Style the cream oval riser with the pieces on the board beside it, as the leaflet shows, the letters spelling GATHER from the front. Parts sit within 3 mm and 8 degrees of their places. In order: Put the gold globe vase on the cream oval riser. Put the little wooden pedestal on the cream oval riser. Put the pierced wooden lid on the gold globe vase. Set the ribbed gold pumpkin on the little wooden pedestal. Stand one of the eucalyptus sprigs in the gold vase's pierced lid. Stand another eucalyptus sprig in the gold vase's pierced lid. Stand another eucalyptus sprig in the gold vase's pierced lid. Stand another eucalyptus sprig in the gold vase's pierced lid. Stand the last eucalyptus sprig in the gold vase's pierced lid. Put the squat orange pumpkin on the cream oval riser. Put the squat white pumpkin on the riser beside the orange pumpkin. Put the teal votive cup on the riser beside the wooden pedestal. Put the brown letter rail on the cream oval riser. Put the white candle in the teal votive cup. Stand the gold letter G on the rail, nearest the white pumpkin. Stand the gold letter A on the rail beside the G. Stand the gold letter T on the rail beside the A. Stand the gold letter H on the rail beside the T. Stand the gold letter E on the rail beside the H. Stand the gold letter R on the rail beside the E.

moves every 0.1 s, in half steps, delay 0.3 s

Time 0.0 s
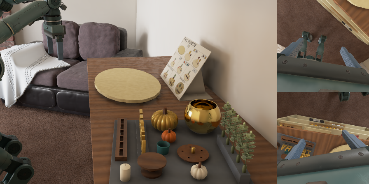C521 R420576540501600500445500583110e372557495 L391575631500600500555500417110e322536658

hold
R500494500 L500494500
R500482500e500482500 L500482500e500482500
R500466500e500466500 L500466500e500464500
R500452500e500454500 L500452500e500456500
R500448500e498450504 L500448500e502458498
R500452500e498454502 L500452500e502458498
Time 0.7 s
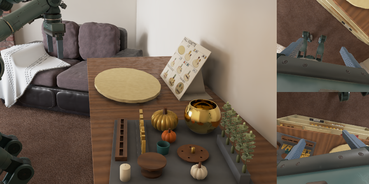C521 R420574540501600500445500583110e372555495 L391573631500600500555500417110e322535657

R500456500e500458500 L500458500e500458498
R500460500e500460500 L500460500e500458500
R500464500e500462498 L500464500e500458502
R500476500e502472494 L500476500e498462506
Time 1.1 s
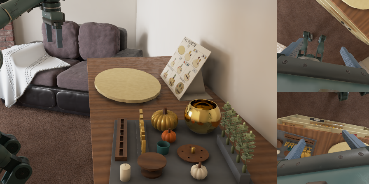C521 R420563540501600500445500583110e371545495 L391562632500600500555500417110e322526657

R500492500
hold
hold
hold
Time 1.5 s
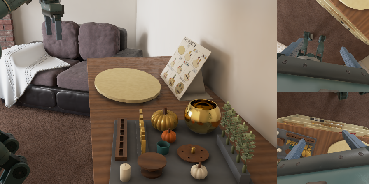C521 R420557540501600500445500583110e372537495 L391556631500600500555500417110e322517657

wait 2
R502500502502500500500
R505502508506500500500
R507506512510500497500e498504496
R509508517514502497500e496504494
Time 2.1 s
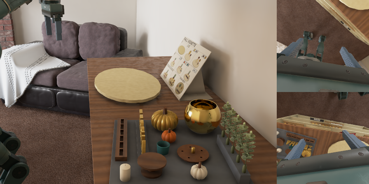C521 R420557540501600500445500583110e372537495 L391556631500600500555500417110e322516658

R512508523518502495500e495506492
R514510529522502495500e495510492
R516510535526502494500e495512490
R519508541532504494500e495514488
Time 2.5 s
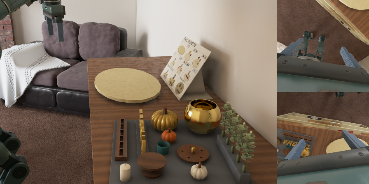C521 R421558542502600507445495583110e371538494 L391556631500600500555500417110e322516658

R523504545536506494500e495518486
R525500548540506493500e497520488
R525496552544508493500e495522486
R528488556548510493500e495524484
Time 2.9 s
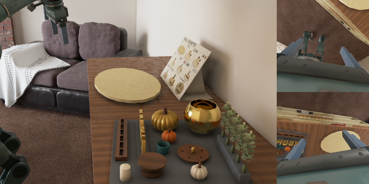C521 R425560550506597525446482582110e371540492 L391556631500600500555500417110e322516658

R532482556550514493500e499526486
R536474554554516495500e499528486
R537466552556516496500e499530486
R539458548558520498500e499530488
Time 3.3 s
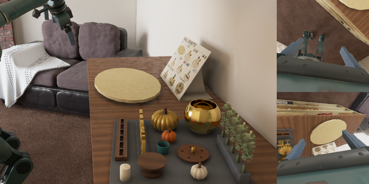C521 R430559561513583554449459576110e370545489 L391556631500600500555500417110e322516658

R545454541560522500500e499530488
R550448531562524500500e501530490
R553446521564528504500e503534490
R557446508565530506500e503534492
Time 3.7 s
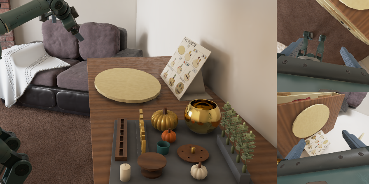C521 R438552572523556580456433560110e370550487 L391556631500600500555500417110e322516658

R562450496565532510500
R565456482563536512500
R568466472561538514500
R568478464559538518500
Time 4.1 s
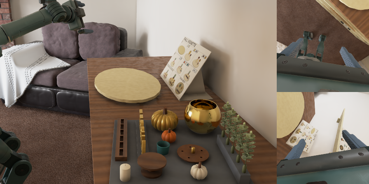C521 R449541577539516591468410530110e371557485 L391556631500600500555500417110e322516658

R569492455555538520500
R567508448554540523500
R563524444550542527500e514526503
R556538442546542529500
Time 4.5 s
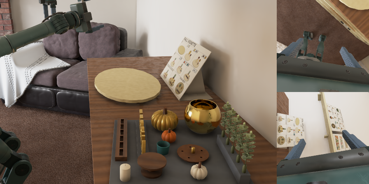C521 R463534571562483577482402493110e373564484 L391556631500600500555500417110e322517658

R549554445542542529500
R541566445538542530500e518522507
R531574450532542532500e519522511
R523580452528540532500e519516509
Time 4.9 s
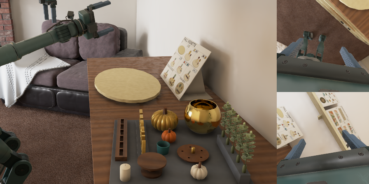C521 R477538560584474547493408460110e376569485 L391556631500600500555500417110e322516658

R511586457524538535500e519512509
R502586462520538533500e519512513
R494596470516536535500e521514515
R488602475514534535500e521514515
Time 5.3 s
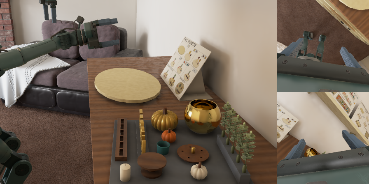C521 R484553549598487514498420439110e379573487 L391556631500600500555500417110e322516658

R481596479512532533500e521512517
R473586480510532531500e519508515
R469578482506530530500e519502515 Le500498502
R467566484502526526500
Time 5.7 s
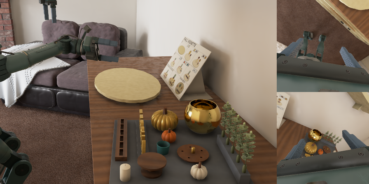C521 R483573542599512488500429429110e383575490 L391556631500600500555500417110e322516658

R463558484500526524500
R465550486497522522500
R471538488497518516500e511496509 Le500502500
R473528490497516514500
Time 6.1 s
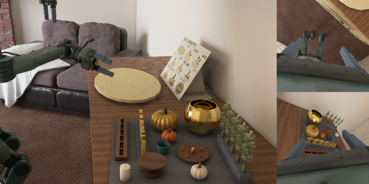C521 R477590539590533470500433426110e387576493 L391556631500600500555500417110e322516658

R477518491497512510500
R484518495497508508500
R490512497498506506500
R494506498
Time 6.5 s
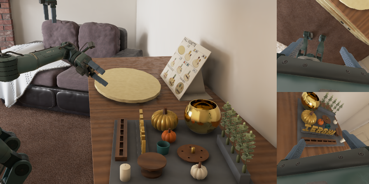C521 R471598536579543457498432427110e389576495 L391556631500600500555500417110e322516658

hold
R500500498
hold
hold
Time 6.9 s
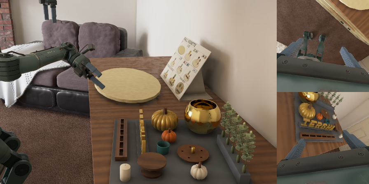C521 R468601535575546453498431428110e390576496 L391556631500600500555500417110e322516658

hold
B501497502
B502494504
B503490506
B505486508
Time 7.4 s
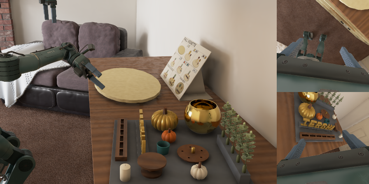C521 R468601535575546453498431428110e390576496 L391556631500600500555500417110e322516658

B506482510
B507479512
B508476514
B509473516
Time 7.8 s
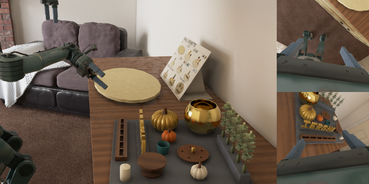C521 R472601536576546454499431428110e395576495 L394556631501600500557500418110e324516656

B510471518
B511468519
B512466520
B513464521
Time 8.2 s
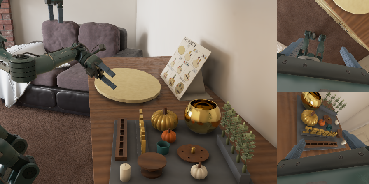C521 R483601536578546458502431428110e407576492 L401556628501600500560499420110e330516651

B513463522
B513462523
B514461523
B514461523
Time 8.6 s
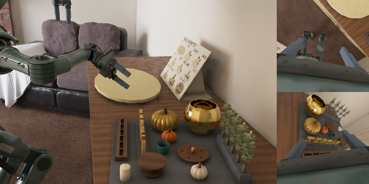C521 R498601539580546462506431428110e425576490 L411556625501600500564500424110e339516644

B514461523
B514461524
B513462523
B513463522
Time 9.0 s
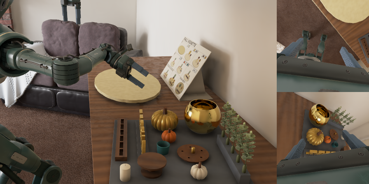C521 R515601542582546468511431429110e446576489 L422556623500600500570500428110e349516636

B512464521
B512466520
B511468519
B510471518
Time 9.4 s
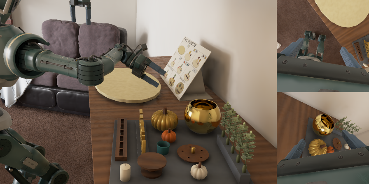C521 R532601547584547473516431430110e467576489 L434556621500600500574500433110e360516629

B509473516
B508476514
B507479512
B506483511
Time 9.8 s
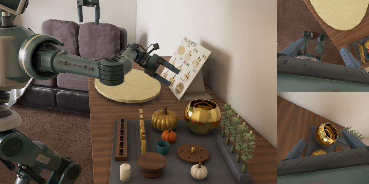C521 R546601552586547478520431431110e484576491 L444556620500600500578500437110e369516624

B505486509
B504490506
B502493503
hold
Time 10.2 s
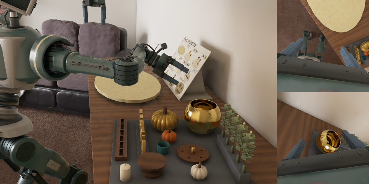C521 R555601556587547482523431432110e495576492 L450556620500600500580500440110e376516621

hold
hold
hold
hold
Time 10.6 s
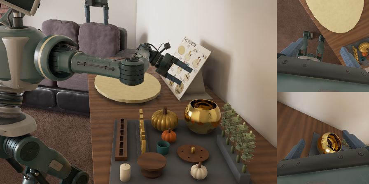C521 R559601557587547483524431432110e499576492 L453556620500600500581500441110e378516620

R504502480503508503460 L477510508
R508502459504516507460 L454520515
R512502441505522512460 L432526523
R513506431507526512460 L421532526e416478535
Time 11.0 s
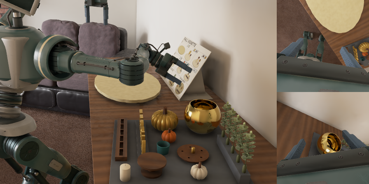C521 R558601557587546483524431432110e499576492 L452556620500600500581500441110e378516620

R516510421508530515460 L414538528e410482533
R516510419508532515460 L410538529e410488533
R519510418508532515460 L407538530e411502546
R519514416508530515500 L407540530e411516552
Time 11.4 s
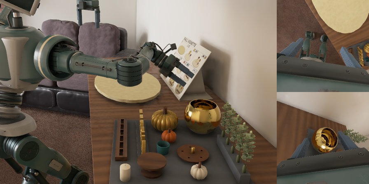C521 R561602546580554472518435426081e497576489 L440561625501600500581500441110e364512627

R520520420506528514500 L409540531e412524548
R522526427507524512500 L409540531e414534549
R523532446504516507500 L409538531e414538543
R519532464501508502500 L409540531e412548542
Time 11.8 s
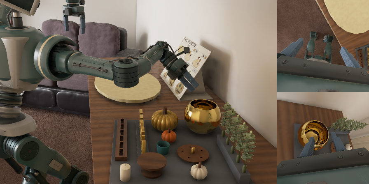C521 R565605528565564459507442419045e494576484 L420570631501600500581499442110e344512637

R512522483500504500500 L409538531e411556538
L409538531e410556527
L410538529e410564521
L410540529e411576519
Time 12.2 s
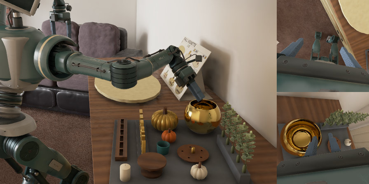C521 R569611516555570454501444417032e493576482 L401578638501600500581499442110e325520646

L412538529e414578509
L418536529e420572496
L430530523
L446524519
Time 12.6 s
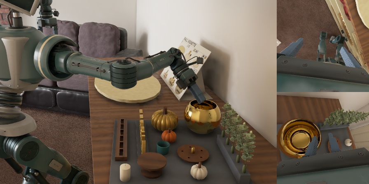C521 R570612515555569454500445417032e493576482 L381586644501600500581499442110e305535651

L469512512
R502500501
L500500500
hold
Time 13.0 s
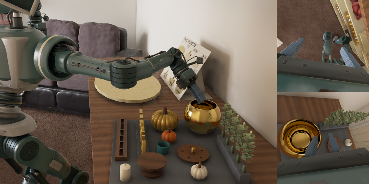C521 R570612515555569454500444417032e493576482 L366593650501600500581499442110e291549650

E502501
E514505
E531512
E541515
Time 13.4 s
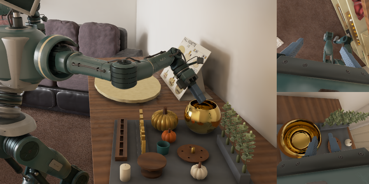C521 R570612515555569454500445417032e493576482 L365594650500600500581500442110e290550650

E533513
hold
hold
hold
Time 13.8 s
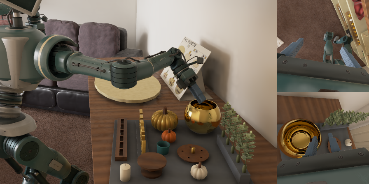C521 R570612515555569454500444417032e493576482 L365594650500600500581500442110e290550650

hold
hold
hold
R505516498
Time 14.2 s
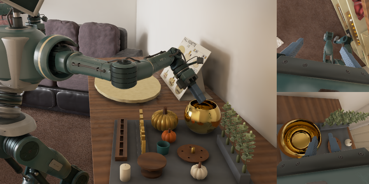C521 R570612515555569454500444417032e493576482 L365594650500600500581500442110e290550650

R512534495503500499500
R517544488
R522542482
R523536480
R519526485
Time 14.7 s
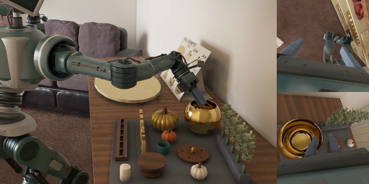C521 R572617515555570454500445416032e493576482 L365594650500600500581500442110e290550650

R509512491
hold
R500500500
hold
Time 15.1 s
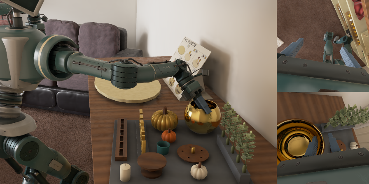C521 R576624511555570454499445416032e494576483 L365594650500600500581500442110e290550650

R500500500500500500468
hold
hold
hold
hold
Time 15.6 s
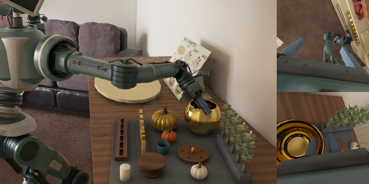C521 R576624511555570454500445416027e494576483 L365594650500600500581500442110e290550650

hold
R502494501
R500476504
R496454512501498498500
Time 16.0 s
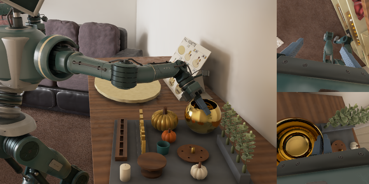C521 R576624511555570454500445416005e494576483 L365594650500600500581500442110e290550650

R486444538503494499500
R475446564503492499500
R466462588500488500500
R462478599500486500500
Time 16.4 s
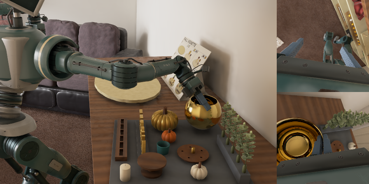C521 R575618512556569454501445417005e494576483 L365594650500600500581500442110e290550650

R460492603500486500500
R460496603503486499500
R459498605503486499500
R459496605502486501500e524498556 Le500500500
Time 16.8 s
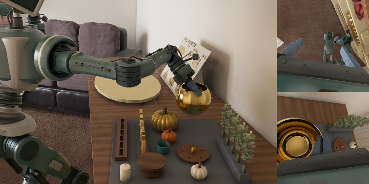C521 R568611531560569460508445417005e497576488 L365594650500600500581500442110e290550650

R458496604502486501500e523496563
R458494602502486501500e522498564
R458498604502486501500e519500570
R459496605503486499500
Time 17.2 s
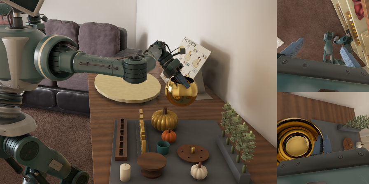C521 R560611553563569466517445418005e502577499 L365594650500600500581500442110e290550650

R459496605503486499500
R459498605502484501500
R458498604502484501500
R458496604502486501500
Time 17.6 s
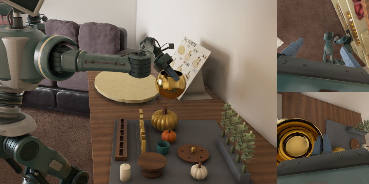C521 R551610575567569473525445420005e506577514 L365594650500600500581500442110e290550650

R458496604503486499500
R458496604503484499500
R458496604502484501500
R458496604502484501500
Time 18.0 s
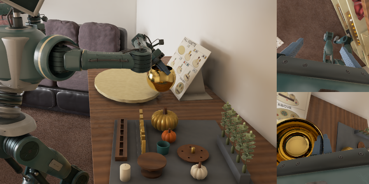C521 R542610598569570480533445424005e507577531 L365594650500600500581500442110e290550650

R458496604502486501500
R458496604503486499500e467492584
R458496604503484499500e463488584
R457496606502484501500
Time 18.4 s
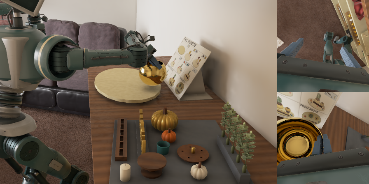C521 R533610620571570488542445428005e503577550 L365594650500600500581500442110e290550650

R458496604502484501500
R458498602502484501500
R460502594502486501500
R466508582502488501500
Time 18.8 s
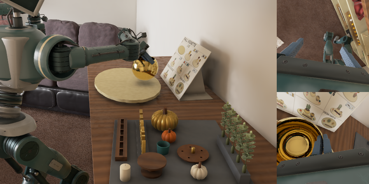C521 R525610642572570495549445433005e495576568 L365594650500600500581500442110e290550650

R478520554
R489528528503496499500
R497520510
R498506504502498501500
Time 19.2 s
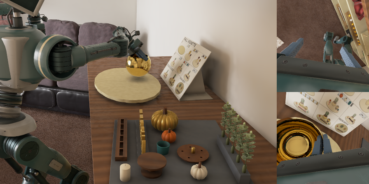C521 R517611661572570501555445437005e482576584 L365594650500600500581500442110e290550650

hold
hold
R502498496499500497500
R504498496497500496500
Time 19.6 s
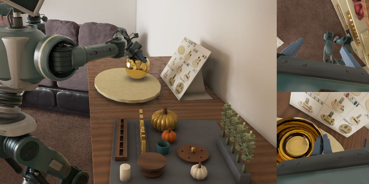C521 R516615663572569503556445438005e478578587 L365594650500600500581500442110e290550650

R502502496497500496500
R498506499
R497510501
R500508500
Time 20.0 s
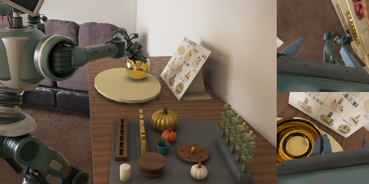C521 R517615663573568502554443439005e478578587 L365594650500600500581500442110e290550650

hold
R500502500502500501500
hold
hold
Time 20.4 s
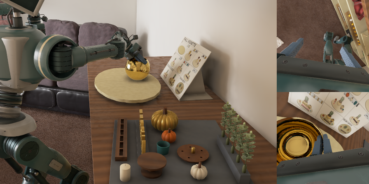C521 R517617663574568501554442439005e478579587 L365594650500600500581500442110e290550650

R500502500500500500531
hold
hold
hold
hold
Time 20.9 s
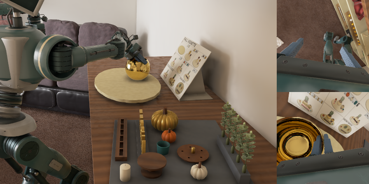C521 R517617663574568501554442439013e478579587 L365594650500600500581500442110e290550650

hold
R489490499
R471474499
R457450501
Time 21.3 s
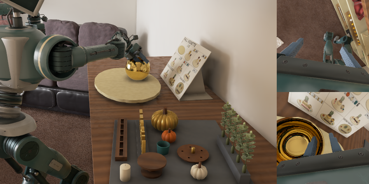C521 R517617663574568502554442439036e478579587 L365594650500600500581500442110e290550650

R453432501
R470428485502506501500
R502434456504516500500
R531454428507524499500
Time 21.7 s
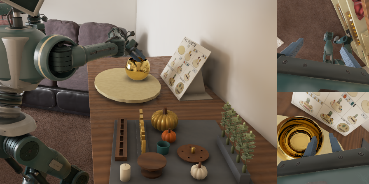C521 R510610663574568502554443439036e478577587 L365594650500600500581500442110e290550650

R543478409511530501500
R545496400513534500500e561488430
R547502396513534500500e557472425
R547500396512536499500e548464426
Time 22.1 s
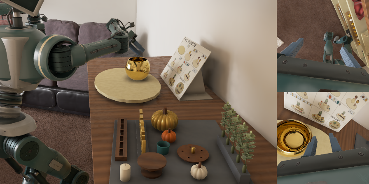C521 R511598652573568496546445430036e483571583 L365594650500600500581500442110e290550650

R546500398511536501500e540462424
R546502398513536502500e534458423
R544502397513534502500e528458420
R544500397511534501500e521458421
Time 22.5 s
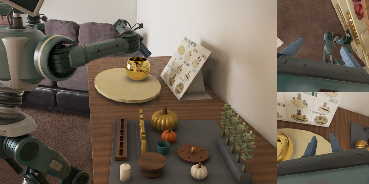C521 R521597630571568485527453416036e495567567 L365593650500600500581500442110e290550650

R543502399511534501500e515460425
R543502399513536502500e513472424
R542500398513536500500e515492420
R542500401513534500500e514508422
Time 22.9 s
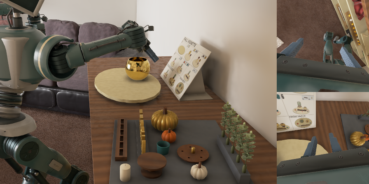C521 R530598609566571474505462408036e501558550 L365594650500600500581500442110e290550650

R542500401511534501500e510514425
R542500401511534501500e506516420
R542502401512534499500
R540500406512532499500
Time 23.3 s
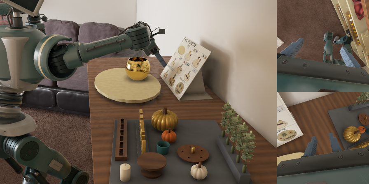C521 R539598587557574466482471406036e504555533 L365594650500600500581500442110e290550650

R535500415511530501500
R526500439507522499500
R512500470503510499500
hold
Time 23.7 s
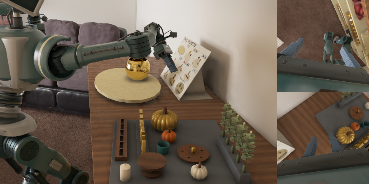C521 R548599567548578460459479411036e505559517 L365594650500600500581500442110e290550650

hold
hold
hold
R502506474504508496540
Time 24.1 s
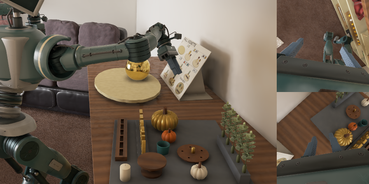C521 R550599561545579459453481414036e504561512 L365594650500600500581500442110e290550650

R502512445508516488540
R502518423511522483540
R500522413513524482540
R499522408513528482540
R497522403513530482540
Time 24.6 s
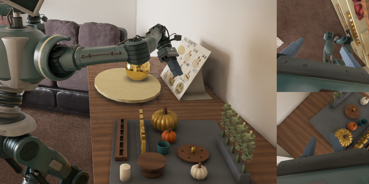C521 R550600555546578458448486416047e503563507 L365594650500600500581500442110e290550650

R494524399514530485536
R491526397513530487500
R487526395515530487500e447558431
R484526396514530489500
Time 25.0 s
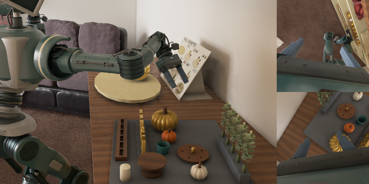C521 R550605536548577457431502428083e498572490 L365594650500600500581500442110e290550650

R481528399515530492500
R476526399515530496500e438524445
R472526399515530501500e433504442
R466526401514528503500e429494445
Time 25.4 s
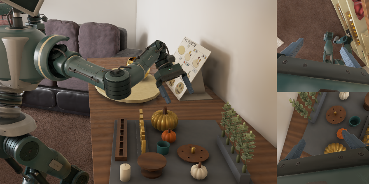C521 R548610514545577455418516446110e487584475 L365594650500600500581500442110e290550650

R461526403517528506500e430488452
R456524405517528511500e427474453
R450524406517526515500e429464458
R447524409518524518500e434466467
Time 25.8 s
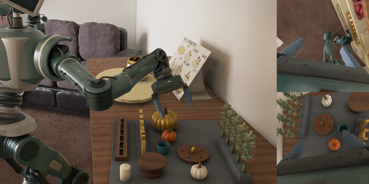C521 R542616492536582456408522467110e473587463 L365594650500600500581500442110e290550650

R445524413520524519500e439466474
R447526413521526517500
R450530417519524516500
R455532429515520514500
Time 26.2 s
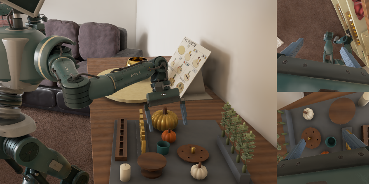C521 R531622472519591462402515487110e458581454 L365594650500600500581500442110e290551650

R468538451510514512500
R482538473505508507500
R492526489
hold
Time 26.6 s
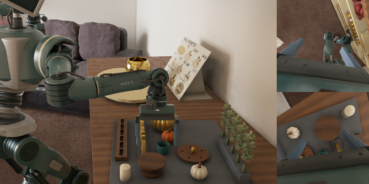C521 R521628455502596473400504506110e447579451 L365594650500600500581500442110e290551650

hold
hold
R498522499e496512500
R498542499500502500500e497520501
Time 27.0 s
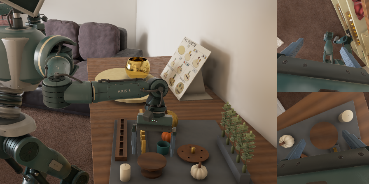C521 R518634451498597476400500509110e446580451 L365594650500600500581500442110e290551650

R499548497
R500540500 L500500500
R500524500
hold
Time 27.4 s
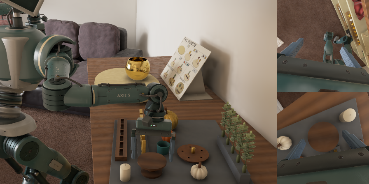C521 R518639451498597476401500510110e446582451 L365594650500600500581500442110e290550650

hold
hold
R500500500500500500494
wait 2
R500500500500500500494
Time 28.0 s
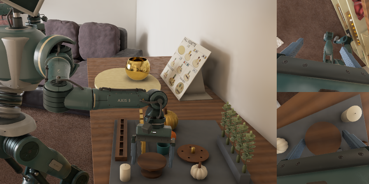C521 R518644451498597476401500510110e446583451 L365594650500600500581500442110e290550650

hold
R500500500500500500494
hold
hold
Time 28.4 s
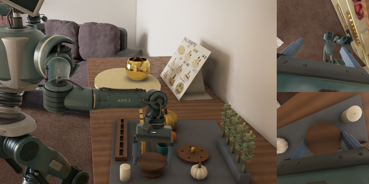C521 R518644451498597476401500510098e446583451 L365594650500600500581500442110e290550650

R499486502500500500494
R499464502
R500438509
R500418518500498500500e504484500
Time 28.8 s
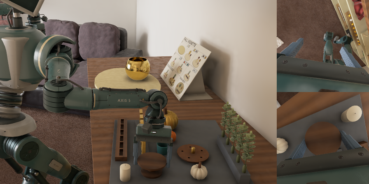C521 R518644451498597476401500510095e446583451 L365594650500600500581500442110e290550650

R499410538e509466500
R498414559500496500500e512438504
R498430581500494500500e517430506
R496448598500492500500e530442512
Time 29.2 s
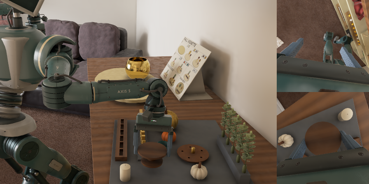C521 R518632453498597476400501510095e446580451 L365594650500600500581500442110e290550650

R497468606500492500500e534444517
R497484610500492500500e542460519
R495494614502492501500e549470522
R495502614502490501500e559476529
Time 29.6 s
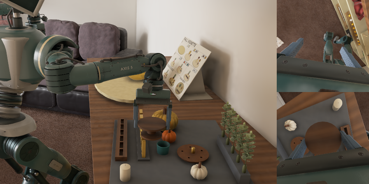C521 R517616469500597475400501506095e450567452 L365593650500600500581500442110e290550650

R495508614502490501500
R495510614500492500500
R496508612500492500500
R496508612500492500500
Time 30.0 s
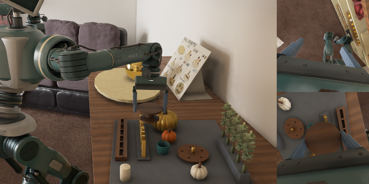C521 R517614493501597475400501499095e460560457 L365594650500600500581500442110e290550650

R495508614502490501500
R495508614502490501500
R495508614500492500500
R495508614500492500500
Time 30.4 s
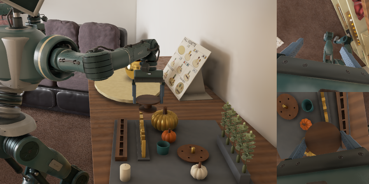C521 R516615517503597475400501493095e477564466 L365594650500600500581500442110e290550650

R497508615501492498500
R496508612501492498500e557544602
R496508612500490500500e546526605
R495506614500490500500e537510605
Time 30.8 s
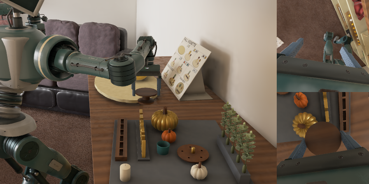C521 R514617541504597475401500486095e494574483 L365594650500600500581500442110e290550650

R493508615502490501500e528500605
R495508614503492499500e520486604
R495508614501492498500e513474605
R496508612500490500500e504466605 Le498500499
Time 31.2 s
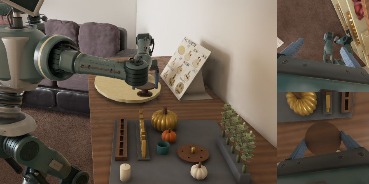C521 R513618566505597475402500480095e504581506 L365594650500600500581500442110e290550650

R495508614502490501500e495464605
R495510614503492499500e487474603
R496516612503492499500
R494522611502490501500
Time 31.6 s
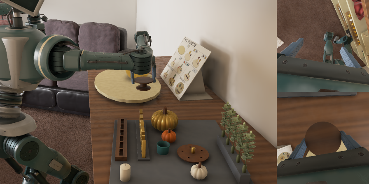C521 R512620590507597476404500474095e507576529 L365594650500600500581500442110e290550650

R495528605502490501500
R495538591501492498500
R497544565
R499548538502498501500
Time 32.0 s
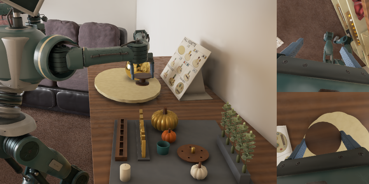C521 R511623617508597477406500467095e501574557 L365594650500600500581500442110e290550650

R500540513502498501500
hold
hold
hold
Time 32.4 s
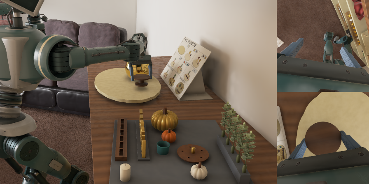C521 R511631629509597477407501465095e496577567 L365594650500600500581500442110e290550650

hold
R501502498499500502500
hold
R498506499
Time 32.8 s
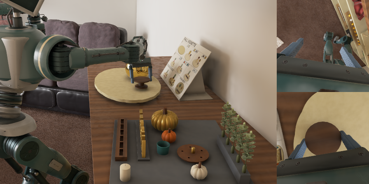C521 R511633629510597477407501464095e496579567 L365594650500600500581500442110e290550650

R498508499
R500510500
R502510501
R500506500
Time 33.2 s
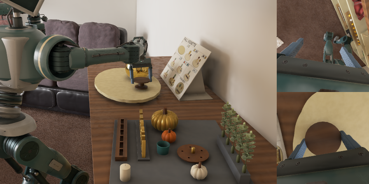C521 R511634629509597477407500464095e496579567 L365594650500600500581500442110e290550650

hold
hold
R500502500499500502515
hold
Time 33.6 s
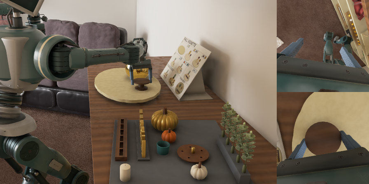C521 R511636629509597477407500464095e495580567 L365594650500600500581500442110e290550650

hold
hold
R500496500
R500472500
R503448495
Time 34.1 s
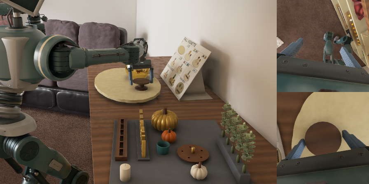C521 R511636629508597477407499464110e495580567 L365594650500600500581500442110e290550650

R512442466501496498500e523466462 Le500500500
R521452435499490497500
R529468410498486499500
R533480398496484498500
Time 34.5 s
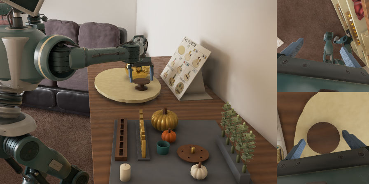C521 R511631628508597477407499464110e496578567 L365594650500600500581500442110e290550650

R533488392496482498500
R534488390496482498500
R533490392497484496500
R533492392497484496500e505492391
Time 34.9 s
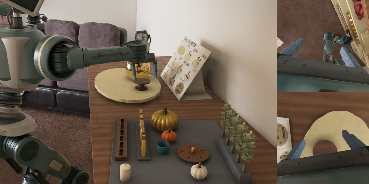C521 R516623611513597477411501455110e504573549 L365594650500600500581500442110e290550650

R533492392496482498500
R533492393496482498500
R533492393496484498500
R535492392496484498500
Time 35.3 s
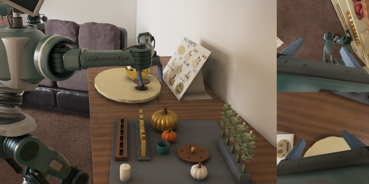C521 R523621588518596478417503444110e507573525 L365594650500600500581500442110e290550650

R535492392496484498500
R533492393497484496500
R533492393497484496500
R533492393496482498500
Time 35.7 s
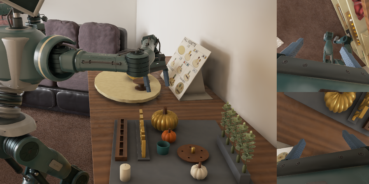C521 R531620565523595478425503434110e504574503 L365594650500600500581500442110e290550650

R533492393496482498500
R533492393497484496500
R534492394497484496500
R534492394496484496500e443512443
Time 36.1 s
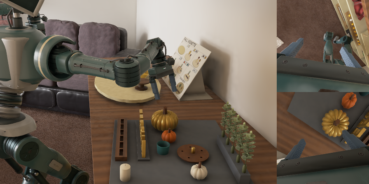C521 R538618542528594480434503425110e494576484 L365594650500600500581500442110e290550650

R533494393497482496500e446516451
R533496393496482498500e448512456
R533502393496484498500e450508462
R534510394497484496500e453512468
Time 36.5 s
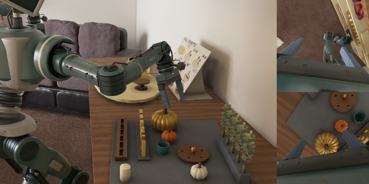C521 R545616519533593482444503417110e483578470 L365594650500600500581500442110e290550650

R532522395497484496500
R530536403497484496500
R523556422497486496500
R518570442499490497500e480514490
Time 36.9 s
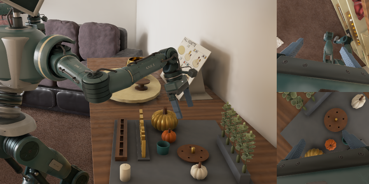C521 R552617496537592484455503411110e472580462 L365594650500600500581500442110e290550650

R509570469
R504558488498498499500
R499534497
hold
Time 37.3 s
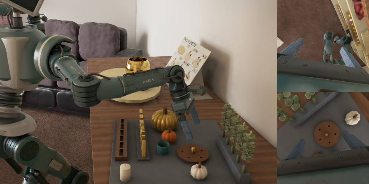C521 R557628479540591487464502407110e466582458 L365594650500600500581500442110e290550650

hold
hold
R501520503500500500460
R501540503500500500460
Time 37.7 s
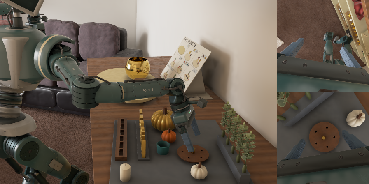C521 R557636477540590486465501406110e465583458 L365594650500600500581500442110e290550650

R500544500500500500460
R500536500500500500460e501512503
R500522500500500500460e504506502
R500508500500500500462e500502500
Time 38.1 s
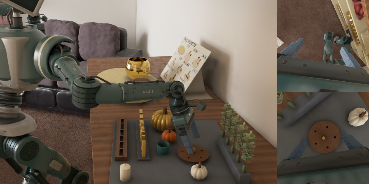C521 R558640478540590486465501406097e466583458 L365594650500600500581500442110e290550650

hold
hold
hold
R500500500500500500492
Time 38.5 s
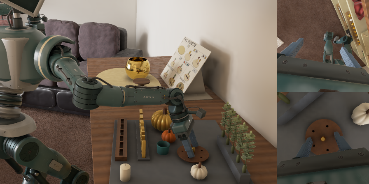C521 R558646478540591486465501406061e466584459 L365594650500600500581500442110e290550650

hold
R500500500500500500492
hold
R500500500500500500492
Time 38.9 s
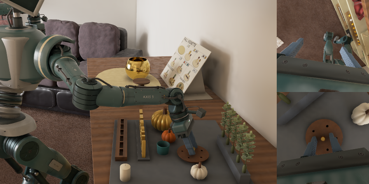C521 R558645478540590486465501406035e466584459 L365594650500600500581500442110e290550650

hold
R500500500500500500492
hold
R500500500500500500494
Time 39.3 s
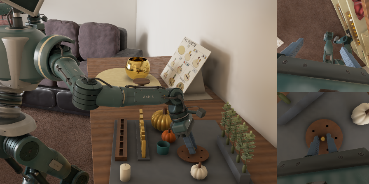C521 R558645478540590486465501406019e466584459 L365594650500600500581500442110e290550650

hold
R500496500
R499476502
R497454505
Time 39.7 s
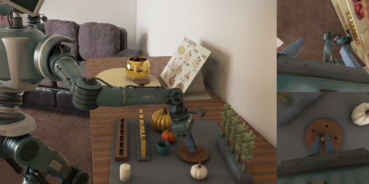C521 R558645478540590486465501406012e466584459 L365594650500600500581500442110e290550650

R496432516500498500500
R494418530500496500500e502496501
R488418552500492500500
R482426572500488500500
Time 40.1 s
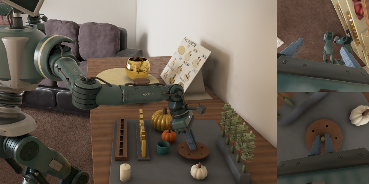C521 R557641478540590486465501406012e466584458 L365594650500600500581500442110e290550650

R478440590500486500500
R476454598500484500500
R474468603500484500500e534496521
R473476605502484501500e534498521
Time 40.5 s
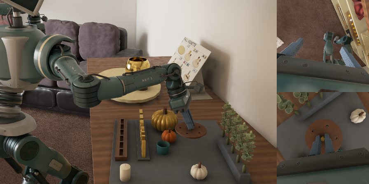C521 R555624488541590489471502404012e467582459 L365594650500600500581500442110e290550650

R474482607502482501500e539496526
R474488607500482500500e544494533
R473490609500482500500
R471490608500482500500
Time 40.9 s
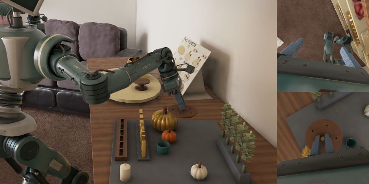C521 R549616510543590494482502402012e473580462 L365594650500600500581500442110e290550650

R471492608499482502500
R471492608502482501500
R472490607502482501500
R472490607500482500500
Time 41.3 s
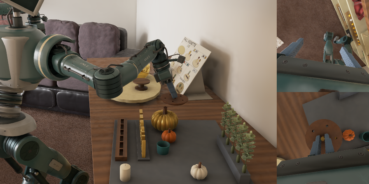C521 R543613533543590499495501400012e483578470 L365594650500600500581500442110e290550650

R471490608500482500500
R473492609500482500500
R471490608500484500500
R471490608500484500500
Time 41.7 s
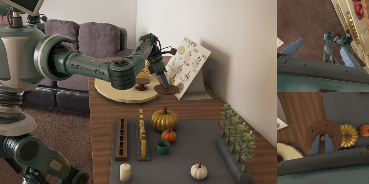C521 R537611556542590505508501400012e494575483 L365594650500600500581500442110e290550650

R471490608503482499500
R472490607503482499500e522480587
R472490607500482500500e517480591
R471488608500482500500
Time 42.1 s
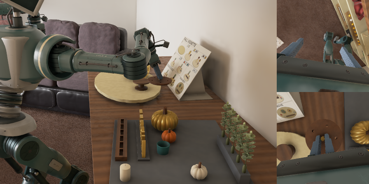C521 R531609579541591509521501402012e503572501 L365594650500600500581500442110e290550650

R471490608502482501500
R471490608503482499500
R471492608501482498500
R471492608500482500500
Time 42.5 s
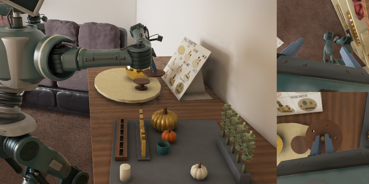C521 R525607602540591515533501406012e507569520 L365594650500600500581500442110e290550650

R469490607500482500500
R469488607503482499500e474484590
R471490608503482499500
R472490607501482498500
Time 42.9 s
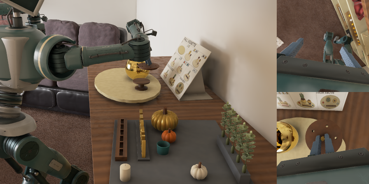C521 R519605625537591520545501411012e505567541 L365594650500600500581500442110e290550650

R469494607500482500500
R470494606502482501500
R474498599503484499500
R477504587501486498500
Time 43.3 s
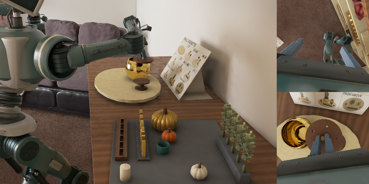C521 R512603648535590525557501418012e498565561 L365594650500600500581500442110e290550650

R484516559501490498500
R492524534
R500518513502498501500
hold
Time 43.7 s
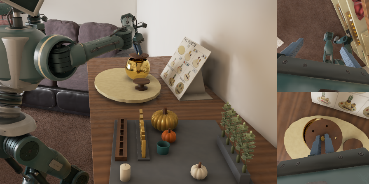C521 R506603669531591529566501425012e485566580 L365594650500600500581500442110e290550650

hold
hold
R500500496501500498500
R500502496
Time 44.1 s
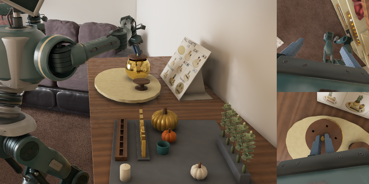C521 R505606674531590530568501427012e481567584 L365594650500600500581500442110e290550650

R499508497
R500516500
R500518500
R501516498
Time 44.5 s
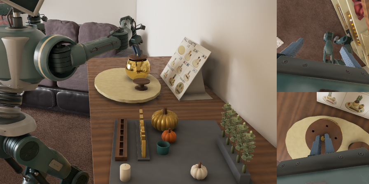C521 R505606673531590530568501427012e482568583 L365594650500600500581500442110e290550650

R500510500
R500504500
hold
hold
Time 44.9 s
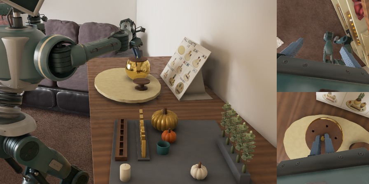C521 R505610673531590530568501427012e483570582 L365594650500600500581500442110e290550650

R500500500500500500533
hold
hold
hold
hold
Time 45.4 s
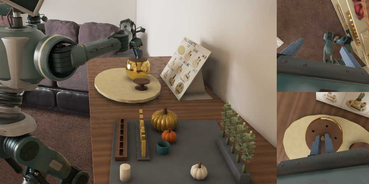C521 R505610673531590530568501427012e483570582 L365594650500600500581500442110e290550650

hold
hold
hold
R500486500
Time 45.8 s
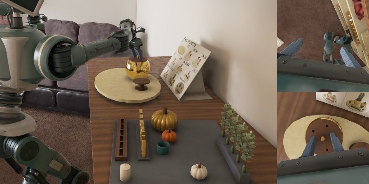C521 R505610673531590530568501427045e483570582 L365594650500600500581500442110e290550650

R500462500
R503450481500504500500
R511458450499508502500e536472458
R519476420499514502500
R522494402498516504500
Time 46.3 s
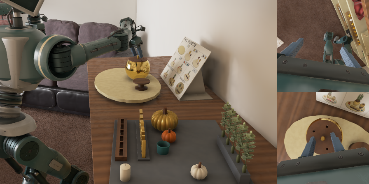C521 R505607673531590530568501427045e482568583 L365594650500600500581500442110e290550650

R523504395498518504500
R524506393498518504500
R523508395497518505500
R522510393497518505500
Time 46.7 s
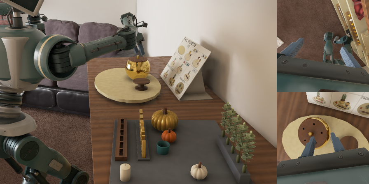C521 R508601658533590527561501421045e493564570 L365594650500600500581500442110e290550650

R522512393497518505500e529502410
R524512393497518505500
R523510395497518505500
R521512394498518504500
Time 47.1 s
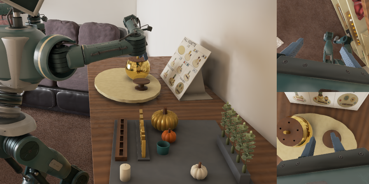C521 R513602636533592522550503414045e503566551 L365594650500600500581500442110e290550650

R522512393498518504500
R522512393497518505500
R522510393497518505500
R523512395497518505500
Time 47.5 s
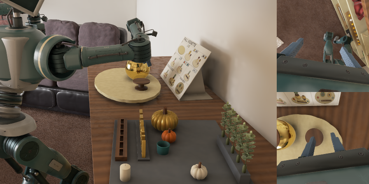C521 R518605614533593517539503408045e506568531 L365594650500600500581500442110e290550650

R523510395498518504500
R521510394498518504500
R521510394498518504500
R521510394497518505500
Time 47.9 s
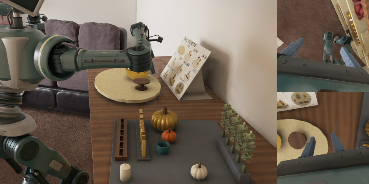C521 R522607591532594512526504404045e505571511 L365594650500600500581500442110e290550650

R521510394497518505500
R520512396498518504500
R522512397498518504500
R522514397498518504500
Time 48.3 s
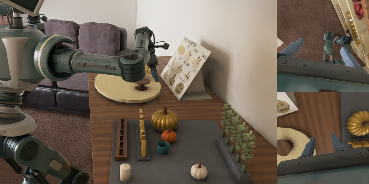C521 R527609568531595507513504401045e499574492 L365594650500600500581500442110e290550650

R521516399498516504500e452516443 Le502500501
R517518406498514504500
R514524427498512504500
R510534453497508501500
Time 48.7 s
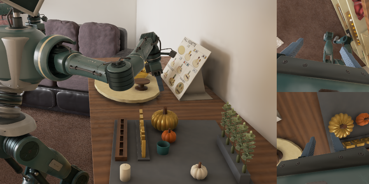C521 R532612546528596503500503400045e489576477 L365594650500600500581500442110e290550650

R505530476497504501500
R502516492500502500500
hold
hold
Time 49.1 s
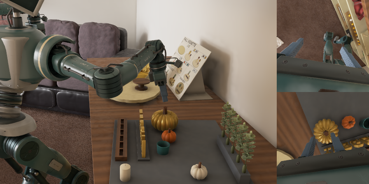C521 R535618530526596500491502400045e481578468 L365594650500600500581500442110e290550650

hold
R500520500
R499538497498500499500
R500544496
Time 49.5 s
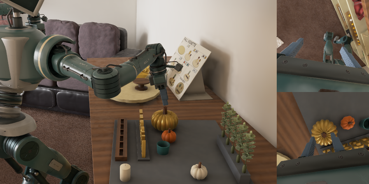C521 R535620529526596499490502400045e480578468 L365594650500600500581500442110e290550650

R501538498
R500524500
hold
hold
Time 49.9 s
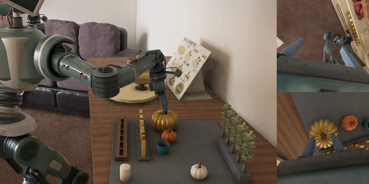C521 R535627529527596498490501400045e479578467 L365594650500600500581500442110e290550650

hold
R500500500500500500460
R500500500500500500460
R500500500500500500460
R500500500500500500463
hold
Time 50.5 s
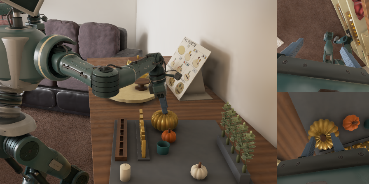C521 R535629529527596499490501400045e479578467 L365594650500600500581500442110e290550650

hold
hold
hold
R499490506
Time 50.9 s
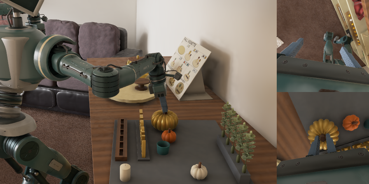C521 R535629529527596499490501400019e479578467 L365594650500600500581500442110e290550650

R497474516500498500500
R490464538
R483462565500496500500
R480466586500494500500
R476470598500494500500
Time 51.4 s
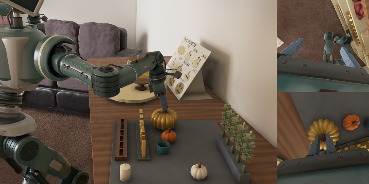C521 R535627530527596499491501400018e480578468 L365594650500600500581500442110e290550650

R476474602500494500500
R475476604500494500500
R475476604500494500500
R475476604500494500500e542484587
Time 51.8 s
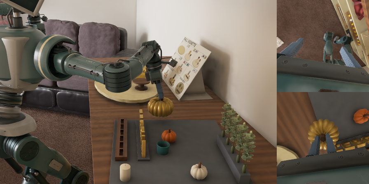C521 R531619547527596499494501400018e490576478 L365594650500600500581500442110e290550650

R475476604502494501500e536476589
R475476604503494499500e530476593
R474478603501494498500
R474478603500494500500
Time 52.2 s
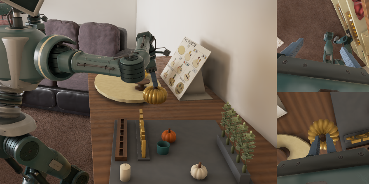C521 R525614569526597500499500400018e501574496 L365594650500600500581500442110e290550650

R475478604500494500500
R475480604502494501500
R475482604503494499500
R473482605501494498500
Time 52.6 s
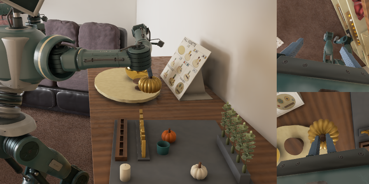C521 R520609591526596501503501400018e506569517 L365594650500600500581500442110e290550650

R475486599501494498500
R477494591500494500500
R484506568
R490520542503496499500
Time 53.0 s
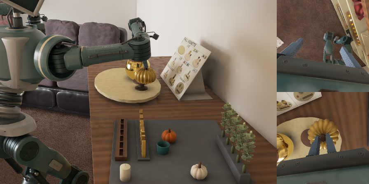C521 R514605614526597503507501400018e505566539 L365594650500600500581500442110e290550650

R496524518503498499500e497506510
R497514505e499498502
hold
hold
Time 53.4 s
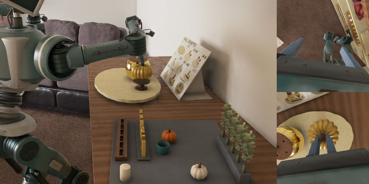C521 R511606629526596504510501401018e502566553 L365594650500600500581500442110e290550650

hold
R501500498
R501502498498500499500
R501508498
R499514497
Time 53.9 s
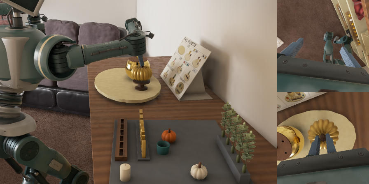C521 R511608629526596504511502401018e502566553 L365594650500600500581500442110e290550650

hold
R500502500
hold
hold
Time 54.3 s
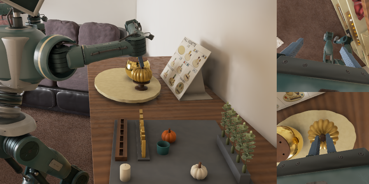C521 R511611629526596504511501401018e502567553 L365594650500600500581500442110e290550650

R500500500500500500514
hold
hold
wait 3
R500496500
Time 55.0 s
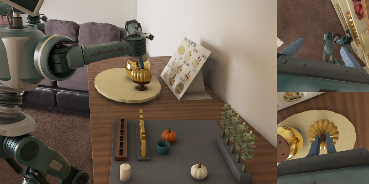C521 R511611629526596504510501401018e502567553 L365594650500600500581500442110e290550650

R500474500
R503450495
R518456464498504495500
R537478429497508487500
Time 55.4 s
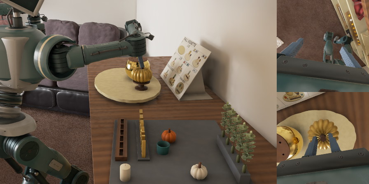C521 R511610629526596504510501401032e502567553 L365594650500600500581500442110e290550650

R548500408497510483500
R551512400498510481500
R550518398498510481500e514510404
R550520398497510483500e508512408
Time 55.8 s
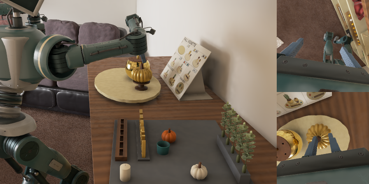C521 R514603622531595502508500400032e503564547 L365594650500600500581500442110e290550650

R550520398497510483500e501514411
R550522398496510480500e496518409
R550522400498510481500e491522411
R550522400497512483500e485522412
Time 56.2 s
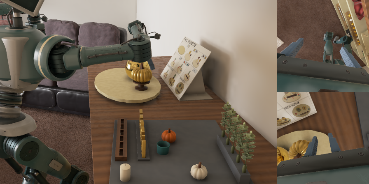C521 R525606600543590498500498400032e506566527 L365594650500600500581500442110e290550650

R550522400497512483500e480520419
R548522399496510480500e474520418
R549522397496510480500
R550522398498510481500
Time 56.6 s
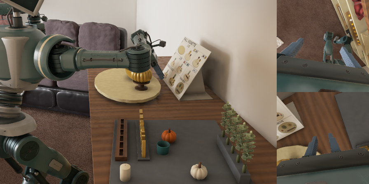C521 R536611578554584493492497400032e505571508 L365594650500600500581500442110e290550650

R550522398497510483500
R548520399497510483500
R548520399498510481500
R548522399498510481500
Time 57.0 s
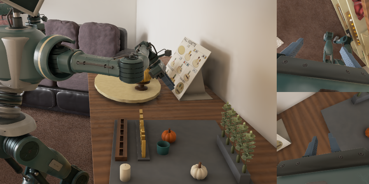C521 R547616557565575487484497401032e498575490 L365594650500600500581500442110e290550650

R550522400498510481500
R551522400498510481500e460508460
R551524400497510483500e466506465
R552524403497510483500e472506475
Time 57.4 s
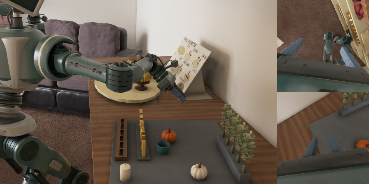C521 R557620535573566481476498403032e489577476 L365594650500600500581500442110e290550650

R553526410498508486500
R554526422500508487500
R550526444
R543524468500502496500
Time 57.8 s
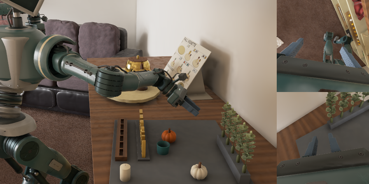C521 R568626514579556474469500405032e482578469 L365594650500600500581500442110e290550650

R527514486499500497500
hold
R499500502
hold
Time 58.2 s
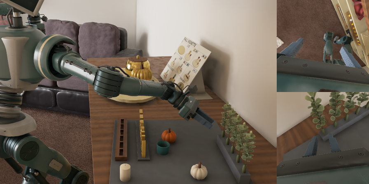C521 R580631501581550470465502406032e483578470 L365594650500600500581500442110e290550650

hold
hold
R513508495500500500489
R528518489
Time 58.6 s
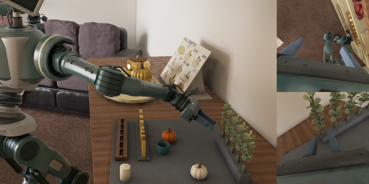C521 R580632501581550470465501406032e483578470 L365594650500600500581500442110e290550650

R536524486
R536524486
R530522488
R525516490
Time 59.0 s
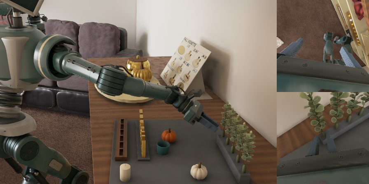C521 R584634499581550470465501406021e484578471 L365594650500600500581500442110e290550650

R514508494
hold
hold
hold
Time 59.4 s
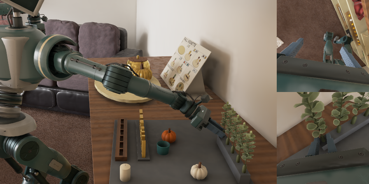C521 R590638497581550470465501406021e488578476 L365594650500600500581500442110e290550650

R500500500500500500494
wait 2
R500500500500500500495
hold
R500500500500500500496
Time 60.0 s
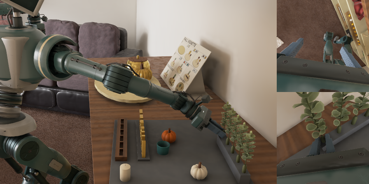C521 R590638497581550470465501406015e489578476 L365594650500600500581500442110e290550650

hold
hold
R500488500
R500466500
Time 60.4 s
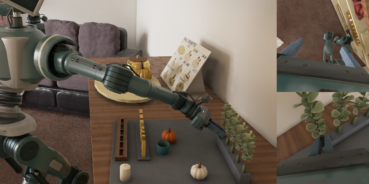C521 R590638497581550470465501406011e489578476 L365594650500600500581500442110e290550650

R496442507e482508482
R493428519
R483432543500496500500
R471450573500492500500
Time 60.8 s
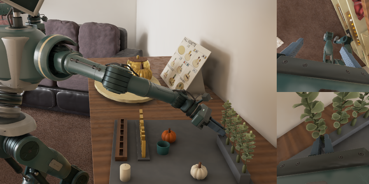C521 R590635497581550470465501406011e488578475 L365594650500600500581500442110e290550650

R463466593500490500497
R461476601500490500497 L500500500
R458480602500492500500
R458482602500492500497
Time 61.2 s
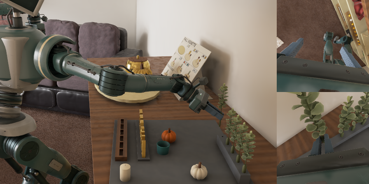C521 R586622505582550473468502405011e485578473 L365594650500600500581500442110e290550650

R458484604500490500500
R458486602500490500500
R458486602500490500500
R458486602500490500500
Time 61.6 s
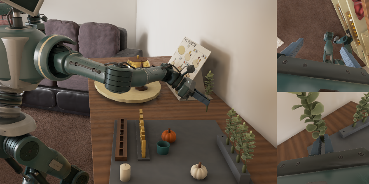C521 R577617527584550479474501403011e490577478 L365594650500600500581500442110e290550650

R458484604500490500500
R458484604500490500500
R458486602500490500500e531486569 Le498500499
R458486602500490500500
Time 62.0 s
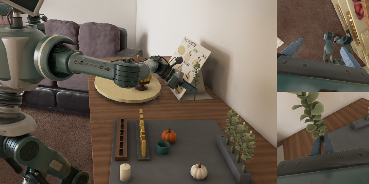C521 R568614549585550485482501402010e496576487 L365594650500600500581500442110e290550650

R458482602500490500500
R458486604500490500500
R458486602500490500497
R458486604500490500500
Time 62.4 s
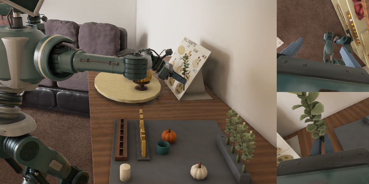C521 R559610571586550491489501401010e503574502 L365594650500600500581500442110e290550650

R458484604500490500500e506484588
R456484603502490501500
R457484601502488501500
R457486601500488500500
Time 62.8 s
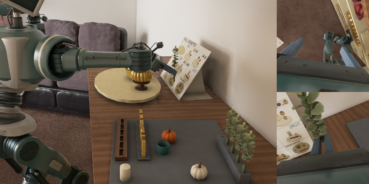C521 R550607593587550497496501400010e507572520 L365594650500600500581500442110e290550650

R458486602500490500500
R458486604500490500500
R456484603500490500500
R456484603500490500500e465490590
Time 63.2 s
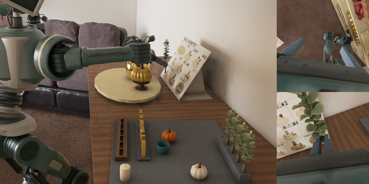C521 R541604615587550504504501400010e506570539 L365594650500600500581500442110e290550650

R456486603501488498500e459488587
R456486603501488498500
R456486603500490500500
R456488603502490501500
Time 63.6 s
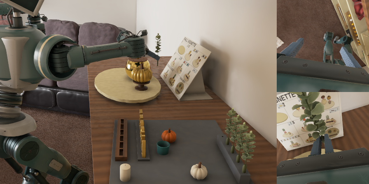C521 R532600637586550510511501401010e500569559 L365594650500600500581500442110e290550650

R458492598502488501500
R463498589500490500500
R472506571501492498500
R480520546501494498500
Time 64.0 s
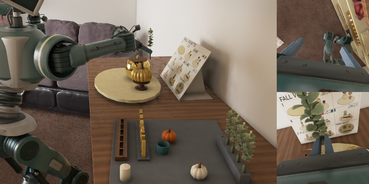C521 R522597659585550516518501402010e488568576 L365594650500600500581500442110e290550650

R491522522
hold
hold
hold
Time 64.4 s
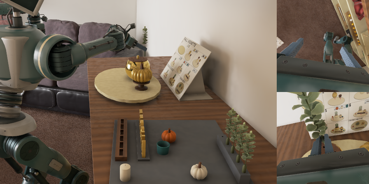C521 R516599674584550521523501403010e477570588 L365594650500600500581500442110e290550650

R502502501502500501500
R500504500501500503500
R501506498
R501508498
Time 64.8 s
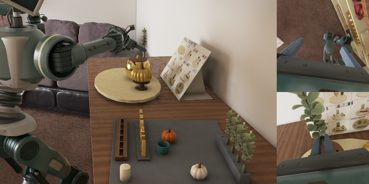C521 R516600675584549521524501403010e476571589 L365594650500600500581500442110e290550650

R500510500
R500510500
R500510500
hold
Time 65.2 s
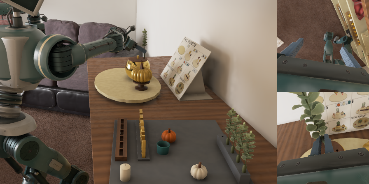C521 R516601675584550522524502403011e476572589 L365594650500600500581500442110e290550650

hold
R500502500
R500496500
R500494500
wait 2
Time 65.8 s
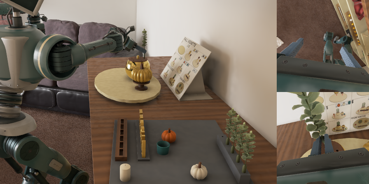C521 R516601675584550522524502403011e476572589 L365594650500600500581500442110e290550650

hold
R501502503499500502500
R500504504498500504500
R498510504
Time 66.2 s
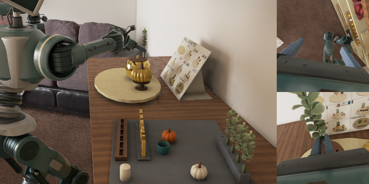C521 R516601675584550522524502403011e476572588 L365594650500600500581500442110e290550650

R497512501
R500510500
R500504500
hold
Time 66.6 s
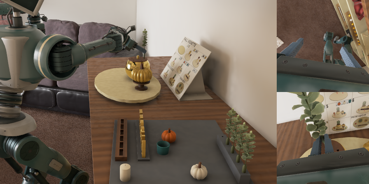C521 R516602676583552521524501403011e475572589 L365594650500600500581500442110e290550650

hold
R500512500
R500526500
R500532500
R500526500
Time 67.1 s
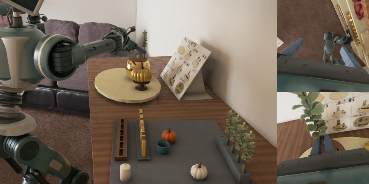C521 R516603676583552521524501403011e475573589 L365594650500600500581500442110e290550650

R500514500
hold
hold
R500502500
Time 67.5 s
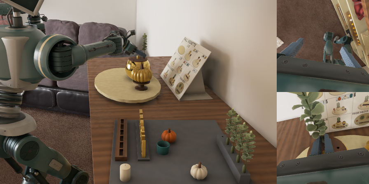C521 R516608676583552521524501403011e475576589 L365594650500600500581500442110e290550650

R500504500
hold
hold
R500500500500500500511
hold
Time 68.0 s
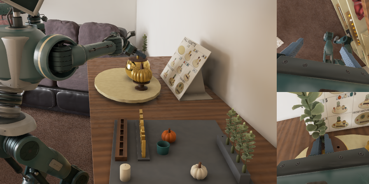C521 R516609676583552521524501403011e475576589 L365594650500600500581500442110e290550650

hold
hold
R496498498
R477486493
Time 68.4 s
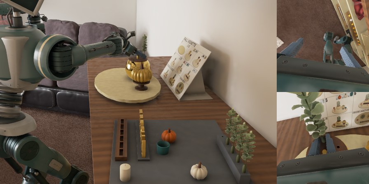C521 R516610676583552521524501403022e475576589 L365594650500600500581500442110e290550650

R454470489e506476496
R436452484e504464496
R435442477
R469450454500504500500
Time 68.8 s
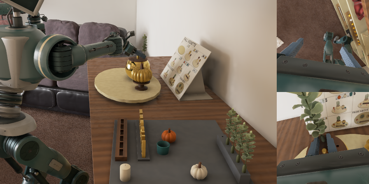C521 R514609675583552521524501403022e475576589 L365594650500600500581500442110e290550650

R510460429500508500500
R537484407500510500500
R544500397500510500500
R546510393498510499500
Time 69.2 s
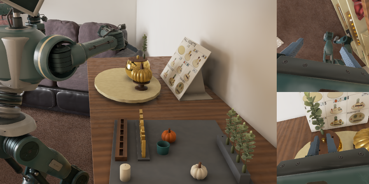C521 R502598669583551521524502403022e479568586 L365594650500600500581500442110e290550650

R546514393498512499500
R546516393500512500500e550502417
R547518392499512502500e544504415
R547516392499512502500e538502409
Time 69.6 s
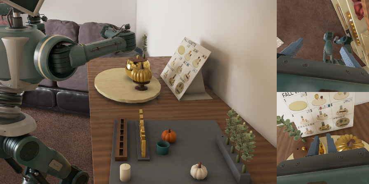C521 R510597649584551516517502402022e492567571 L365594650500600500581500442110e290550650

R544518392498510499500
R543516394498510499500
R544516392500512500500
R544518392500512500500
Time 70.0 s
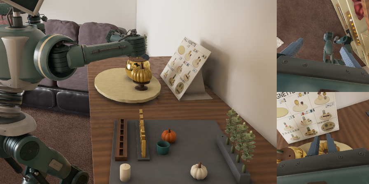C521 R520600626585551509509502400022e502568552 L365594650500600500581500442110e290550650

R543516394500510500500
R542514396498510499500
R543516394498510499500
R543516394500512500500
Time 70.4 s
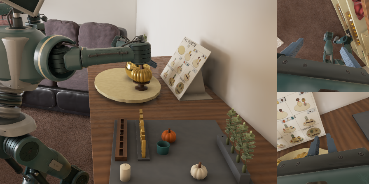C521 R529604603586551503502502400022e507570532 L365594650500600500581500442110e290550650

R543516394500512500500
R542516396500510500500
R543516394500510500500
R542516393500510500500
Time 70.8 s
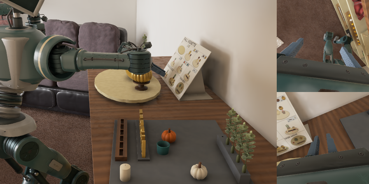C521 R538607581586551496495502400022e505573510 L365594650500600500581500442110e290550650

R541516395498510499500
R542516396498510499500
R542514396500510500500
R542516393500510500500e446510438
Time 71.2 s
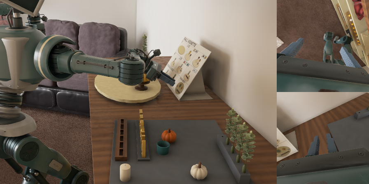C521 R547611558586551490487502401022e498576489 L365594650500600500581500442110e290550650

R541516395500510500500e447512445
R542516396500510500500e451508451
R542516396501510498500e455502460
R541518395500510500500e459504466
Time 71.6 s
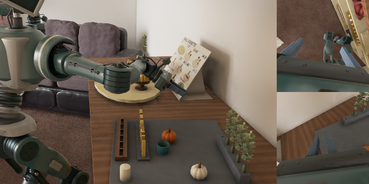C521 R556614536585551484480501402022e487578474 L365594650500600500581500442110e290550650

R541518395500510500500e464508473
R542520396500510500500
R541526400498510499500
R535538415498508499500
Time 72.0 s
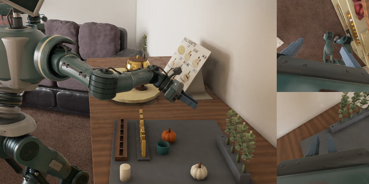C521 R565618514583551477473502404022e477579465 L365594650500600500581500442110e290550650

R530550435501506498500e498504499
R533548460e512506508
R535538479e522502515
R524520492e516502512
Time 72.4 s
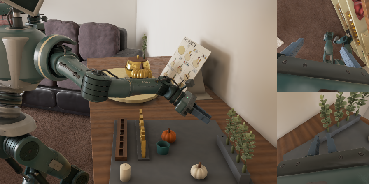C521 R574624493582550471466501406022e473579462 L365594650500600500581500442110e290550650

hold
hold
hold
R511510496
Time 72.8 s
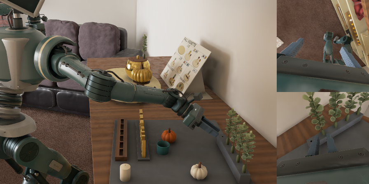C521 R580632487581550471465502406022e476580464 L365593650500600500581500442110e290550650

R525518490497500501500
R535524488
R536524486
R530520488
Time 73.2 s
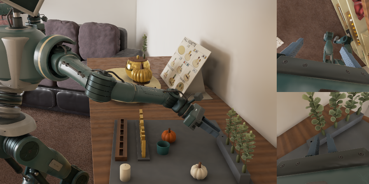C521 R581633486582550471465502406022e476580465 L365594650500600500581500442110e290550650

R524516492
R513510495
hold
hold
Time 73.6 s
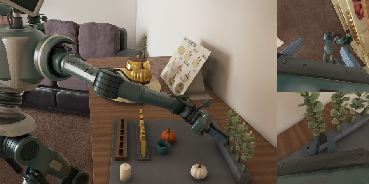C521 R588637484581550470465501406022e482580470 L365594650500600500581500442110e290550650

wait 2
R500498500500500500494
hold
R500500500
R500500500500500500494
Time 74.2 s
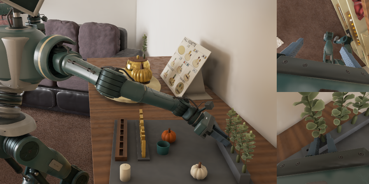C521 R590639483581550470465501406022e484580471 L365594650500600500581500442110e290550650

hold
R500500500500500500497
hold
R500500500500500500497
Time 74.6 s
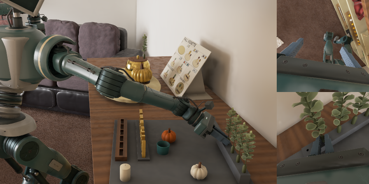C521 R590638483581550470465501406011e484580471 L365594650500600500581500442110e290550650

R500488500500500500497
R500464500500500500497
R500438500500500500497
R499416502500500500497e477502480
R498400504500500500497e480502481
R498392508500500500497e486502488
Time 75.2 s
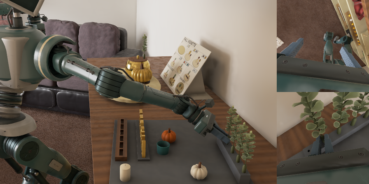C521 R590635483581550470465501406011e483579470 L365594650500600500581500442110e290550650

R492392516500498500497e491498491
R481394529501498498497e492496494
R466418550498496499497e494500495
R452450574500494500497e498500499
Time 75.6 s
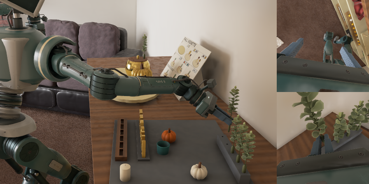C521 R590615484581550470465501406011e478580466 L365594650500600500581500442110e290550650

R440478589500492500500e500500500
R438484594500492500500e502498501
R435488595500492500500e508502506
R437488596500492500497e516502512
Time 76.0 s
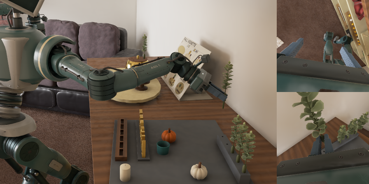C521 R583598494582550473468501405011e477579465 L365594650500600500581500442110e290550650

R437490596500492500500
R437490596500492500500
R436488598500492500500
R436488598502492501500
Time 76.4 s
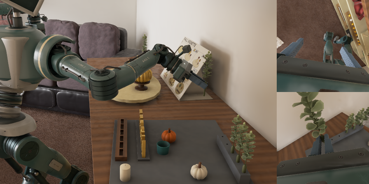C521 R569594514584550478474501403011e479579466 L365594650500600500581500442110e290550650

R437488596502492501500
R435488595500492500500
R435488595500492500500
R437488596500490500500
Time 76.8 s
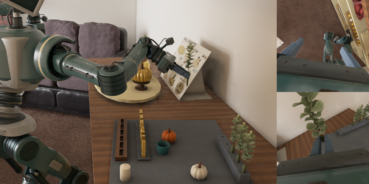C521 R555591534585549483480501402011e486577473 L365594650500600500581500442110e290550650

R437486596500490500500
R436486593500492500500e543480593
R440488591502492501500e535470596
R446488583502492501500e523446585
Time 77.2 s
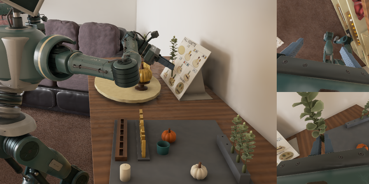C521 R541588554586549489487501401011e496575487 L365594650500600500581500442110e290550650

R449488575500494500500e514432580
R446486578500494500500e505422585
R442488590499492502500e496424598
R441486598499490502500e484422604
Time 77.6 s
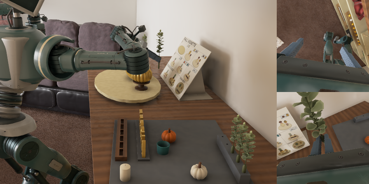C521 R528586574587550494493501400011e504568506 L365594650500600500581500442110e290550650

R441486598500490500500e471420604
R442486599500490500500e458418599
R444486600502490501500e446422596
R448486601502490501500e435430591
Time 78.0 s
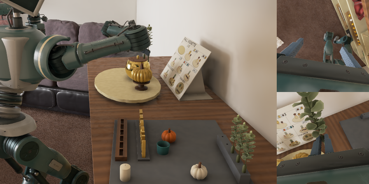C521 R516583592587550499498501400011e503551526 L365594650500600500581500442110e290550650

R451486603500490500500e439454588
R455484605500490500500e449482586
R458486607502490501500e455498583
R466486610502490501500e455506578
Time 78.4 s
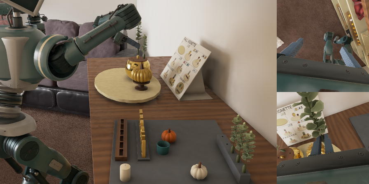C521 R505580613587549505505501400011e492535547 L365594650500600500581500442110e290550650

R476486613500490500500e454514575
R491486614500490500500e455520569
R506486614500488500500e456526566
R524486610500488500500e463538562
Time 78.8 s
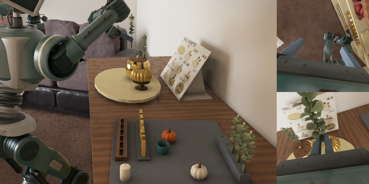C521 R496576636586550510511501401011e481533565 L365594650500600500581500442110e290550650

R539490606500490500500e466552559
R546500596500492500500e460554558
R545510589500492500500
R536536571501492498500
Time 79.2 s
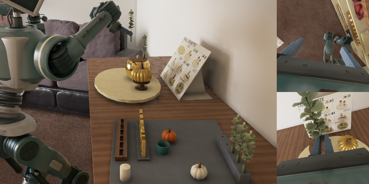C521 R496573660585550516518501402011e471538580 L365594650500600500581500442110e290550650

R526576546
R517600524
R510600512501498498497
R504584504
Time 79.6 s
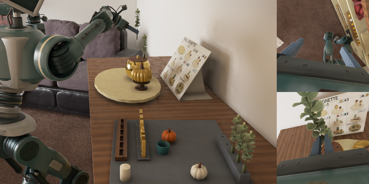C521 R504575679584550520523501403011e461551593 L365594650500600500581500442110e290550650

R502564501
R501540498
R500518500
hold
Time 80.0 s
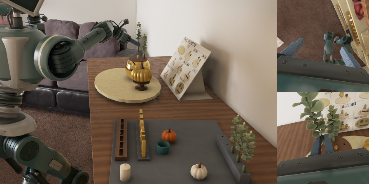C521 R507595682584549522524502403011e461563596 L365594650500600500581500442110e290550650

R500500500
hold
hold
R499502502
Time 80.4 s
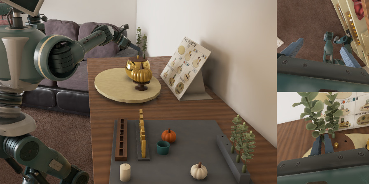C521 R507600683584549521524501403011e462565596 L365594650500600500581500442110e290550650

R499504502
R499508502
R503510499
R501512498
R500510500
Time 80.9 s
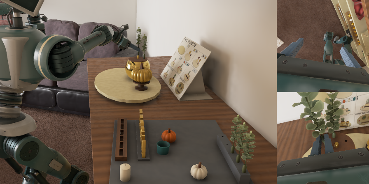C521 R507601683584549521524501403011e461566596 L365594650500600500581500442110e290550650

hold
hold
hold
R501512498
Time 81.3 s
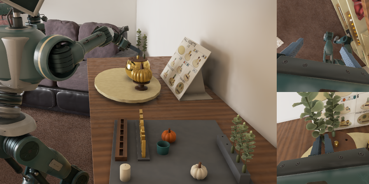C521 R507603683584549521524501403011e462567597 L365594650500600500581500442110e290550650

R500526500e497508501
R500532500e495508502
R500526500e498510499
R500516500
hold
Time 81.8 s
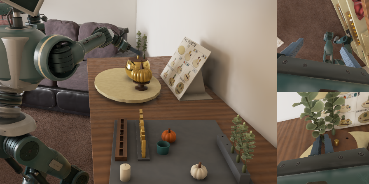C521 R507607683584549521524501403011e461568597 L365593650500600500581500442110e290550650

hold
hold
R498500499500500500511
hold
hold
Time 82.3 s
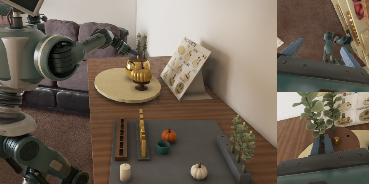C521 R507609683584549521524501403011e461570597 L365594650500600500581500442110e290550650

hold
R488496496
R462488490
R438474485
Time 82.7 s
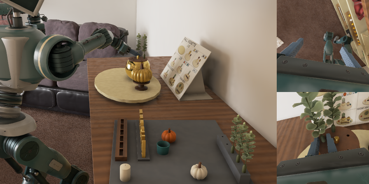C521 R507609683584549521524501403022e461570597 L365594650500600500581500442110e290550650

R428458482
R447440476501502498500
R483426463504504496500
R518434440506508492500e541436458
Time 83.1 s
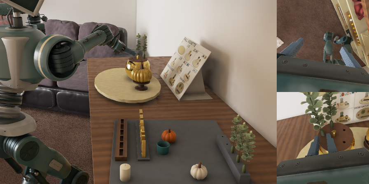C521 R498606680584549522524501403022e462565596 L365594650500600500581500442110e290550650

R542458416511510487500e556442445
R550484400512512486500e564456438
R552498394512514484500e561470439
R551502392512516484500e554478440
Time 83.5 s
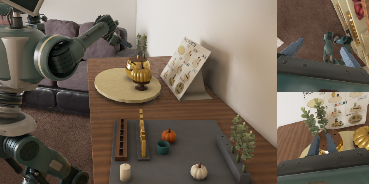C521 R495592670587544520521504402022e467553591 L365594650500600500581500442110e290550650

R549508392512516484500e552488441
R550508393513514482500e546492443
R550510393513514482500e544494443
R549510392512514484500e540496442
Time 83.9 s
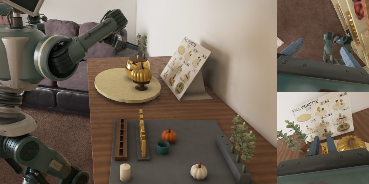C521 R506592648593532516512512401022e479546578 L365594650500600500581500442110e290550650

R549512392512514486500
R549512392512514486500
R549512392511514487500
R549512392510514489500
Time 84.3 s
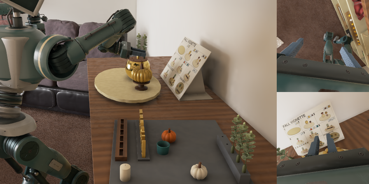C521 R516594626598519509505520402022e489544565 L365594650500600500581500442110e290550650

R546512393508514493500e528508429
R546514393505514494500e529516418
R546514393504514496500e534540399
R546514393504514500500e533558378
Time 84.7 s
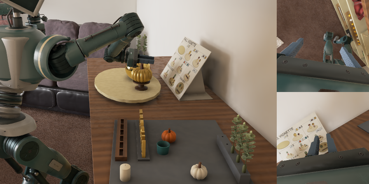C521 R526596603599511501498528404022e497546551 L365594650500600500581500442110e290550650

R546514393504514502500e524570367
R545516395502514501500e509574368
R545518395501512503500e491576364
R546516393501512507500e473578369
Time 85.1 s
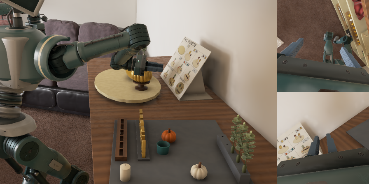C521 R537600577599510490488532406022e505557522 L365593650500600500581500442110e290550650

R544516392500514509500e462572374
R544516392497514510500
R544518392496512512500e444548401
R544518392497512514500e443532416
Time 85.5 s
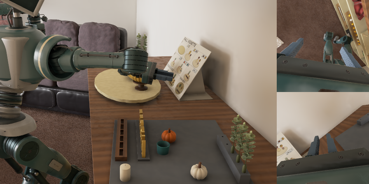C521 R546603558598513483479532407022e502569500 L365594650500600500581500442110e290550650

R544518392496512518500e445518430
R543518394495512520500e445518439
R543518394495512520500e451520454
R543518394497514521500e457516461
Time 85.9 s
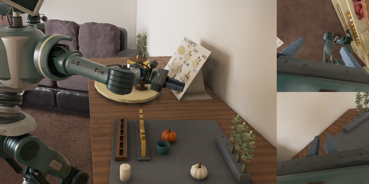C521 R555607535594522473468527409022e491580479 L365594650500600500581500442110e290550650

R542522393494514521500e465514472
R541522395495512520500
R541522395495512520500
R540526397495512520500
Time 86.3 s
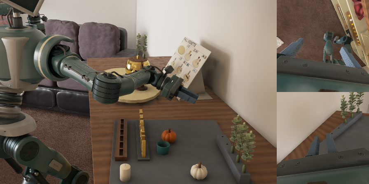C521 R565611512586535464456518412022e480583468 L365594650500600500581500442110e290550650

R541532400497512521500e498502499
R534546412496510516500e504506504
R526566439496508512500
R523570462
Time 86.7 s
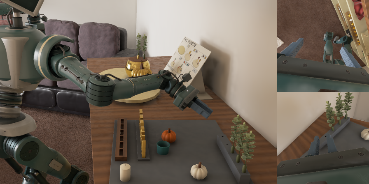C521 R573617489577546455446507416022e476584464 L365594650500600500581500442110e290550650

R528556474
R524534483
R512516493
hold
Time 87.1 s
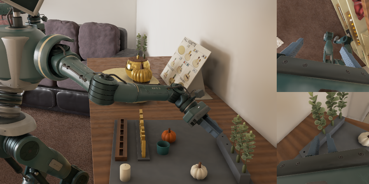C521 R579629477571550450442501419022e478584466 L365594650500600500581500442110e290550650

hold
hold
R509506491
R520514481
R529520477
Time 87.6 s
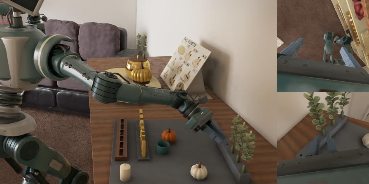C521 R582633475571550451442502418022e480583468 L365594650500600500581500442110e290550650

R531522477
R528520480
R521516486
R511508492
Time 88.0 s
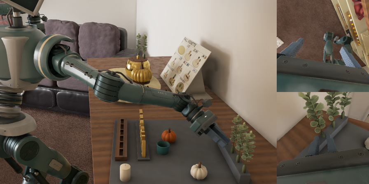C521 R586635472571550451442502418022e482582470 L365594650500600500581500442110e290550650

R504502497
hold
hold
R500500500500500500494
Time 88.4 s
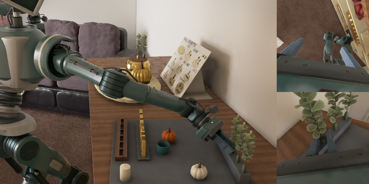C521 R590638469571550451442502419022e486581474 L365594650500600500581500442110e290550650

hold
R500500500500500500494
hold
R500500500500500500496
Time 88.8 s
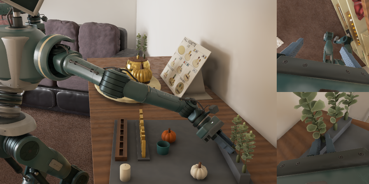C521 R590638469571550451442502418016e486581474 L365594650500600500581500442110e290550650

hold
R500496500
R500476500500500500497
R499452502500500500497
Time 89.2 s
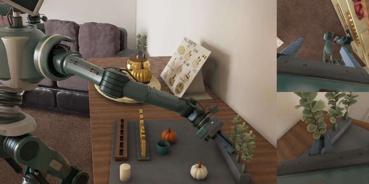C521 R590638469571550451442502418011e486581474 L365594650500600500581500442110e290550650

R496430512500498500500
R491420527500496500500e478512480
R478430558500490500500
R466450586500486500497
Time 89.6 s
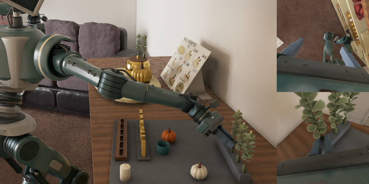C521 R590632469571550451442502418011e485581472 L365594650500600500581500442110e290550650

R461466601500484500497
R461474606500484500500
R460480608500482500500
R459484609500482500500e513498511
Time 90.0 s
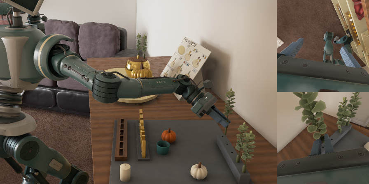C521 R585618483575550457449502414010e480583468 L365594650500600500581500442110e290550650

R458486608500482500500e517498515
R458486608500482500500e520500519
R458486608500482500500
R458486608500482500500
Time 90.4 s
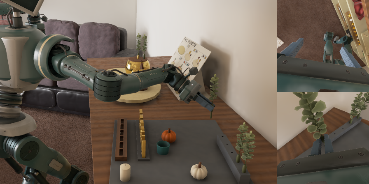C521 R576614506580550466460502408010e481582469 L365594650500600500581500442110e290550650

R458488608499482502500
R459486609502482501500
R459484609502482501500
R458486608500482500500
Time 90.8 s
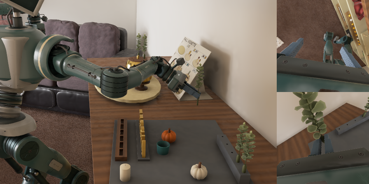C521 R567610529584550477473501404010e486580473 L365594650500600500581500442110e290550650

R456486608500484500500
R457484606500484500500
R458484607500482500500
R458486608500482500500e532476576
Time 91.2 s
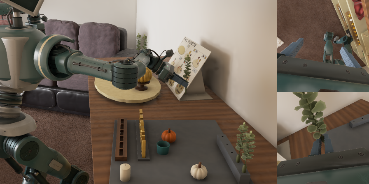C521 R558607552586550488486501401010e494577483 L365594650500600500581500442110e290550650

R458486608500482500500e529474577
R458484607500482500500e524476579
R457486606500482500500e518476585
R456484608500482500500
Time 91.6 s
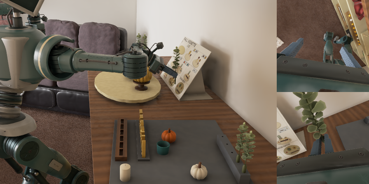C521 R549604575587550499498501400010e502572498 L365594650500600500581500442110e290550650

R455484609500482500500
R456484608500482500500
R456484608502482501500
R456484608502482501500
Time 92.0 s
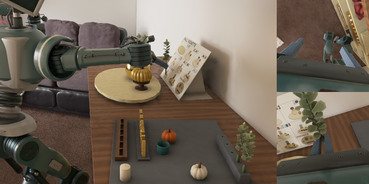C521 R539600598586550510511501401010e506567516 L365594650500600500581500442110e290550650

R456486608500480500500e487484585
R456486608500480500500e482482582
R454486607500482500500
R454488607500482500500
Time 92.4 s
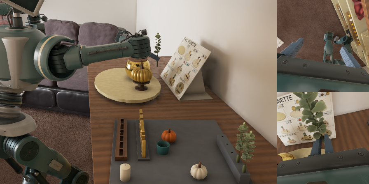C521 R530597621584550522524501403010e506564535 L365594650500600500581500442110e290550650

R454492607500482500500
R457496606500482500500
R458504598502482501500
R463516584503484499500
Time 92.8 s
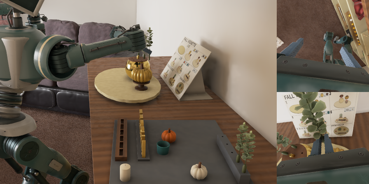C521 R520594644581550532537501407010e501562553 L365594650500600500581500442110e290550650

R477528556501490498500
R489536528
R498526508500498500500
Re501498498
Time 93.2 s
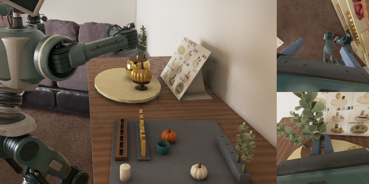C521 R512596663576550541547501412010e494563568 L365594650500600500581500442110e290550650

hold
hold
R497502501
R496504503
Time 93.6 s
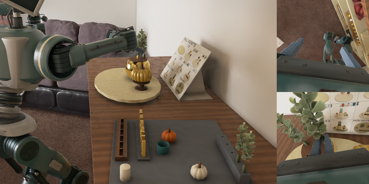C521 R511600665576549542548501412010e492565571 L365593650500600500581500442110e290550650

R498508504498500499500
R500510500
R500512500
R500512500
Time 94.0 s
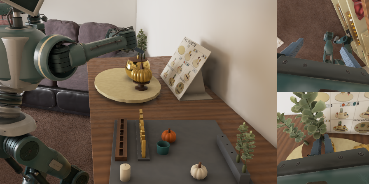C521 R511600666576550542548501412010e492565571 L365594650500600500581500442110e290550650

hold
R500502500
hold
hold
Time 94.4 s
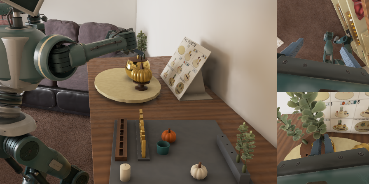C521 R511603666576550542548500412010e492566572 L365594650500600500581500442110e290550650

R500514500
R500526500500500500497
R500532500
R500526500
R500514500
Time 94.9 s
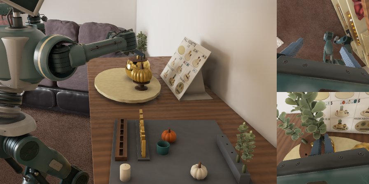C521 R511605666576550542548500412010e492567572 L365594650500600500581500442110e290550650

hold
hold
R500502500500500500511
hold
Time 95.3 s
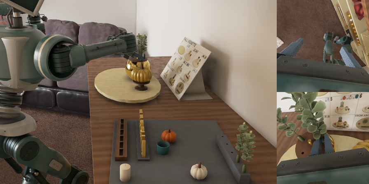C521 R511609666576549542548500412010e492570572 L365594650500600500581500442110e290550650

R500500500
hold
R495498497
R476492486
R454484475
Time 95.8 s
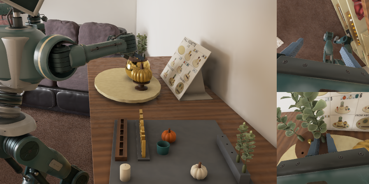C521 R511609666576549542548500412021e492570573 L365594650500600500581500442110e290550650

R440468468
R441454462
R473450446500506500500
R513454428500512500500e522466455
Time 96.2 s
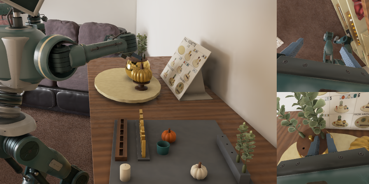C521 R506608663576549542548500412021e492569572 L365594650500600500581500442110e290550650

R537472411500516500500
R545492400500518500500
R548506394500518500500
R549510392500518500500
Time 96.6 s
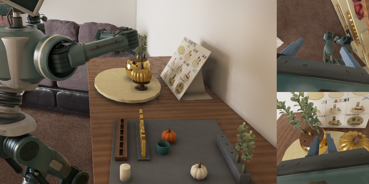C521 R500598652578549539545500411021e495563566 L365594650500600500581500442110e290550650

R549512392500518500500
R549514392499520502500
R549516392499520502500
R546514393498518499500
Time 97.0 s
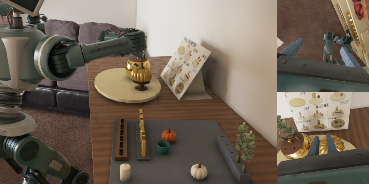C521 R509598630582549530534501406021e502562550 L365594650500600500581500442110e290550650

R546514393498518499500e506508407
R546514393500520500500
R545514395500520500500
R545516395500518500500
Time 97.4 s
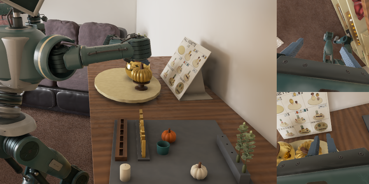C521 R519601607585550519521501402021e506566531 L365594650500600500581500442110e290550650

R545516395500518500500
R544516392500518500500
R543514394498518499500
R545514395498518499500
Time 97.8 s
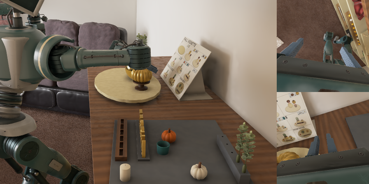C521 R529604585586550508508501400021e505569510 L365594650500600500581500442110e290550650

R545514395500518500500
R543514394500518500500
R542514396500518500500
R542514396500518500500e445524435
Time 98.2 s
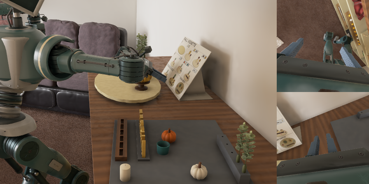C521 R538608562587550496495501400021e498575490 L365594650500600500581500442110e290550650

R543514394500518500500e446522442
R543514394500518500500e450518453
R542514396500518500500e451516456
R542514396500518500500e455518464
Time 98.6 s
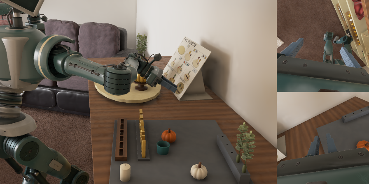C521 R547611540585550485482501402021e487580474 L365594650500600500581500442110e290550650

R542514396500518500500
R542514396500518500500
R542514396500518500500
R542514396501516498500e478508487
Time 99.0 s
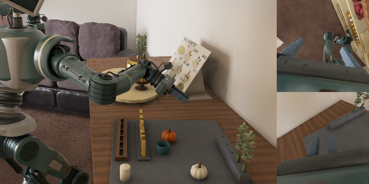C521 R558615514582550473468501405021e475584464 L365593650500600500581500442110e290550650

R542516396501516498500e484510492
R541518395500518500500e491506496
R540520397498518499500e500502500
R540524401498516499500e504500502
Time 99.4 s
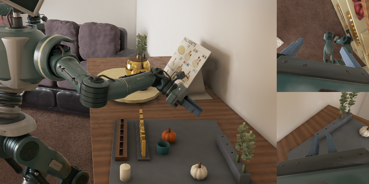C521 R566617495578550464457502410021e471585461 L365594650500600500581500442110e290550650

R534536417500514500500e512504508
R531548437500510500500
R532548458
R532538471500502500500
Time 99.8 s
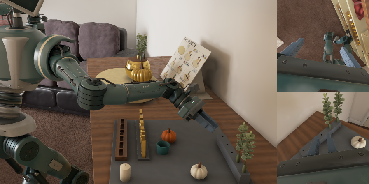C521 R575622473573550454446501416021e470585461 L365594650500600500581500442110e290550650

R520522487
hold
hold
hold
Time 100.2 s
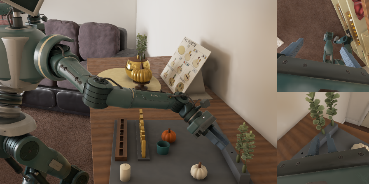C521 R581631462571550450442501419021e474585464 L365594650500600500581500442110e290550650

R512508493
R524516483
R533522478
R531524477
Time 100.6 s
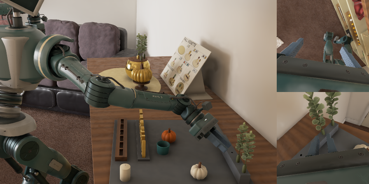C521 R582632462571550450442502419021e475585464 L365594650500600500581500442110e290550650

R528520480e527502522
R521514484
R512506493
R504502497
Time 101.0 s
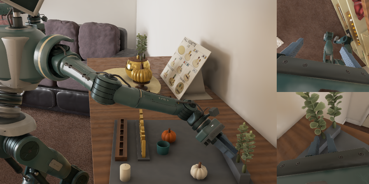C521 R588637457571550450442502419021e480584468 L365594650500600500581500442110e290550650

hold
hold
R500500500500500500494
hold
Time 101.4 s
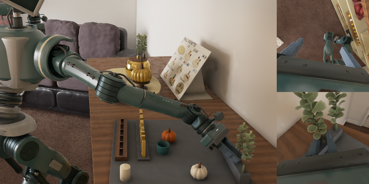C521 R591639455571550450442502419021e483584471 L365594650500600500581500442110e290550650

R500500500500500500494
hold
R500500500500500500497
hold
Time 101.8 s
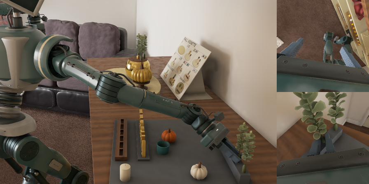C521 R591639455571550450442502419012e483584471 L365594650500600500581500442110e290550650

R500496500500500500497
R499478502500500500497
R498456504500500500497
R494436513500498500497
R484430528500496500497
R465444558500492500504e467508472
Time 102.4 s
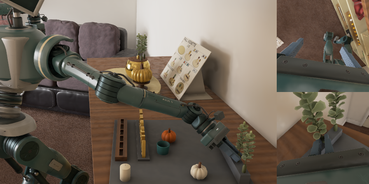C521 R591637455571551450442502419011e483584470 L365594650500600500581500442110e290550650

R449464577500492500500e462510472
R441478587500490500500e465508476
R439482592500490500500e475504483
R438488594500490500500e481506488
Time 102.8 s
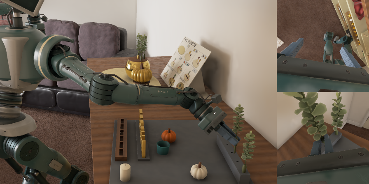C521 R587624462572551453444502417010e477584465 L365594650500600500581500442110e290550650

R441488593500490500500e491506496
R441490593500490500500
R439490592500488500500
R438490594502488501500e508500506
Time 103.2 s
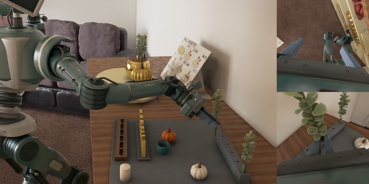C521 R574619481576550458451501413010e471586462 L365594650500600500581500442110e290550650

R438490594502490501500e515502510
R440490595500490500500
R441490593499490502500
R438490594499490502500
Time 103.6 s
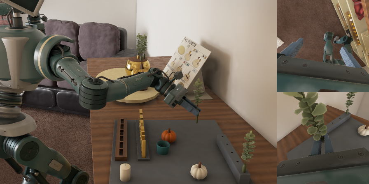C521 R561617500579550464458502409010e471585461 L365594650500600500581500442110e290550650

R438490594500490500500e547492536
R438490594500488500500
R440488595502488501500
R438490594501490503500
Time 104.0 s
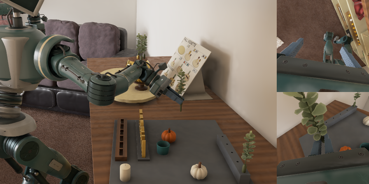C521 R548614520581550470465501406011e478583466 L365594650500600500581500442110e290550650

R441490593500490500500
R441488593500490500500
R439488592499490502500
R439490592499488502500e548444615
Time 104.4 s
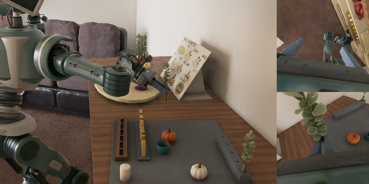C521 R535611540583550477473502404011e490579478 L365594650500600500581500442110e290550650

R441490592500488500500e536418621
R445484589501490498500e519414628
R441486592500490500500e506426632
R441490596499490502500e497442628
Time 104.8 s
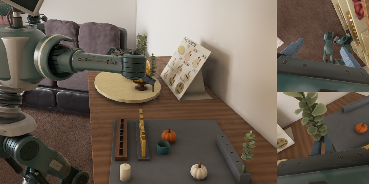C521 R522609560585551484481501402010e502570500 L365594650500600500581500442110e290550650

R442488599501488503500e482448623
R445488598502488501500e464440618
R447488599500488500500e451436612
R449488600500488500500e442442603
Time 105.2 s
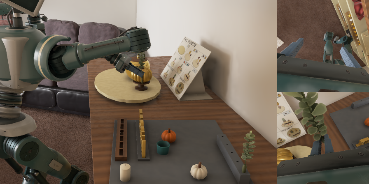C521 R510606579586550490488501401011e504554528 L365593650500600500581500442110e290550650

R450488600500488500500e447462590
R454486602502488501500e452484579
R458488604501488503500e458500571
R466488606500486500500e456504566
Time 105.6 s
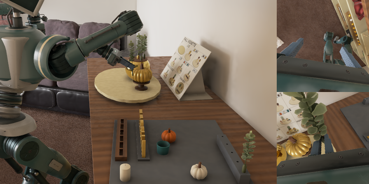C521 R498604600587550497496501400011e494542552 L365594650500600500581500442110e290550650

R471488608500486500500e456506561
R479486610500486500500
R490486611502488501500
R506488610502488501500
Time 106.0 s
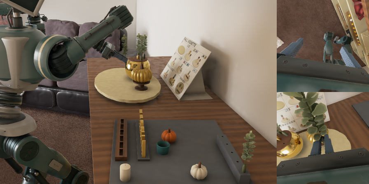C521 R489601622586550504504501400011e484540568 L365594650500600500581500442110e290550650

R520488608501486498500
R534490608501486498500
R540492604500488500500
R540496596500490500500
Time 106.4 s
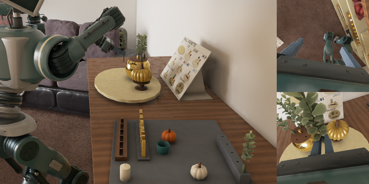C521 R487598646585551511512501401011e476544580 L365594650500600500581500442110e290550650

R536502585501490498500
R526516560501492498500
R516526535
R511520514501498498500
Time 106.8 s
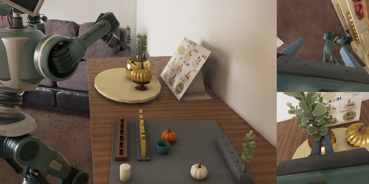C521 R494596668584551518520501402011e469551589 L365594650500600500581500442110e290550650

hold
hold
hold
R502502501498500504500
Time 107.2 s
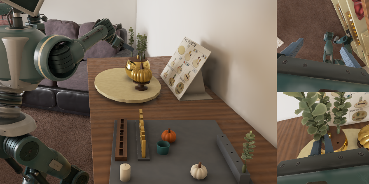C521 R497600677584550521524501403010e465558593 L365594650500600500581500442110e290550650

R504504502497500505500
R502508501
R500510500
R500512500
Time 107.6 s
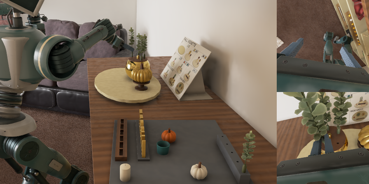C521 R498600677583551521524501403011e465558593 L365594650500600500581500442110e290550650

R500512500
hold
hold
R500500500
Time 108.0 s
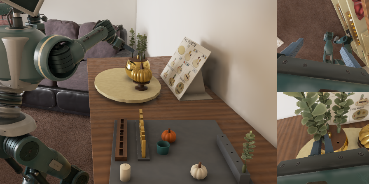C521 R498602677583552521524501403010e465559593 L365594650500600500581500442110e290550650

hold
R500502500
R500514500
R500526500
R500530500
R500526500
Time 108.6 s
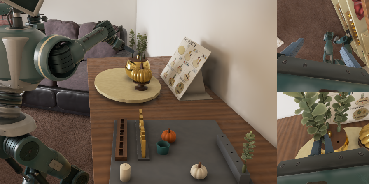C521 R498603677583552521524501403011e465560593 L365594650500600500581500442110e290550650

R500516500
hold
hold
hold
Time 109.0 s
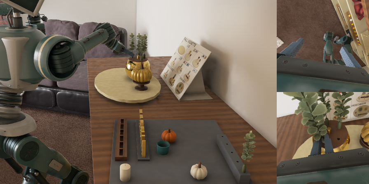C521 R498609677583552521524501403011e465563594 L365594650500600500581500442110e290550650

R500500500500500500511
hold
hold
hold
R487496496
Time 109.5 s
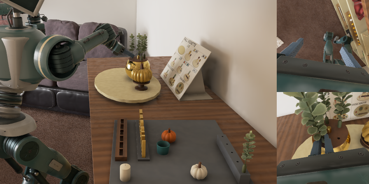C521 R498609677583552521524501403011e465563594 L365594650500600500581500442110e290550650

R461490489
R438476485e490470497
R428460482e483458498
R450450471501502498500
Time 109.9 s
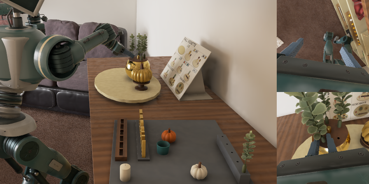C521 R497609677583552521524501403022e465563594 L365594650500600500581500442110e290550650

R495448451502504496500
R537460429504508493500
R557478412504512491500
R560496405504512491500e561470441
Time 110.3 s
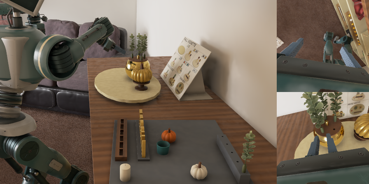C521 R484602673583552521524501403022e464555593 L365594650500600500581500442110e290550650

R561504403505512489500e557476439
R564506402505512489500e552482439
R564508402505512489500
R562510401507514490500
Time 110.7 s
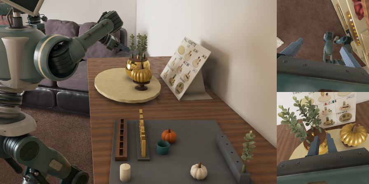C521 R493596655587546517518503402022e475547582 L365594650500600500581500442110e290550650

R559510402506512492500
R559510402504512491500
R559510402505512489500e535498433
R559510402505512489500e532500431
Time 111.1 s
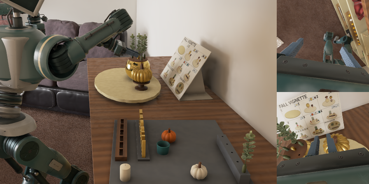C521 R506598635591539512510507401022e487544569 L365594650500600500581500442110e290550650

R557510403504512491500e531504428
R556510400504512493500e532512422
R554510400504512493500e536532409
R553512401505512494500e539556394
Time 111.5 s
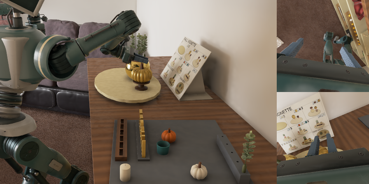C521 R519600614595532506502511401022e495544553 L365594650500600500581500442110e290550650

R551514400504512496500e533572384
R550512400502512496500e520574378
R549512397502512496500e505576377
R549512397504512497500e490574375
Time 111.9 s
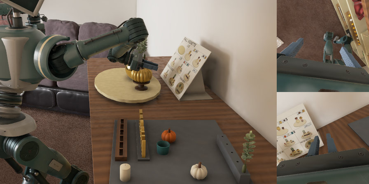C521 R531603593596527499495514401022e503551534 L365594650500600500581500442110e290550650

R546512398503512499500e477570384
R544512397500512500500e468560388
R542512396500512500500
R542512393502512501500
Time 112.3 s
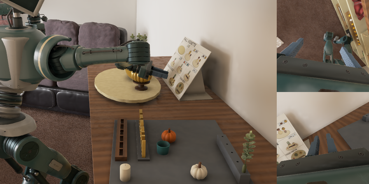C521 R541605571596525491486517402022e504567507 L365594650500600500581500442110e290550650

R541514395501512503500
R539514394500512504500
R537514393499512506500
R535514392499510506500
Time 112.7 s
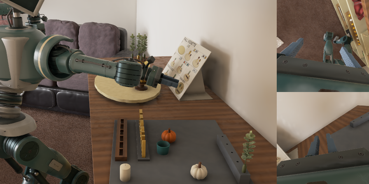C521 R550608549595526483478518404022e495577485 L365594650500600500581500442110e290550650

R533514393499510506500e439528448
R531514393500512509500e443524456
R531516393499512511500e449518464
R529516392499512511500e454514471
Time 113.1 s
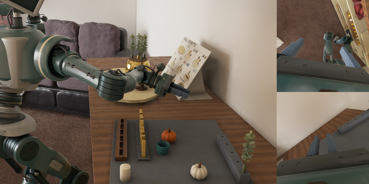C521 R559611526592530475469516406022e482583470 L365594650500600500581500442110e290550650

R527516391499512511500e461508476
R529514392499512511500e470504483
R529516392498512513500e476502486
R528516393498512513500e481498488
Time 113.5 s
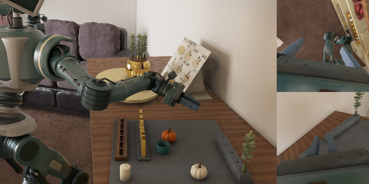C521 R565615503587536467460513409022e471587462 L365594650500600500581500442110e290550650

R526516393498512513500e489498495
R528518393497512510500
R528522393497512510500
R525532403497510510500
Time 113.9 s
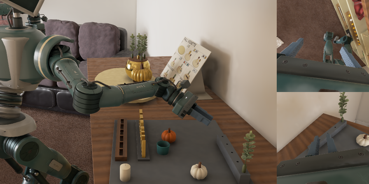C521 R571618479580543459451508413022e466588459 L365594650500600500581500442110e290550650

R522544424498508508500e518500509
R523552444500504504500e521508512
R529546463501502503500e527506518
R526528479
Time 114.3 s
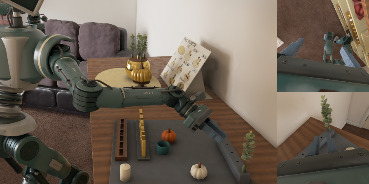C521 R577623457573549452444503417022e467586459 L365594650500600500581500442110e290550650

R514512494
hold
hold
R499500502
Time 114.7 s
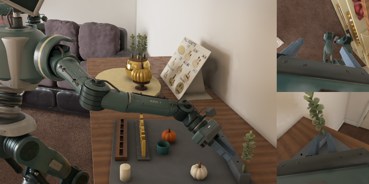C521 R583632448571551451442502419022e472587462 L365593650500600500581500442110e290550650

hold
R501502498
R511508492498500499500
R521516486
R529522478
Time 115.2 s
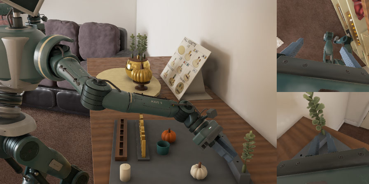C521 R583633448571551451442502419022e472587463 L365594650500600500581500442110e290550650

R531524477
R528520480
R521514486
R511506492
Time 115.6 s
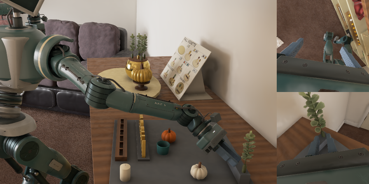C521 R587636445571550450442501419022e476586465 L365594650500600500581500442110e290550650

hold
hold
hold
hold
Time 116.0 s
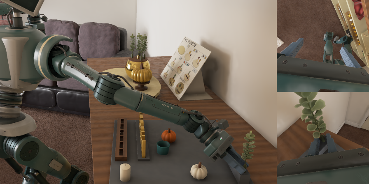C521 R591639442571550450442502419022e482585470 L365594650500600500581500442110e290550650

R500500500500500500494
hold
R500500500500500500494
R500500500500500500494
hold
R500500500500500500497
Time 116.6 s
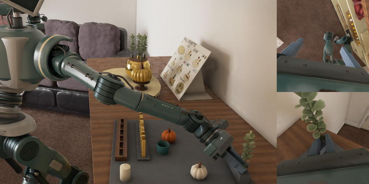C521 R591639442571550450442502419016e482585470 L365594650500600500581500442110e290550650

hold
R500500500500500500497
R500488500500500500497
R500466500500500500497e486506488
R500440500500500500497
R502418501500500500497
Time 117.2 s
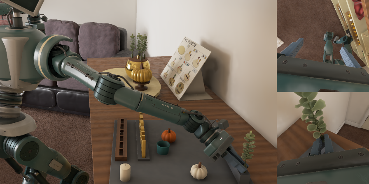C521 R591639442571550450442502419011e482585470 L365594650500600500581500442110e290550650

R501402503
R499394506
R497392510498498499500e493496492
R496392518500496500500
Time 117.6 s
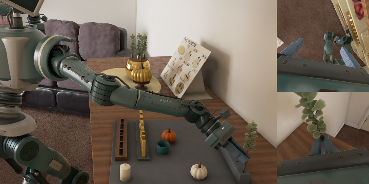C521 R591627442571550450442502419010e479584467 L365594650500600500581500442110e290550650

R488404534500494500500
R477424560498490499500
R468450582498486499500
R464472596500484500500e478512487
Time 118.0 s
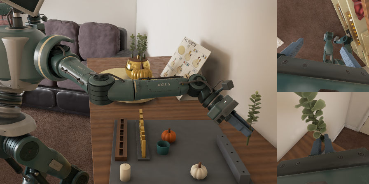C521 R591604444572550452443501418010e477583465 L365594650500600500581500442110e290550650

R462484604500482500500
R460490608500482500500
R459492609500480500500
R460490608502480501500e498506499
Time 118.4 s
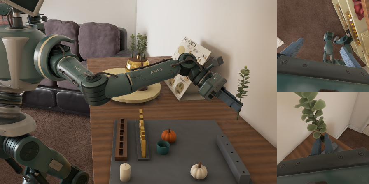C521 R584592460576550458452501413010e473583462 L365594650500600500581500442110e290550650

R460490608502482501500
R459490609502482501500
R459490609502480501500
R458490608500480500500e517496511
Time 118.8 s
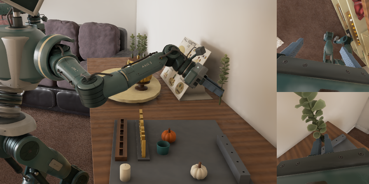C521 R575589482581549469464501407010e470583461 L365594650500600500581500442110e290550650

R458488608500482500500e527496518
R460488608502482501500e531496522
R460488608502480501500e534494526
R458488607500480500500
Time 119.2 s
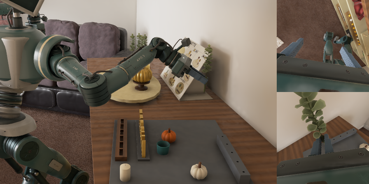C521 R567586505585549481477501403010e473582462 L365594650500600500581500442110e290550650

R457490606499482502500
R457488606500482500500
R458486607500480500500
R458486607500480500500
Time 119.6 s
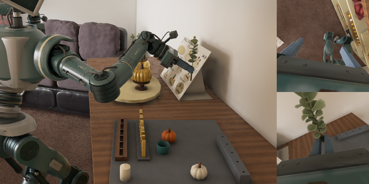C521 R558583528587549493491501400010e480581468 L365594650500600500581500442110e290550650

R458488607500482500500
R457488606502482501500
R457486606502480501500
R457486606500480500500
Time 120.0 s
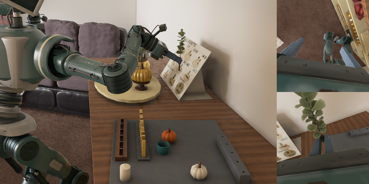C521 R549580550587549505505501400010e490576477 L365594650500600500581500442110e290550650

R457488606500482500500
R456488608500482500500e532472580
R457486606500480500500
R457484606500480500500
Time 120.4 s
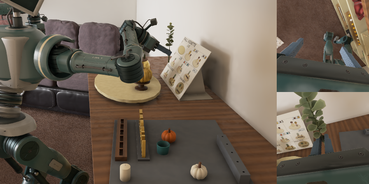C521 R539577573586549517519501402010e499572492 L365594650500600500581500442110e290550650

R455488605500480500500
R455488605500480500500
R457486606500480500500
R456486608502482501500
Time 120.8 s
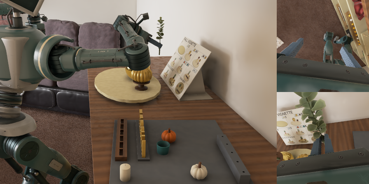C521 R530574596582549528532501405010e505566511 L365594650500600500581500442110e290550650

R454488607502482501500
R455488605500480500500e487480581
R455486605501480498500
R453484604501480498500
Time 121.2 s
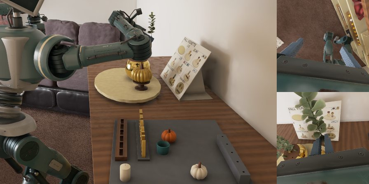C521 R520571618578549539545501411010e506563530 L365594650500600500581500442110e290550650

R453486604500480500500
R455486605502480501500
R458506598502482501500
R465538581501484498500
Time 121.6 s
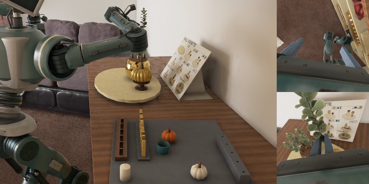C521 R511568641572549550557500418010e502559548 L365594650500600500581500442110e290550650

R476572557501488498500
R486594533
R492602516e504542506
R496596507500498500500
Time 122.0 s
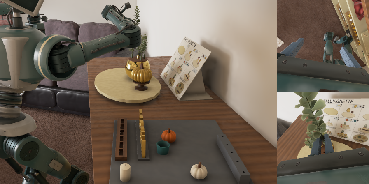C521 R502570661564549558567501426010e496560562 L365594650500600500581500442110e290550650

R499580502
R500564500
R500542500
hold
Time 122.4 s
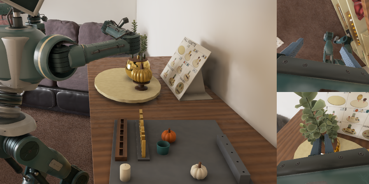C521 R500590667563549560569501428010e496568565 L365594650500600500581500442110e290550650

hold
hold
R501502498
R502504496499500502500
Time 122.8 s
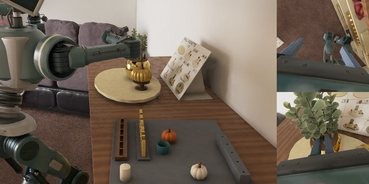C521 R500600667563549561569501428010e497573565 L365594650500600500581500442110e290550650

R501506498
R500508500
R500512500
R500512500
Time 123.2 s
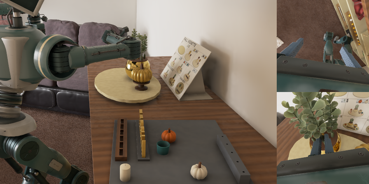C521 R500600666562550560569501428010e497573565 L365594650500600500581500442110e290550650

hold
R500502500
hold
hold
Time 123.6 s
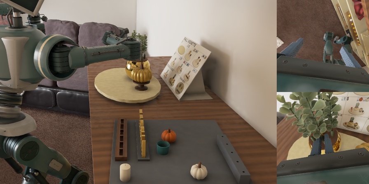C521 R500603666562550560569501428010e497574565 L365594650500600500581500442110e290550650

R500514500
R500526500
R500532500
R498528499
R498516499
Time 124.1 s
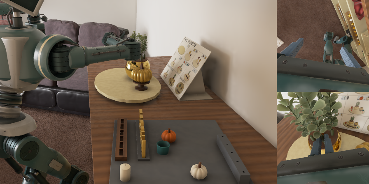C521 R500605666562550560569501428010e497575565 L365594650500600500581500442110e290550650

hold
hold
R500500500500500500511
hold
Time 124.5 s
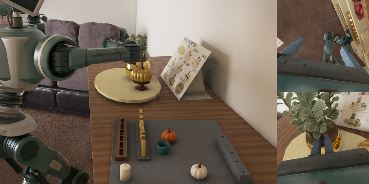C521 R500609666562550560569501428010e497578565 L365594650500600500581500442110e290550650

hold
hold
R491498491
R476492477
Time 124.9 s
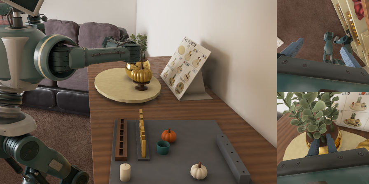C521 R500609666562550560569501428021e497578565 L365594650500600500581500442110e290550650

R461482461
R451474451
R456454458
R472428475
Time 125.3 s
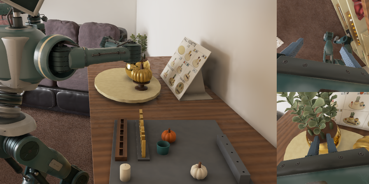C521 R496608663562550560569501428021e497577564 L365594650500600500581500442110e290550650

R487410489500500500500e500452496
R497402496e497448496
R502400501e494448499
R501402503
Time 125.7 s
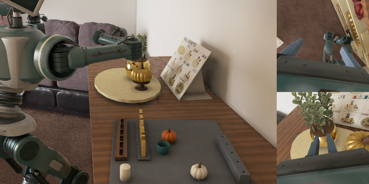C521 R488596656562550561569501428021e498573562 L365594650500600500581500442110e290550650

R499408502
R500416500
R502438501
R502470501
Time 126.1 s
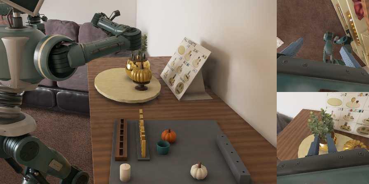C521 R488576655562550561569501428021e497562562 L365594650500600500581500442110e290550650

R500494500
hold
hold
B502502497
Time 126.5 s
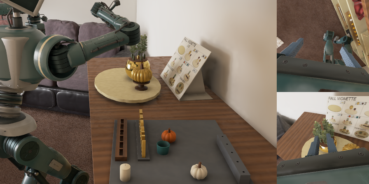C521 R488565655562550561569501428021e496556562 L365594650500600500581500442110e290550650

B507508490
B515517480
B522524470
B527528464
B528529463
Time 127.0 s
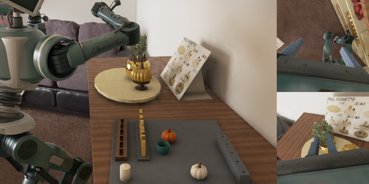C521 R490565655563549560568501427021e495556562 L366593653500600501580500440110e291550652

B526527466
B520521472
B513514481
B506506492
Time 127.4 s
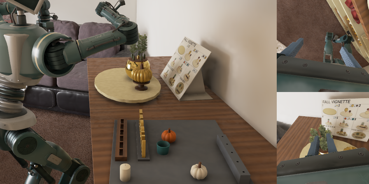C521 R497565660569549553560501420021e493556566 L374594670500600500574500432110e298550675

hold
hold
hold
hold
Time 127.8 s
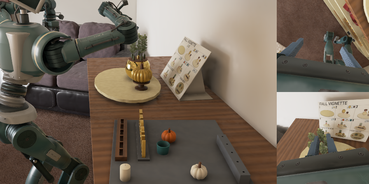C521 R501565661571550549556501417021e492556568 L378594677500600500570500429110e305550689

hold
R507508469501506504540
R517516436500514506540
R524522411499518510540
R526526399498520512540
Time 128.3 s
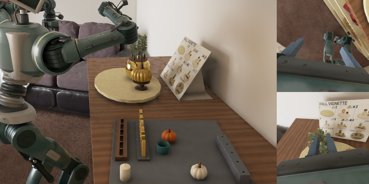C521 R501565661571549550556501417021e493556568 L378594676500600500570500429110e304550688

R528528393500522513539
R528530392500524513500
R528530392498524512500
R527528389498524514500
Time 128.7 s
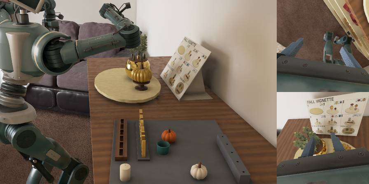C521 R505569644573554541546505411050e496559556 L378594676500600500570500429110e304550688

R527528389500524515500
R527530389500524513500
R526530391498524512500
R526528391498524512500e476512412
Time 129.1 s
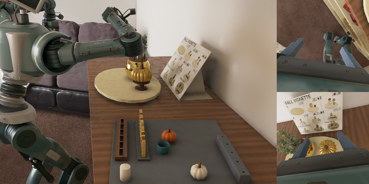C521 R511576621574561529530509405080e498564538 L378594676500600500570500429110e304550688

R526528391500524515500
R526526391500524515500
R524528390498524512500
R524528392498524512500
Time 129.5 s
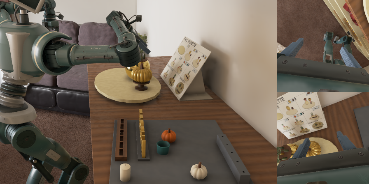C521 R517582597572568516512511401080e495568519 L378594676500600500570500429110e304550688

R524528392500522513500
R526528391500522513500
R524528390498524512500
R524528392498524514500
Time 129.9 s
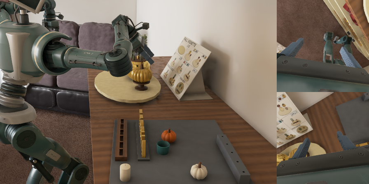C521 R522588574567574504494511401080e486572501 L378594676500600500570500429110e304550688

R524526392500524515500
R524526392500524513500
R521530394500522513500e451510462
R523534394498522512500e455512470
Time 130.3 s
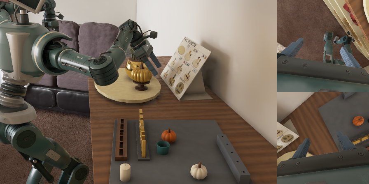C521 R528594551559581494476510403080e474575487 L378594676500600500570500429110e304550688

R523540396498522512500e461510476
R522546400499522510500e463506478
R519556408501520511500e468506482
R517566415501518511500
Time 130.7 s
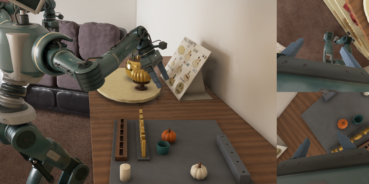C521 R533601528549586485460507409080e464577479 L378594676500600500570500429110e304551688

R514576433500514508500
R508580452499512504500
R504572474499506502500
R502558488
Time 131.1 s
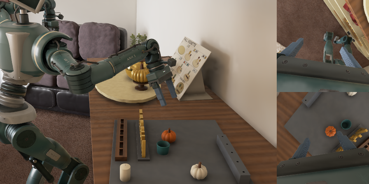C521 R537613508539590479446504416080e457578475 L378594676500600500570500429110e304550688

R501534498
hold
hold
hold
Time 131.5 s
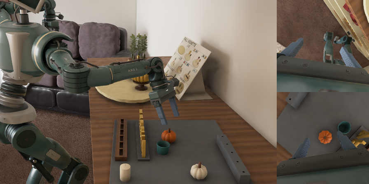C521 R538628501535591477442502418080e455577474 L378594676500600500570500429110e304550688

R499520498500502500500
R497544497e498504499
R497564497e503506503
R498568499e507504504
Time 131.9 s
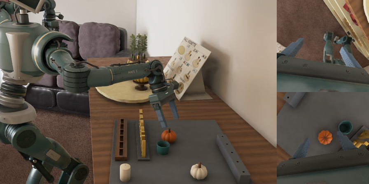C521 R538630501536591477442502419080e456577474 L378594676500600500570500429110e304550688

R498558499e509500505
R498544499
R500524500
R500508500
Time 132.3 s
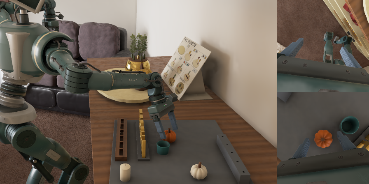C521 R538643501535591477441502419080e456578474 L378593676500600500570500429110e304550688

hold
hold
R500500500500500500494
hold
R500500500500500500494
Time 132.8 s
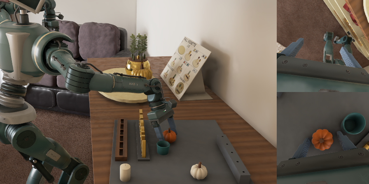C521 R538647501535591477441502419080e457578475 L378594676500600500570500429110e304550688

R500500500500500500494
R500500500500500500494
R500500500500500500494
R500500500500500500494
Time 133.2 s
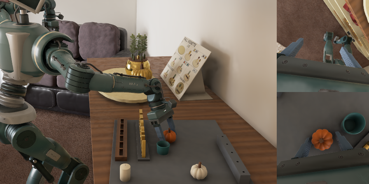C521 R538647501535591477441502419071e457578475 L378594676500600500570500429110e304550688

R500500500500500500494
R500500500500500500494
hold
hold
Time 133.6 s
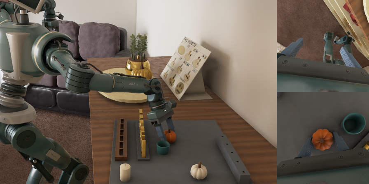C521 R538647501535591477441502419059e457578475 L378594676500600500570500429110e304550688

R500500500500500500494
R499486502
R499464504
R492442514
R480430534500496500500
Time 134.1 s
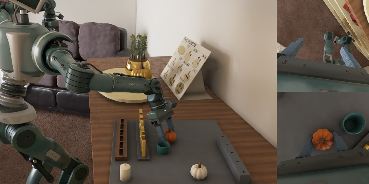C521 R538647501535591477441502419056e457578475 L378594676500600500570500429110e304550688

R467430555500492500500e494504498
R455440572500492500500e500506500
R448452585500490500500e509506505
R443464592499490502500
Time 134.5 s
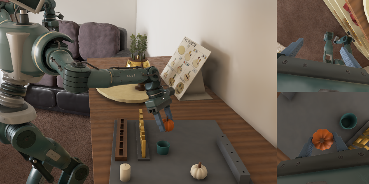C521 R535635506536590478443502418056e455577474 L378594676500600500570500429110e304550688

R440474595499490502500
R440480597500488500500
R440482597500488500500
R440486597499488502500
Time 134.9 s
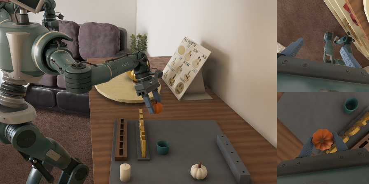C521 R523625524537590480449502414056e457578474 L378594676500600500570500429110e304550688

R440488597499488502500
R440488597502488501500
R444486598502488501500
R445486600500486500500
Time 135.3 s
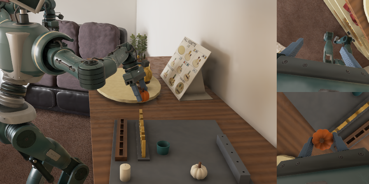C521 R510621544539590483457501410056e467576480 L378594676500600500570500429110e304550688

R449486602500484500500e576486600 Le498500499
R453486603500482500500e568480608
R456484604502482501500
R458486606499480502500
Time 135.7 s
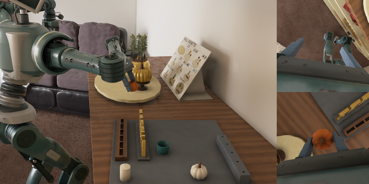C521 R498618565541590487466502406056e482575496 L378594676500600500570500429110e304550688

R459486609499478502500e537476622
R463486610502476501500e521454613
R469486610502474501500e506444606
R473484611500474500500
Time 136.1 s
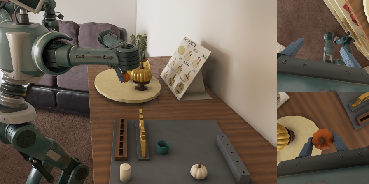C521 R489615587542590492479501402056e495571520 L378594676500600500570500429110e304550688

R476484614500472500500
R481486613502470501500
R485486614502468501500
R488486616502468501500
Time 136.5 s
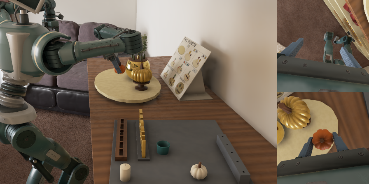C521 R482612611543590499498501400056e498562545 L378594676500600500570500429110e304550688

R492486617502466501500e478492575
R497484616502464501500e476492568
R499484616502464499500e472494567
R500486617502464499500
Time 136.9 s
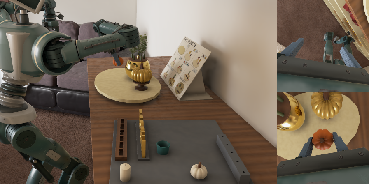C521 R479609636541591509520501402056e495560564 L378594676500600500570500429110e304550688

R505486616501462498500
R505488616502462501500
R503498616502462501500
R503510616502462501500
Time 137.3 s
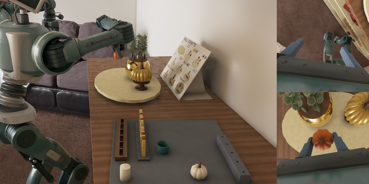C521 R478605660538590520545500411056e488559579 L378594676500600500570500429110e304550688

R504526612502462499500
R503546603502466499500
R503568587502472499500
R502586570502476499500
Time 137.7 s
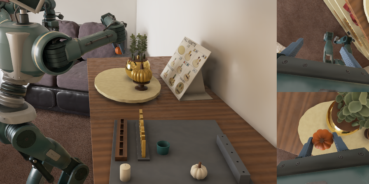C521 R478605685531591529568501426056e479562594 L378594676500600500570500429110e304550688

R505596547501484498500
R504596528500490500500
R505584512
R505566504
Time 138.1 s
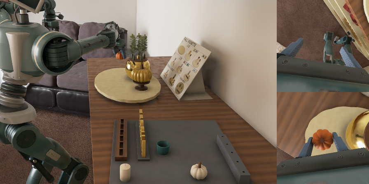C521 R478621702525590535581500441056e466572607 L378594676500600500570500429110e304550688

R502544499
R502520499
hold
hold
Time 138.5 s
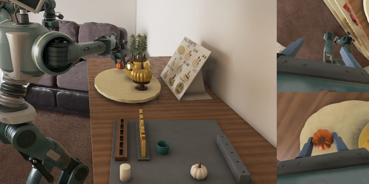C521 R479637705524590536582501443056e460582611 L378594676500600500570500429110e304550688

hold
R500502500502498499500
R501504498
R501510498
R500514500
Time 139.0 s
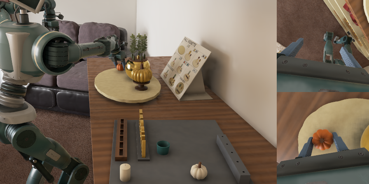C521 R479638705524590536582500443056e459583611 L378594676500600500570500429110e304550688

hold
hold
hold
R500502500500500500520
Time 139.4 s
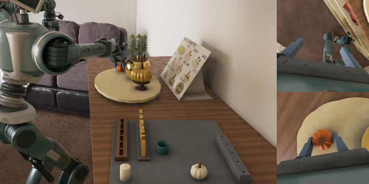C521 R479640705524590537583501444056e460584610 L378594676500600500570500429110e304550688

hold
hold
hold
R500494500
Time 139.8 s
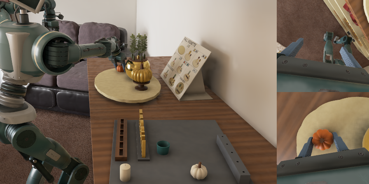C521 R479640705524590537583501444060e460584610 L378594676500600500570500429110e304550688

R500472500
R500444500
R500420500
R502404501e507444498 Le498500499
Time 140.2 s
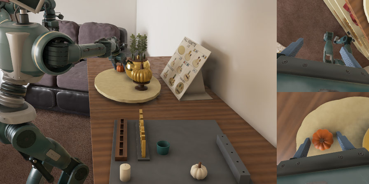C521 R479640705524590537583501444076e460584610 L378594676500600500570500429110e304550688

R502394499
R503390497501502498500
R503390497
R504390495500502500500
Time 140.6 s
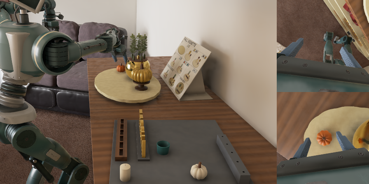C521 R479624705524590537583501444076e462576610 L378594676500600500570500429110e304550688

R505390489501502498500
R507392483502504499500
R510394474503506497500
R513398464503508497500e512442472
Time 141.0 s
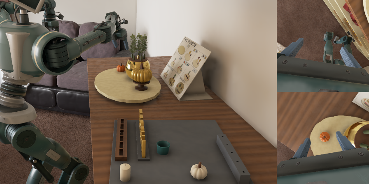C521 R479601704525589537582501443076e460564610 L378594676500600500570500429110e304550688

R520410448506512493500
R529426429507516492500
R534456414509518490500
R535484404511520491500
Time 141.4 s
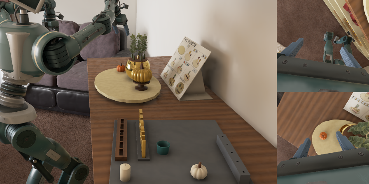C521 R481578698528588538580500440076e461552606 L378594676500600500570500429110e304550688

R537502396512522489500
R540506395510522488500e563496400
R538506394510522488500
R538504393512522489500
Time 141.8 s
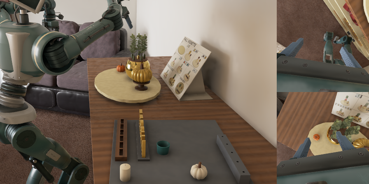C521 R488567678541582540570500429076e481547584 L378594676500600500570500429110e304550688

R538506393512522489500
R538504393512522489500
R538504393510522488500
R537504392510522488500e516510405
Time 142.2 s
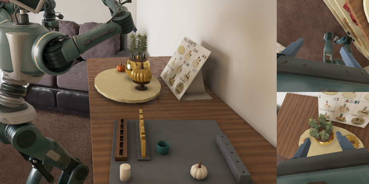C521 R495568659553575540560500420076e489546568 L378594676500600500570500429110e304550688

R537504392511522491500
R537504392511522493500
R537504392509522492500
R537504392509522492500
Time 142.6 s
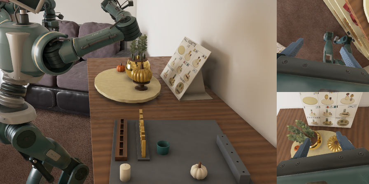C521 R503569636565567537546503412076e494549548 L378594676500600500570500429110e304550688

R537504390508524494500
R537504392507522496500
R535504391505522497500
R535504391504522499500
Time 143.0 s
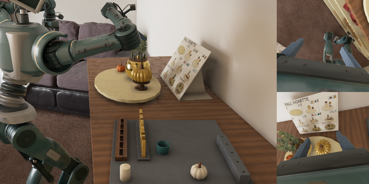C521 R511570613574560531532508406076e494555527 L378594676500600500570500429110e304550688

R533504391506522500500
R533506391506522500500
R533506391504522501500
R533506391503522503500
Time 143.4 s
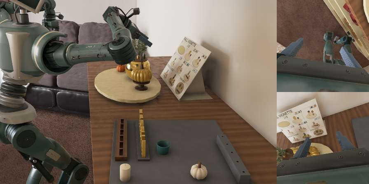C521 R518570589579557521517513402076e489563508 L378594676500600500570500429110e304550688

R533506391505522506500
R533506391504522507500e452540452
R533506391502522507500e456540464
R533508391502522509500
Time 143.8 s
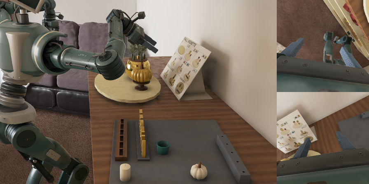C521 R525572566581557511501517401076e479572492 L378594676500600500570500429110e304550688

R531506390503522509500
R529508390503522511500
R528508392502522513500
R530508392502522515500e484514491
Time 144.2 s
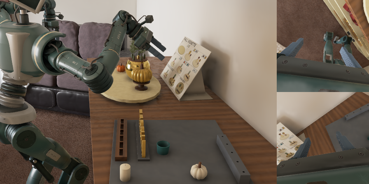C521 R532573542579562500485519403076e470581483 L378593676500600500570500429110e304550688

R528508392502522515500e489512495
R528508392502522515500e493506496
R528506392502522515500e502496501
R528506392501522517500e509494505
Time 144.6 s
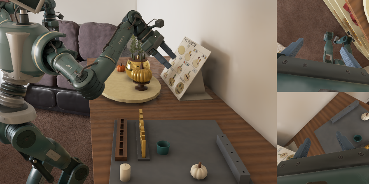C521 R539575519571569490468519407076e464585479 L378594676500600500570500429110e304550688

R528506393501522517500
R528506393502522515500
R528506393502522515500
R528506392502522515500
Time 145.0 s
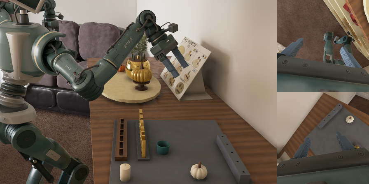C521 R545577496560578481452516414076e464585479 L378594676500600500570500429110e304550688

R530510394502522515500
R528520400500522515500
R524546413498520512500
R519572429499516510500
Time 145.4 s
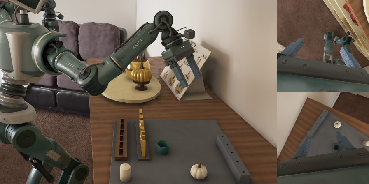C521 R550579472546585474437511423076e468580482 L378594676500600500570500429110e304550688

R515590444500512508500
R511594462499508504500
R506564479
R502526492
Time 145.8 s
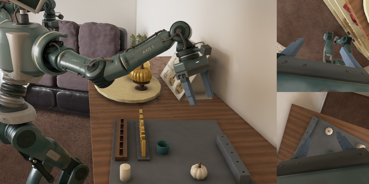C521 R555589453533590470426504433076e473576486 L378594676500600500570500429110e304550688

hold
R501500502500500500500
hold
hold
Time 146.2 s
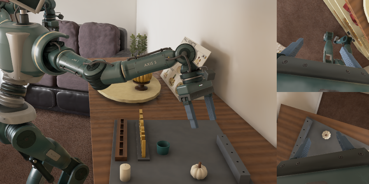C521 R556602448530590469424503435076e472577484 L378594676500600500570500429110e304550688

hold
hold
hold
R502498501
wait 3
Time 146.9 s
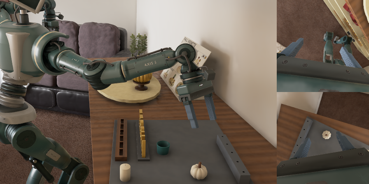C521 R557602448530590469424503435076e472577485 L378594676500600500570500429110e304550688

R502546494
R503592489499502502500e486520490 Le502500501
R500608487
R502598494
R497580495
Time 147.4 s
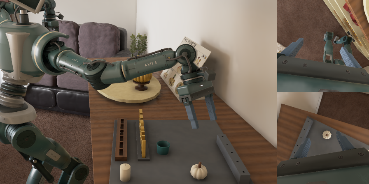C521 R557605448530590469424503435076e472577484 L378594676500600500570500429110e304550688

R499562498502500501500
R498534499
hold
hold
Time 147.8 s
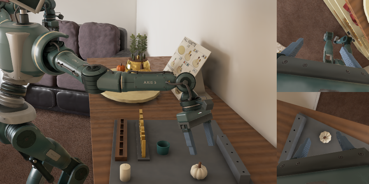C521 R557626446529590468423502436076e469581482 L378594676500600500570500429110e304550688

R500500500
R500504500
R500522500500502500500
R498544499
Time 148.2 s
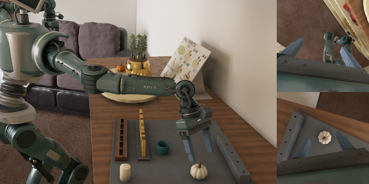C521 R557630446528591469423502436076e469581482 L378594676500600500570500429110e304550688

R498560499
R500566500
R500558500
R500544500
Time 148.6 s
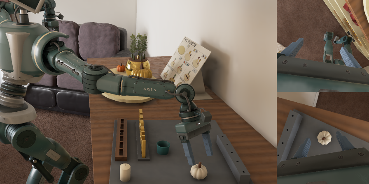C521 R557635446528591468422502437076e469581483 L378594676500600500570500429110e304550688

R500522500
R500506500
hold
hold
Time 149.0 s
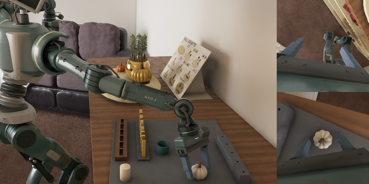C521 R557647446528591468422502437076e471581484 L378594676500600500570500429110e304550688

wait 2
R500500500500500500494
hold
R500500500500500500494
R500500500500500500494
R500500500500500500494
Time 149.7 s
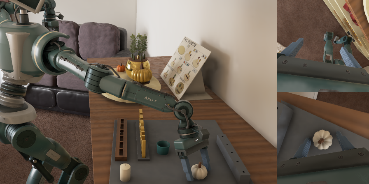C521 R557648446528591468422502437073e472581485 L378594676500600500570500429110e304550688

R500500500500500500494
R500500500500500500494
R500500500500500500494
R500500500500500500494
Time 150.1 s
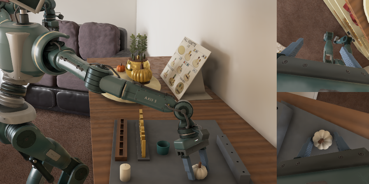C521 R557648446528591468422502437061e472581485 L378594676500600500570500429110e304550688

hold
R500500500500500500494
hold
R499488502
R499466504
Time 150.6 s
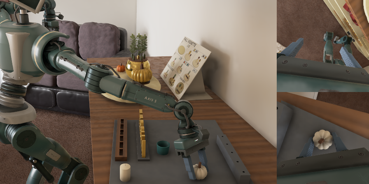C521 R557648446528591468422502437052e472581485 L378594676500600500570500429110e304550688

R495446517500498500500e475508480
R487432538500494500500e459512471
R478430558500490500500e451514469
R471438577500488500500e454512472
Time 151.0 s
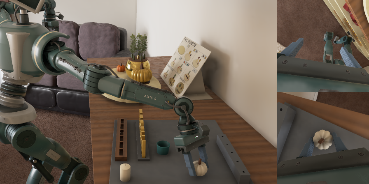C521 R557644447528591468423502437052e470581483 L378594676500600500570500429110e304550688

R464454592500486500500e455514476
R459466601499482502500
R458476604499482502500
R460482605501482502500
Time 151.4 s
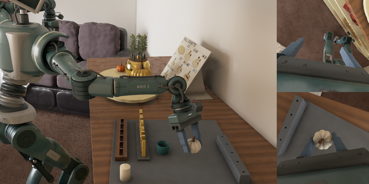C521 R552630460531590470428502431052e461584477 L378594676500600500570500429110e304550688

R460486607502482501500e485508493
R458490606502482501500e492510498
R457490608501482502500e498504499
R457490608501482502500e506496502
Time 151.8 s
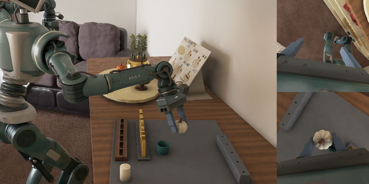C521 R543624482534590474437502422052e454585474 L378594676500600500570500429110e304550688

R457492608501482502500e515498507
R459492609501480502500
R459490609501480502500
R458490606499482502500
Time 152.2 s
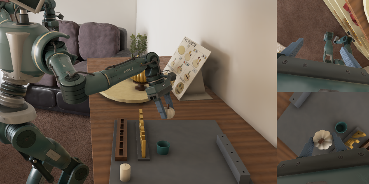C521 R534622504538590478447501415052e453586473 L378594676500600500570500429110e304550688

R457490608500482500500
R457490608502482501500e546488526
R458490604501482502500e554488535
R460488605501482502500
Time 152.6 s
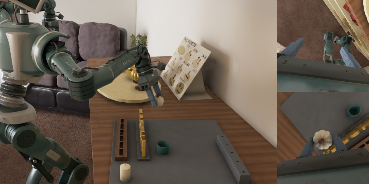C521 R526619527540590483459501409052e459584476 L378594676500600500570500429110e304550688

R458490604500482500500
R458488606500482500500
R458488604500482500500
R458488604502482501500
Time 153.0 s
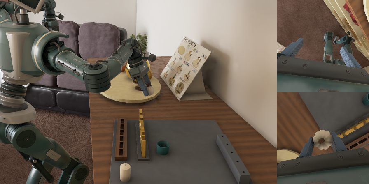C521 R517616549541590489472501404052e470580483 L378594676500600500570500429110e304550688

R458490604502482501500
R458488604500482500500
R460488605500482500500
R458488604501482502500e536462603
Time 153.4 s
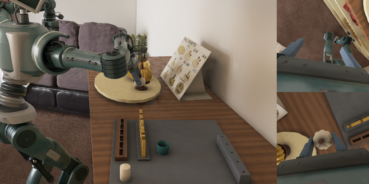C521 R508614572543590494485501401052e484572498 L378594676500600500570500429110e304550688

R458488604502482501500
R458488604502480501500
R458488606500480500500
R458488604500482500500
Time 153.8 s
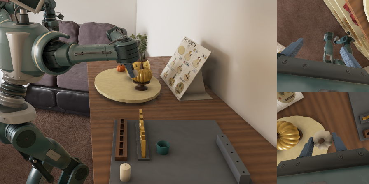C521 R499611594543590500497501400052e494565519 L378594676500600500570500429110e304550688

R456488604502482501500e494474605
R458488604502482501500
R458488604502482501500
R458488604500482500500
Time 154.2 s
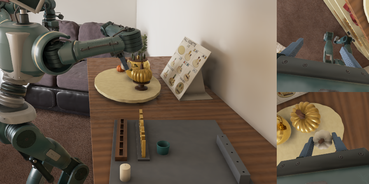C521 R490609616542590505511500401052e497560543 L378594676500600500570500429110e304550688

R458488604500482500500
R456488606502482501500
R456490606502482501500
R458494604502480499500e454498582
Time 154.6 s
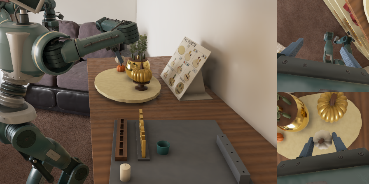C521 R481606639541591510524500403052e494556564 L378594676500600500570500429110e304550688

R458502604502480499500e449500579
R459512603502482501500e445510578
R460530599502484501500e444524575
R464550592502484499500e446534567
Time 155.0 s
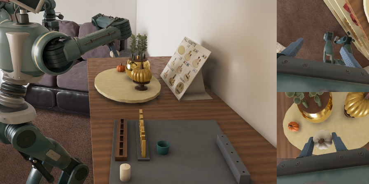C521 R471604661539590516537501407052e485556583 L378594676500600500570500429110e304550688

R471570577502486499500e451542558
R476588560500488500500
R485596542500492500500
R493592523
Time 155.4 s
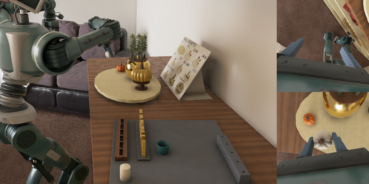C521 R463612682537591521548501412052e473560599 L378593676500600500570500429110e304550688

R497580510502498499500
R501564502
R500542500
R500520500
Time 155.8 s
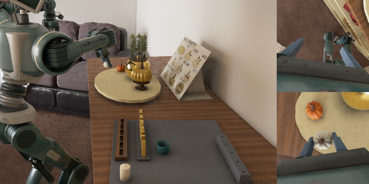C521 R460631689536591522552500414052e466571607 L378594676500600500570500429110e304550688

hold
hold
hold
hold
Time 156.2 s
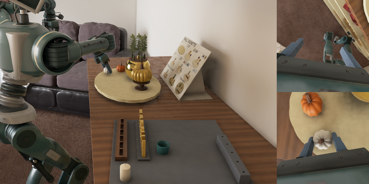C521 R460639690536590523552501415052e465577608 L378594676500600500570500429110e304550688

hold
R501498498
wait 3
R500502500
R499504502
R499508502
R498512499
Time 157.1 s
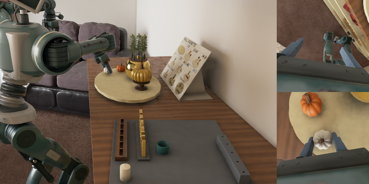C521 R460639690536590523552501415052e465576608 L378594676500600500570500429110e304550688

R500510500
hold
hold
hold
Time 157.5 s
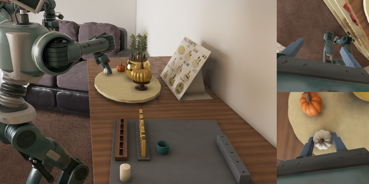C521 R459640690536590523552501415052e465577608 L378594676500600500570500429110e304550688

R500500500500500500517
hold
hold
hold
hold
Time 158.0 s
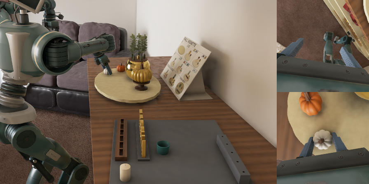C521 R460641690536590523552501415053e465578608 L378594676500600500570500429110e304550688

hold
R500486500
R500460500
R503432497e509458492
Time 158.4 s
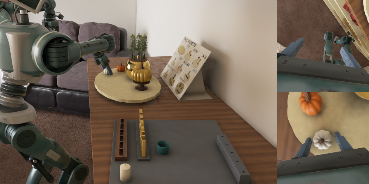C521 R459641690536590523552501415069e465578608 L378594676500600500570500429110e304550688

R505416491e511448491
R513426464499504502500e531452474
R526458428499510504500e557466450
R536484402499514502500
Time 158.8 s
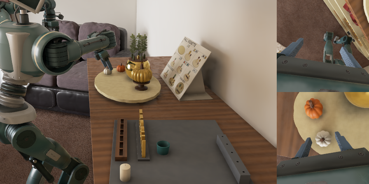C521 R460631689536590523552501415069e466573607 L378594676500600500570500429110e304550688

R539496391499514502500
R539500391499514504500
R539502391499514504500
R538504393497514503500e551492413
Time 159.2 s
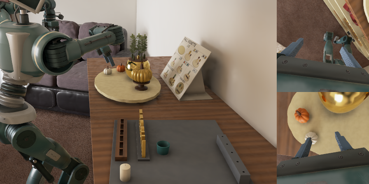C521 R465622673537591521546502411069e476565597 L378594676500600500570500429110e304550688

R539506391498514501500e543490413
R537506392499514502500
R537506392499514504500
R539506391497514503500
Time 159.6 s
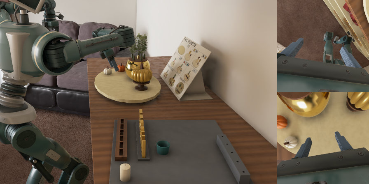C521 R473622651536592517537503407069e489564579 L378594676500600500570500429110e304550688

R539506391497514503500
R537504390499514504500
R537504390499514504500
R537504392498514501500
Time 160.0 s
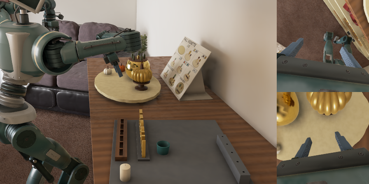C521 R481623628536592513528503404069e497564558 L378594676500600500570500429110e304550688

R538504394498514501500e484510385
R538504393499514504500
R537504392499514504500
R537504392499514502500
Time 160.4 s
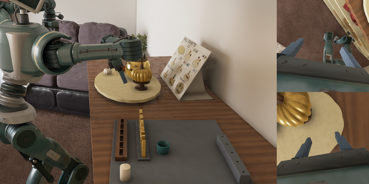C521 R489624605536593510518503402069e498566533 L378594676500600500570500429110e304550688

R536504394498514501500
R536504394497514503500
R536504394499514504500
R537504392499514502500
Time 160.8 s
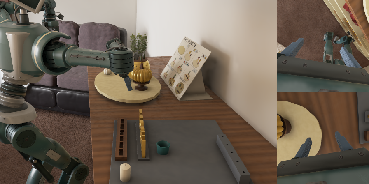C521 R497625582534594507508504400069e490571507 L378594676500600500570500429110e304550688

R536504394499514502500e417538429
R536504394499514502500e418538440
R536504394499514502500
R537502392498514501500
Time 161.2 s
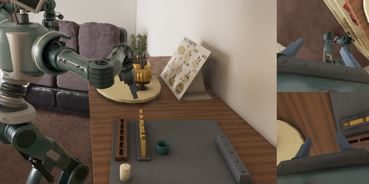C521 R506626556533595502497504400069e469580482 L378594676500600500570500429110e304550688

R538502394497514503500
R538502394499514504500e448514478
R536504394499514502500e453520484
R536504394499514502500
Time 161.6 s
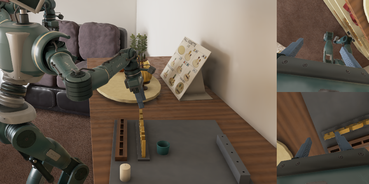C521 R512627536531595499488503401069e457584475 L378594676500600500570500429110e304550688

R536504394499514502500
R536506394499514502500e479502494
R536508394499514502500e487502496
R535512398499512502500e496500499
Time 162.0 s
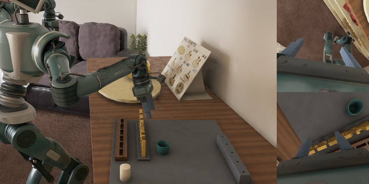C521 R520627513529596496478503403069e446587471 L378594676500600500570500429110e304550688

R533516405498512501500e502500501
R527524425498510501500e504500501
R518534453498506499500e506502502
R509532478e504504501
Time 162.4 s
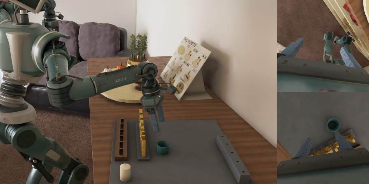C521 R528630491526596494469503405069e443587470 L378594676500600500570500429110e304550688

R502516492
R501504498
hold
hold
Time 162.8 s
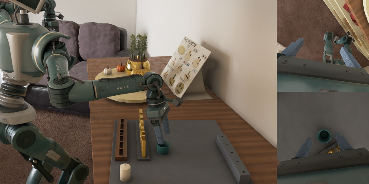C521 R531636482526596492465502406069e444588470 L378594676500600500570500429110e304550688

R499524502500502500500
R498546501
R498552499
R499544498e499510502
R498526499
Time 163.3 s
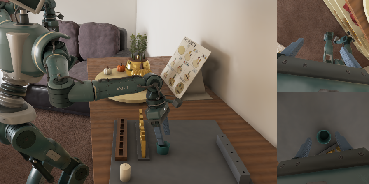C521 R531638482526596492465502406069e444588470 L378594676500600500570500429110e304550688

R500510500
hold
hold
R500500500500500500497
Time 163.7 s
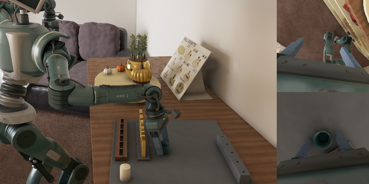C521 R531647482526596492464502407069e443589470 L378593676500600500570500429110e304550688

hold
R500500500500500500497
R500500500500500500497
R500500500500500500497
R500500500500500500497
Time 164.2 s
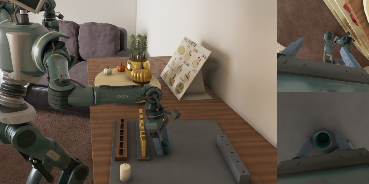C521 R531647482526596492464502407066e443589470 L378594676500600500570500429110e304550688

R500500500500500500497
R500500500500500500497
R500500500500500500497
R500500500500500500497
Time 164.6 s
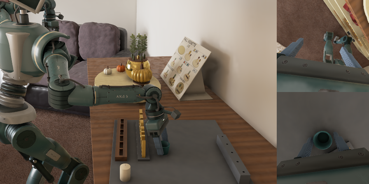C521 R531647482526596492464502407060e443589470 L378594676500600500570500429110e304550688

R500500500500500500497
R500500500500500500497
R500500500500500500497
R500500500500500500497
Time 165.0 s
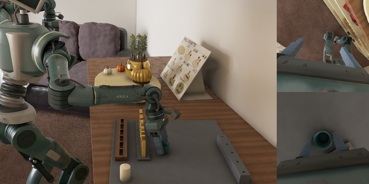C521 R531647482526596492464502407054e443589470 L378594676500600500570500429110e304550688

R500500500500500500497
R500500500500500500497
R500500500500500500497
hold
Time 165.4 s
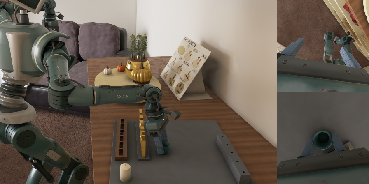C521 R531647482526596492464502407048e443589470 L378594676500600500570500429110e304550688

R500496500500500500497
R499476502
R498452508
R494432525
R488426547500498500500e506496502
R480434573499496502500e510498503
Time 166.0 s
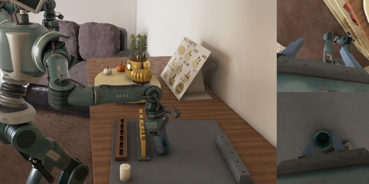C521 R531645482526596492464502407046e443589470 L378594676500600500570500429110e304550688

R477448591500496500500e517496505
R473466603500494500500e525494507
R472478608502494501500e529492509
R469488610501494502500e534490510
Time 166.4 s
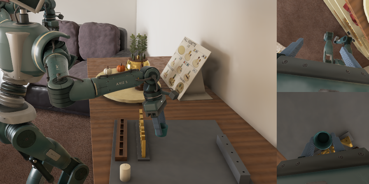C521 R528631491526596492466502406046e444587470 L378593676500600500570500429110e304550688

R469494610500494500500e543490517
R469498610500494500500
R469500610500494500500
R469502610499494502500
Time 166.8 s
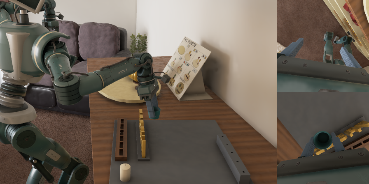C521 R522625514526596493469502405046e450586472 L378594676500600500570500429110e304550688

R469500610502494501500
R469500610502494501500
R469500610502494501500
R471500610500494500500
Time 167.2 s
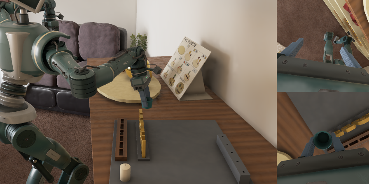C521 R515625537526596494473501404046e462582478 L378594676500600500570500429110e304550688

R469500610500494500500
R469502610502494501500
R470508608502494501500e561470597
R470514608502494501500e554472604
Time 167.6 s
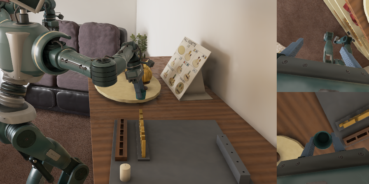C521 R509625561526596495478501403046e478576490 L378594676500600500570500429110e304550688

R473520605500494500500
R474534593
R478544575502496501500
R487548544
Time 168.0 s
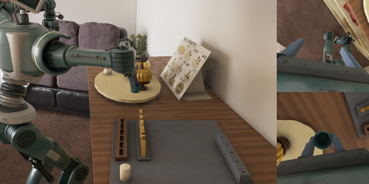C521 R502626584526596496482501402046e492570511 L378594676500600500570500429110e304550688

R494544519
R499528504
hold
hold
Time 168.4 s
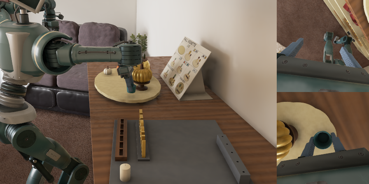C521 R498635600526597497484501401046e497571529 L378594676500600500570500429110e304550688

hold
R502500501498498499500
R502502499497500497500
R501506498497500497500
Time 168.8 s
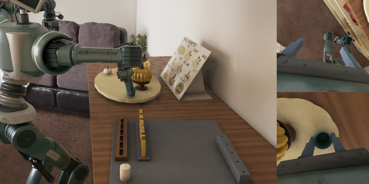C521 R498638601526597497484502401046e498572530 L378594676500600500570500429110e304550688

R498510499
hold
R500504500
hold
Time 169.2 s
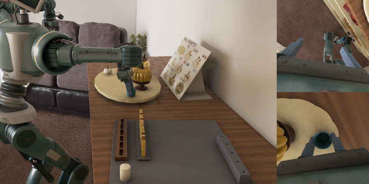C521 R498639600527596496485500401046e498572531 L378594676500600500570500429110e304550688

hold
R500500500500500500515
hold
hold
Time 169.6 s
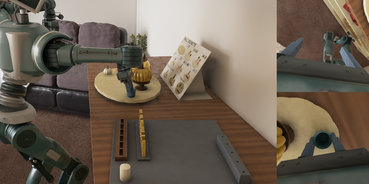C521 R498640600527596496485500401046e498573531 L378594676500600500570500429110e304550688

hold
R500494500
R500472500
R501448496500502500500
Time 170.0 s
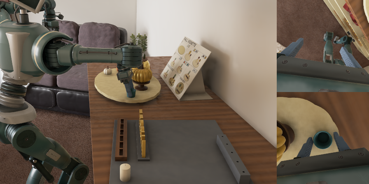C521 R498640600527596496485500401061e498573531 L378594676500600500570500429110e304550688

R498446472501512502500
R496456444503522503500
R496474424505530504500
R495492413507536504500
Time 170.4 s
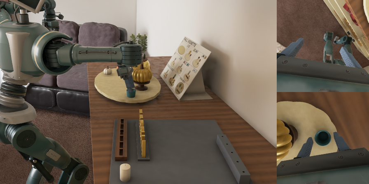C521 R498633600527596496484500401061e498571530 L378594676500600500570500429110e304550688

R494502408507538506500
R495502407505538506500
R493504406505538506500
R492506408507538506500
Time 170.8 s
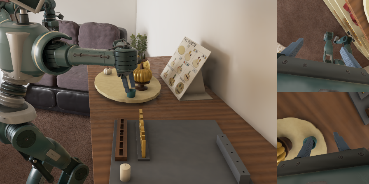C521 R497629583523597495461504408061e493571514 L378594676500600500570500429110e304550688

R492506408507536506500
R494506408505536506500e419528421
R494506408505538506500
R493506410505538506500
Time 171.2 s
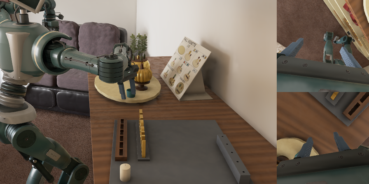C521 R495630563516598494437506423061e481575494 L378594676500600500570500429110e304550688

R492506408505538506500
R492508408505538506500e406528453
R494508408505538504500
R493508410507536504500
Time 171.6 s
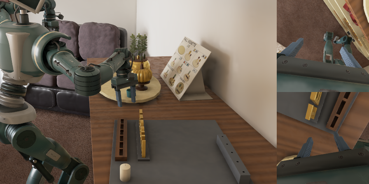C521 R494631544511599495418506443061e463581478 L378594676500600500570500429110e304550688

R493510410507536506500
R493512410505536506500e423516485
R494514415505536506500e432508490
R494516423505532506500e444488492
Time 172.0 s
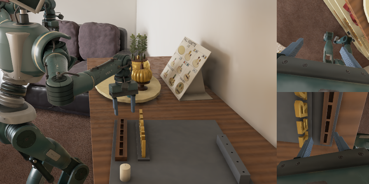C521 R492633524506600498405505468061e443586470 L378594676500600500570500429110e304550688

R496526443503524503500e462482495
R498532466502514501500
R500524485500506500500
hold
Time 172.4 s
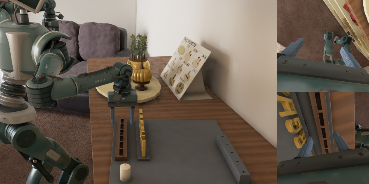C521 R491636507501600501400501492061e428587467 L378594676500600500570500429110e304550688

R500500500
hold
R500504500
R500520500
R498538499
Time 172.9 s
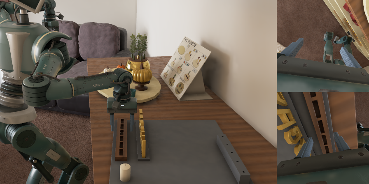C521 R491640504501600502400501496061e425586467 L378594676500600500570500429110e304550688

R498542499
R500538500e500508500
R500522500e501512502
Re499508502
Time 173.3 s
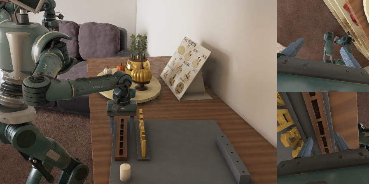C521 R491644504501600501400501496061e425586467 L378594676500600500570500429110e304550688

hold
hold
R500500500500500500492
hold
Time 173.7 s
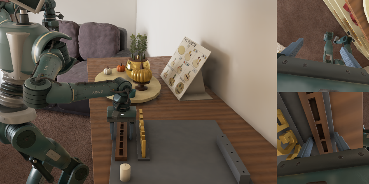C521 R491650504501600501400501496061e425588467 L378593676500600500570500429110e304550688

hold
R500500500500500500492
hold
R500500500500500500492
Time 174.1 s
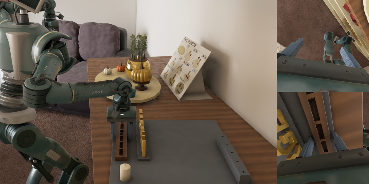C521 R491650504501600501400501496053e425588467 L378594676500600500570500429110e304550688

hold
R500500500500500500492
hold
hold
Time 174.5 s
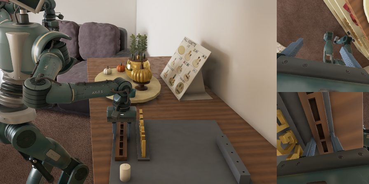C521 R491650504501600501400501496041e425588467 L378594676500600500570500429110e304550688

R499496502
R498478506
R497460516
R496454543500498500500
R491458572e539498503
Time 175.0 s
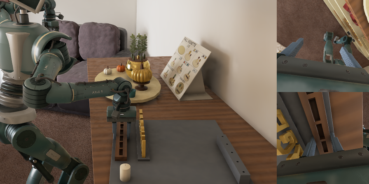C521 R491649504501600501400501496041e424588467 L378594676500600500570500429110e304550688

R487468592500496500500e555500506
R484478602500496500500e570498511
R483486606500496500500e583494516
R482490607502494501500e594488526
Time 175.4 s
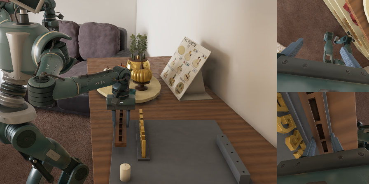C521 R489640515501600501400502495041e429586467 L378594676500600500570500429110e304550688

R484494610502494501500e604486535
R482496609502496501500e612480550
R484496608500496500500e615474562
R482498607500494500500e615470576
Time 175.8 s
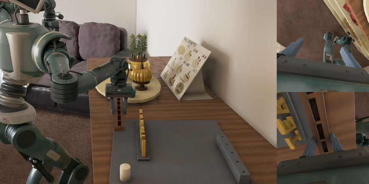C521 R485637538501600501400501491041e446585470 L378594676500600500570500429110e304550688

R484498610
R484500610502496501500
R484498608502494501500
R484496608
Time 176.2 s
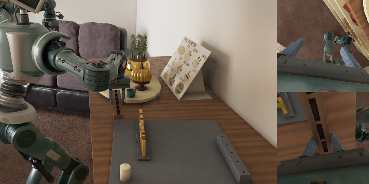C521 R482636561501600500401501488041e470579483 L378594676500600500570500429110e304550688

R484496610502496501500e561468623
R484498610502494501500
R484498610
R484498610502496501500
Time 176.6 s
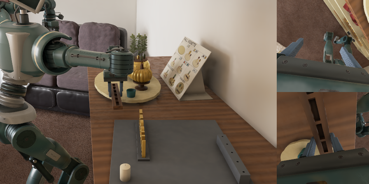C521 R478636584501600501401501485041e490573507 L378594676500600500570500429110e304550688

R484498608502496501500
R484498608502494501500e501488615
R484500610e493490615
R484502608500496500500
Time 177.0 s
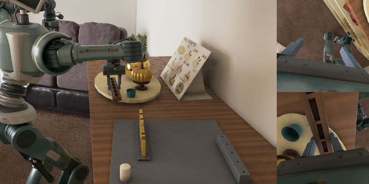C521 R474635607500600501402501481041e498568534 L378594676500600500570500429110e304550688

R485506598500496500500
R487510584502496499500
R491520558
R497526532502498501500
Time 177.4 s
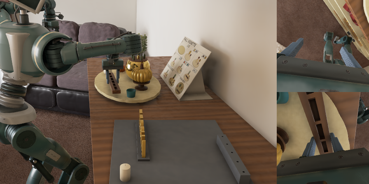C521 R470636633500600500402500478041e496567563 L378594676500600500570500429110e304550688

R500520513
hold
hold
hold
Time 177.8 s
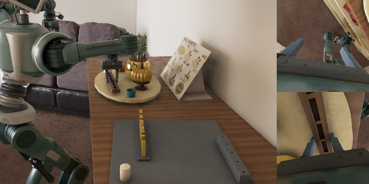C521 R469640641500600501403500477041e494570571 L378594676500600500570500429110e304550688

R500500500
R499502502
R499508502
R500512500
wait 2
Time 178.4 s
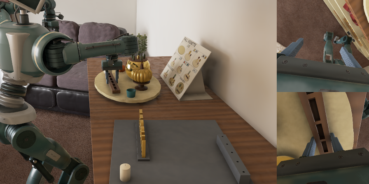C521 R469641641500600502403500477041e494571571 L378594676500600500570500429110e304550688

hold
R502500501500500500514
hold
hold
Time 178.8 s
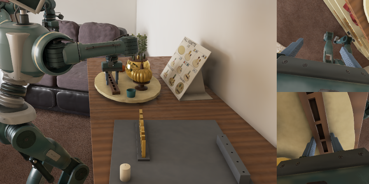C521 R469642641500600501403500476041e494572572 L378594676500600500570500429110e304550688

hold
R500486500
R500460500
R505444483500498500500
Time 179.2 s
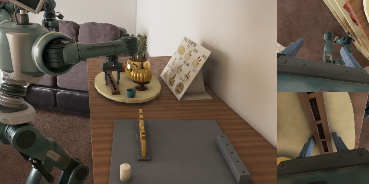C521 R469642641500600501403500477055e494572572 L378594676500600500570500429110e304550688

R515448448500496500500e514464448
R527462418500494500500e521474415
R532478401500494500500e520488398
R533490395498494499500
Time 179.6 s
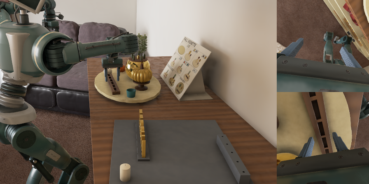C521 R469635640500600501403500476055e494569570 L378594676500600500570500429110e304550688

R532494393498494499500
R533494391500492500500
R535496391500492500500
R535498391498492499500
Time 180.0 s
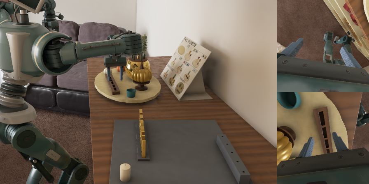C521 R476630621500600502404501472055e498565549 L378594676500600500570500429110e304550688

R532500393498494501500
R532500393498494501500
R530498392498492499500
R528498392498492499500
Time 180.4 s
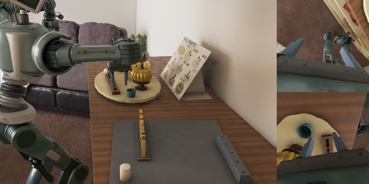C521 R483629598501600502406501466055e496568523 L378594676500600500570500429110e304550688

R526498391498494499500
R524498390498494499500
R523498390498492499500e414534418
R521498389500492500500e411538429
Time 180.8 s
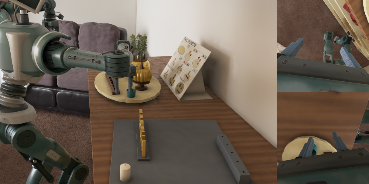C521 R489629575500600502408501462055e485574499 L378594676500600500570500429110e304550688

R519498389500494500500e408538439
R517498388498494499500e411532450
R514498389498492499500
R510498388498492501500e417504465
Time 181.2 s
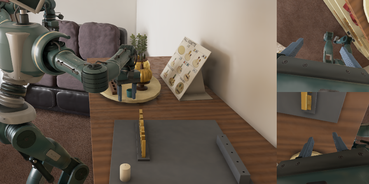C521 R494628551501600502410502457055e466581480 L378594676500600500570500429110e304550688

R509498388498494501500e423496473
R506498389500494500500e425480478
R506498389500492500500
R504498389498492499500
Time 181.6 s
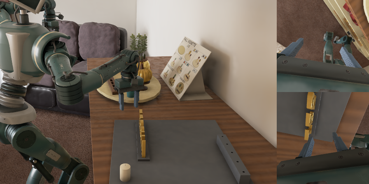C521 R497628527501600502412501452055e447586471 L378594676500600500570500429110e304550688

R502498388498492499500
R500498387498492499500
R498498389500494500500e463502497
R498498389500494500500e469506499
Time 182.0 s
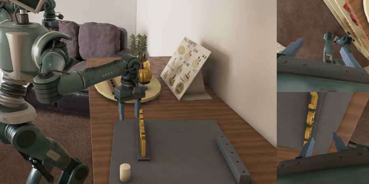C521 R498628503501600502415501447055e432583467 L378594676500600500570500429110e304550688

R498498389500492500500
R498500389498492499500
R500502389498494499500
R499504391498494499500
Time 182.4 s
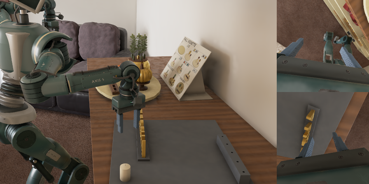C521 R498628479501600502418502443055e424583466 L378594676500600500570500429110e304550688

R499508398498492499500
R499516418e515504500
R502528446498496499500
R502528473
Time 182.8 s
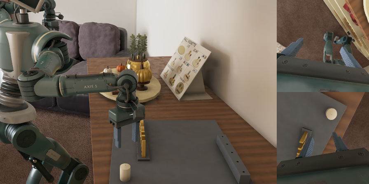C521 R497628455501600502421502439055e423581466 L378594676500600500570500429110e304550688

R501516490
hold
hold
hold
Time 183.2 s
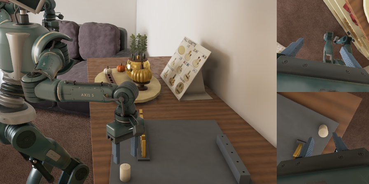C521 R497633443501600501423501437055e425582466 L378593676500600500570500429110e304550688

R499518502
R498536501
R498540501
R500532500
R500518500
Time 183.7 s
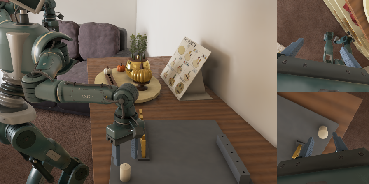C521 R497635443501600500423501437055e425583466 L378594676500600500570500429110e304550688

R500506500
hold
hold
R500500500502500501496
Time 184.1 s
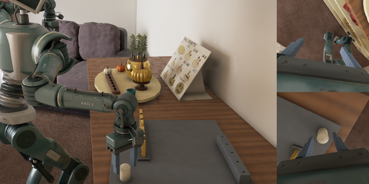C521 R497642443501600500423501437055e425585466 L378594676500600500570500429110e304550688

hold
R500500500501500498496
hold
R500500500500500500496
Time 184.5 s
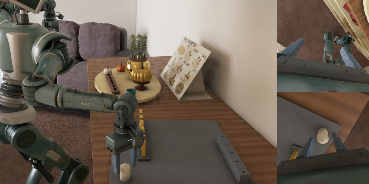C521 R497642443501600501423502437051e425585466 L378594676500600500570500429110e304550688

hold
R500500500500500500496
R500500500
R500500500500500500496
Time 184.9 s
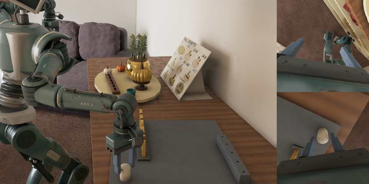C521 R497642443502600501423502437044e425586467 L378594676500600500570500429110e304550688

hold
R500500500500500500496
hold
R500500500500500500496
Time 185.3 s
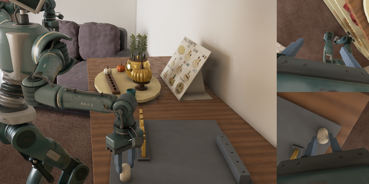C521 R497642443502600501423502437036e425586467 L378594676500600500570500429110e304550688

hold
R500500500500500500496
hold
R500492508500500500505
R501476519
R500466542
R500470571
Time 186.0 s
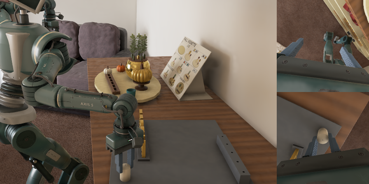C521 R497642443502600501423502437031e425586467 L378594676500600500570500429110e304550688

R501478594e487504500
R499482606499502502500e489506501
R500484611e502504501
R500486613502502501500
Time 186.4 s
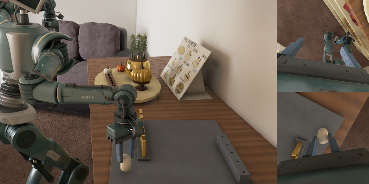C521 R497636452502600501423502437031e422584466 L378594676500600500570500429110e304550688

R502486613
R502488613
R501488615e539504503
R499488615
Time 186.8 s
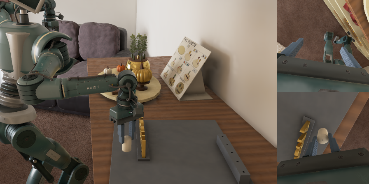C521 R497632475501600500422501438031e422585466 L378594676500600500570500429110e304550688

R500488613500502500500
R500488611
R502488613e575496514
R502488613502502501500e582498520
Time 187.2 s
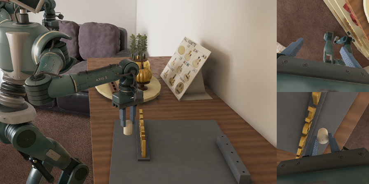C521 R497629499501600501422502438031e429585467 L378593676500600500570500429110e304550688

R502488613e589494529
R500488611
R500488611
R500488613
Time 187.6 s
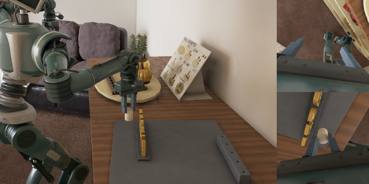C521 R497627523501600501421501439031e444583470 L378594676500600500570500429110e304550688

R502488613
R502488613502502501500
R500488611
R500488611
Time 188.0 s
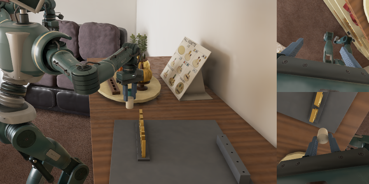C521 R497624547501600501421501439031e465579479 L378594676500600500570500429110e304550688

R500490613501502498500
R502492613
R501494607
R500498598502500501500e537482593
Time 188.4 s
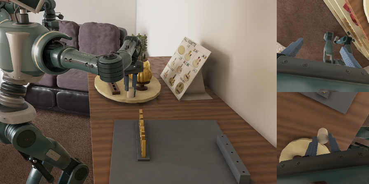C521 R497621571500600501420501440031e483574497 L378594676500600500570500429110e304550688

R500508577
R500520550
R501522525
R500512508
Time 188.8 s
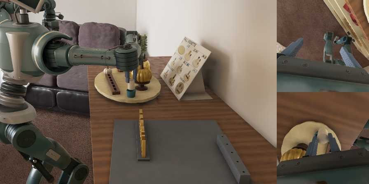C521 R497620593500600501420501441031e495570518 L378594676500600500570500429110e304550688

hold
hold
hold
hold
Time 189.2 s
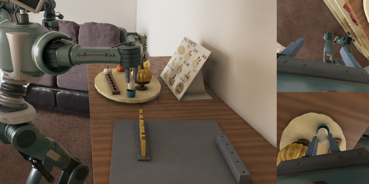C521 R497623601500600501420501441031e497570525 L378594676500600500570500429110e304550688

R500502500
R500508500
R500516500
R500522500
R501526498
R501526498
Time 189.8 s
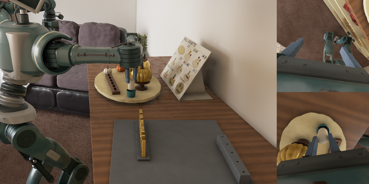C521 R497624601500600502420501441031e497571525 L378594676500600500570500429110e304550688

R500526500
R498524499
R500518500
hold
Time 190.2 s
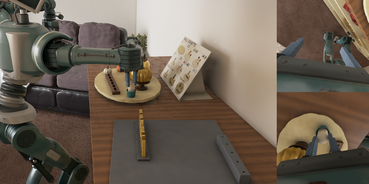C521 R497629601500600502420501441031e497572525 L378594676500600500570500429110e304550688

R500502500
hold
hold
R500500500500500500516
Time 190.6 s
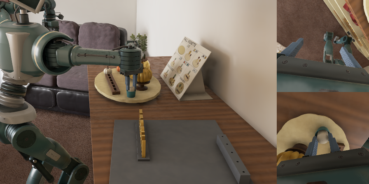C521 R497633601500600502420501441031e497574525 L378594676500600500570500429110e304550688

hold
hold
hold
R500486500
R500462500
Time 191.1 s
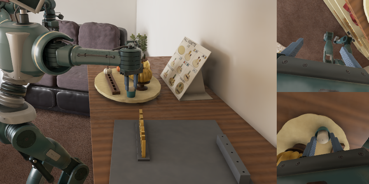C521 R497633601501600502420501441045e497574525 L378594676500600500570500429110e304550688

R504450480500504500500
R508458444500510500500
R512474412500516500500
R514486398500518500500
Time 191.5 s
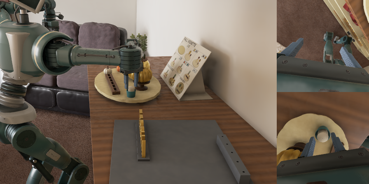C521 R497630601500600502420501441047e497573525 L378594676500600500570500429110e304550688

R515492394500518500500
R515494394500518500500
R513496393498516501500
R513498393498518501500
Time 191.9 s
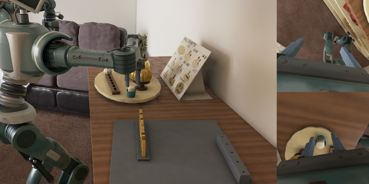C521 R499623584501600502414502449047e491573509 L378594676500600500570500429110e304550688

R515498394500518500500
R515498394500518500500e427520436
R515500394498518499500e430524448
R515500394498518499500e429524452
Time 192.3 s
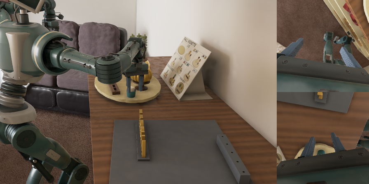C521 R502622562501600502408501461047e478576490 L378594676500600500570500429110e304550688

R515498394500518500500
R514500391499518502500
R515500394498518499500
R515502394498518499500
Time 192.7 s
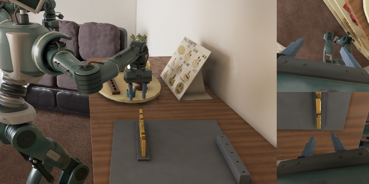C521 R506622539501600502404502473047e462580478 L378593676500600500570500429110e304550688

R514504398500518500500e451492481
R512508403500516500500
R511516422498512499500
R509528450498508499500
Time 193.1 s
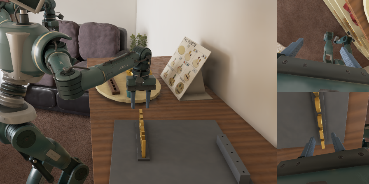C521 R509622516501600502401502486047e449582471 L378594676500600500570500429110e304550688

R503528476
R500514492
hold
hold
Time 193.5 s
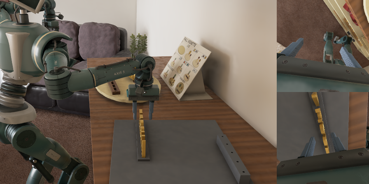C521 R511626499501600502400501496047e442581469 L378594676500600500570500429110e304550688

R502518501500502500483
R500538500
R500552500500502500500e496506499
R500554500e496508499
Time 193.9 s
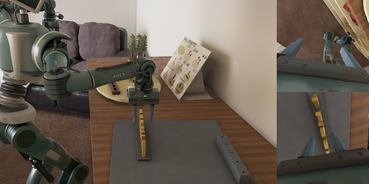C521 R511628498501600502400501496047e442581469 L378594676500600500570500429110e304550688

R500548500e498506499
R500536500e498504499
R500520500e498502499
Re498500499
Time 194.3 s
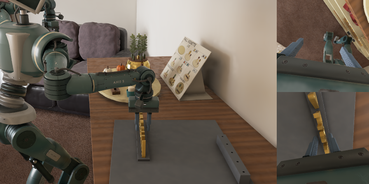C521 R511638498501600502400501497030e441582469 L378594676500600500570500429110e304550688

hold
hold
R500500500500500500494
hold
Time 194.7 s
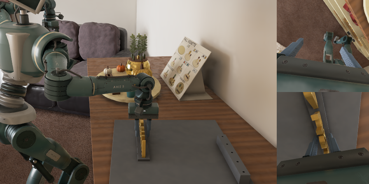C521 R511643498501600502400501497030e441582469 L378593676500600500570500429110e304550688

R500500500500500500494
hold
R500500500500500500494
hold
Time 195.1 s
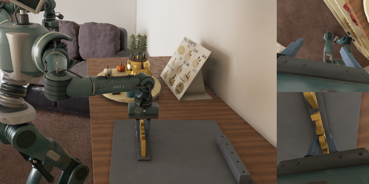C521 R511643498501600502400501497024e441582469 L378594676500600500570500429110e304550688

R500500500500500500495
hold
R500500500
hold
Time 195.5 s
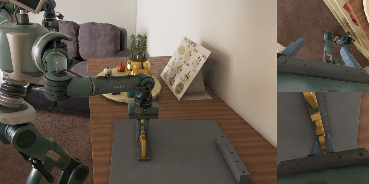C521 R511643498501600502400501497014e441582469 L378594676500600500570500429110e304550688

R500496500500500500497
R500476500500500500497
R499452502500500500497
R497428511500500500497e502498501
R494416525500500500497e510498503
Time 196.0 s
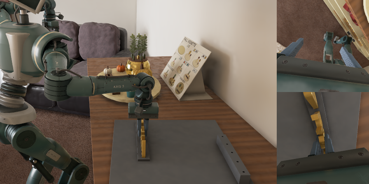C521 R511641498501600502400501497011e441582469 L378594676500600500570500429110e304550688

R488418548500498500497
R481428570500498500497e524474505
R475446591500496500497
R472464602499496502497
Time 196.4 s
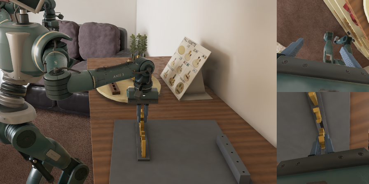C521 R510626502502600502400502497011e442581469 L378593676500600500570500429110e304550688

R470480606499496502497
R470492606500496500497
R470500608500496500504
R470506608502496501500
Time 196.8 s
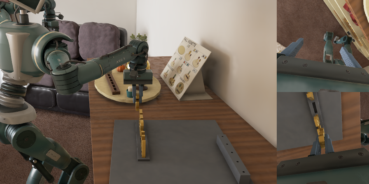C521 R504616521501600501400501494011e448577471 L378594676500600500570500429110e304550688

R470508608502496501500
R470506608
R470506608502496501500
R468508607502496501500
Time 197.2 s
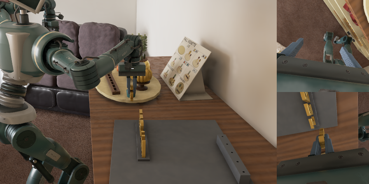C521 R498616544501600501400501492011e462575477 L378594676500600500570500429110e304550688

R470508608500496500500
R470508608500496500500e571492597 Le502500501
R470508608502496501500
R470506608
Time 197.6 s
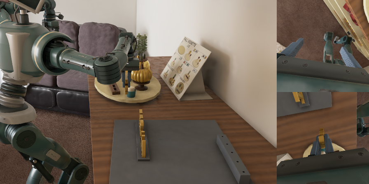C521 R491617567501600501401501489011e479575491 L378594676500600500570500429110e304550688

R470508608500496500500
R470506608500496500500
R468506607502496501500
R468508607502496501500e515492611
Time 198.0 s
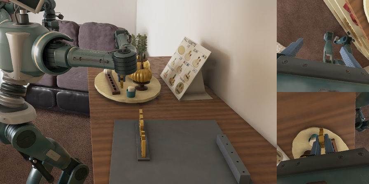C521 R485619591501600501401501487011e493574513 L378594676500600500570500429110e304550688

R470508608502496499500e506492612
R470506608501496498500
R470506606500496500500
R470510606502496501500
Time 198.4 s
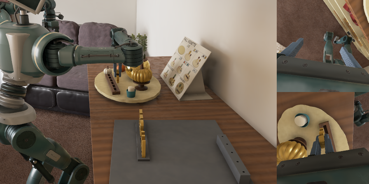C521 R478621614500600501401500484011e499573538 L378594676500600500570500429110e304551688

R470508608502496501500
R470508608
R470510608501496498500
R471514604502496499500e451500594
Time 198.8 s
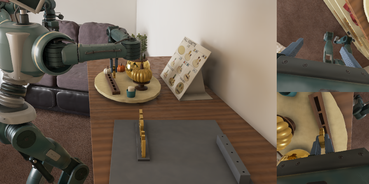C521 R471622637500600501402500481011e497573563 L378594676500600500570500429110e304550688

R473516596502496501500e448500585 Le500500500
R479518585502496501500
R487526559
R494526534
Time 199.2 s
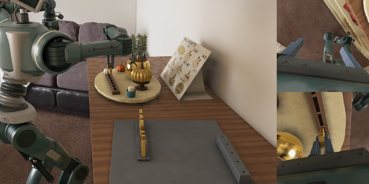C521 R465624659500600501402500478011e487574585 L378593676500600500570500429110e304549689

R498522512
hold
hold
hold
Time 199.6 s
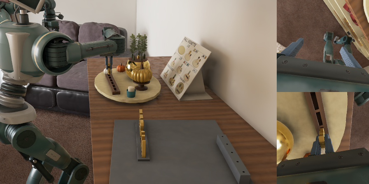C521 R462629670500600501403500477011e478576596 L378593676500600500570500429110e304550688

R502500501
R502502501499500502500
R502508501
R500514500
R500518500
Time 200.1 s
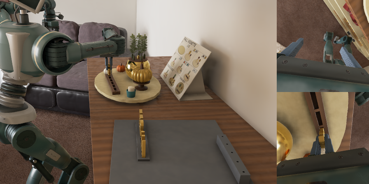C521 R462630670500600501403500477011e478577596 L378594676500600500570500429110e304550688

R500518500
hold
hold
R500506500
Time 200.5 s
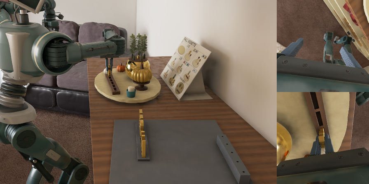C521 R462631670500600501403500477011e478578596 L378593676500600500570500429110e304550688

R500494500
R500492500
hold
hold
hold
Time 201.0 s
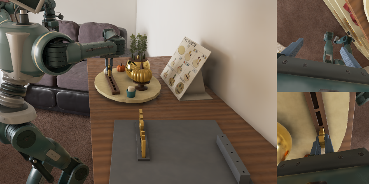C521 R462631670499600501403500477011e478578597 L378594676500600500570500429110e304550688

R500500500498500499500
R498502499496500499500
R498506499
R500512500
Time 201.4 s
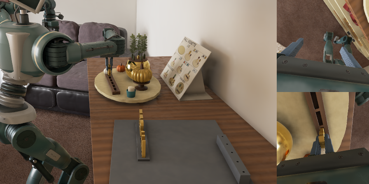C521 R462630670499600501403500477011e478577597 L378594676500600500570500429110e304550688

R500516500
R500516500
hold
R500502500
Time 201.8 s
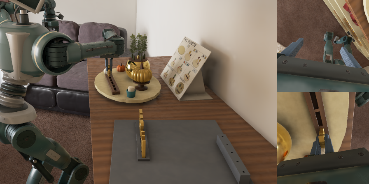C521 R462632670500600499403500477011e477578597 L378594676500600500570500429110e304550688

hold
hold
R500500500500500500518
hold
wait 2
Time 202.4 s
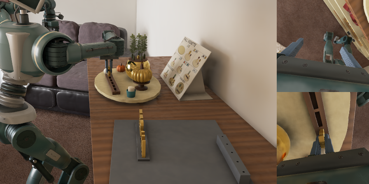C521 R462633670500600499403500477011e477579597 L378594676500600500570500429110e304550688

hold
hold
R500486500
R500460500
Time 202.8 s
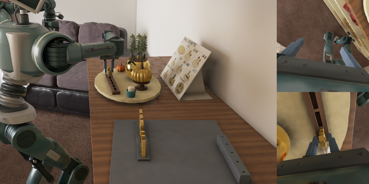C521 R462633670500600499403500477029e477579597 L378594676500600500570500429110e304550688

R502438492e506464493
R506428479e516460482
R514438454e534468458
R521466423500502500500e551480434
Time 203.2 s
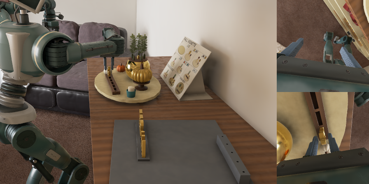C521 R462628670500600499403500477029e477577597 L378594676500600500570500429110e304550688

R527488402500504500500e559494413
R528496393500504500500
R526500393
R528500393498502501500
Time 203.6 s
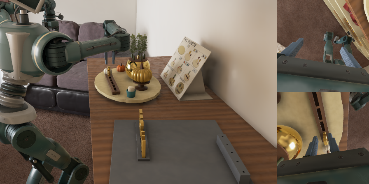C521 R465617658500600500402500478029e484571589 L378594676500600500570500429110e304550688

R528502393498504501500
R528504393500504500500
R526504391500504500500e518504393
R526504391e509498388
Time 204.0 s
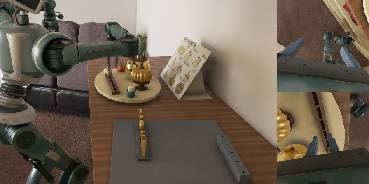C521 R471617636500600500402500480029e495571568 L378593676500600500570500429110e304551688

R528504393498502501500
R528504393498504501500
R528500393
R526504393498504499500
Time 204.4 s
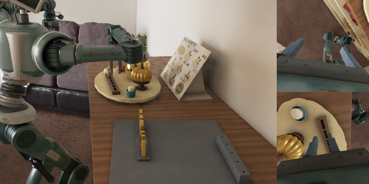C521 R477618613501600501402501482029e499572545 L378594676500600500570500429110e304550688

R525504395
R527502395500502500500
R528502393500502500500
R528502393500504500500
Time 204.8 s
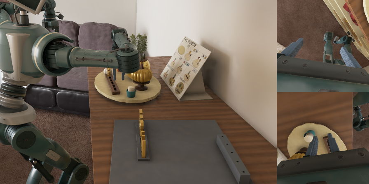C521 R482619590501600500401501485029e495574520 L378594676500600500570500429110e304551688

R527502395
R525502395498504499500
R526502393
R528502393500504500500
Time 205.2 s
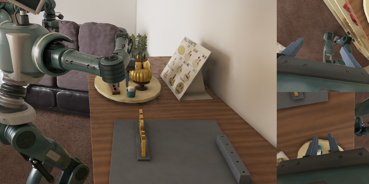C521 R488619568501600501401501487029e483576496 L378594676500600500570500429110e304551688

R527502395
R527502395498504499500
R527502395e429506466 Le499500502
R527502395500502500500e433510474
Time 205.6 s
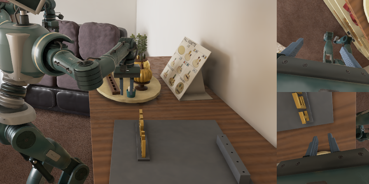C521 R494620545501600502401501490029e464576479 L378594676500600500570500429110e304551688

R527504395500504500500e443508481
R527504395e452504486
R527504395498502499500
R527502395500504500500
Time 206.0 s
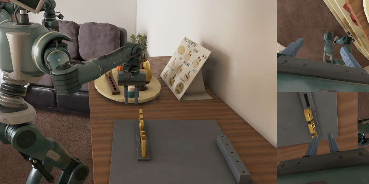C521 R500620522501600502400501492029e448577471 L378593676500600500570500429110e304550689

R527504395
R527506395500504500500e484504497
R526508399
R524512405
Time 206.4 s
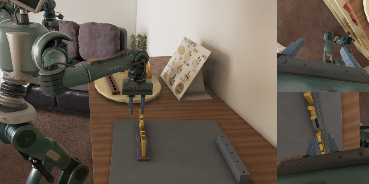C521 R505621500501600502400501494029e439577468 L378594676500600500570500429110e304550689

R519520422498502499500
R514530452
R507528477
R504514493
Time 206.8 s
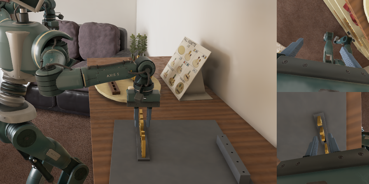C521 R511623479501600502400501496029e436577467 L378594676500600500570500429110e304550689

R501504498
hold
hold
R499518502
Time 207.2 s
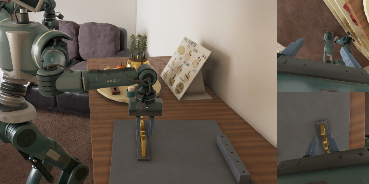C521 R512628474501600501400501496029e437578467 L378594676500600500570500429110e304550689

R498538501
R498552501
R500556500
R500548500
R500536500
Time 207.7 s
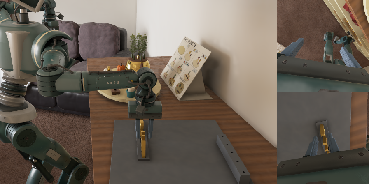C521 R512632474501600501400501496029e436578467 L378594676500600500570500429110e304550689

R500520500
hold
hold
hold
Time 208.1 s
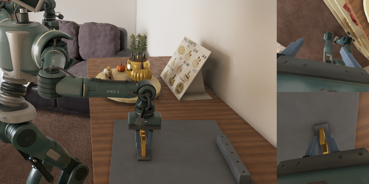C521 R512642474501600501400501496029e437580468 L378594676500600500570500429110e304550689

R500500500500500500494
hold
hold
R500500500500500500494
hold
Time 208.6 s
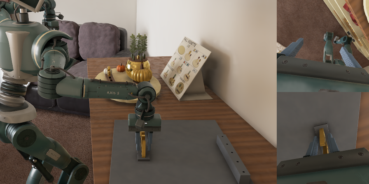C521 R512643475501600501400501496024e437580468 L378594676500600500570500429110e304550689

R500500500500500500494
hold
R498500499500500500496
hold
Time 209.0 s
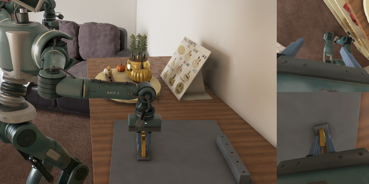C521 R512643474501600501400501496013e437580468 L378594676500600500570500429110e304550689

hold
R500486500
R500464500e498498499
R499438504e498498499
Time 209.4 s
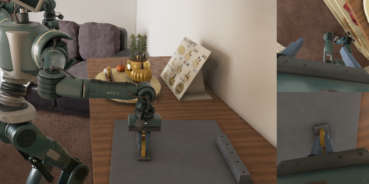C521 R512643474502600501400502496011e437580468 L378594676500600500570500429110e304550689

R500416508
R495410524
R489418551
R481444576500498500500
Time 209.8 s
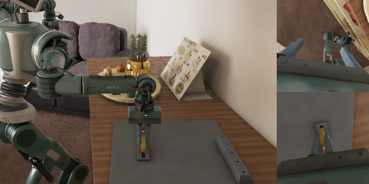C521 R512633475502600501400502497011e436579467 L378594676500600500570500429110e304550689

R476476595500496500500
R472498607e511506503
R473506611502496501500e518506503
R473506611502496501500e525502506
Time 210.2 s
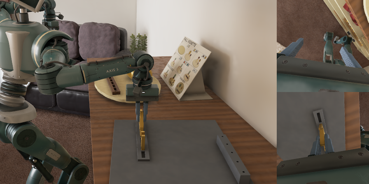C521 R509619487502600501400502496011e436576467 L378594676500600500570500429110e304550689

R471506612502496501500e538502511
R472504613502496501500e545500511
R473506611e557496519
R473506611500496500500e566496524
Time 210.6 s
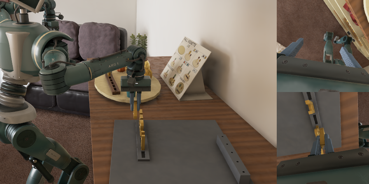C521 R503619510502600501400502493011e439577468 L378594676500600500570500429110e304550689

R473504611e576492533
R471504610502496501500e582492541
R471504610502496501500e587494551
R471504610502496501500e590496562
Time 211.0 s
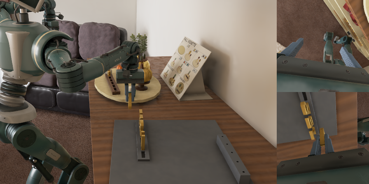C521 R497620534502600501400502490011e451576472 L378594676500600500570500429110e304550689

R474504609
R474504609502496501500
R473504611
R473504611500496500500
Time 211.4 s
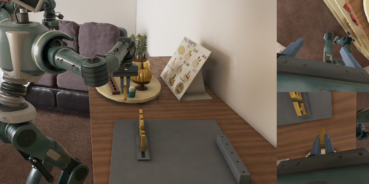C521 R490621557501600501401501488011e469575483 L378594676500600500570500429110e304550689

R471504610500496500500e565494611
R471504610502496501500
R474502609
R472504608502496501500
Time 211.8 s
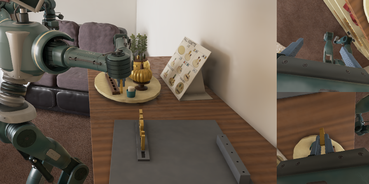C521 R485622581501600501401501485011e488574503 L378594676500600500570500429110e304550689

R471504610
R471504610500496500500
R473504611500496500500e502496620
R474504609502496501500e491490614
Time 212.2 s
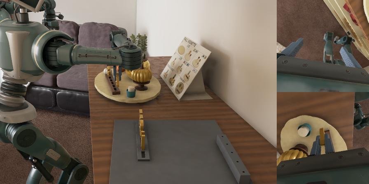C521 R479622604500600501402501483011e498574528 L378594676500600500570500429110e304550689

R474504609502496499500e485498606
R472504608e476504608
R472502608502496501500e467498605
R475506605
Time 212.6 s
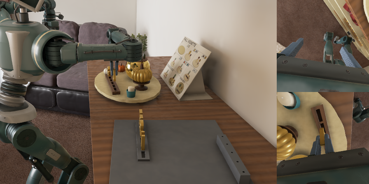C521 R473623628500600501402500480011e498573554 L378594676500600500570500429110e304549689

R478510596
R483520572501498498500
R492532541
R499532516502498501500
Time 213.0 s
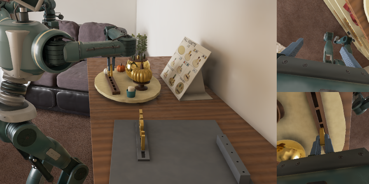C521 R467624651500600501402500478011e492573577 L378594676500600500570500429110e304549689

R503518505
hold
hold
hold
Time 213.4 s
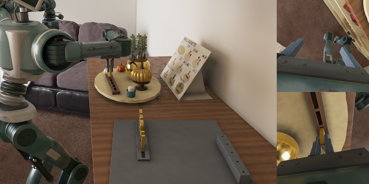C521 R465630659500600501403500477011e486576586 L378594676500600500570500429110e304549689

R501500498501500498500
R499502498502500499500
R499508498
R500516500
R502520501
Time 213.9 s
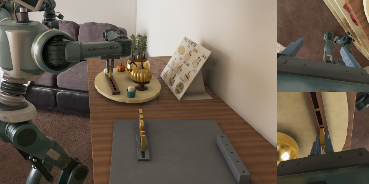C521 R465630659500600502403501477011e486576586 L378594676500600500570500429110e304549689

R500520500
R500522500
hold
hold
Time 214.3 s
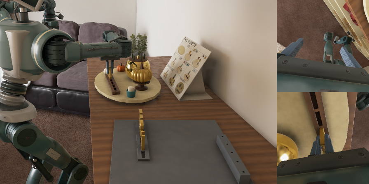C521 R464631659501600502403501477011e486577586 L378593676500600500570500429110e304549689

R501508498
R501496498
R501494498
R500494500
hold
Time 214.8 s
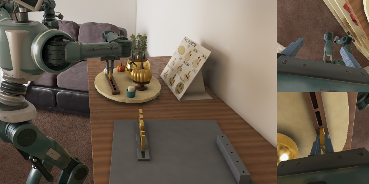C521 R464631659501600503403501477011e487577586 L378594676500600500570500429110e304549689

hold
R501500502502500499500
R501502502
R502508501502500501500
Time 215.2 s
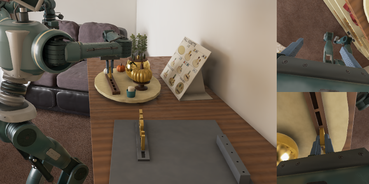C521 R464630658501600502403501477011e487577586 L378594676500600500570500429110e304549689

R500514500
R500516500
R500520500
R500520500
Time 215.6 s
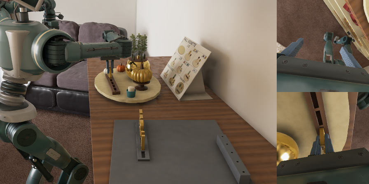C521 R465631659501600504403502477011e487578585 L378594676500600500570500429110e304549689

R500520500
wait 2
R500506500
R500496500e503488497
R500492500e502488499 Le500510500
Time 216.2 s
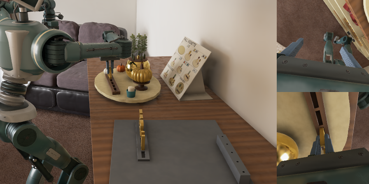C521 R465631659501600504403502477011e487578585 L378594676500600500570500429110e304549689

hold
hold
R500502500
hold
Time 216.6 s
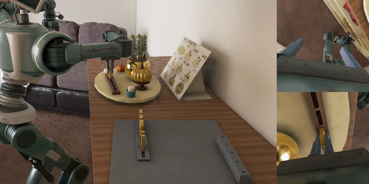C521 R465630659501600504403502477011e487577585 L378593676500600500570500429110e304551689

hold
R500500500501500502500
R498504499503500503500
R498508499503500503500
R500514500
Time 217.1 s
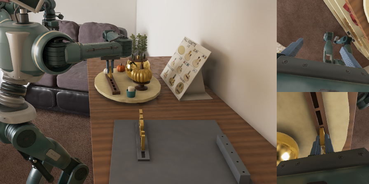C521 R465630659501600504403501477011e487576585 L378594676500600500570500429110e304550689

R500516500
R501516498
R500510500
hold
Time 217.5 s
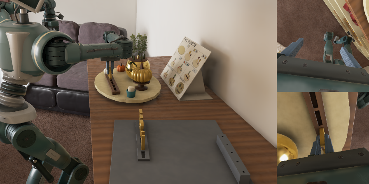C521 R465632659499600506403500477011e488578584 L378594676500600500570500429110e304550689

hold
R500504500500500500518
hold
hold
hold
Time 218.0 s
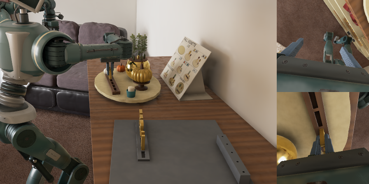C521 R465634659499600505403500477011e487579584 L378594676500600500570500429110e304550689

R500494500
R502474501
R502448499
R506430487
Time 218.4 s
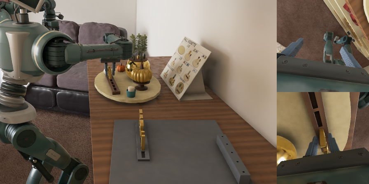C521 R465634659499600505403500477029e487579584 L378594676500600500570500429110e304550689

R511430470500502500500
R522452440500504500500
R532478414498504499500e536484421
R537494398498504499500
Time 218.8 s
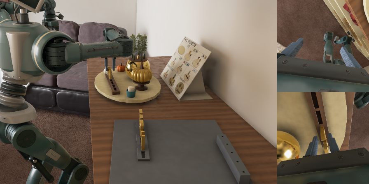C521 R465625658499600506403500477029e488575583 L378594676500600500570500429110e304550689

R537498396498504501500
R537500396498504501500
R537502396498506499500
R537504396498506499500
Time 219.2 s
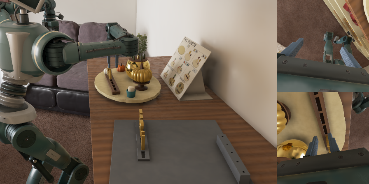C521 R471618641500600506402501479029e495571568 L378594676500600500570500429110e304551689

R537504396498504501500e501502394
R537504398498504501500e492498393
R537504398498504499500
R537504398496504499500
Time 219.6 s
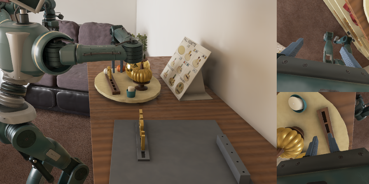C521 R479618619500600505401501483029e499573545 L378594676500600500570500429110e304551689

R537502398498506499500
R537502398498506499500
R537504396498504499500
R537504396498504501500
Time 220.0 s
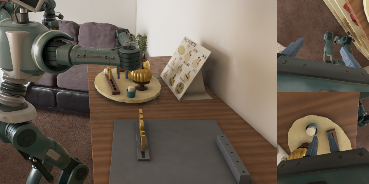C521 R487619598500600504401501486029e496573521 L378594676500600500570500429110e304550689

R537504398498504501500
R537504398498506499500
R537504398
R537504398498504499500
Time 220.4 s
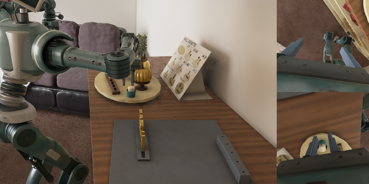C521 R495620576500600504401501490029e486574500 L378594676500600500570500429110e304550689

R536508400498506499500e440504449
R534512406498506499500e446506457
R532514416498504499500e454504465
R522524440e468500480
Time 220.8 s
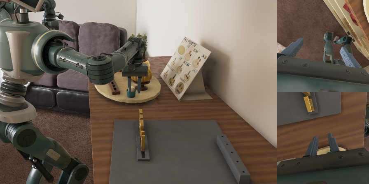C521 R503621554501600503400501493029e472574484 L378594676500600500570500429110e304550689

R513532464498502499500
R505524485
hold
hold
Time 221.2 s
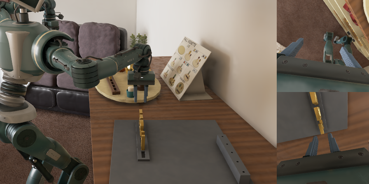C521 R509624536501600502400501496029e461574477 L378594676500600500570500429110e304550689

hold
hold
hold
R499500502
hold
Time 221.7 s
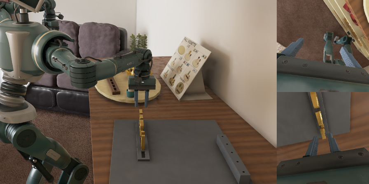C521 R510627534501600502400501497029e460574476 L378594676500600500570500429110e304550689

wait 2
R500518500
R499538498
R499554498
R499556498
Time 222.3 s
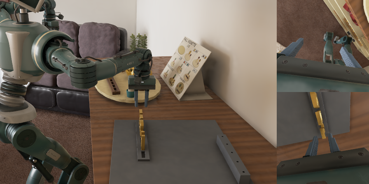C521 R509627535501600502400501497029e461574476 L378594676500600500570500429110e304550689

R498548499
R500536500
R500520500
hold
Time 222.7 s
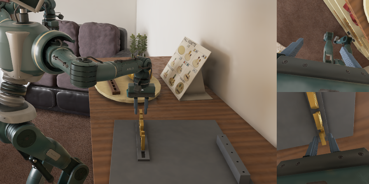C521 R509637534501600502400501497029e461574477 L378594676500600500570500429110e304550689

hold
hold
R500500500
R500500500500500500494
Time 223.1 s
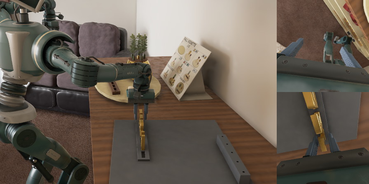C521 R509642535501600502400501497029e462573477 L378594676500600500570500429110e304550689

hold
hold
R500500500500500500494
hold
R500500500500500500494
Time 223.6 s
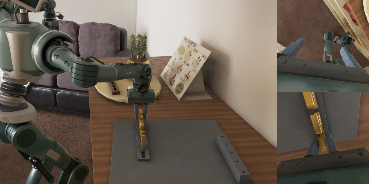C521 R509642534501600502400501497023e461573477 L378594676500600500570500429110e304550689

hold
R500500500500500500496
hold
hold
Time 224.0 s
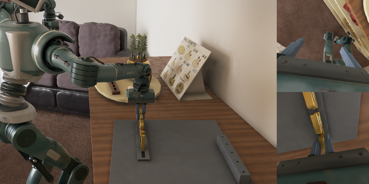C521 R509642534501600502400501497012e461573477 L378594676500600500570500429110e304550689

R500496500
R500478500
R499456504
R492438521500498500500e506508502
R485432542e517510511
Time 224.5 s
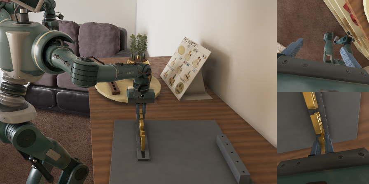C521 R509642534501600502400501497011e461573477 L378594676500600500570500429110e304550689

R477442568500496500500
R470458587500496500500
R464474598500496500500
R462484599500494500500
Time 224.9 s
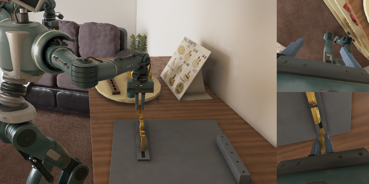C521 R508630539502600502400502496011e462574478 L378593676500600500570500429110e304550689

R462492599499494502500
R463496602501494502500
R463500602502494501500
R463502602
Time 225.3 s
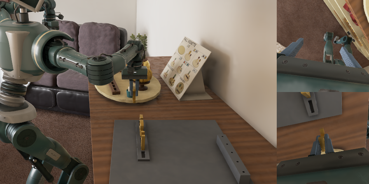C521 R500624558502600501400502492011e475574487 L378594676500600500570500429110e304550689

R461502601500496500500e554496598 Le498500499
R461502601500494500500
R463500604502494501500
R463502602502494501500
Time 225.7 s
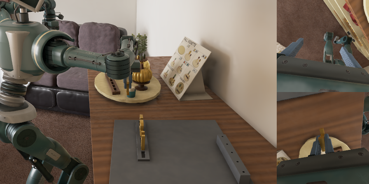C521 R492623580501600501401501488011e489575505 L378594676500600500570500429110e304550689

R461502601
R461502601500496500500
R463502602502494501500e503494607
R463502602502494501500
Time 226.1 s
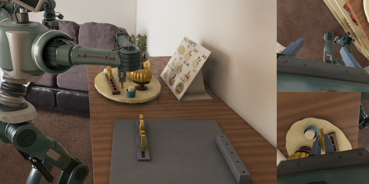C521 R484623602500600501401501484011e497574528 L378594676500600500570500429110e304550689

R461504601502494499500
R462506599501494498500
R467510590500496500500
R472514579502496501500
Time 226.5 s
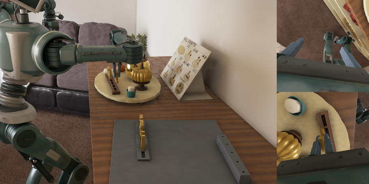C521 R476624623500600501402500481011e499574551 L378594676500600500570500429110e304550689

R482522553
R489528528
R497520511
hold
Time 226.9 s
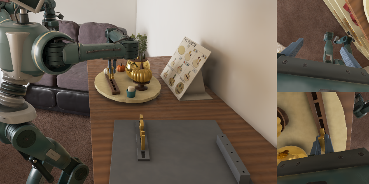C521 R469626643500600501403500477011e494575572 L378594676500600500570500429110e304550689

hold
hold
hold
hold
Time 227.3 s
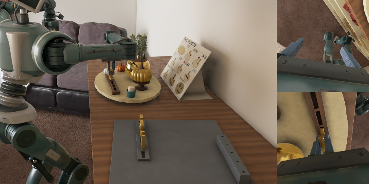C521 R467630647500600502403501477011e492577575 L378594676500600500570500429110e304550689

hold
R501500498
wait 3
R499502502
R499504502499500502500
R498510501
R498514499
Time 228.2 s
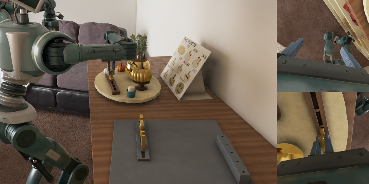C521 R468630647500600502403501477011e492577575 L378594676500600500570500429110e304550689

R500518500
R500520500e501500498
R500522500e501500498
Re501504498
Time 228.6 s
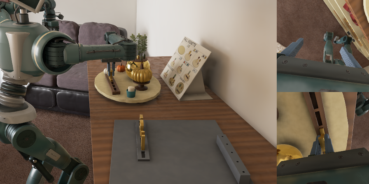C521 R467631647500600502403500477011e492578575 L378594676500600500570500429110e304550689

hold
hold
R501506498
R501496498
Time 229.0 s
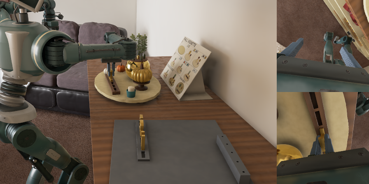C521 R467631647500600502403500477011e492577575 L378594676500600500570500429110e304550689

R501492498
hold
hold
hold
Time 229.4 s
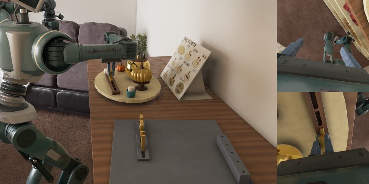C521 R467631647499600502403500477011e492577575 L378594676500600500570500429110e304550689

R501502502
hold
R501508502
R500512500
R500516500
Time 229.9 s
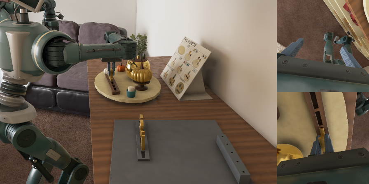C521 R467630647499600502403500477011e492576575 L378593676500600500570500429110e304550689

R500516500
hold
hold
hold
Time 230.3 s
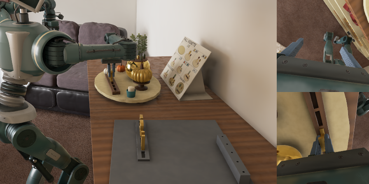C521 R468633647500600502403500477011e492577576 L378594676500600500570500429110e304550689

R500502500500498500519
hold
hold
hold
hold
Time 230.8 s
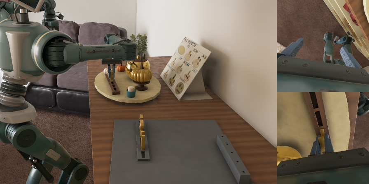C521 R468634647500600502403500476014e492578576 L378594676500600500570500429110e304550689

hold
R500484500
R500460500
R502438492500502500500
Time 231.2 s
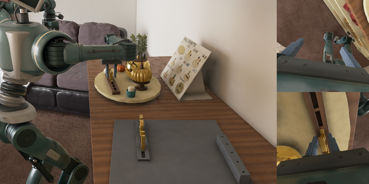C521 R468634647500600502403500476030e492578576 L378594676500600500570500429110e304550689

R506428479
R514438454
R521464423500502500500
R527488402500504500500
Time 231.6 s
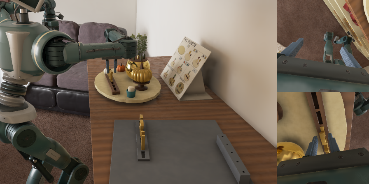C521 R468625646500600502403500477030e492575575 L378594676500600500570500429110e304550689

R530496394498504499500e523498396
R530500394498504499500e515498394
R530502394e507498387
R528504393498504501500
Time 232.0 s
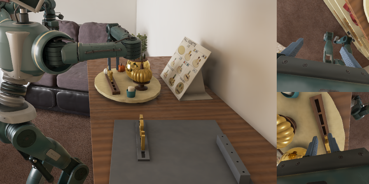C521 R472618629500600502402500479030e497572561 L378594676500600500570500429110e304550689

R528502393498504501500
R529500396500504500500
R530504394500504500500
R530504394498504499500
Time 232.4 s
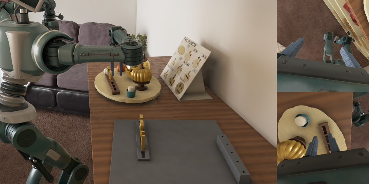C521 R479618607500600502402500481030e499572537 L378594676500600500570500429110e304550689

R528504393
R527502395498504501500
R529502396
R529502396500504500500
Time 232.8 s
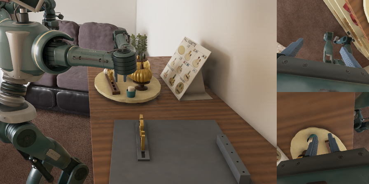C521 R485619584501600502401501484030e492573512 L378594676500600500570500429110e304550689

R530502394
R528502393498504499500e418504425
R529504396498504499500e419506436
R529504396498504499500e420506445
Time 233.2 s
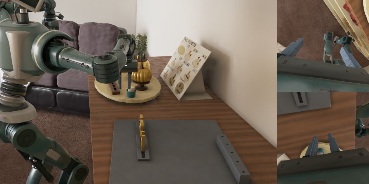C521 R491619562500600502401501487030e478574490 L378594676500600500570500429110e304550689

R529502396498504499500e423504456
R528502393500504500500e426506467
R529502396500504500500e435506472
R529502396498504499500e446504480
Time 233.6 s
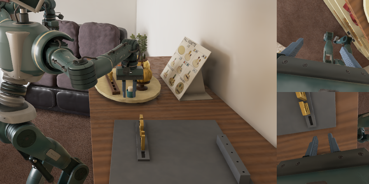C521 R497620539501600502401501489030e460575476 L378594676500600500570500429110e304550689

R529504396498504499500e453500484
R529506396e460502488
R530506394498504499500e467500490
R528508400500504500500e479500494
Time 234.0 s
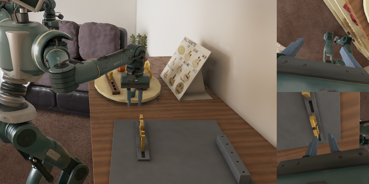C521 R503621517501600502400501492030e446576470 L378594676500600500570500429110e304550689

R526512406500504500500e486502498
R520518425
R514530452499502498500
R507530475
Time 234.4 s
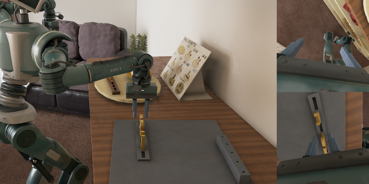C521 R509622495501600502400501495030e439576468 L378594676500600500570500429110e304550689

hold
hold
hold
hold
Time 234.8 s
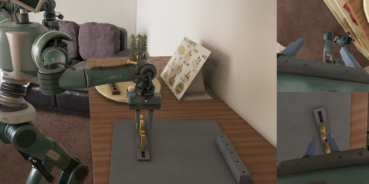C521 R512628485502600502400502496030e438577468 L378594676500600500570500429110e304550689

R500520500499500502500
R498540499
R498552499
R498554499e502510501
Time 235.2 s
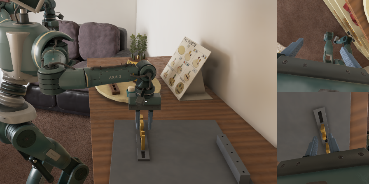C521 R512628485502600502400502496030e438577468 L378594676500600500570500429110e304550689

R500548500e502512501 Le500496500
R500538500e502508501
R500520500e504500501
Re502502501
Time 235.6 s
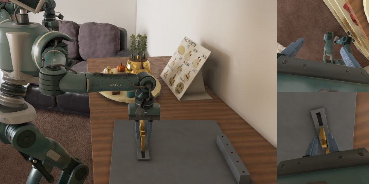C521 R511639485501600501400501496030e438578468 L378594676500600500570500429110e304550689

hold
hold
R500500500500500500494
hold
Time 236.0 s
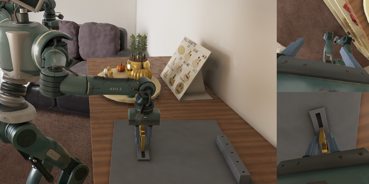C521 R511643485501600501400501496030e438578468 L378594676500600500570500429110e304550689

hold
R500500500500500500494
hold
R500500500500500500494
hold
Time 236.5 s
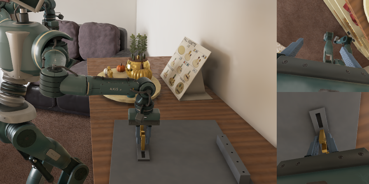C521 R511643485501600501400501496024e438579468 L378594676500600500570500429110e304550689

R500500500500500500496
hold
R499500502500500500497
R499496502500500500497
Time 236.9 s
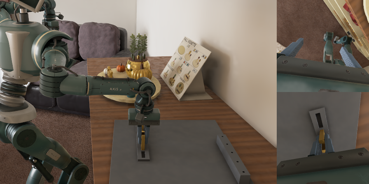C521 R511643485501600501400501496012e438579468 L378594676500600500570500429110e304550689

R500478500500500500497
R499454502500500500497
R495432515500500500497
R492422533500498500497e500496500
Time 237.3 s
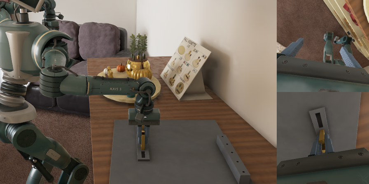C521 R511643486501600501400501496011e438579468 L378594676500600500570500429110e304550689

R485430558499498502497
R478444579499498502497
R473462596500496500497
R473474603500496500497
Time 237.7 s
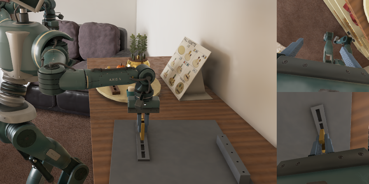C521 R510630489501600501400501495011e438577468 L378594676500600500570500429110e304550689

R473488605500496500497e536502511
R470496606502496501497e542502513
R470500606502496501497e549498517
R470504606502496501497e558496524
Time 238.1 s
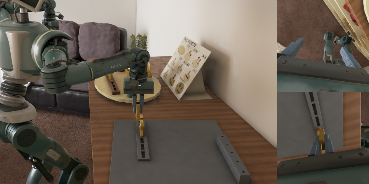C521 R505620508501600501400501493011e441575469 L378594676500600500570500429110e304550689

R470506606502496501497e566496530
R470506606500496500497e575498537
R470504606500496500497
R472504607502496501497
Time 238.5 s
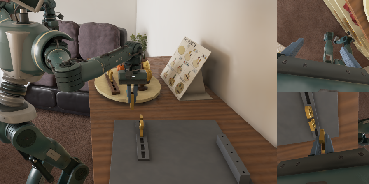C521 R499620530501600501400501490011e452575472 L378594676500600500570500429110e304550689

R472504607502496501497
R470506606502496501504
R470506606500496500500
R472504607500496500500
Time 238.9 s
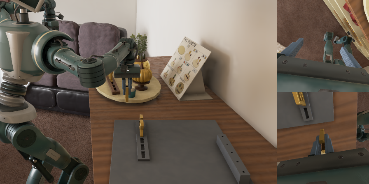C521 R493621553501600501401501487011e469574482 L378594676500600500570500429110e304550689

R472504607502496501500e565494603 Le502500501
R471504604502496501500
R471504604502496501500
R470506606502494501500
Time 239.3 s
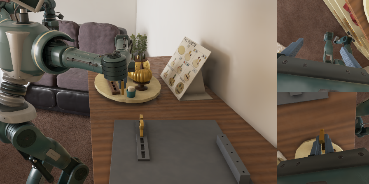C521 R486622576501600500401501484011e486575501 L378594676500600500570500429110e304550689

R470506606
R470506606501496498500
R470508606501496498500
R471510604502496501500e496496610
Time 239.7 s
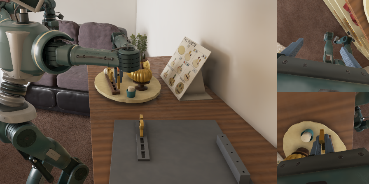C521 R480623598500600501402500481011e497574525 L378594676500600500570500429110e304550689

R474514594502496501500
R480516582
R485524556
R493528531502498501500
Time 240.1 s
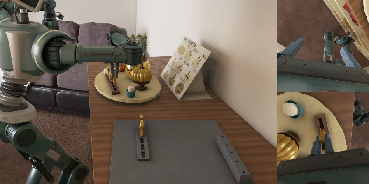C521 R474624621500600501402500478011e499574550 L378594676500600500570500429110e304550689

R497520511
hold
hold
hold
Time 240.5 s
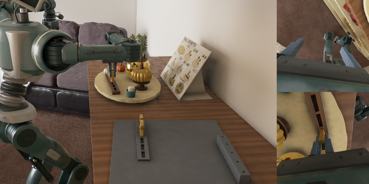C521 R470629634500600501403500477011e497576563 L378594676500600500570500429110e304550689

R504500501
R504502501
R502508501
R501516498
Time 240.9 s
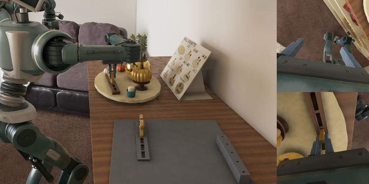C521 R470630634500600502403500476011e496577563 L378594676500600500570500429110e304550689

R501518498
R500516500
R500510500
hold
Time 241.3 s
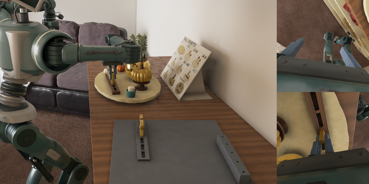C521 R471632634500600502403500476011e496578563 L378594676500600500570500429110e304550689

hold
hold
R500502500500500500519
hold
hold
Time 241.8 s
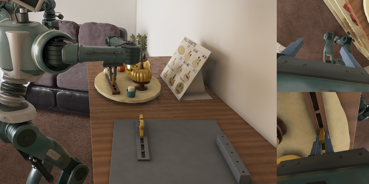C521 R471634634500600502403501476011e496579563 L378594676500600500570500429110e304550689

hold
R500494500
R502472501
R502448499
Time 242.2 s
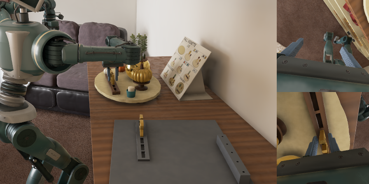C521 R471634634500600502403501476030e496579563 L378594676500600500570500429110e304550689

R505432489
R511430472498502499500
R522452442498504499500
R530478415500504500500e512484410
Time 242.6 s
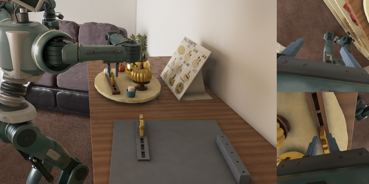C521 R471627634500600502403501476030e497576563 L378594676500600500570500429110e304550689

R534494400500504500500
R535498398500506500500
R537500398500506500500
R537504398498506501500
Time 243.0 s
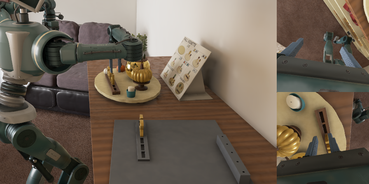C521 R476618620501600502402501479030e499572551 L378594676500600500570500429110e304550689

R535504398498504501500
R534504400498504499500
R534502400500506500500
R536504400500506500500
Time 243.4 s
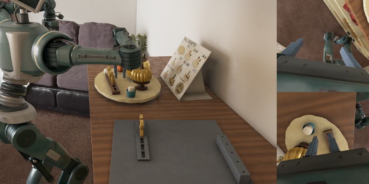C521 R484618598500600502401501483030e497573527 L378594676500600500570500429110e304550689

R536504400498504499500
R534504400498504499500
R534502400498506499500
R537504398500506500500
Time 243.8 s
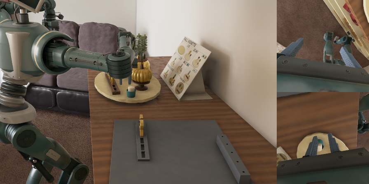C521 R491619577501600502401501487030e488574504 L378594676500600500570500429110e304550689

R537504398500506500500
R537506398498506499500
R534506400498506499500e438502454
R534508402e443504462
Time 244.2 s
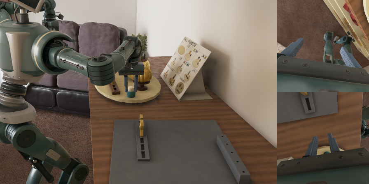C521 R499620555501600502400501490030e474575486 L378594676500600500570500429110e304550689

R534512408500504500500e449502468
R529516417500504500500e459500477
R520526439498504499500e474500484
R512532466e486500492
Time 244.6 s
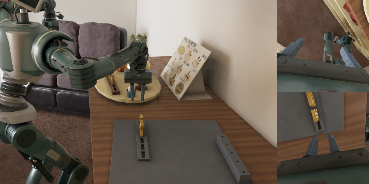C521 R506622534501600502400501494030e460575476 L378594676500600500570500429110e304550689

R507522485e495500496
R502508494
hold
hold
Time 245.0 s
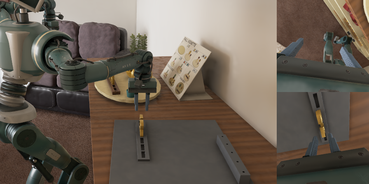C521 R510627523501600501400501496030e453575473 L378594676500600500570500429110e304550689

R499518502500502500500
R497538503
R498552501
R500556500
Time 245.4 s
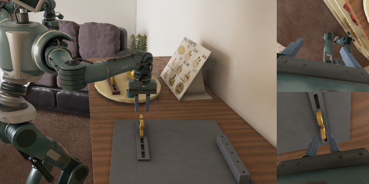C521 R510628522502600501400502496030e453575472 L378594676500600500570500429110e304550689

R500550500
R500536500
R500520500
hold
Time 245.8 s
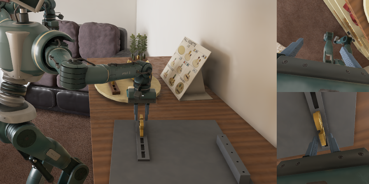C521 R510639523501600501400501497030e453574473 L378594676500600500570500429110e304550689

hold
hold
R500500500500500500494
hold
R500500500500500500494
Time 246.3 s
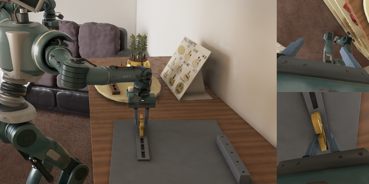C521 R510643523502600501400502497030e454574473 L378594676500600500570500429110e304550689

R500500500500500500494
R500500500500500500494
R500500500500500500494
R500500500500500500495
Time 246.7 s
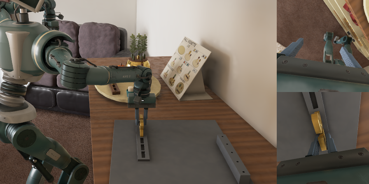C521 R510643523502600501400502497018e454574473 L378594676500600500570500429110e304550689

R500500500500500500496
hold
R500500500500500500497
R499486502500500500497e497506497
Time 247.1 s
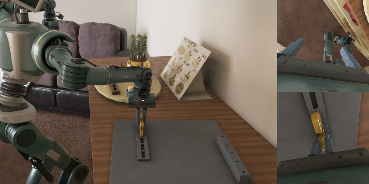C521 R510643523502600501400502497011e454574473 L378594676500600500570500429110e304550689

R499464504500500500497e494508498
R491454524500500500504
R479460556500498500500
R470470585500494500500
R466478600500494500500
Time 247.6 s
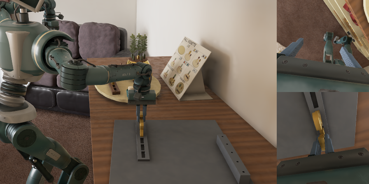C521 R510638523502600501400502497011e454575473 L378593676500600500570500429110e304550689

R463484604499494502500
R460488605501494502500
R462490607502494501500
R462490607500494500500
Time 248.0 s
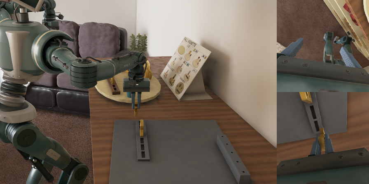C521 R503632542502600501400502494011e461574477 L378594676500600500570500429110e304550689

R462492606500492500500
R462492606502492501500
R462492606502494501500
R462490606502494501500e561494604 Le500502500
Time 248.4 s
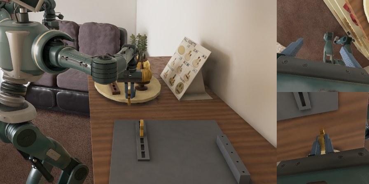C521 R495629565501600501401501489011e476574489 L378594676500600500570500429110e304550689

R462492606500494500500e553490608
R462492606500494500500e544492618
R462494607502494501500e533496620
R462496607502494501500e523498620
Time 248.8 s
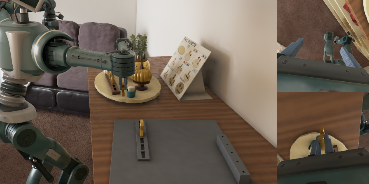C521 R486627590501600501401501483011e494574515 L378594676500600500570500429110e304550689

R463498602502494501500e512498614
R466502592502494501500e503500603
R474510572e497500579
R484522547501496498500
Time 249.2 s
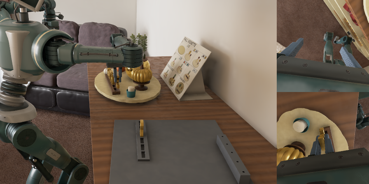C521 R478626610500600501402500480011e498573534 L378594676500600500570500429110e304549689

R491522522
R496514507
hold
hold
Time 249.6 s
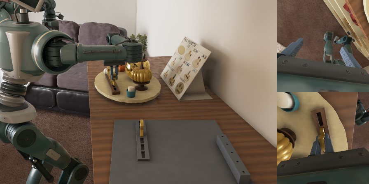C521 R473629623501600501403501476011e499574552 L378594676500600500570500429110e304550689

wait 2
R502502501500502500500
R502508501
R500516500
R498518499
R500520500
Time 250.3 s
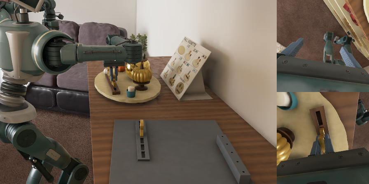C521 R473630624501600501403501477011e498574553 L378594676500600500570500429110e304550689

R500520500499500502500
hold
R501520498
hold
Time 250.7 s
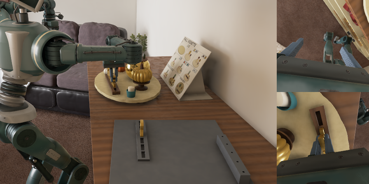C521 R473632624502600502403502477011e498575553 L378593676500600500570500429110e304550689

R501518498
R501506498
R501496498
R501492498
hold
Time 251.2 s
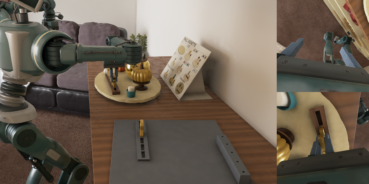C521 R473632624501600502403502478011e498575553 L378594676500600500570500429110e304550689

hold
hold
R499502502501500502500
R499504504503500503500
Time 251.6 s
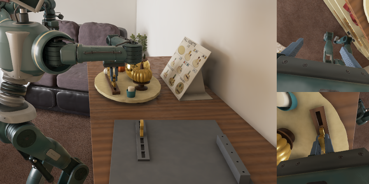C521 R473631624501600501403501477011e499575553 L378594676500600500570500429110e304550689

R499508502
R500512500
R500516500
R500516500
R500510500
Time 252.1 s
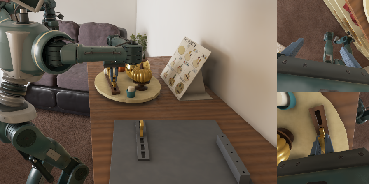C521 R473631624499600503403500477011e499576552 L378594676500600500570500429110e304550689

hold
hold
R500502500500500500518
hold
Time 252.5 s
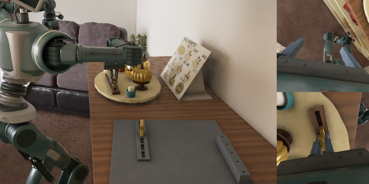C521 R473634624499600503403500477011e499577552 L378594676500600500570500429110e304550689

hold
hold
hold
hold
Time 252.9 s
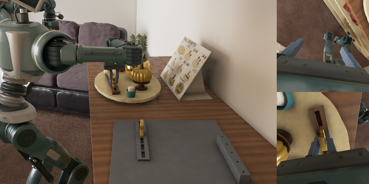C521 R473634624500600503403500477025e499577552 L378594676500600500570500429110e304550689

R500486500
R500462500
R502438494
R508426481
R516440455500502500500
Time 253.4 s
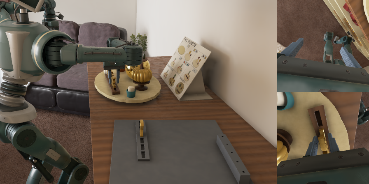C521 R473633624499600503403500477029e499577552 L378594676500600500570500429110e304550689

R525466424500504500500e501484421
R533488403500506500500e495494398
R535496398e487502390
R533500397498504499500e479508389
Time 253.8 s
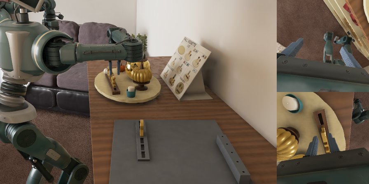C521 R475620620500600503402500478029e499571547 L378594676500600500570500429110e304550689

R533502397498506499500e469508388
R533502397498506501500e460506390
R533502397498506501500
R535502398498504499500
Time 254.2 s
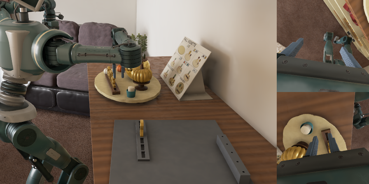C521 R482618598500600503402501481029e496571524 L378594676500600500570500429110e304549689

R535504398498504499500
R535504398498506499500
R532504399
R532504399498504499500
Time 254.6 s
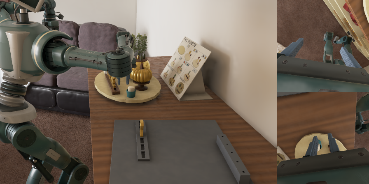C521 R489619576500600503401500485029e486573501 L378593676500600500570500429110e304550689

R535502398498506499500
R535504398500506500500
R533504397500506500500e431510458
R533506397498506499500e439512467
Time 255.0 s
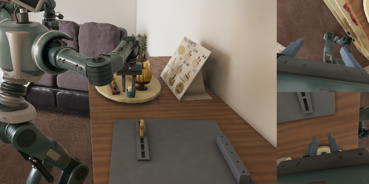C521 R496620555500600502401501489029e471575484 L378594676500600500570500429110e304550689

R535506398e445512473
R533510403498504499500
R529514409498506499500
R524520426
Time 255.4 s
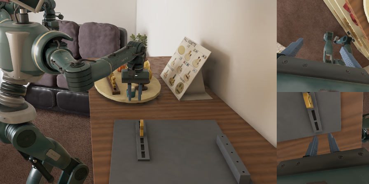C521 R503621533501600502400501493029e456577474 L378594676500600500570500429110e304550689

R516530453
R507528477
R502514492
R501504498
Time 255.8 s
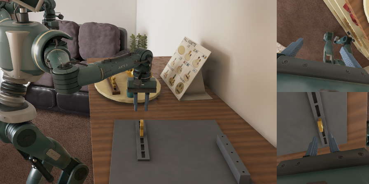C521 R510624514501600502400501496029e448577471 L378594676500600500570500429110e304550689

hold
hold
R500518500500502500500e498514499 Le501508498
R498538499
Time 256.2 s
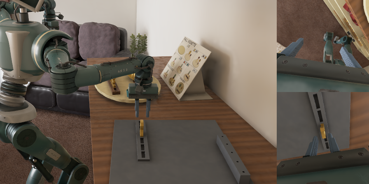C521 R511628510501600501400501496029e447577470 L378594676500600500570500429110e304550689

R498550499
R498552499
R500548500
R500538500
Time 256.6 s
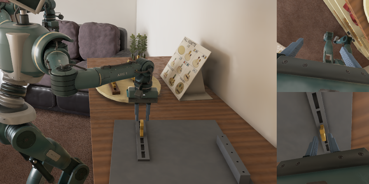C521 R510633510501600501400501497029e446579470 L378594676500600500570500429110e304551689

R500522500
hold
hold
hold
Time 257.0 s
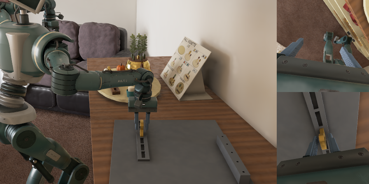C521 R510642510501600501400501497029e447578470 L378594676500600500570500429110e304551689

R500498500500500500494
hold
R500500500500500500494
hold
R500500500500500500494
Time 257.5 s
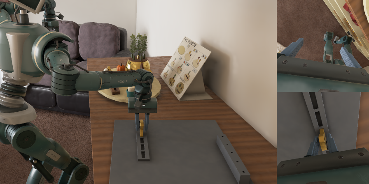C521 R510642510501600501400501497023e447578470 L378594676500600500570500429110e304551689

hold
R500500500500500500496
hold
hold
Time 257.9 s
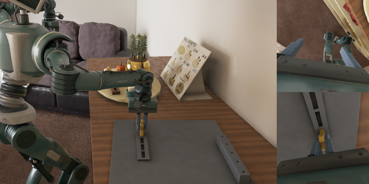C521 R510642510501600501400501497012e447578470 L378594676500600500570500429110e304551689

hold
R499488502
R498468506e496508499
R490458526
R480462559501498498500
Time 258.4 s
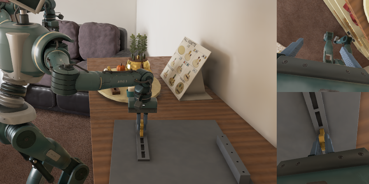C521 R510642510501600501400501497011e447578470 L378594676500600500570500429110e304551689

R472474586500494500500
R468480599500494500500
R465484604500494500500
R464488606499494502500e560502529
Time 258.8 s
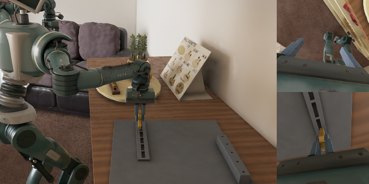C521 R507634519502600501400502496011e448579470 L378594676500600500570500429110e304551689

R464490606501494502500
R466490607502494501500
R464490606500492500500
R464490606500492500500
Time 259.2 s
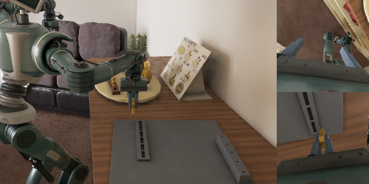C521 R500631541501600501400501491011e459578475 L378594676500600500570500429110e304551689

R464490606502494501500
R464490606502494501500
R464490606502494501500
R466492607500494500500e562486606
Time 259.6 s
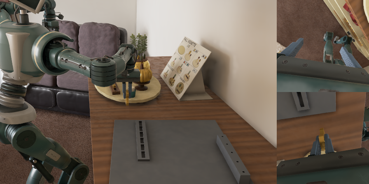C521 R492629564501600501401501486011e476576488 L378594676500600500570500429110e304551689

R464494606500494500500
R466494607502494501500
R465498602502494501500
R467502595502494501500
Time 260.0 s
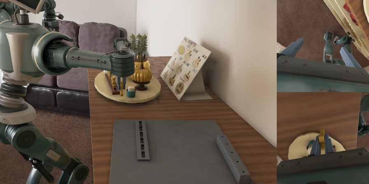C521 R485627587501600501402501482011e491574509 L378594676500600500570500429110e305551689

R476510574
R484520545500496500500
R493522523
R498514508
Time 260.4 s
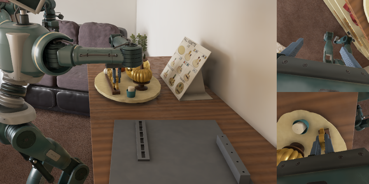C521 R478627608500600501403501478011e498573533 L378594676500600500570500429110e305551689

hold
hold
hold
R499500502
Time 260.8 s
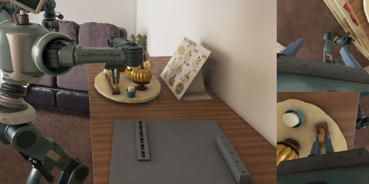C521 R476630612500600501403501476011e499574540 L378594676500600500570500429110e305551689

R499502502501500498500
R498508501
R498514499
R500516500
R500516500
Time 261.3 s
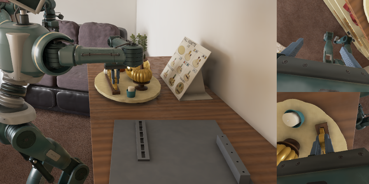C521 R476630612501600501403501476011e499574541 L378594676500600500570500429110e304551689

hold
hold
hold
R500502500500500500538
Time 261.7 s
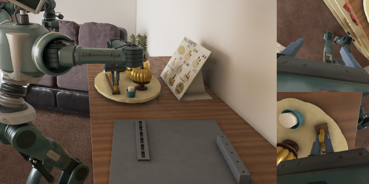C521 R476633612501600501403501476011e499576541 L378594676500600500570500429110e304551689

hold
hold
hold
hold
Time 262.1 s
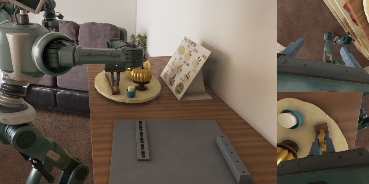C521 R476634612501600501403502476020e499576541 L378594676500600500570500429110e304551689

hold
hold
hold
R500486500
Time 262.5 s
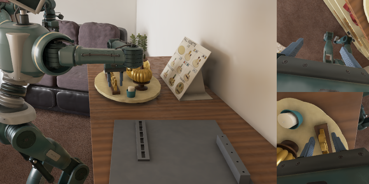C521 R476634612501600501403502476049e499576541 L378594676500600500570500429110e304551689

R500464500
R503442497e499472496
R506426493e498466493
R521430477e495470474
R543452452e493488441
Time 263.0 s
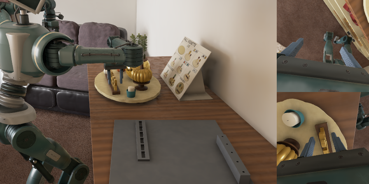C521 R476629612501600501403502476049e499574541 L378594676500600500570500429110e304551689

R560470432e487494417
R564482425
R564490425
R566494426
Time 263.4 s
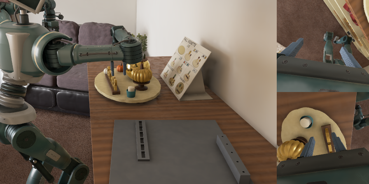C521 R482616605501600501403502476049e498569534 L378594676500600500570500429110e304551689

R567496424
R567496424
R564498425
R561502429
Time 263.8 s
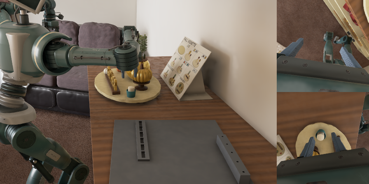C521 R496614589501600502403502476049e494570516 L378594676500600500570500429110e304551689

R554508439
R543514452
R528514469
R513508485
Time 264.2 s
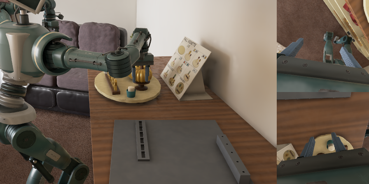C521 R510614573501600502403502476049e488573503 L378594676500600500570500429110e304551689

hold
hold
hold
hold
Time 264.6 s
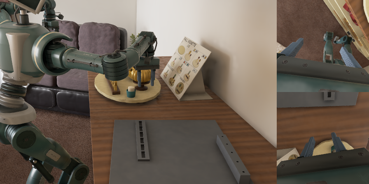C521 R515616568502600501403502476049e485574499 L378594676500600500570500429110e304551689

R499500502
hold
R499500502
hold
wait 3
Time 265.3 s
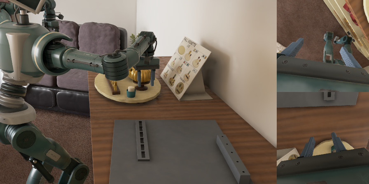C521 R515616568502600501403502476049e485574499 L378594676500600500570500429110e304551689

hold
hold
hold
hold
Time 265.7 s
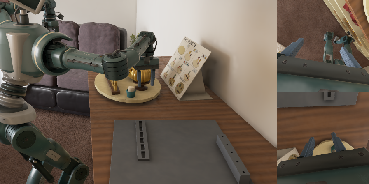C521 R514616568502600501403502476049e485574499 L378594676500600500570500429110e305551689

hold
hold
hold
hold
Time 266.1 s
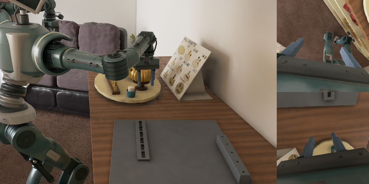C521 R514616568502600501403502476049e485574499 L378594676500600500570500429110e305551689

done
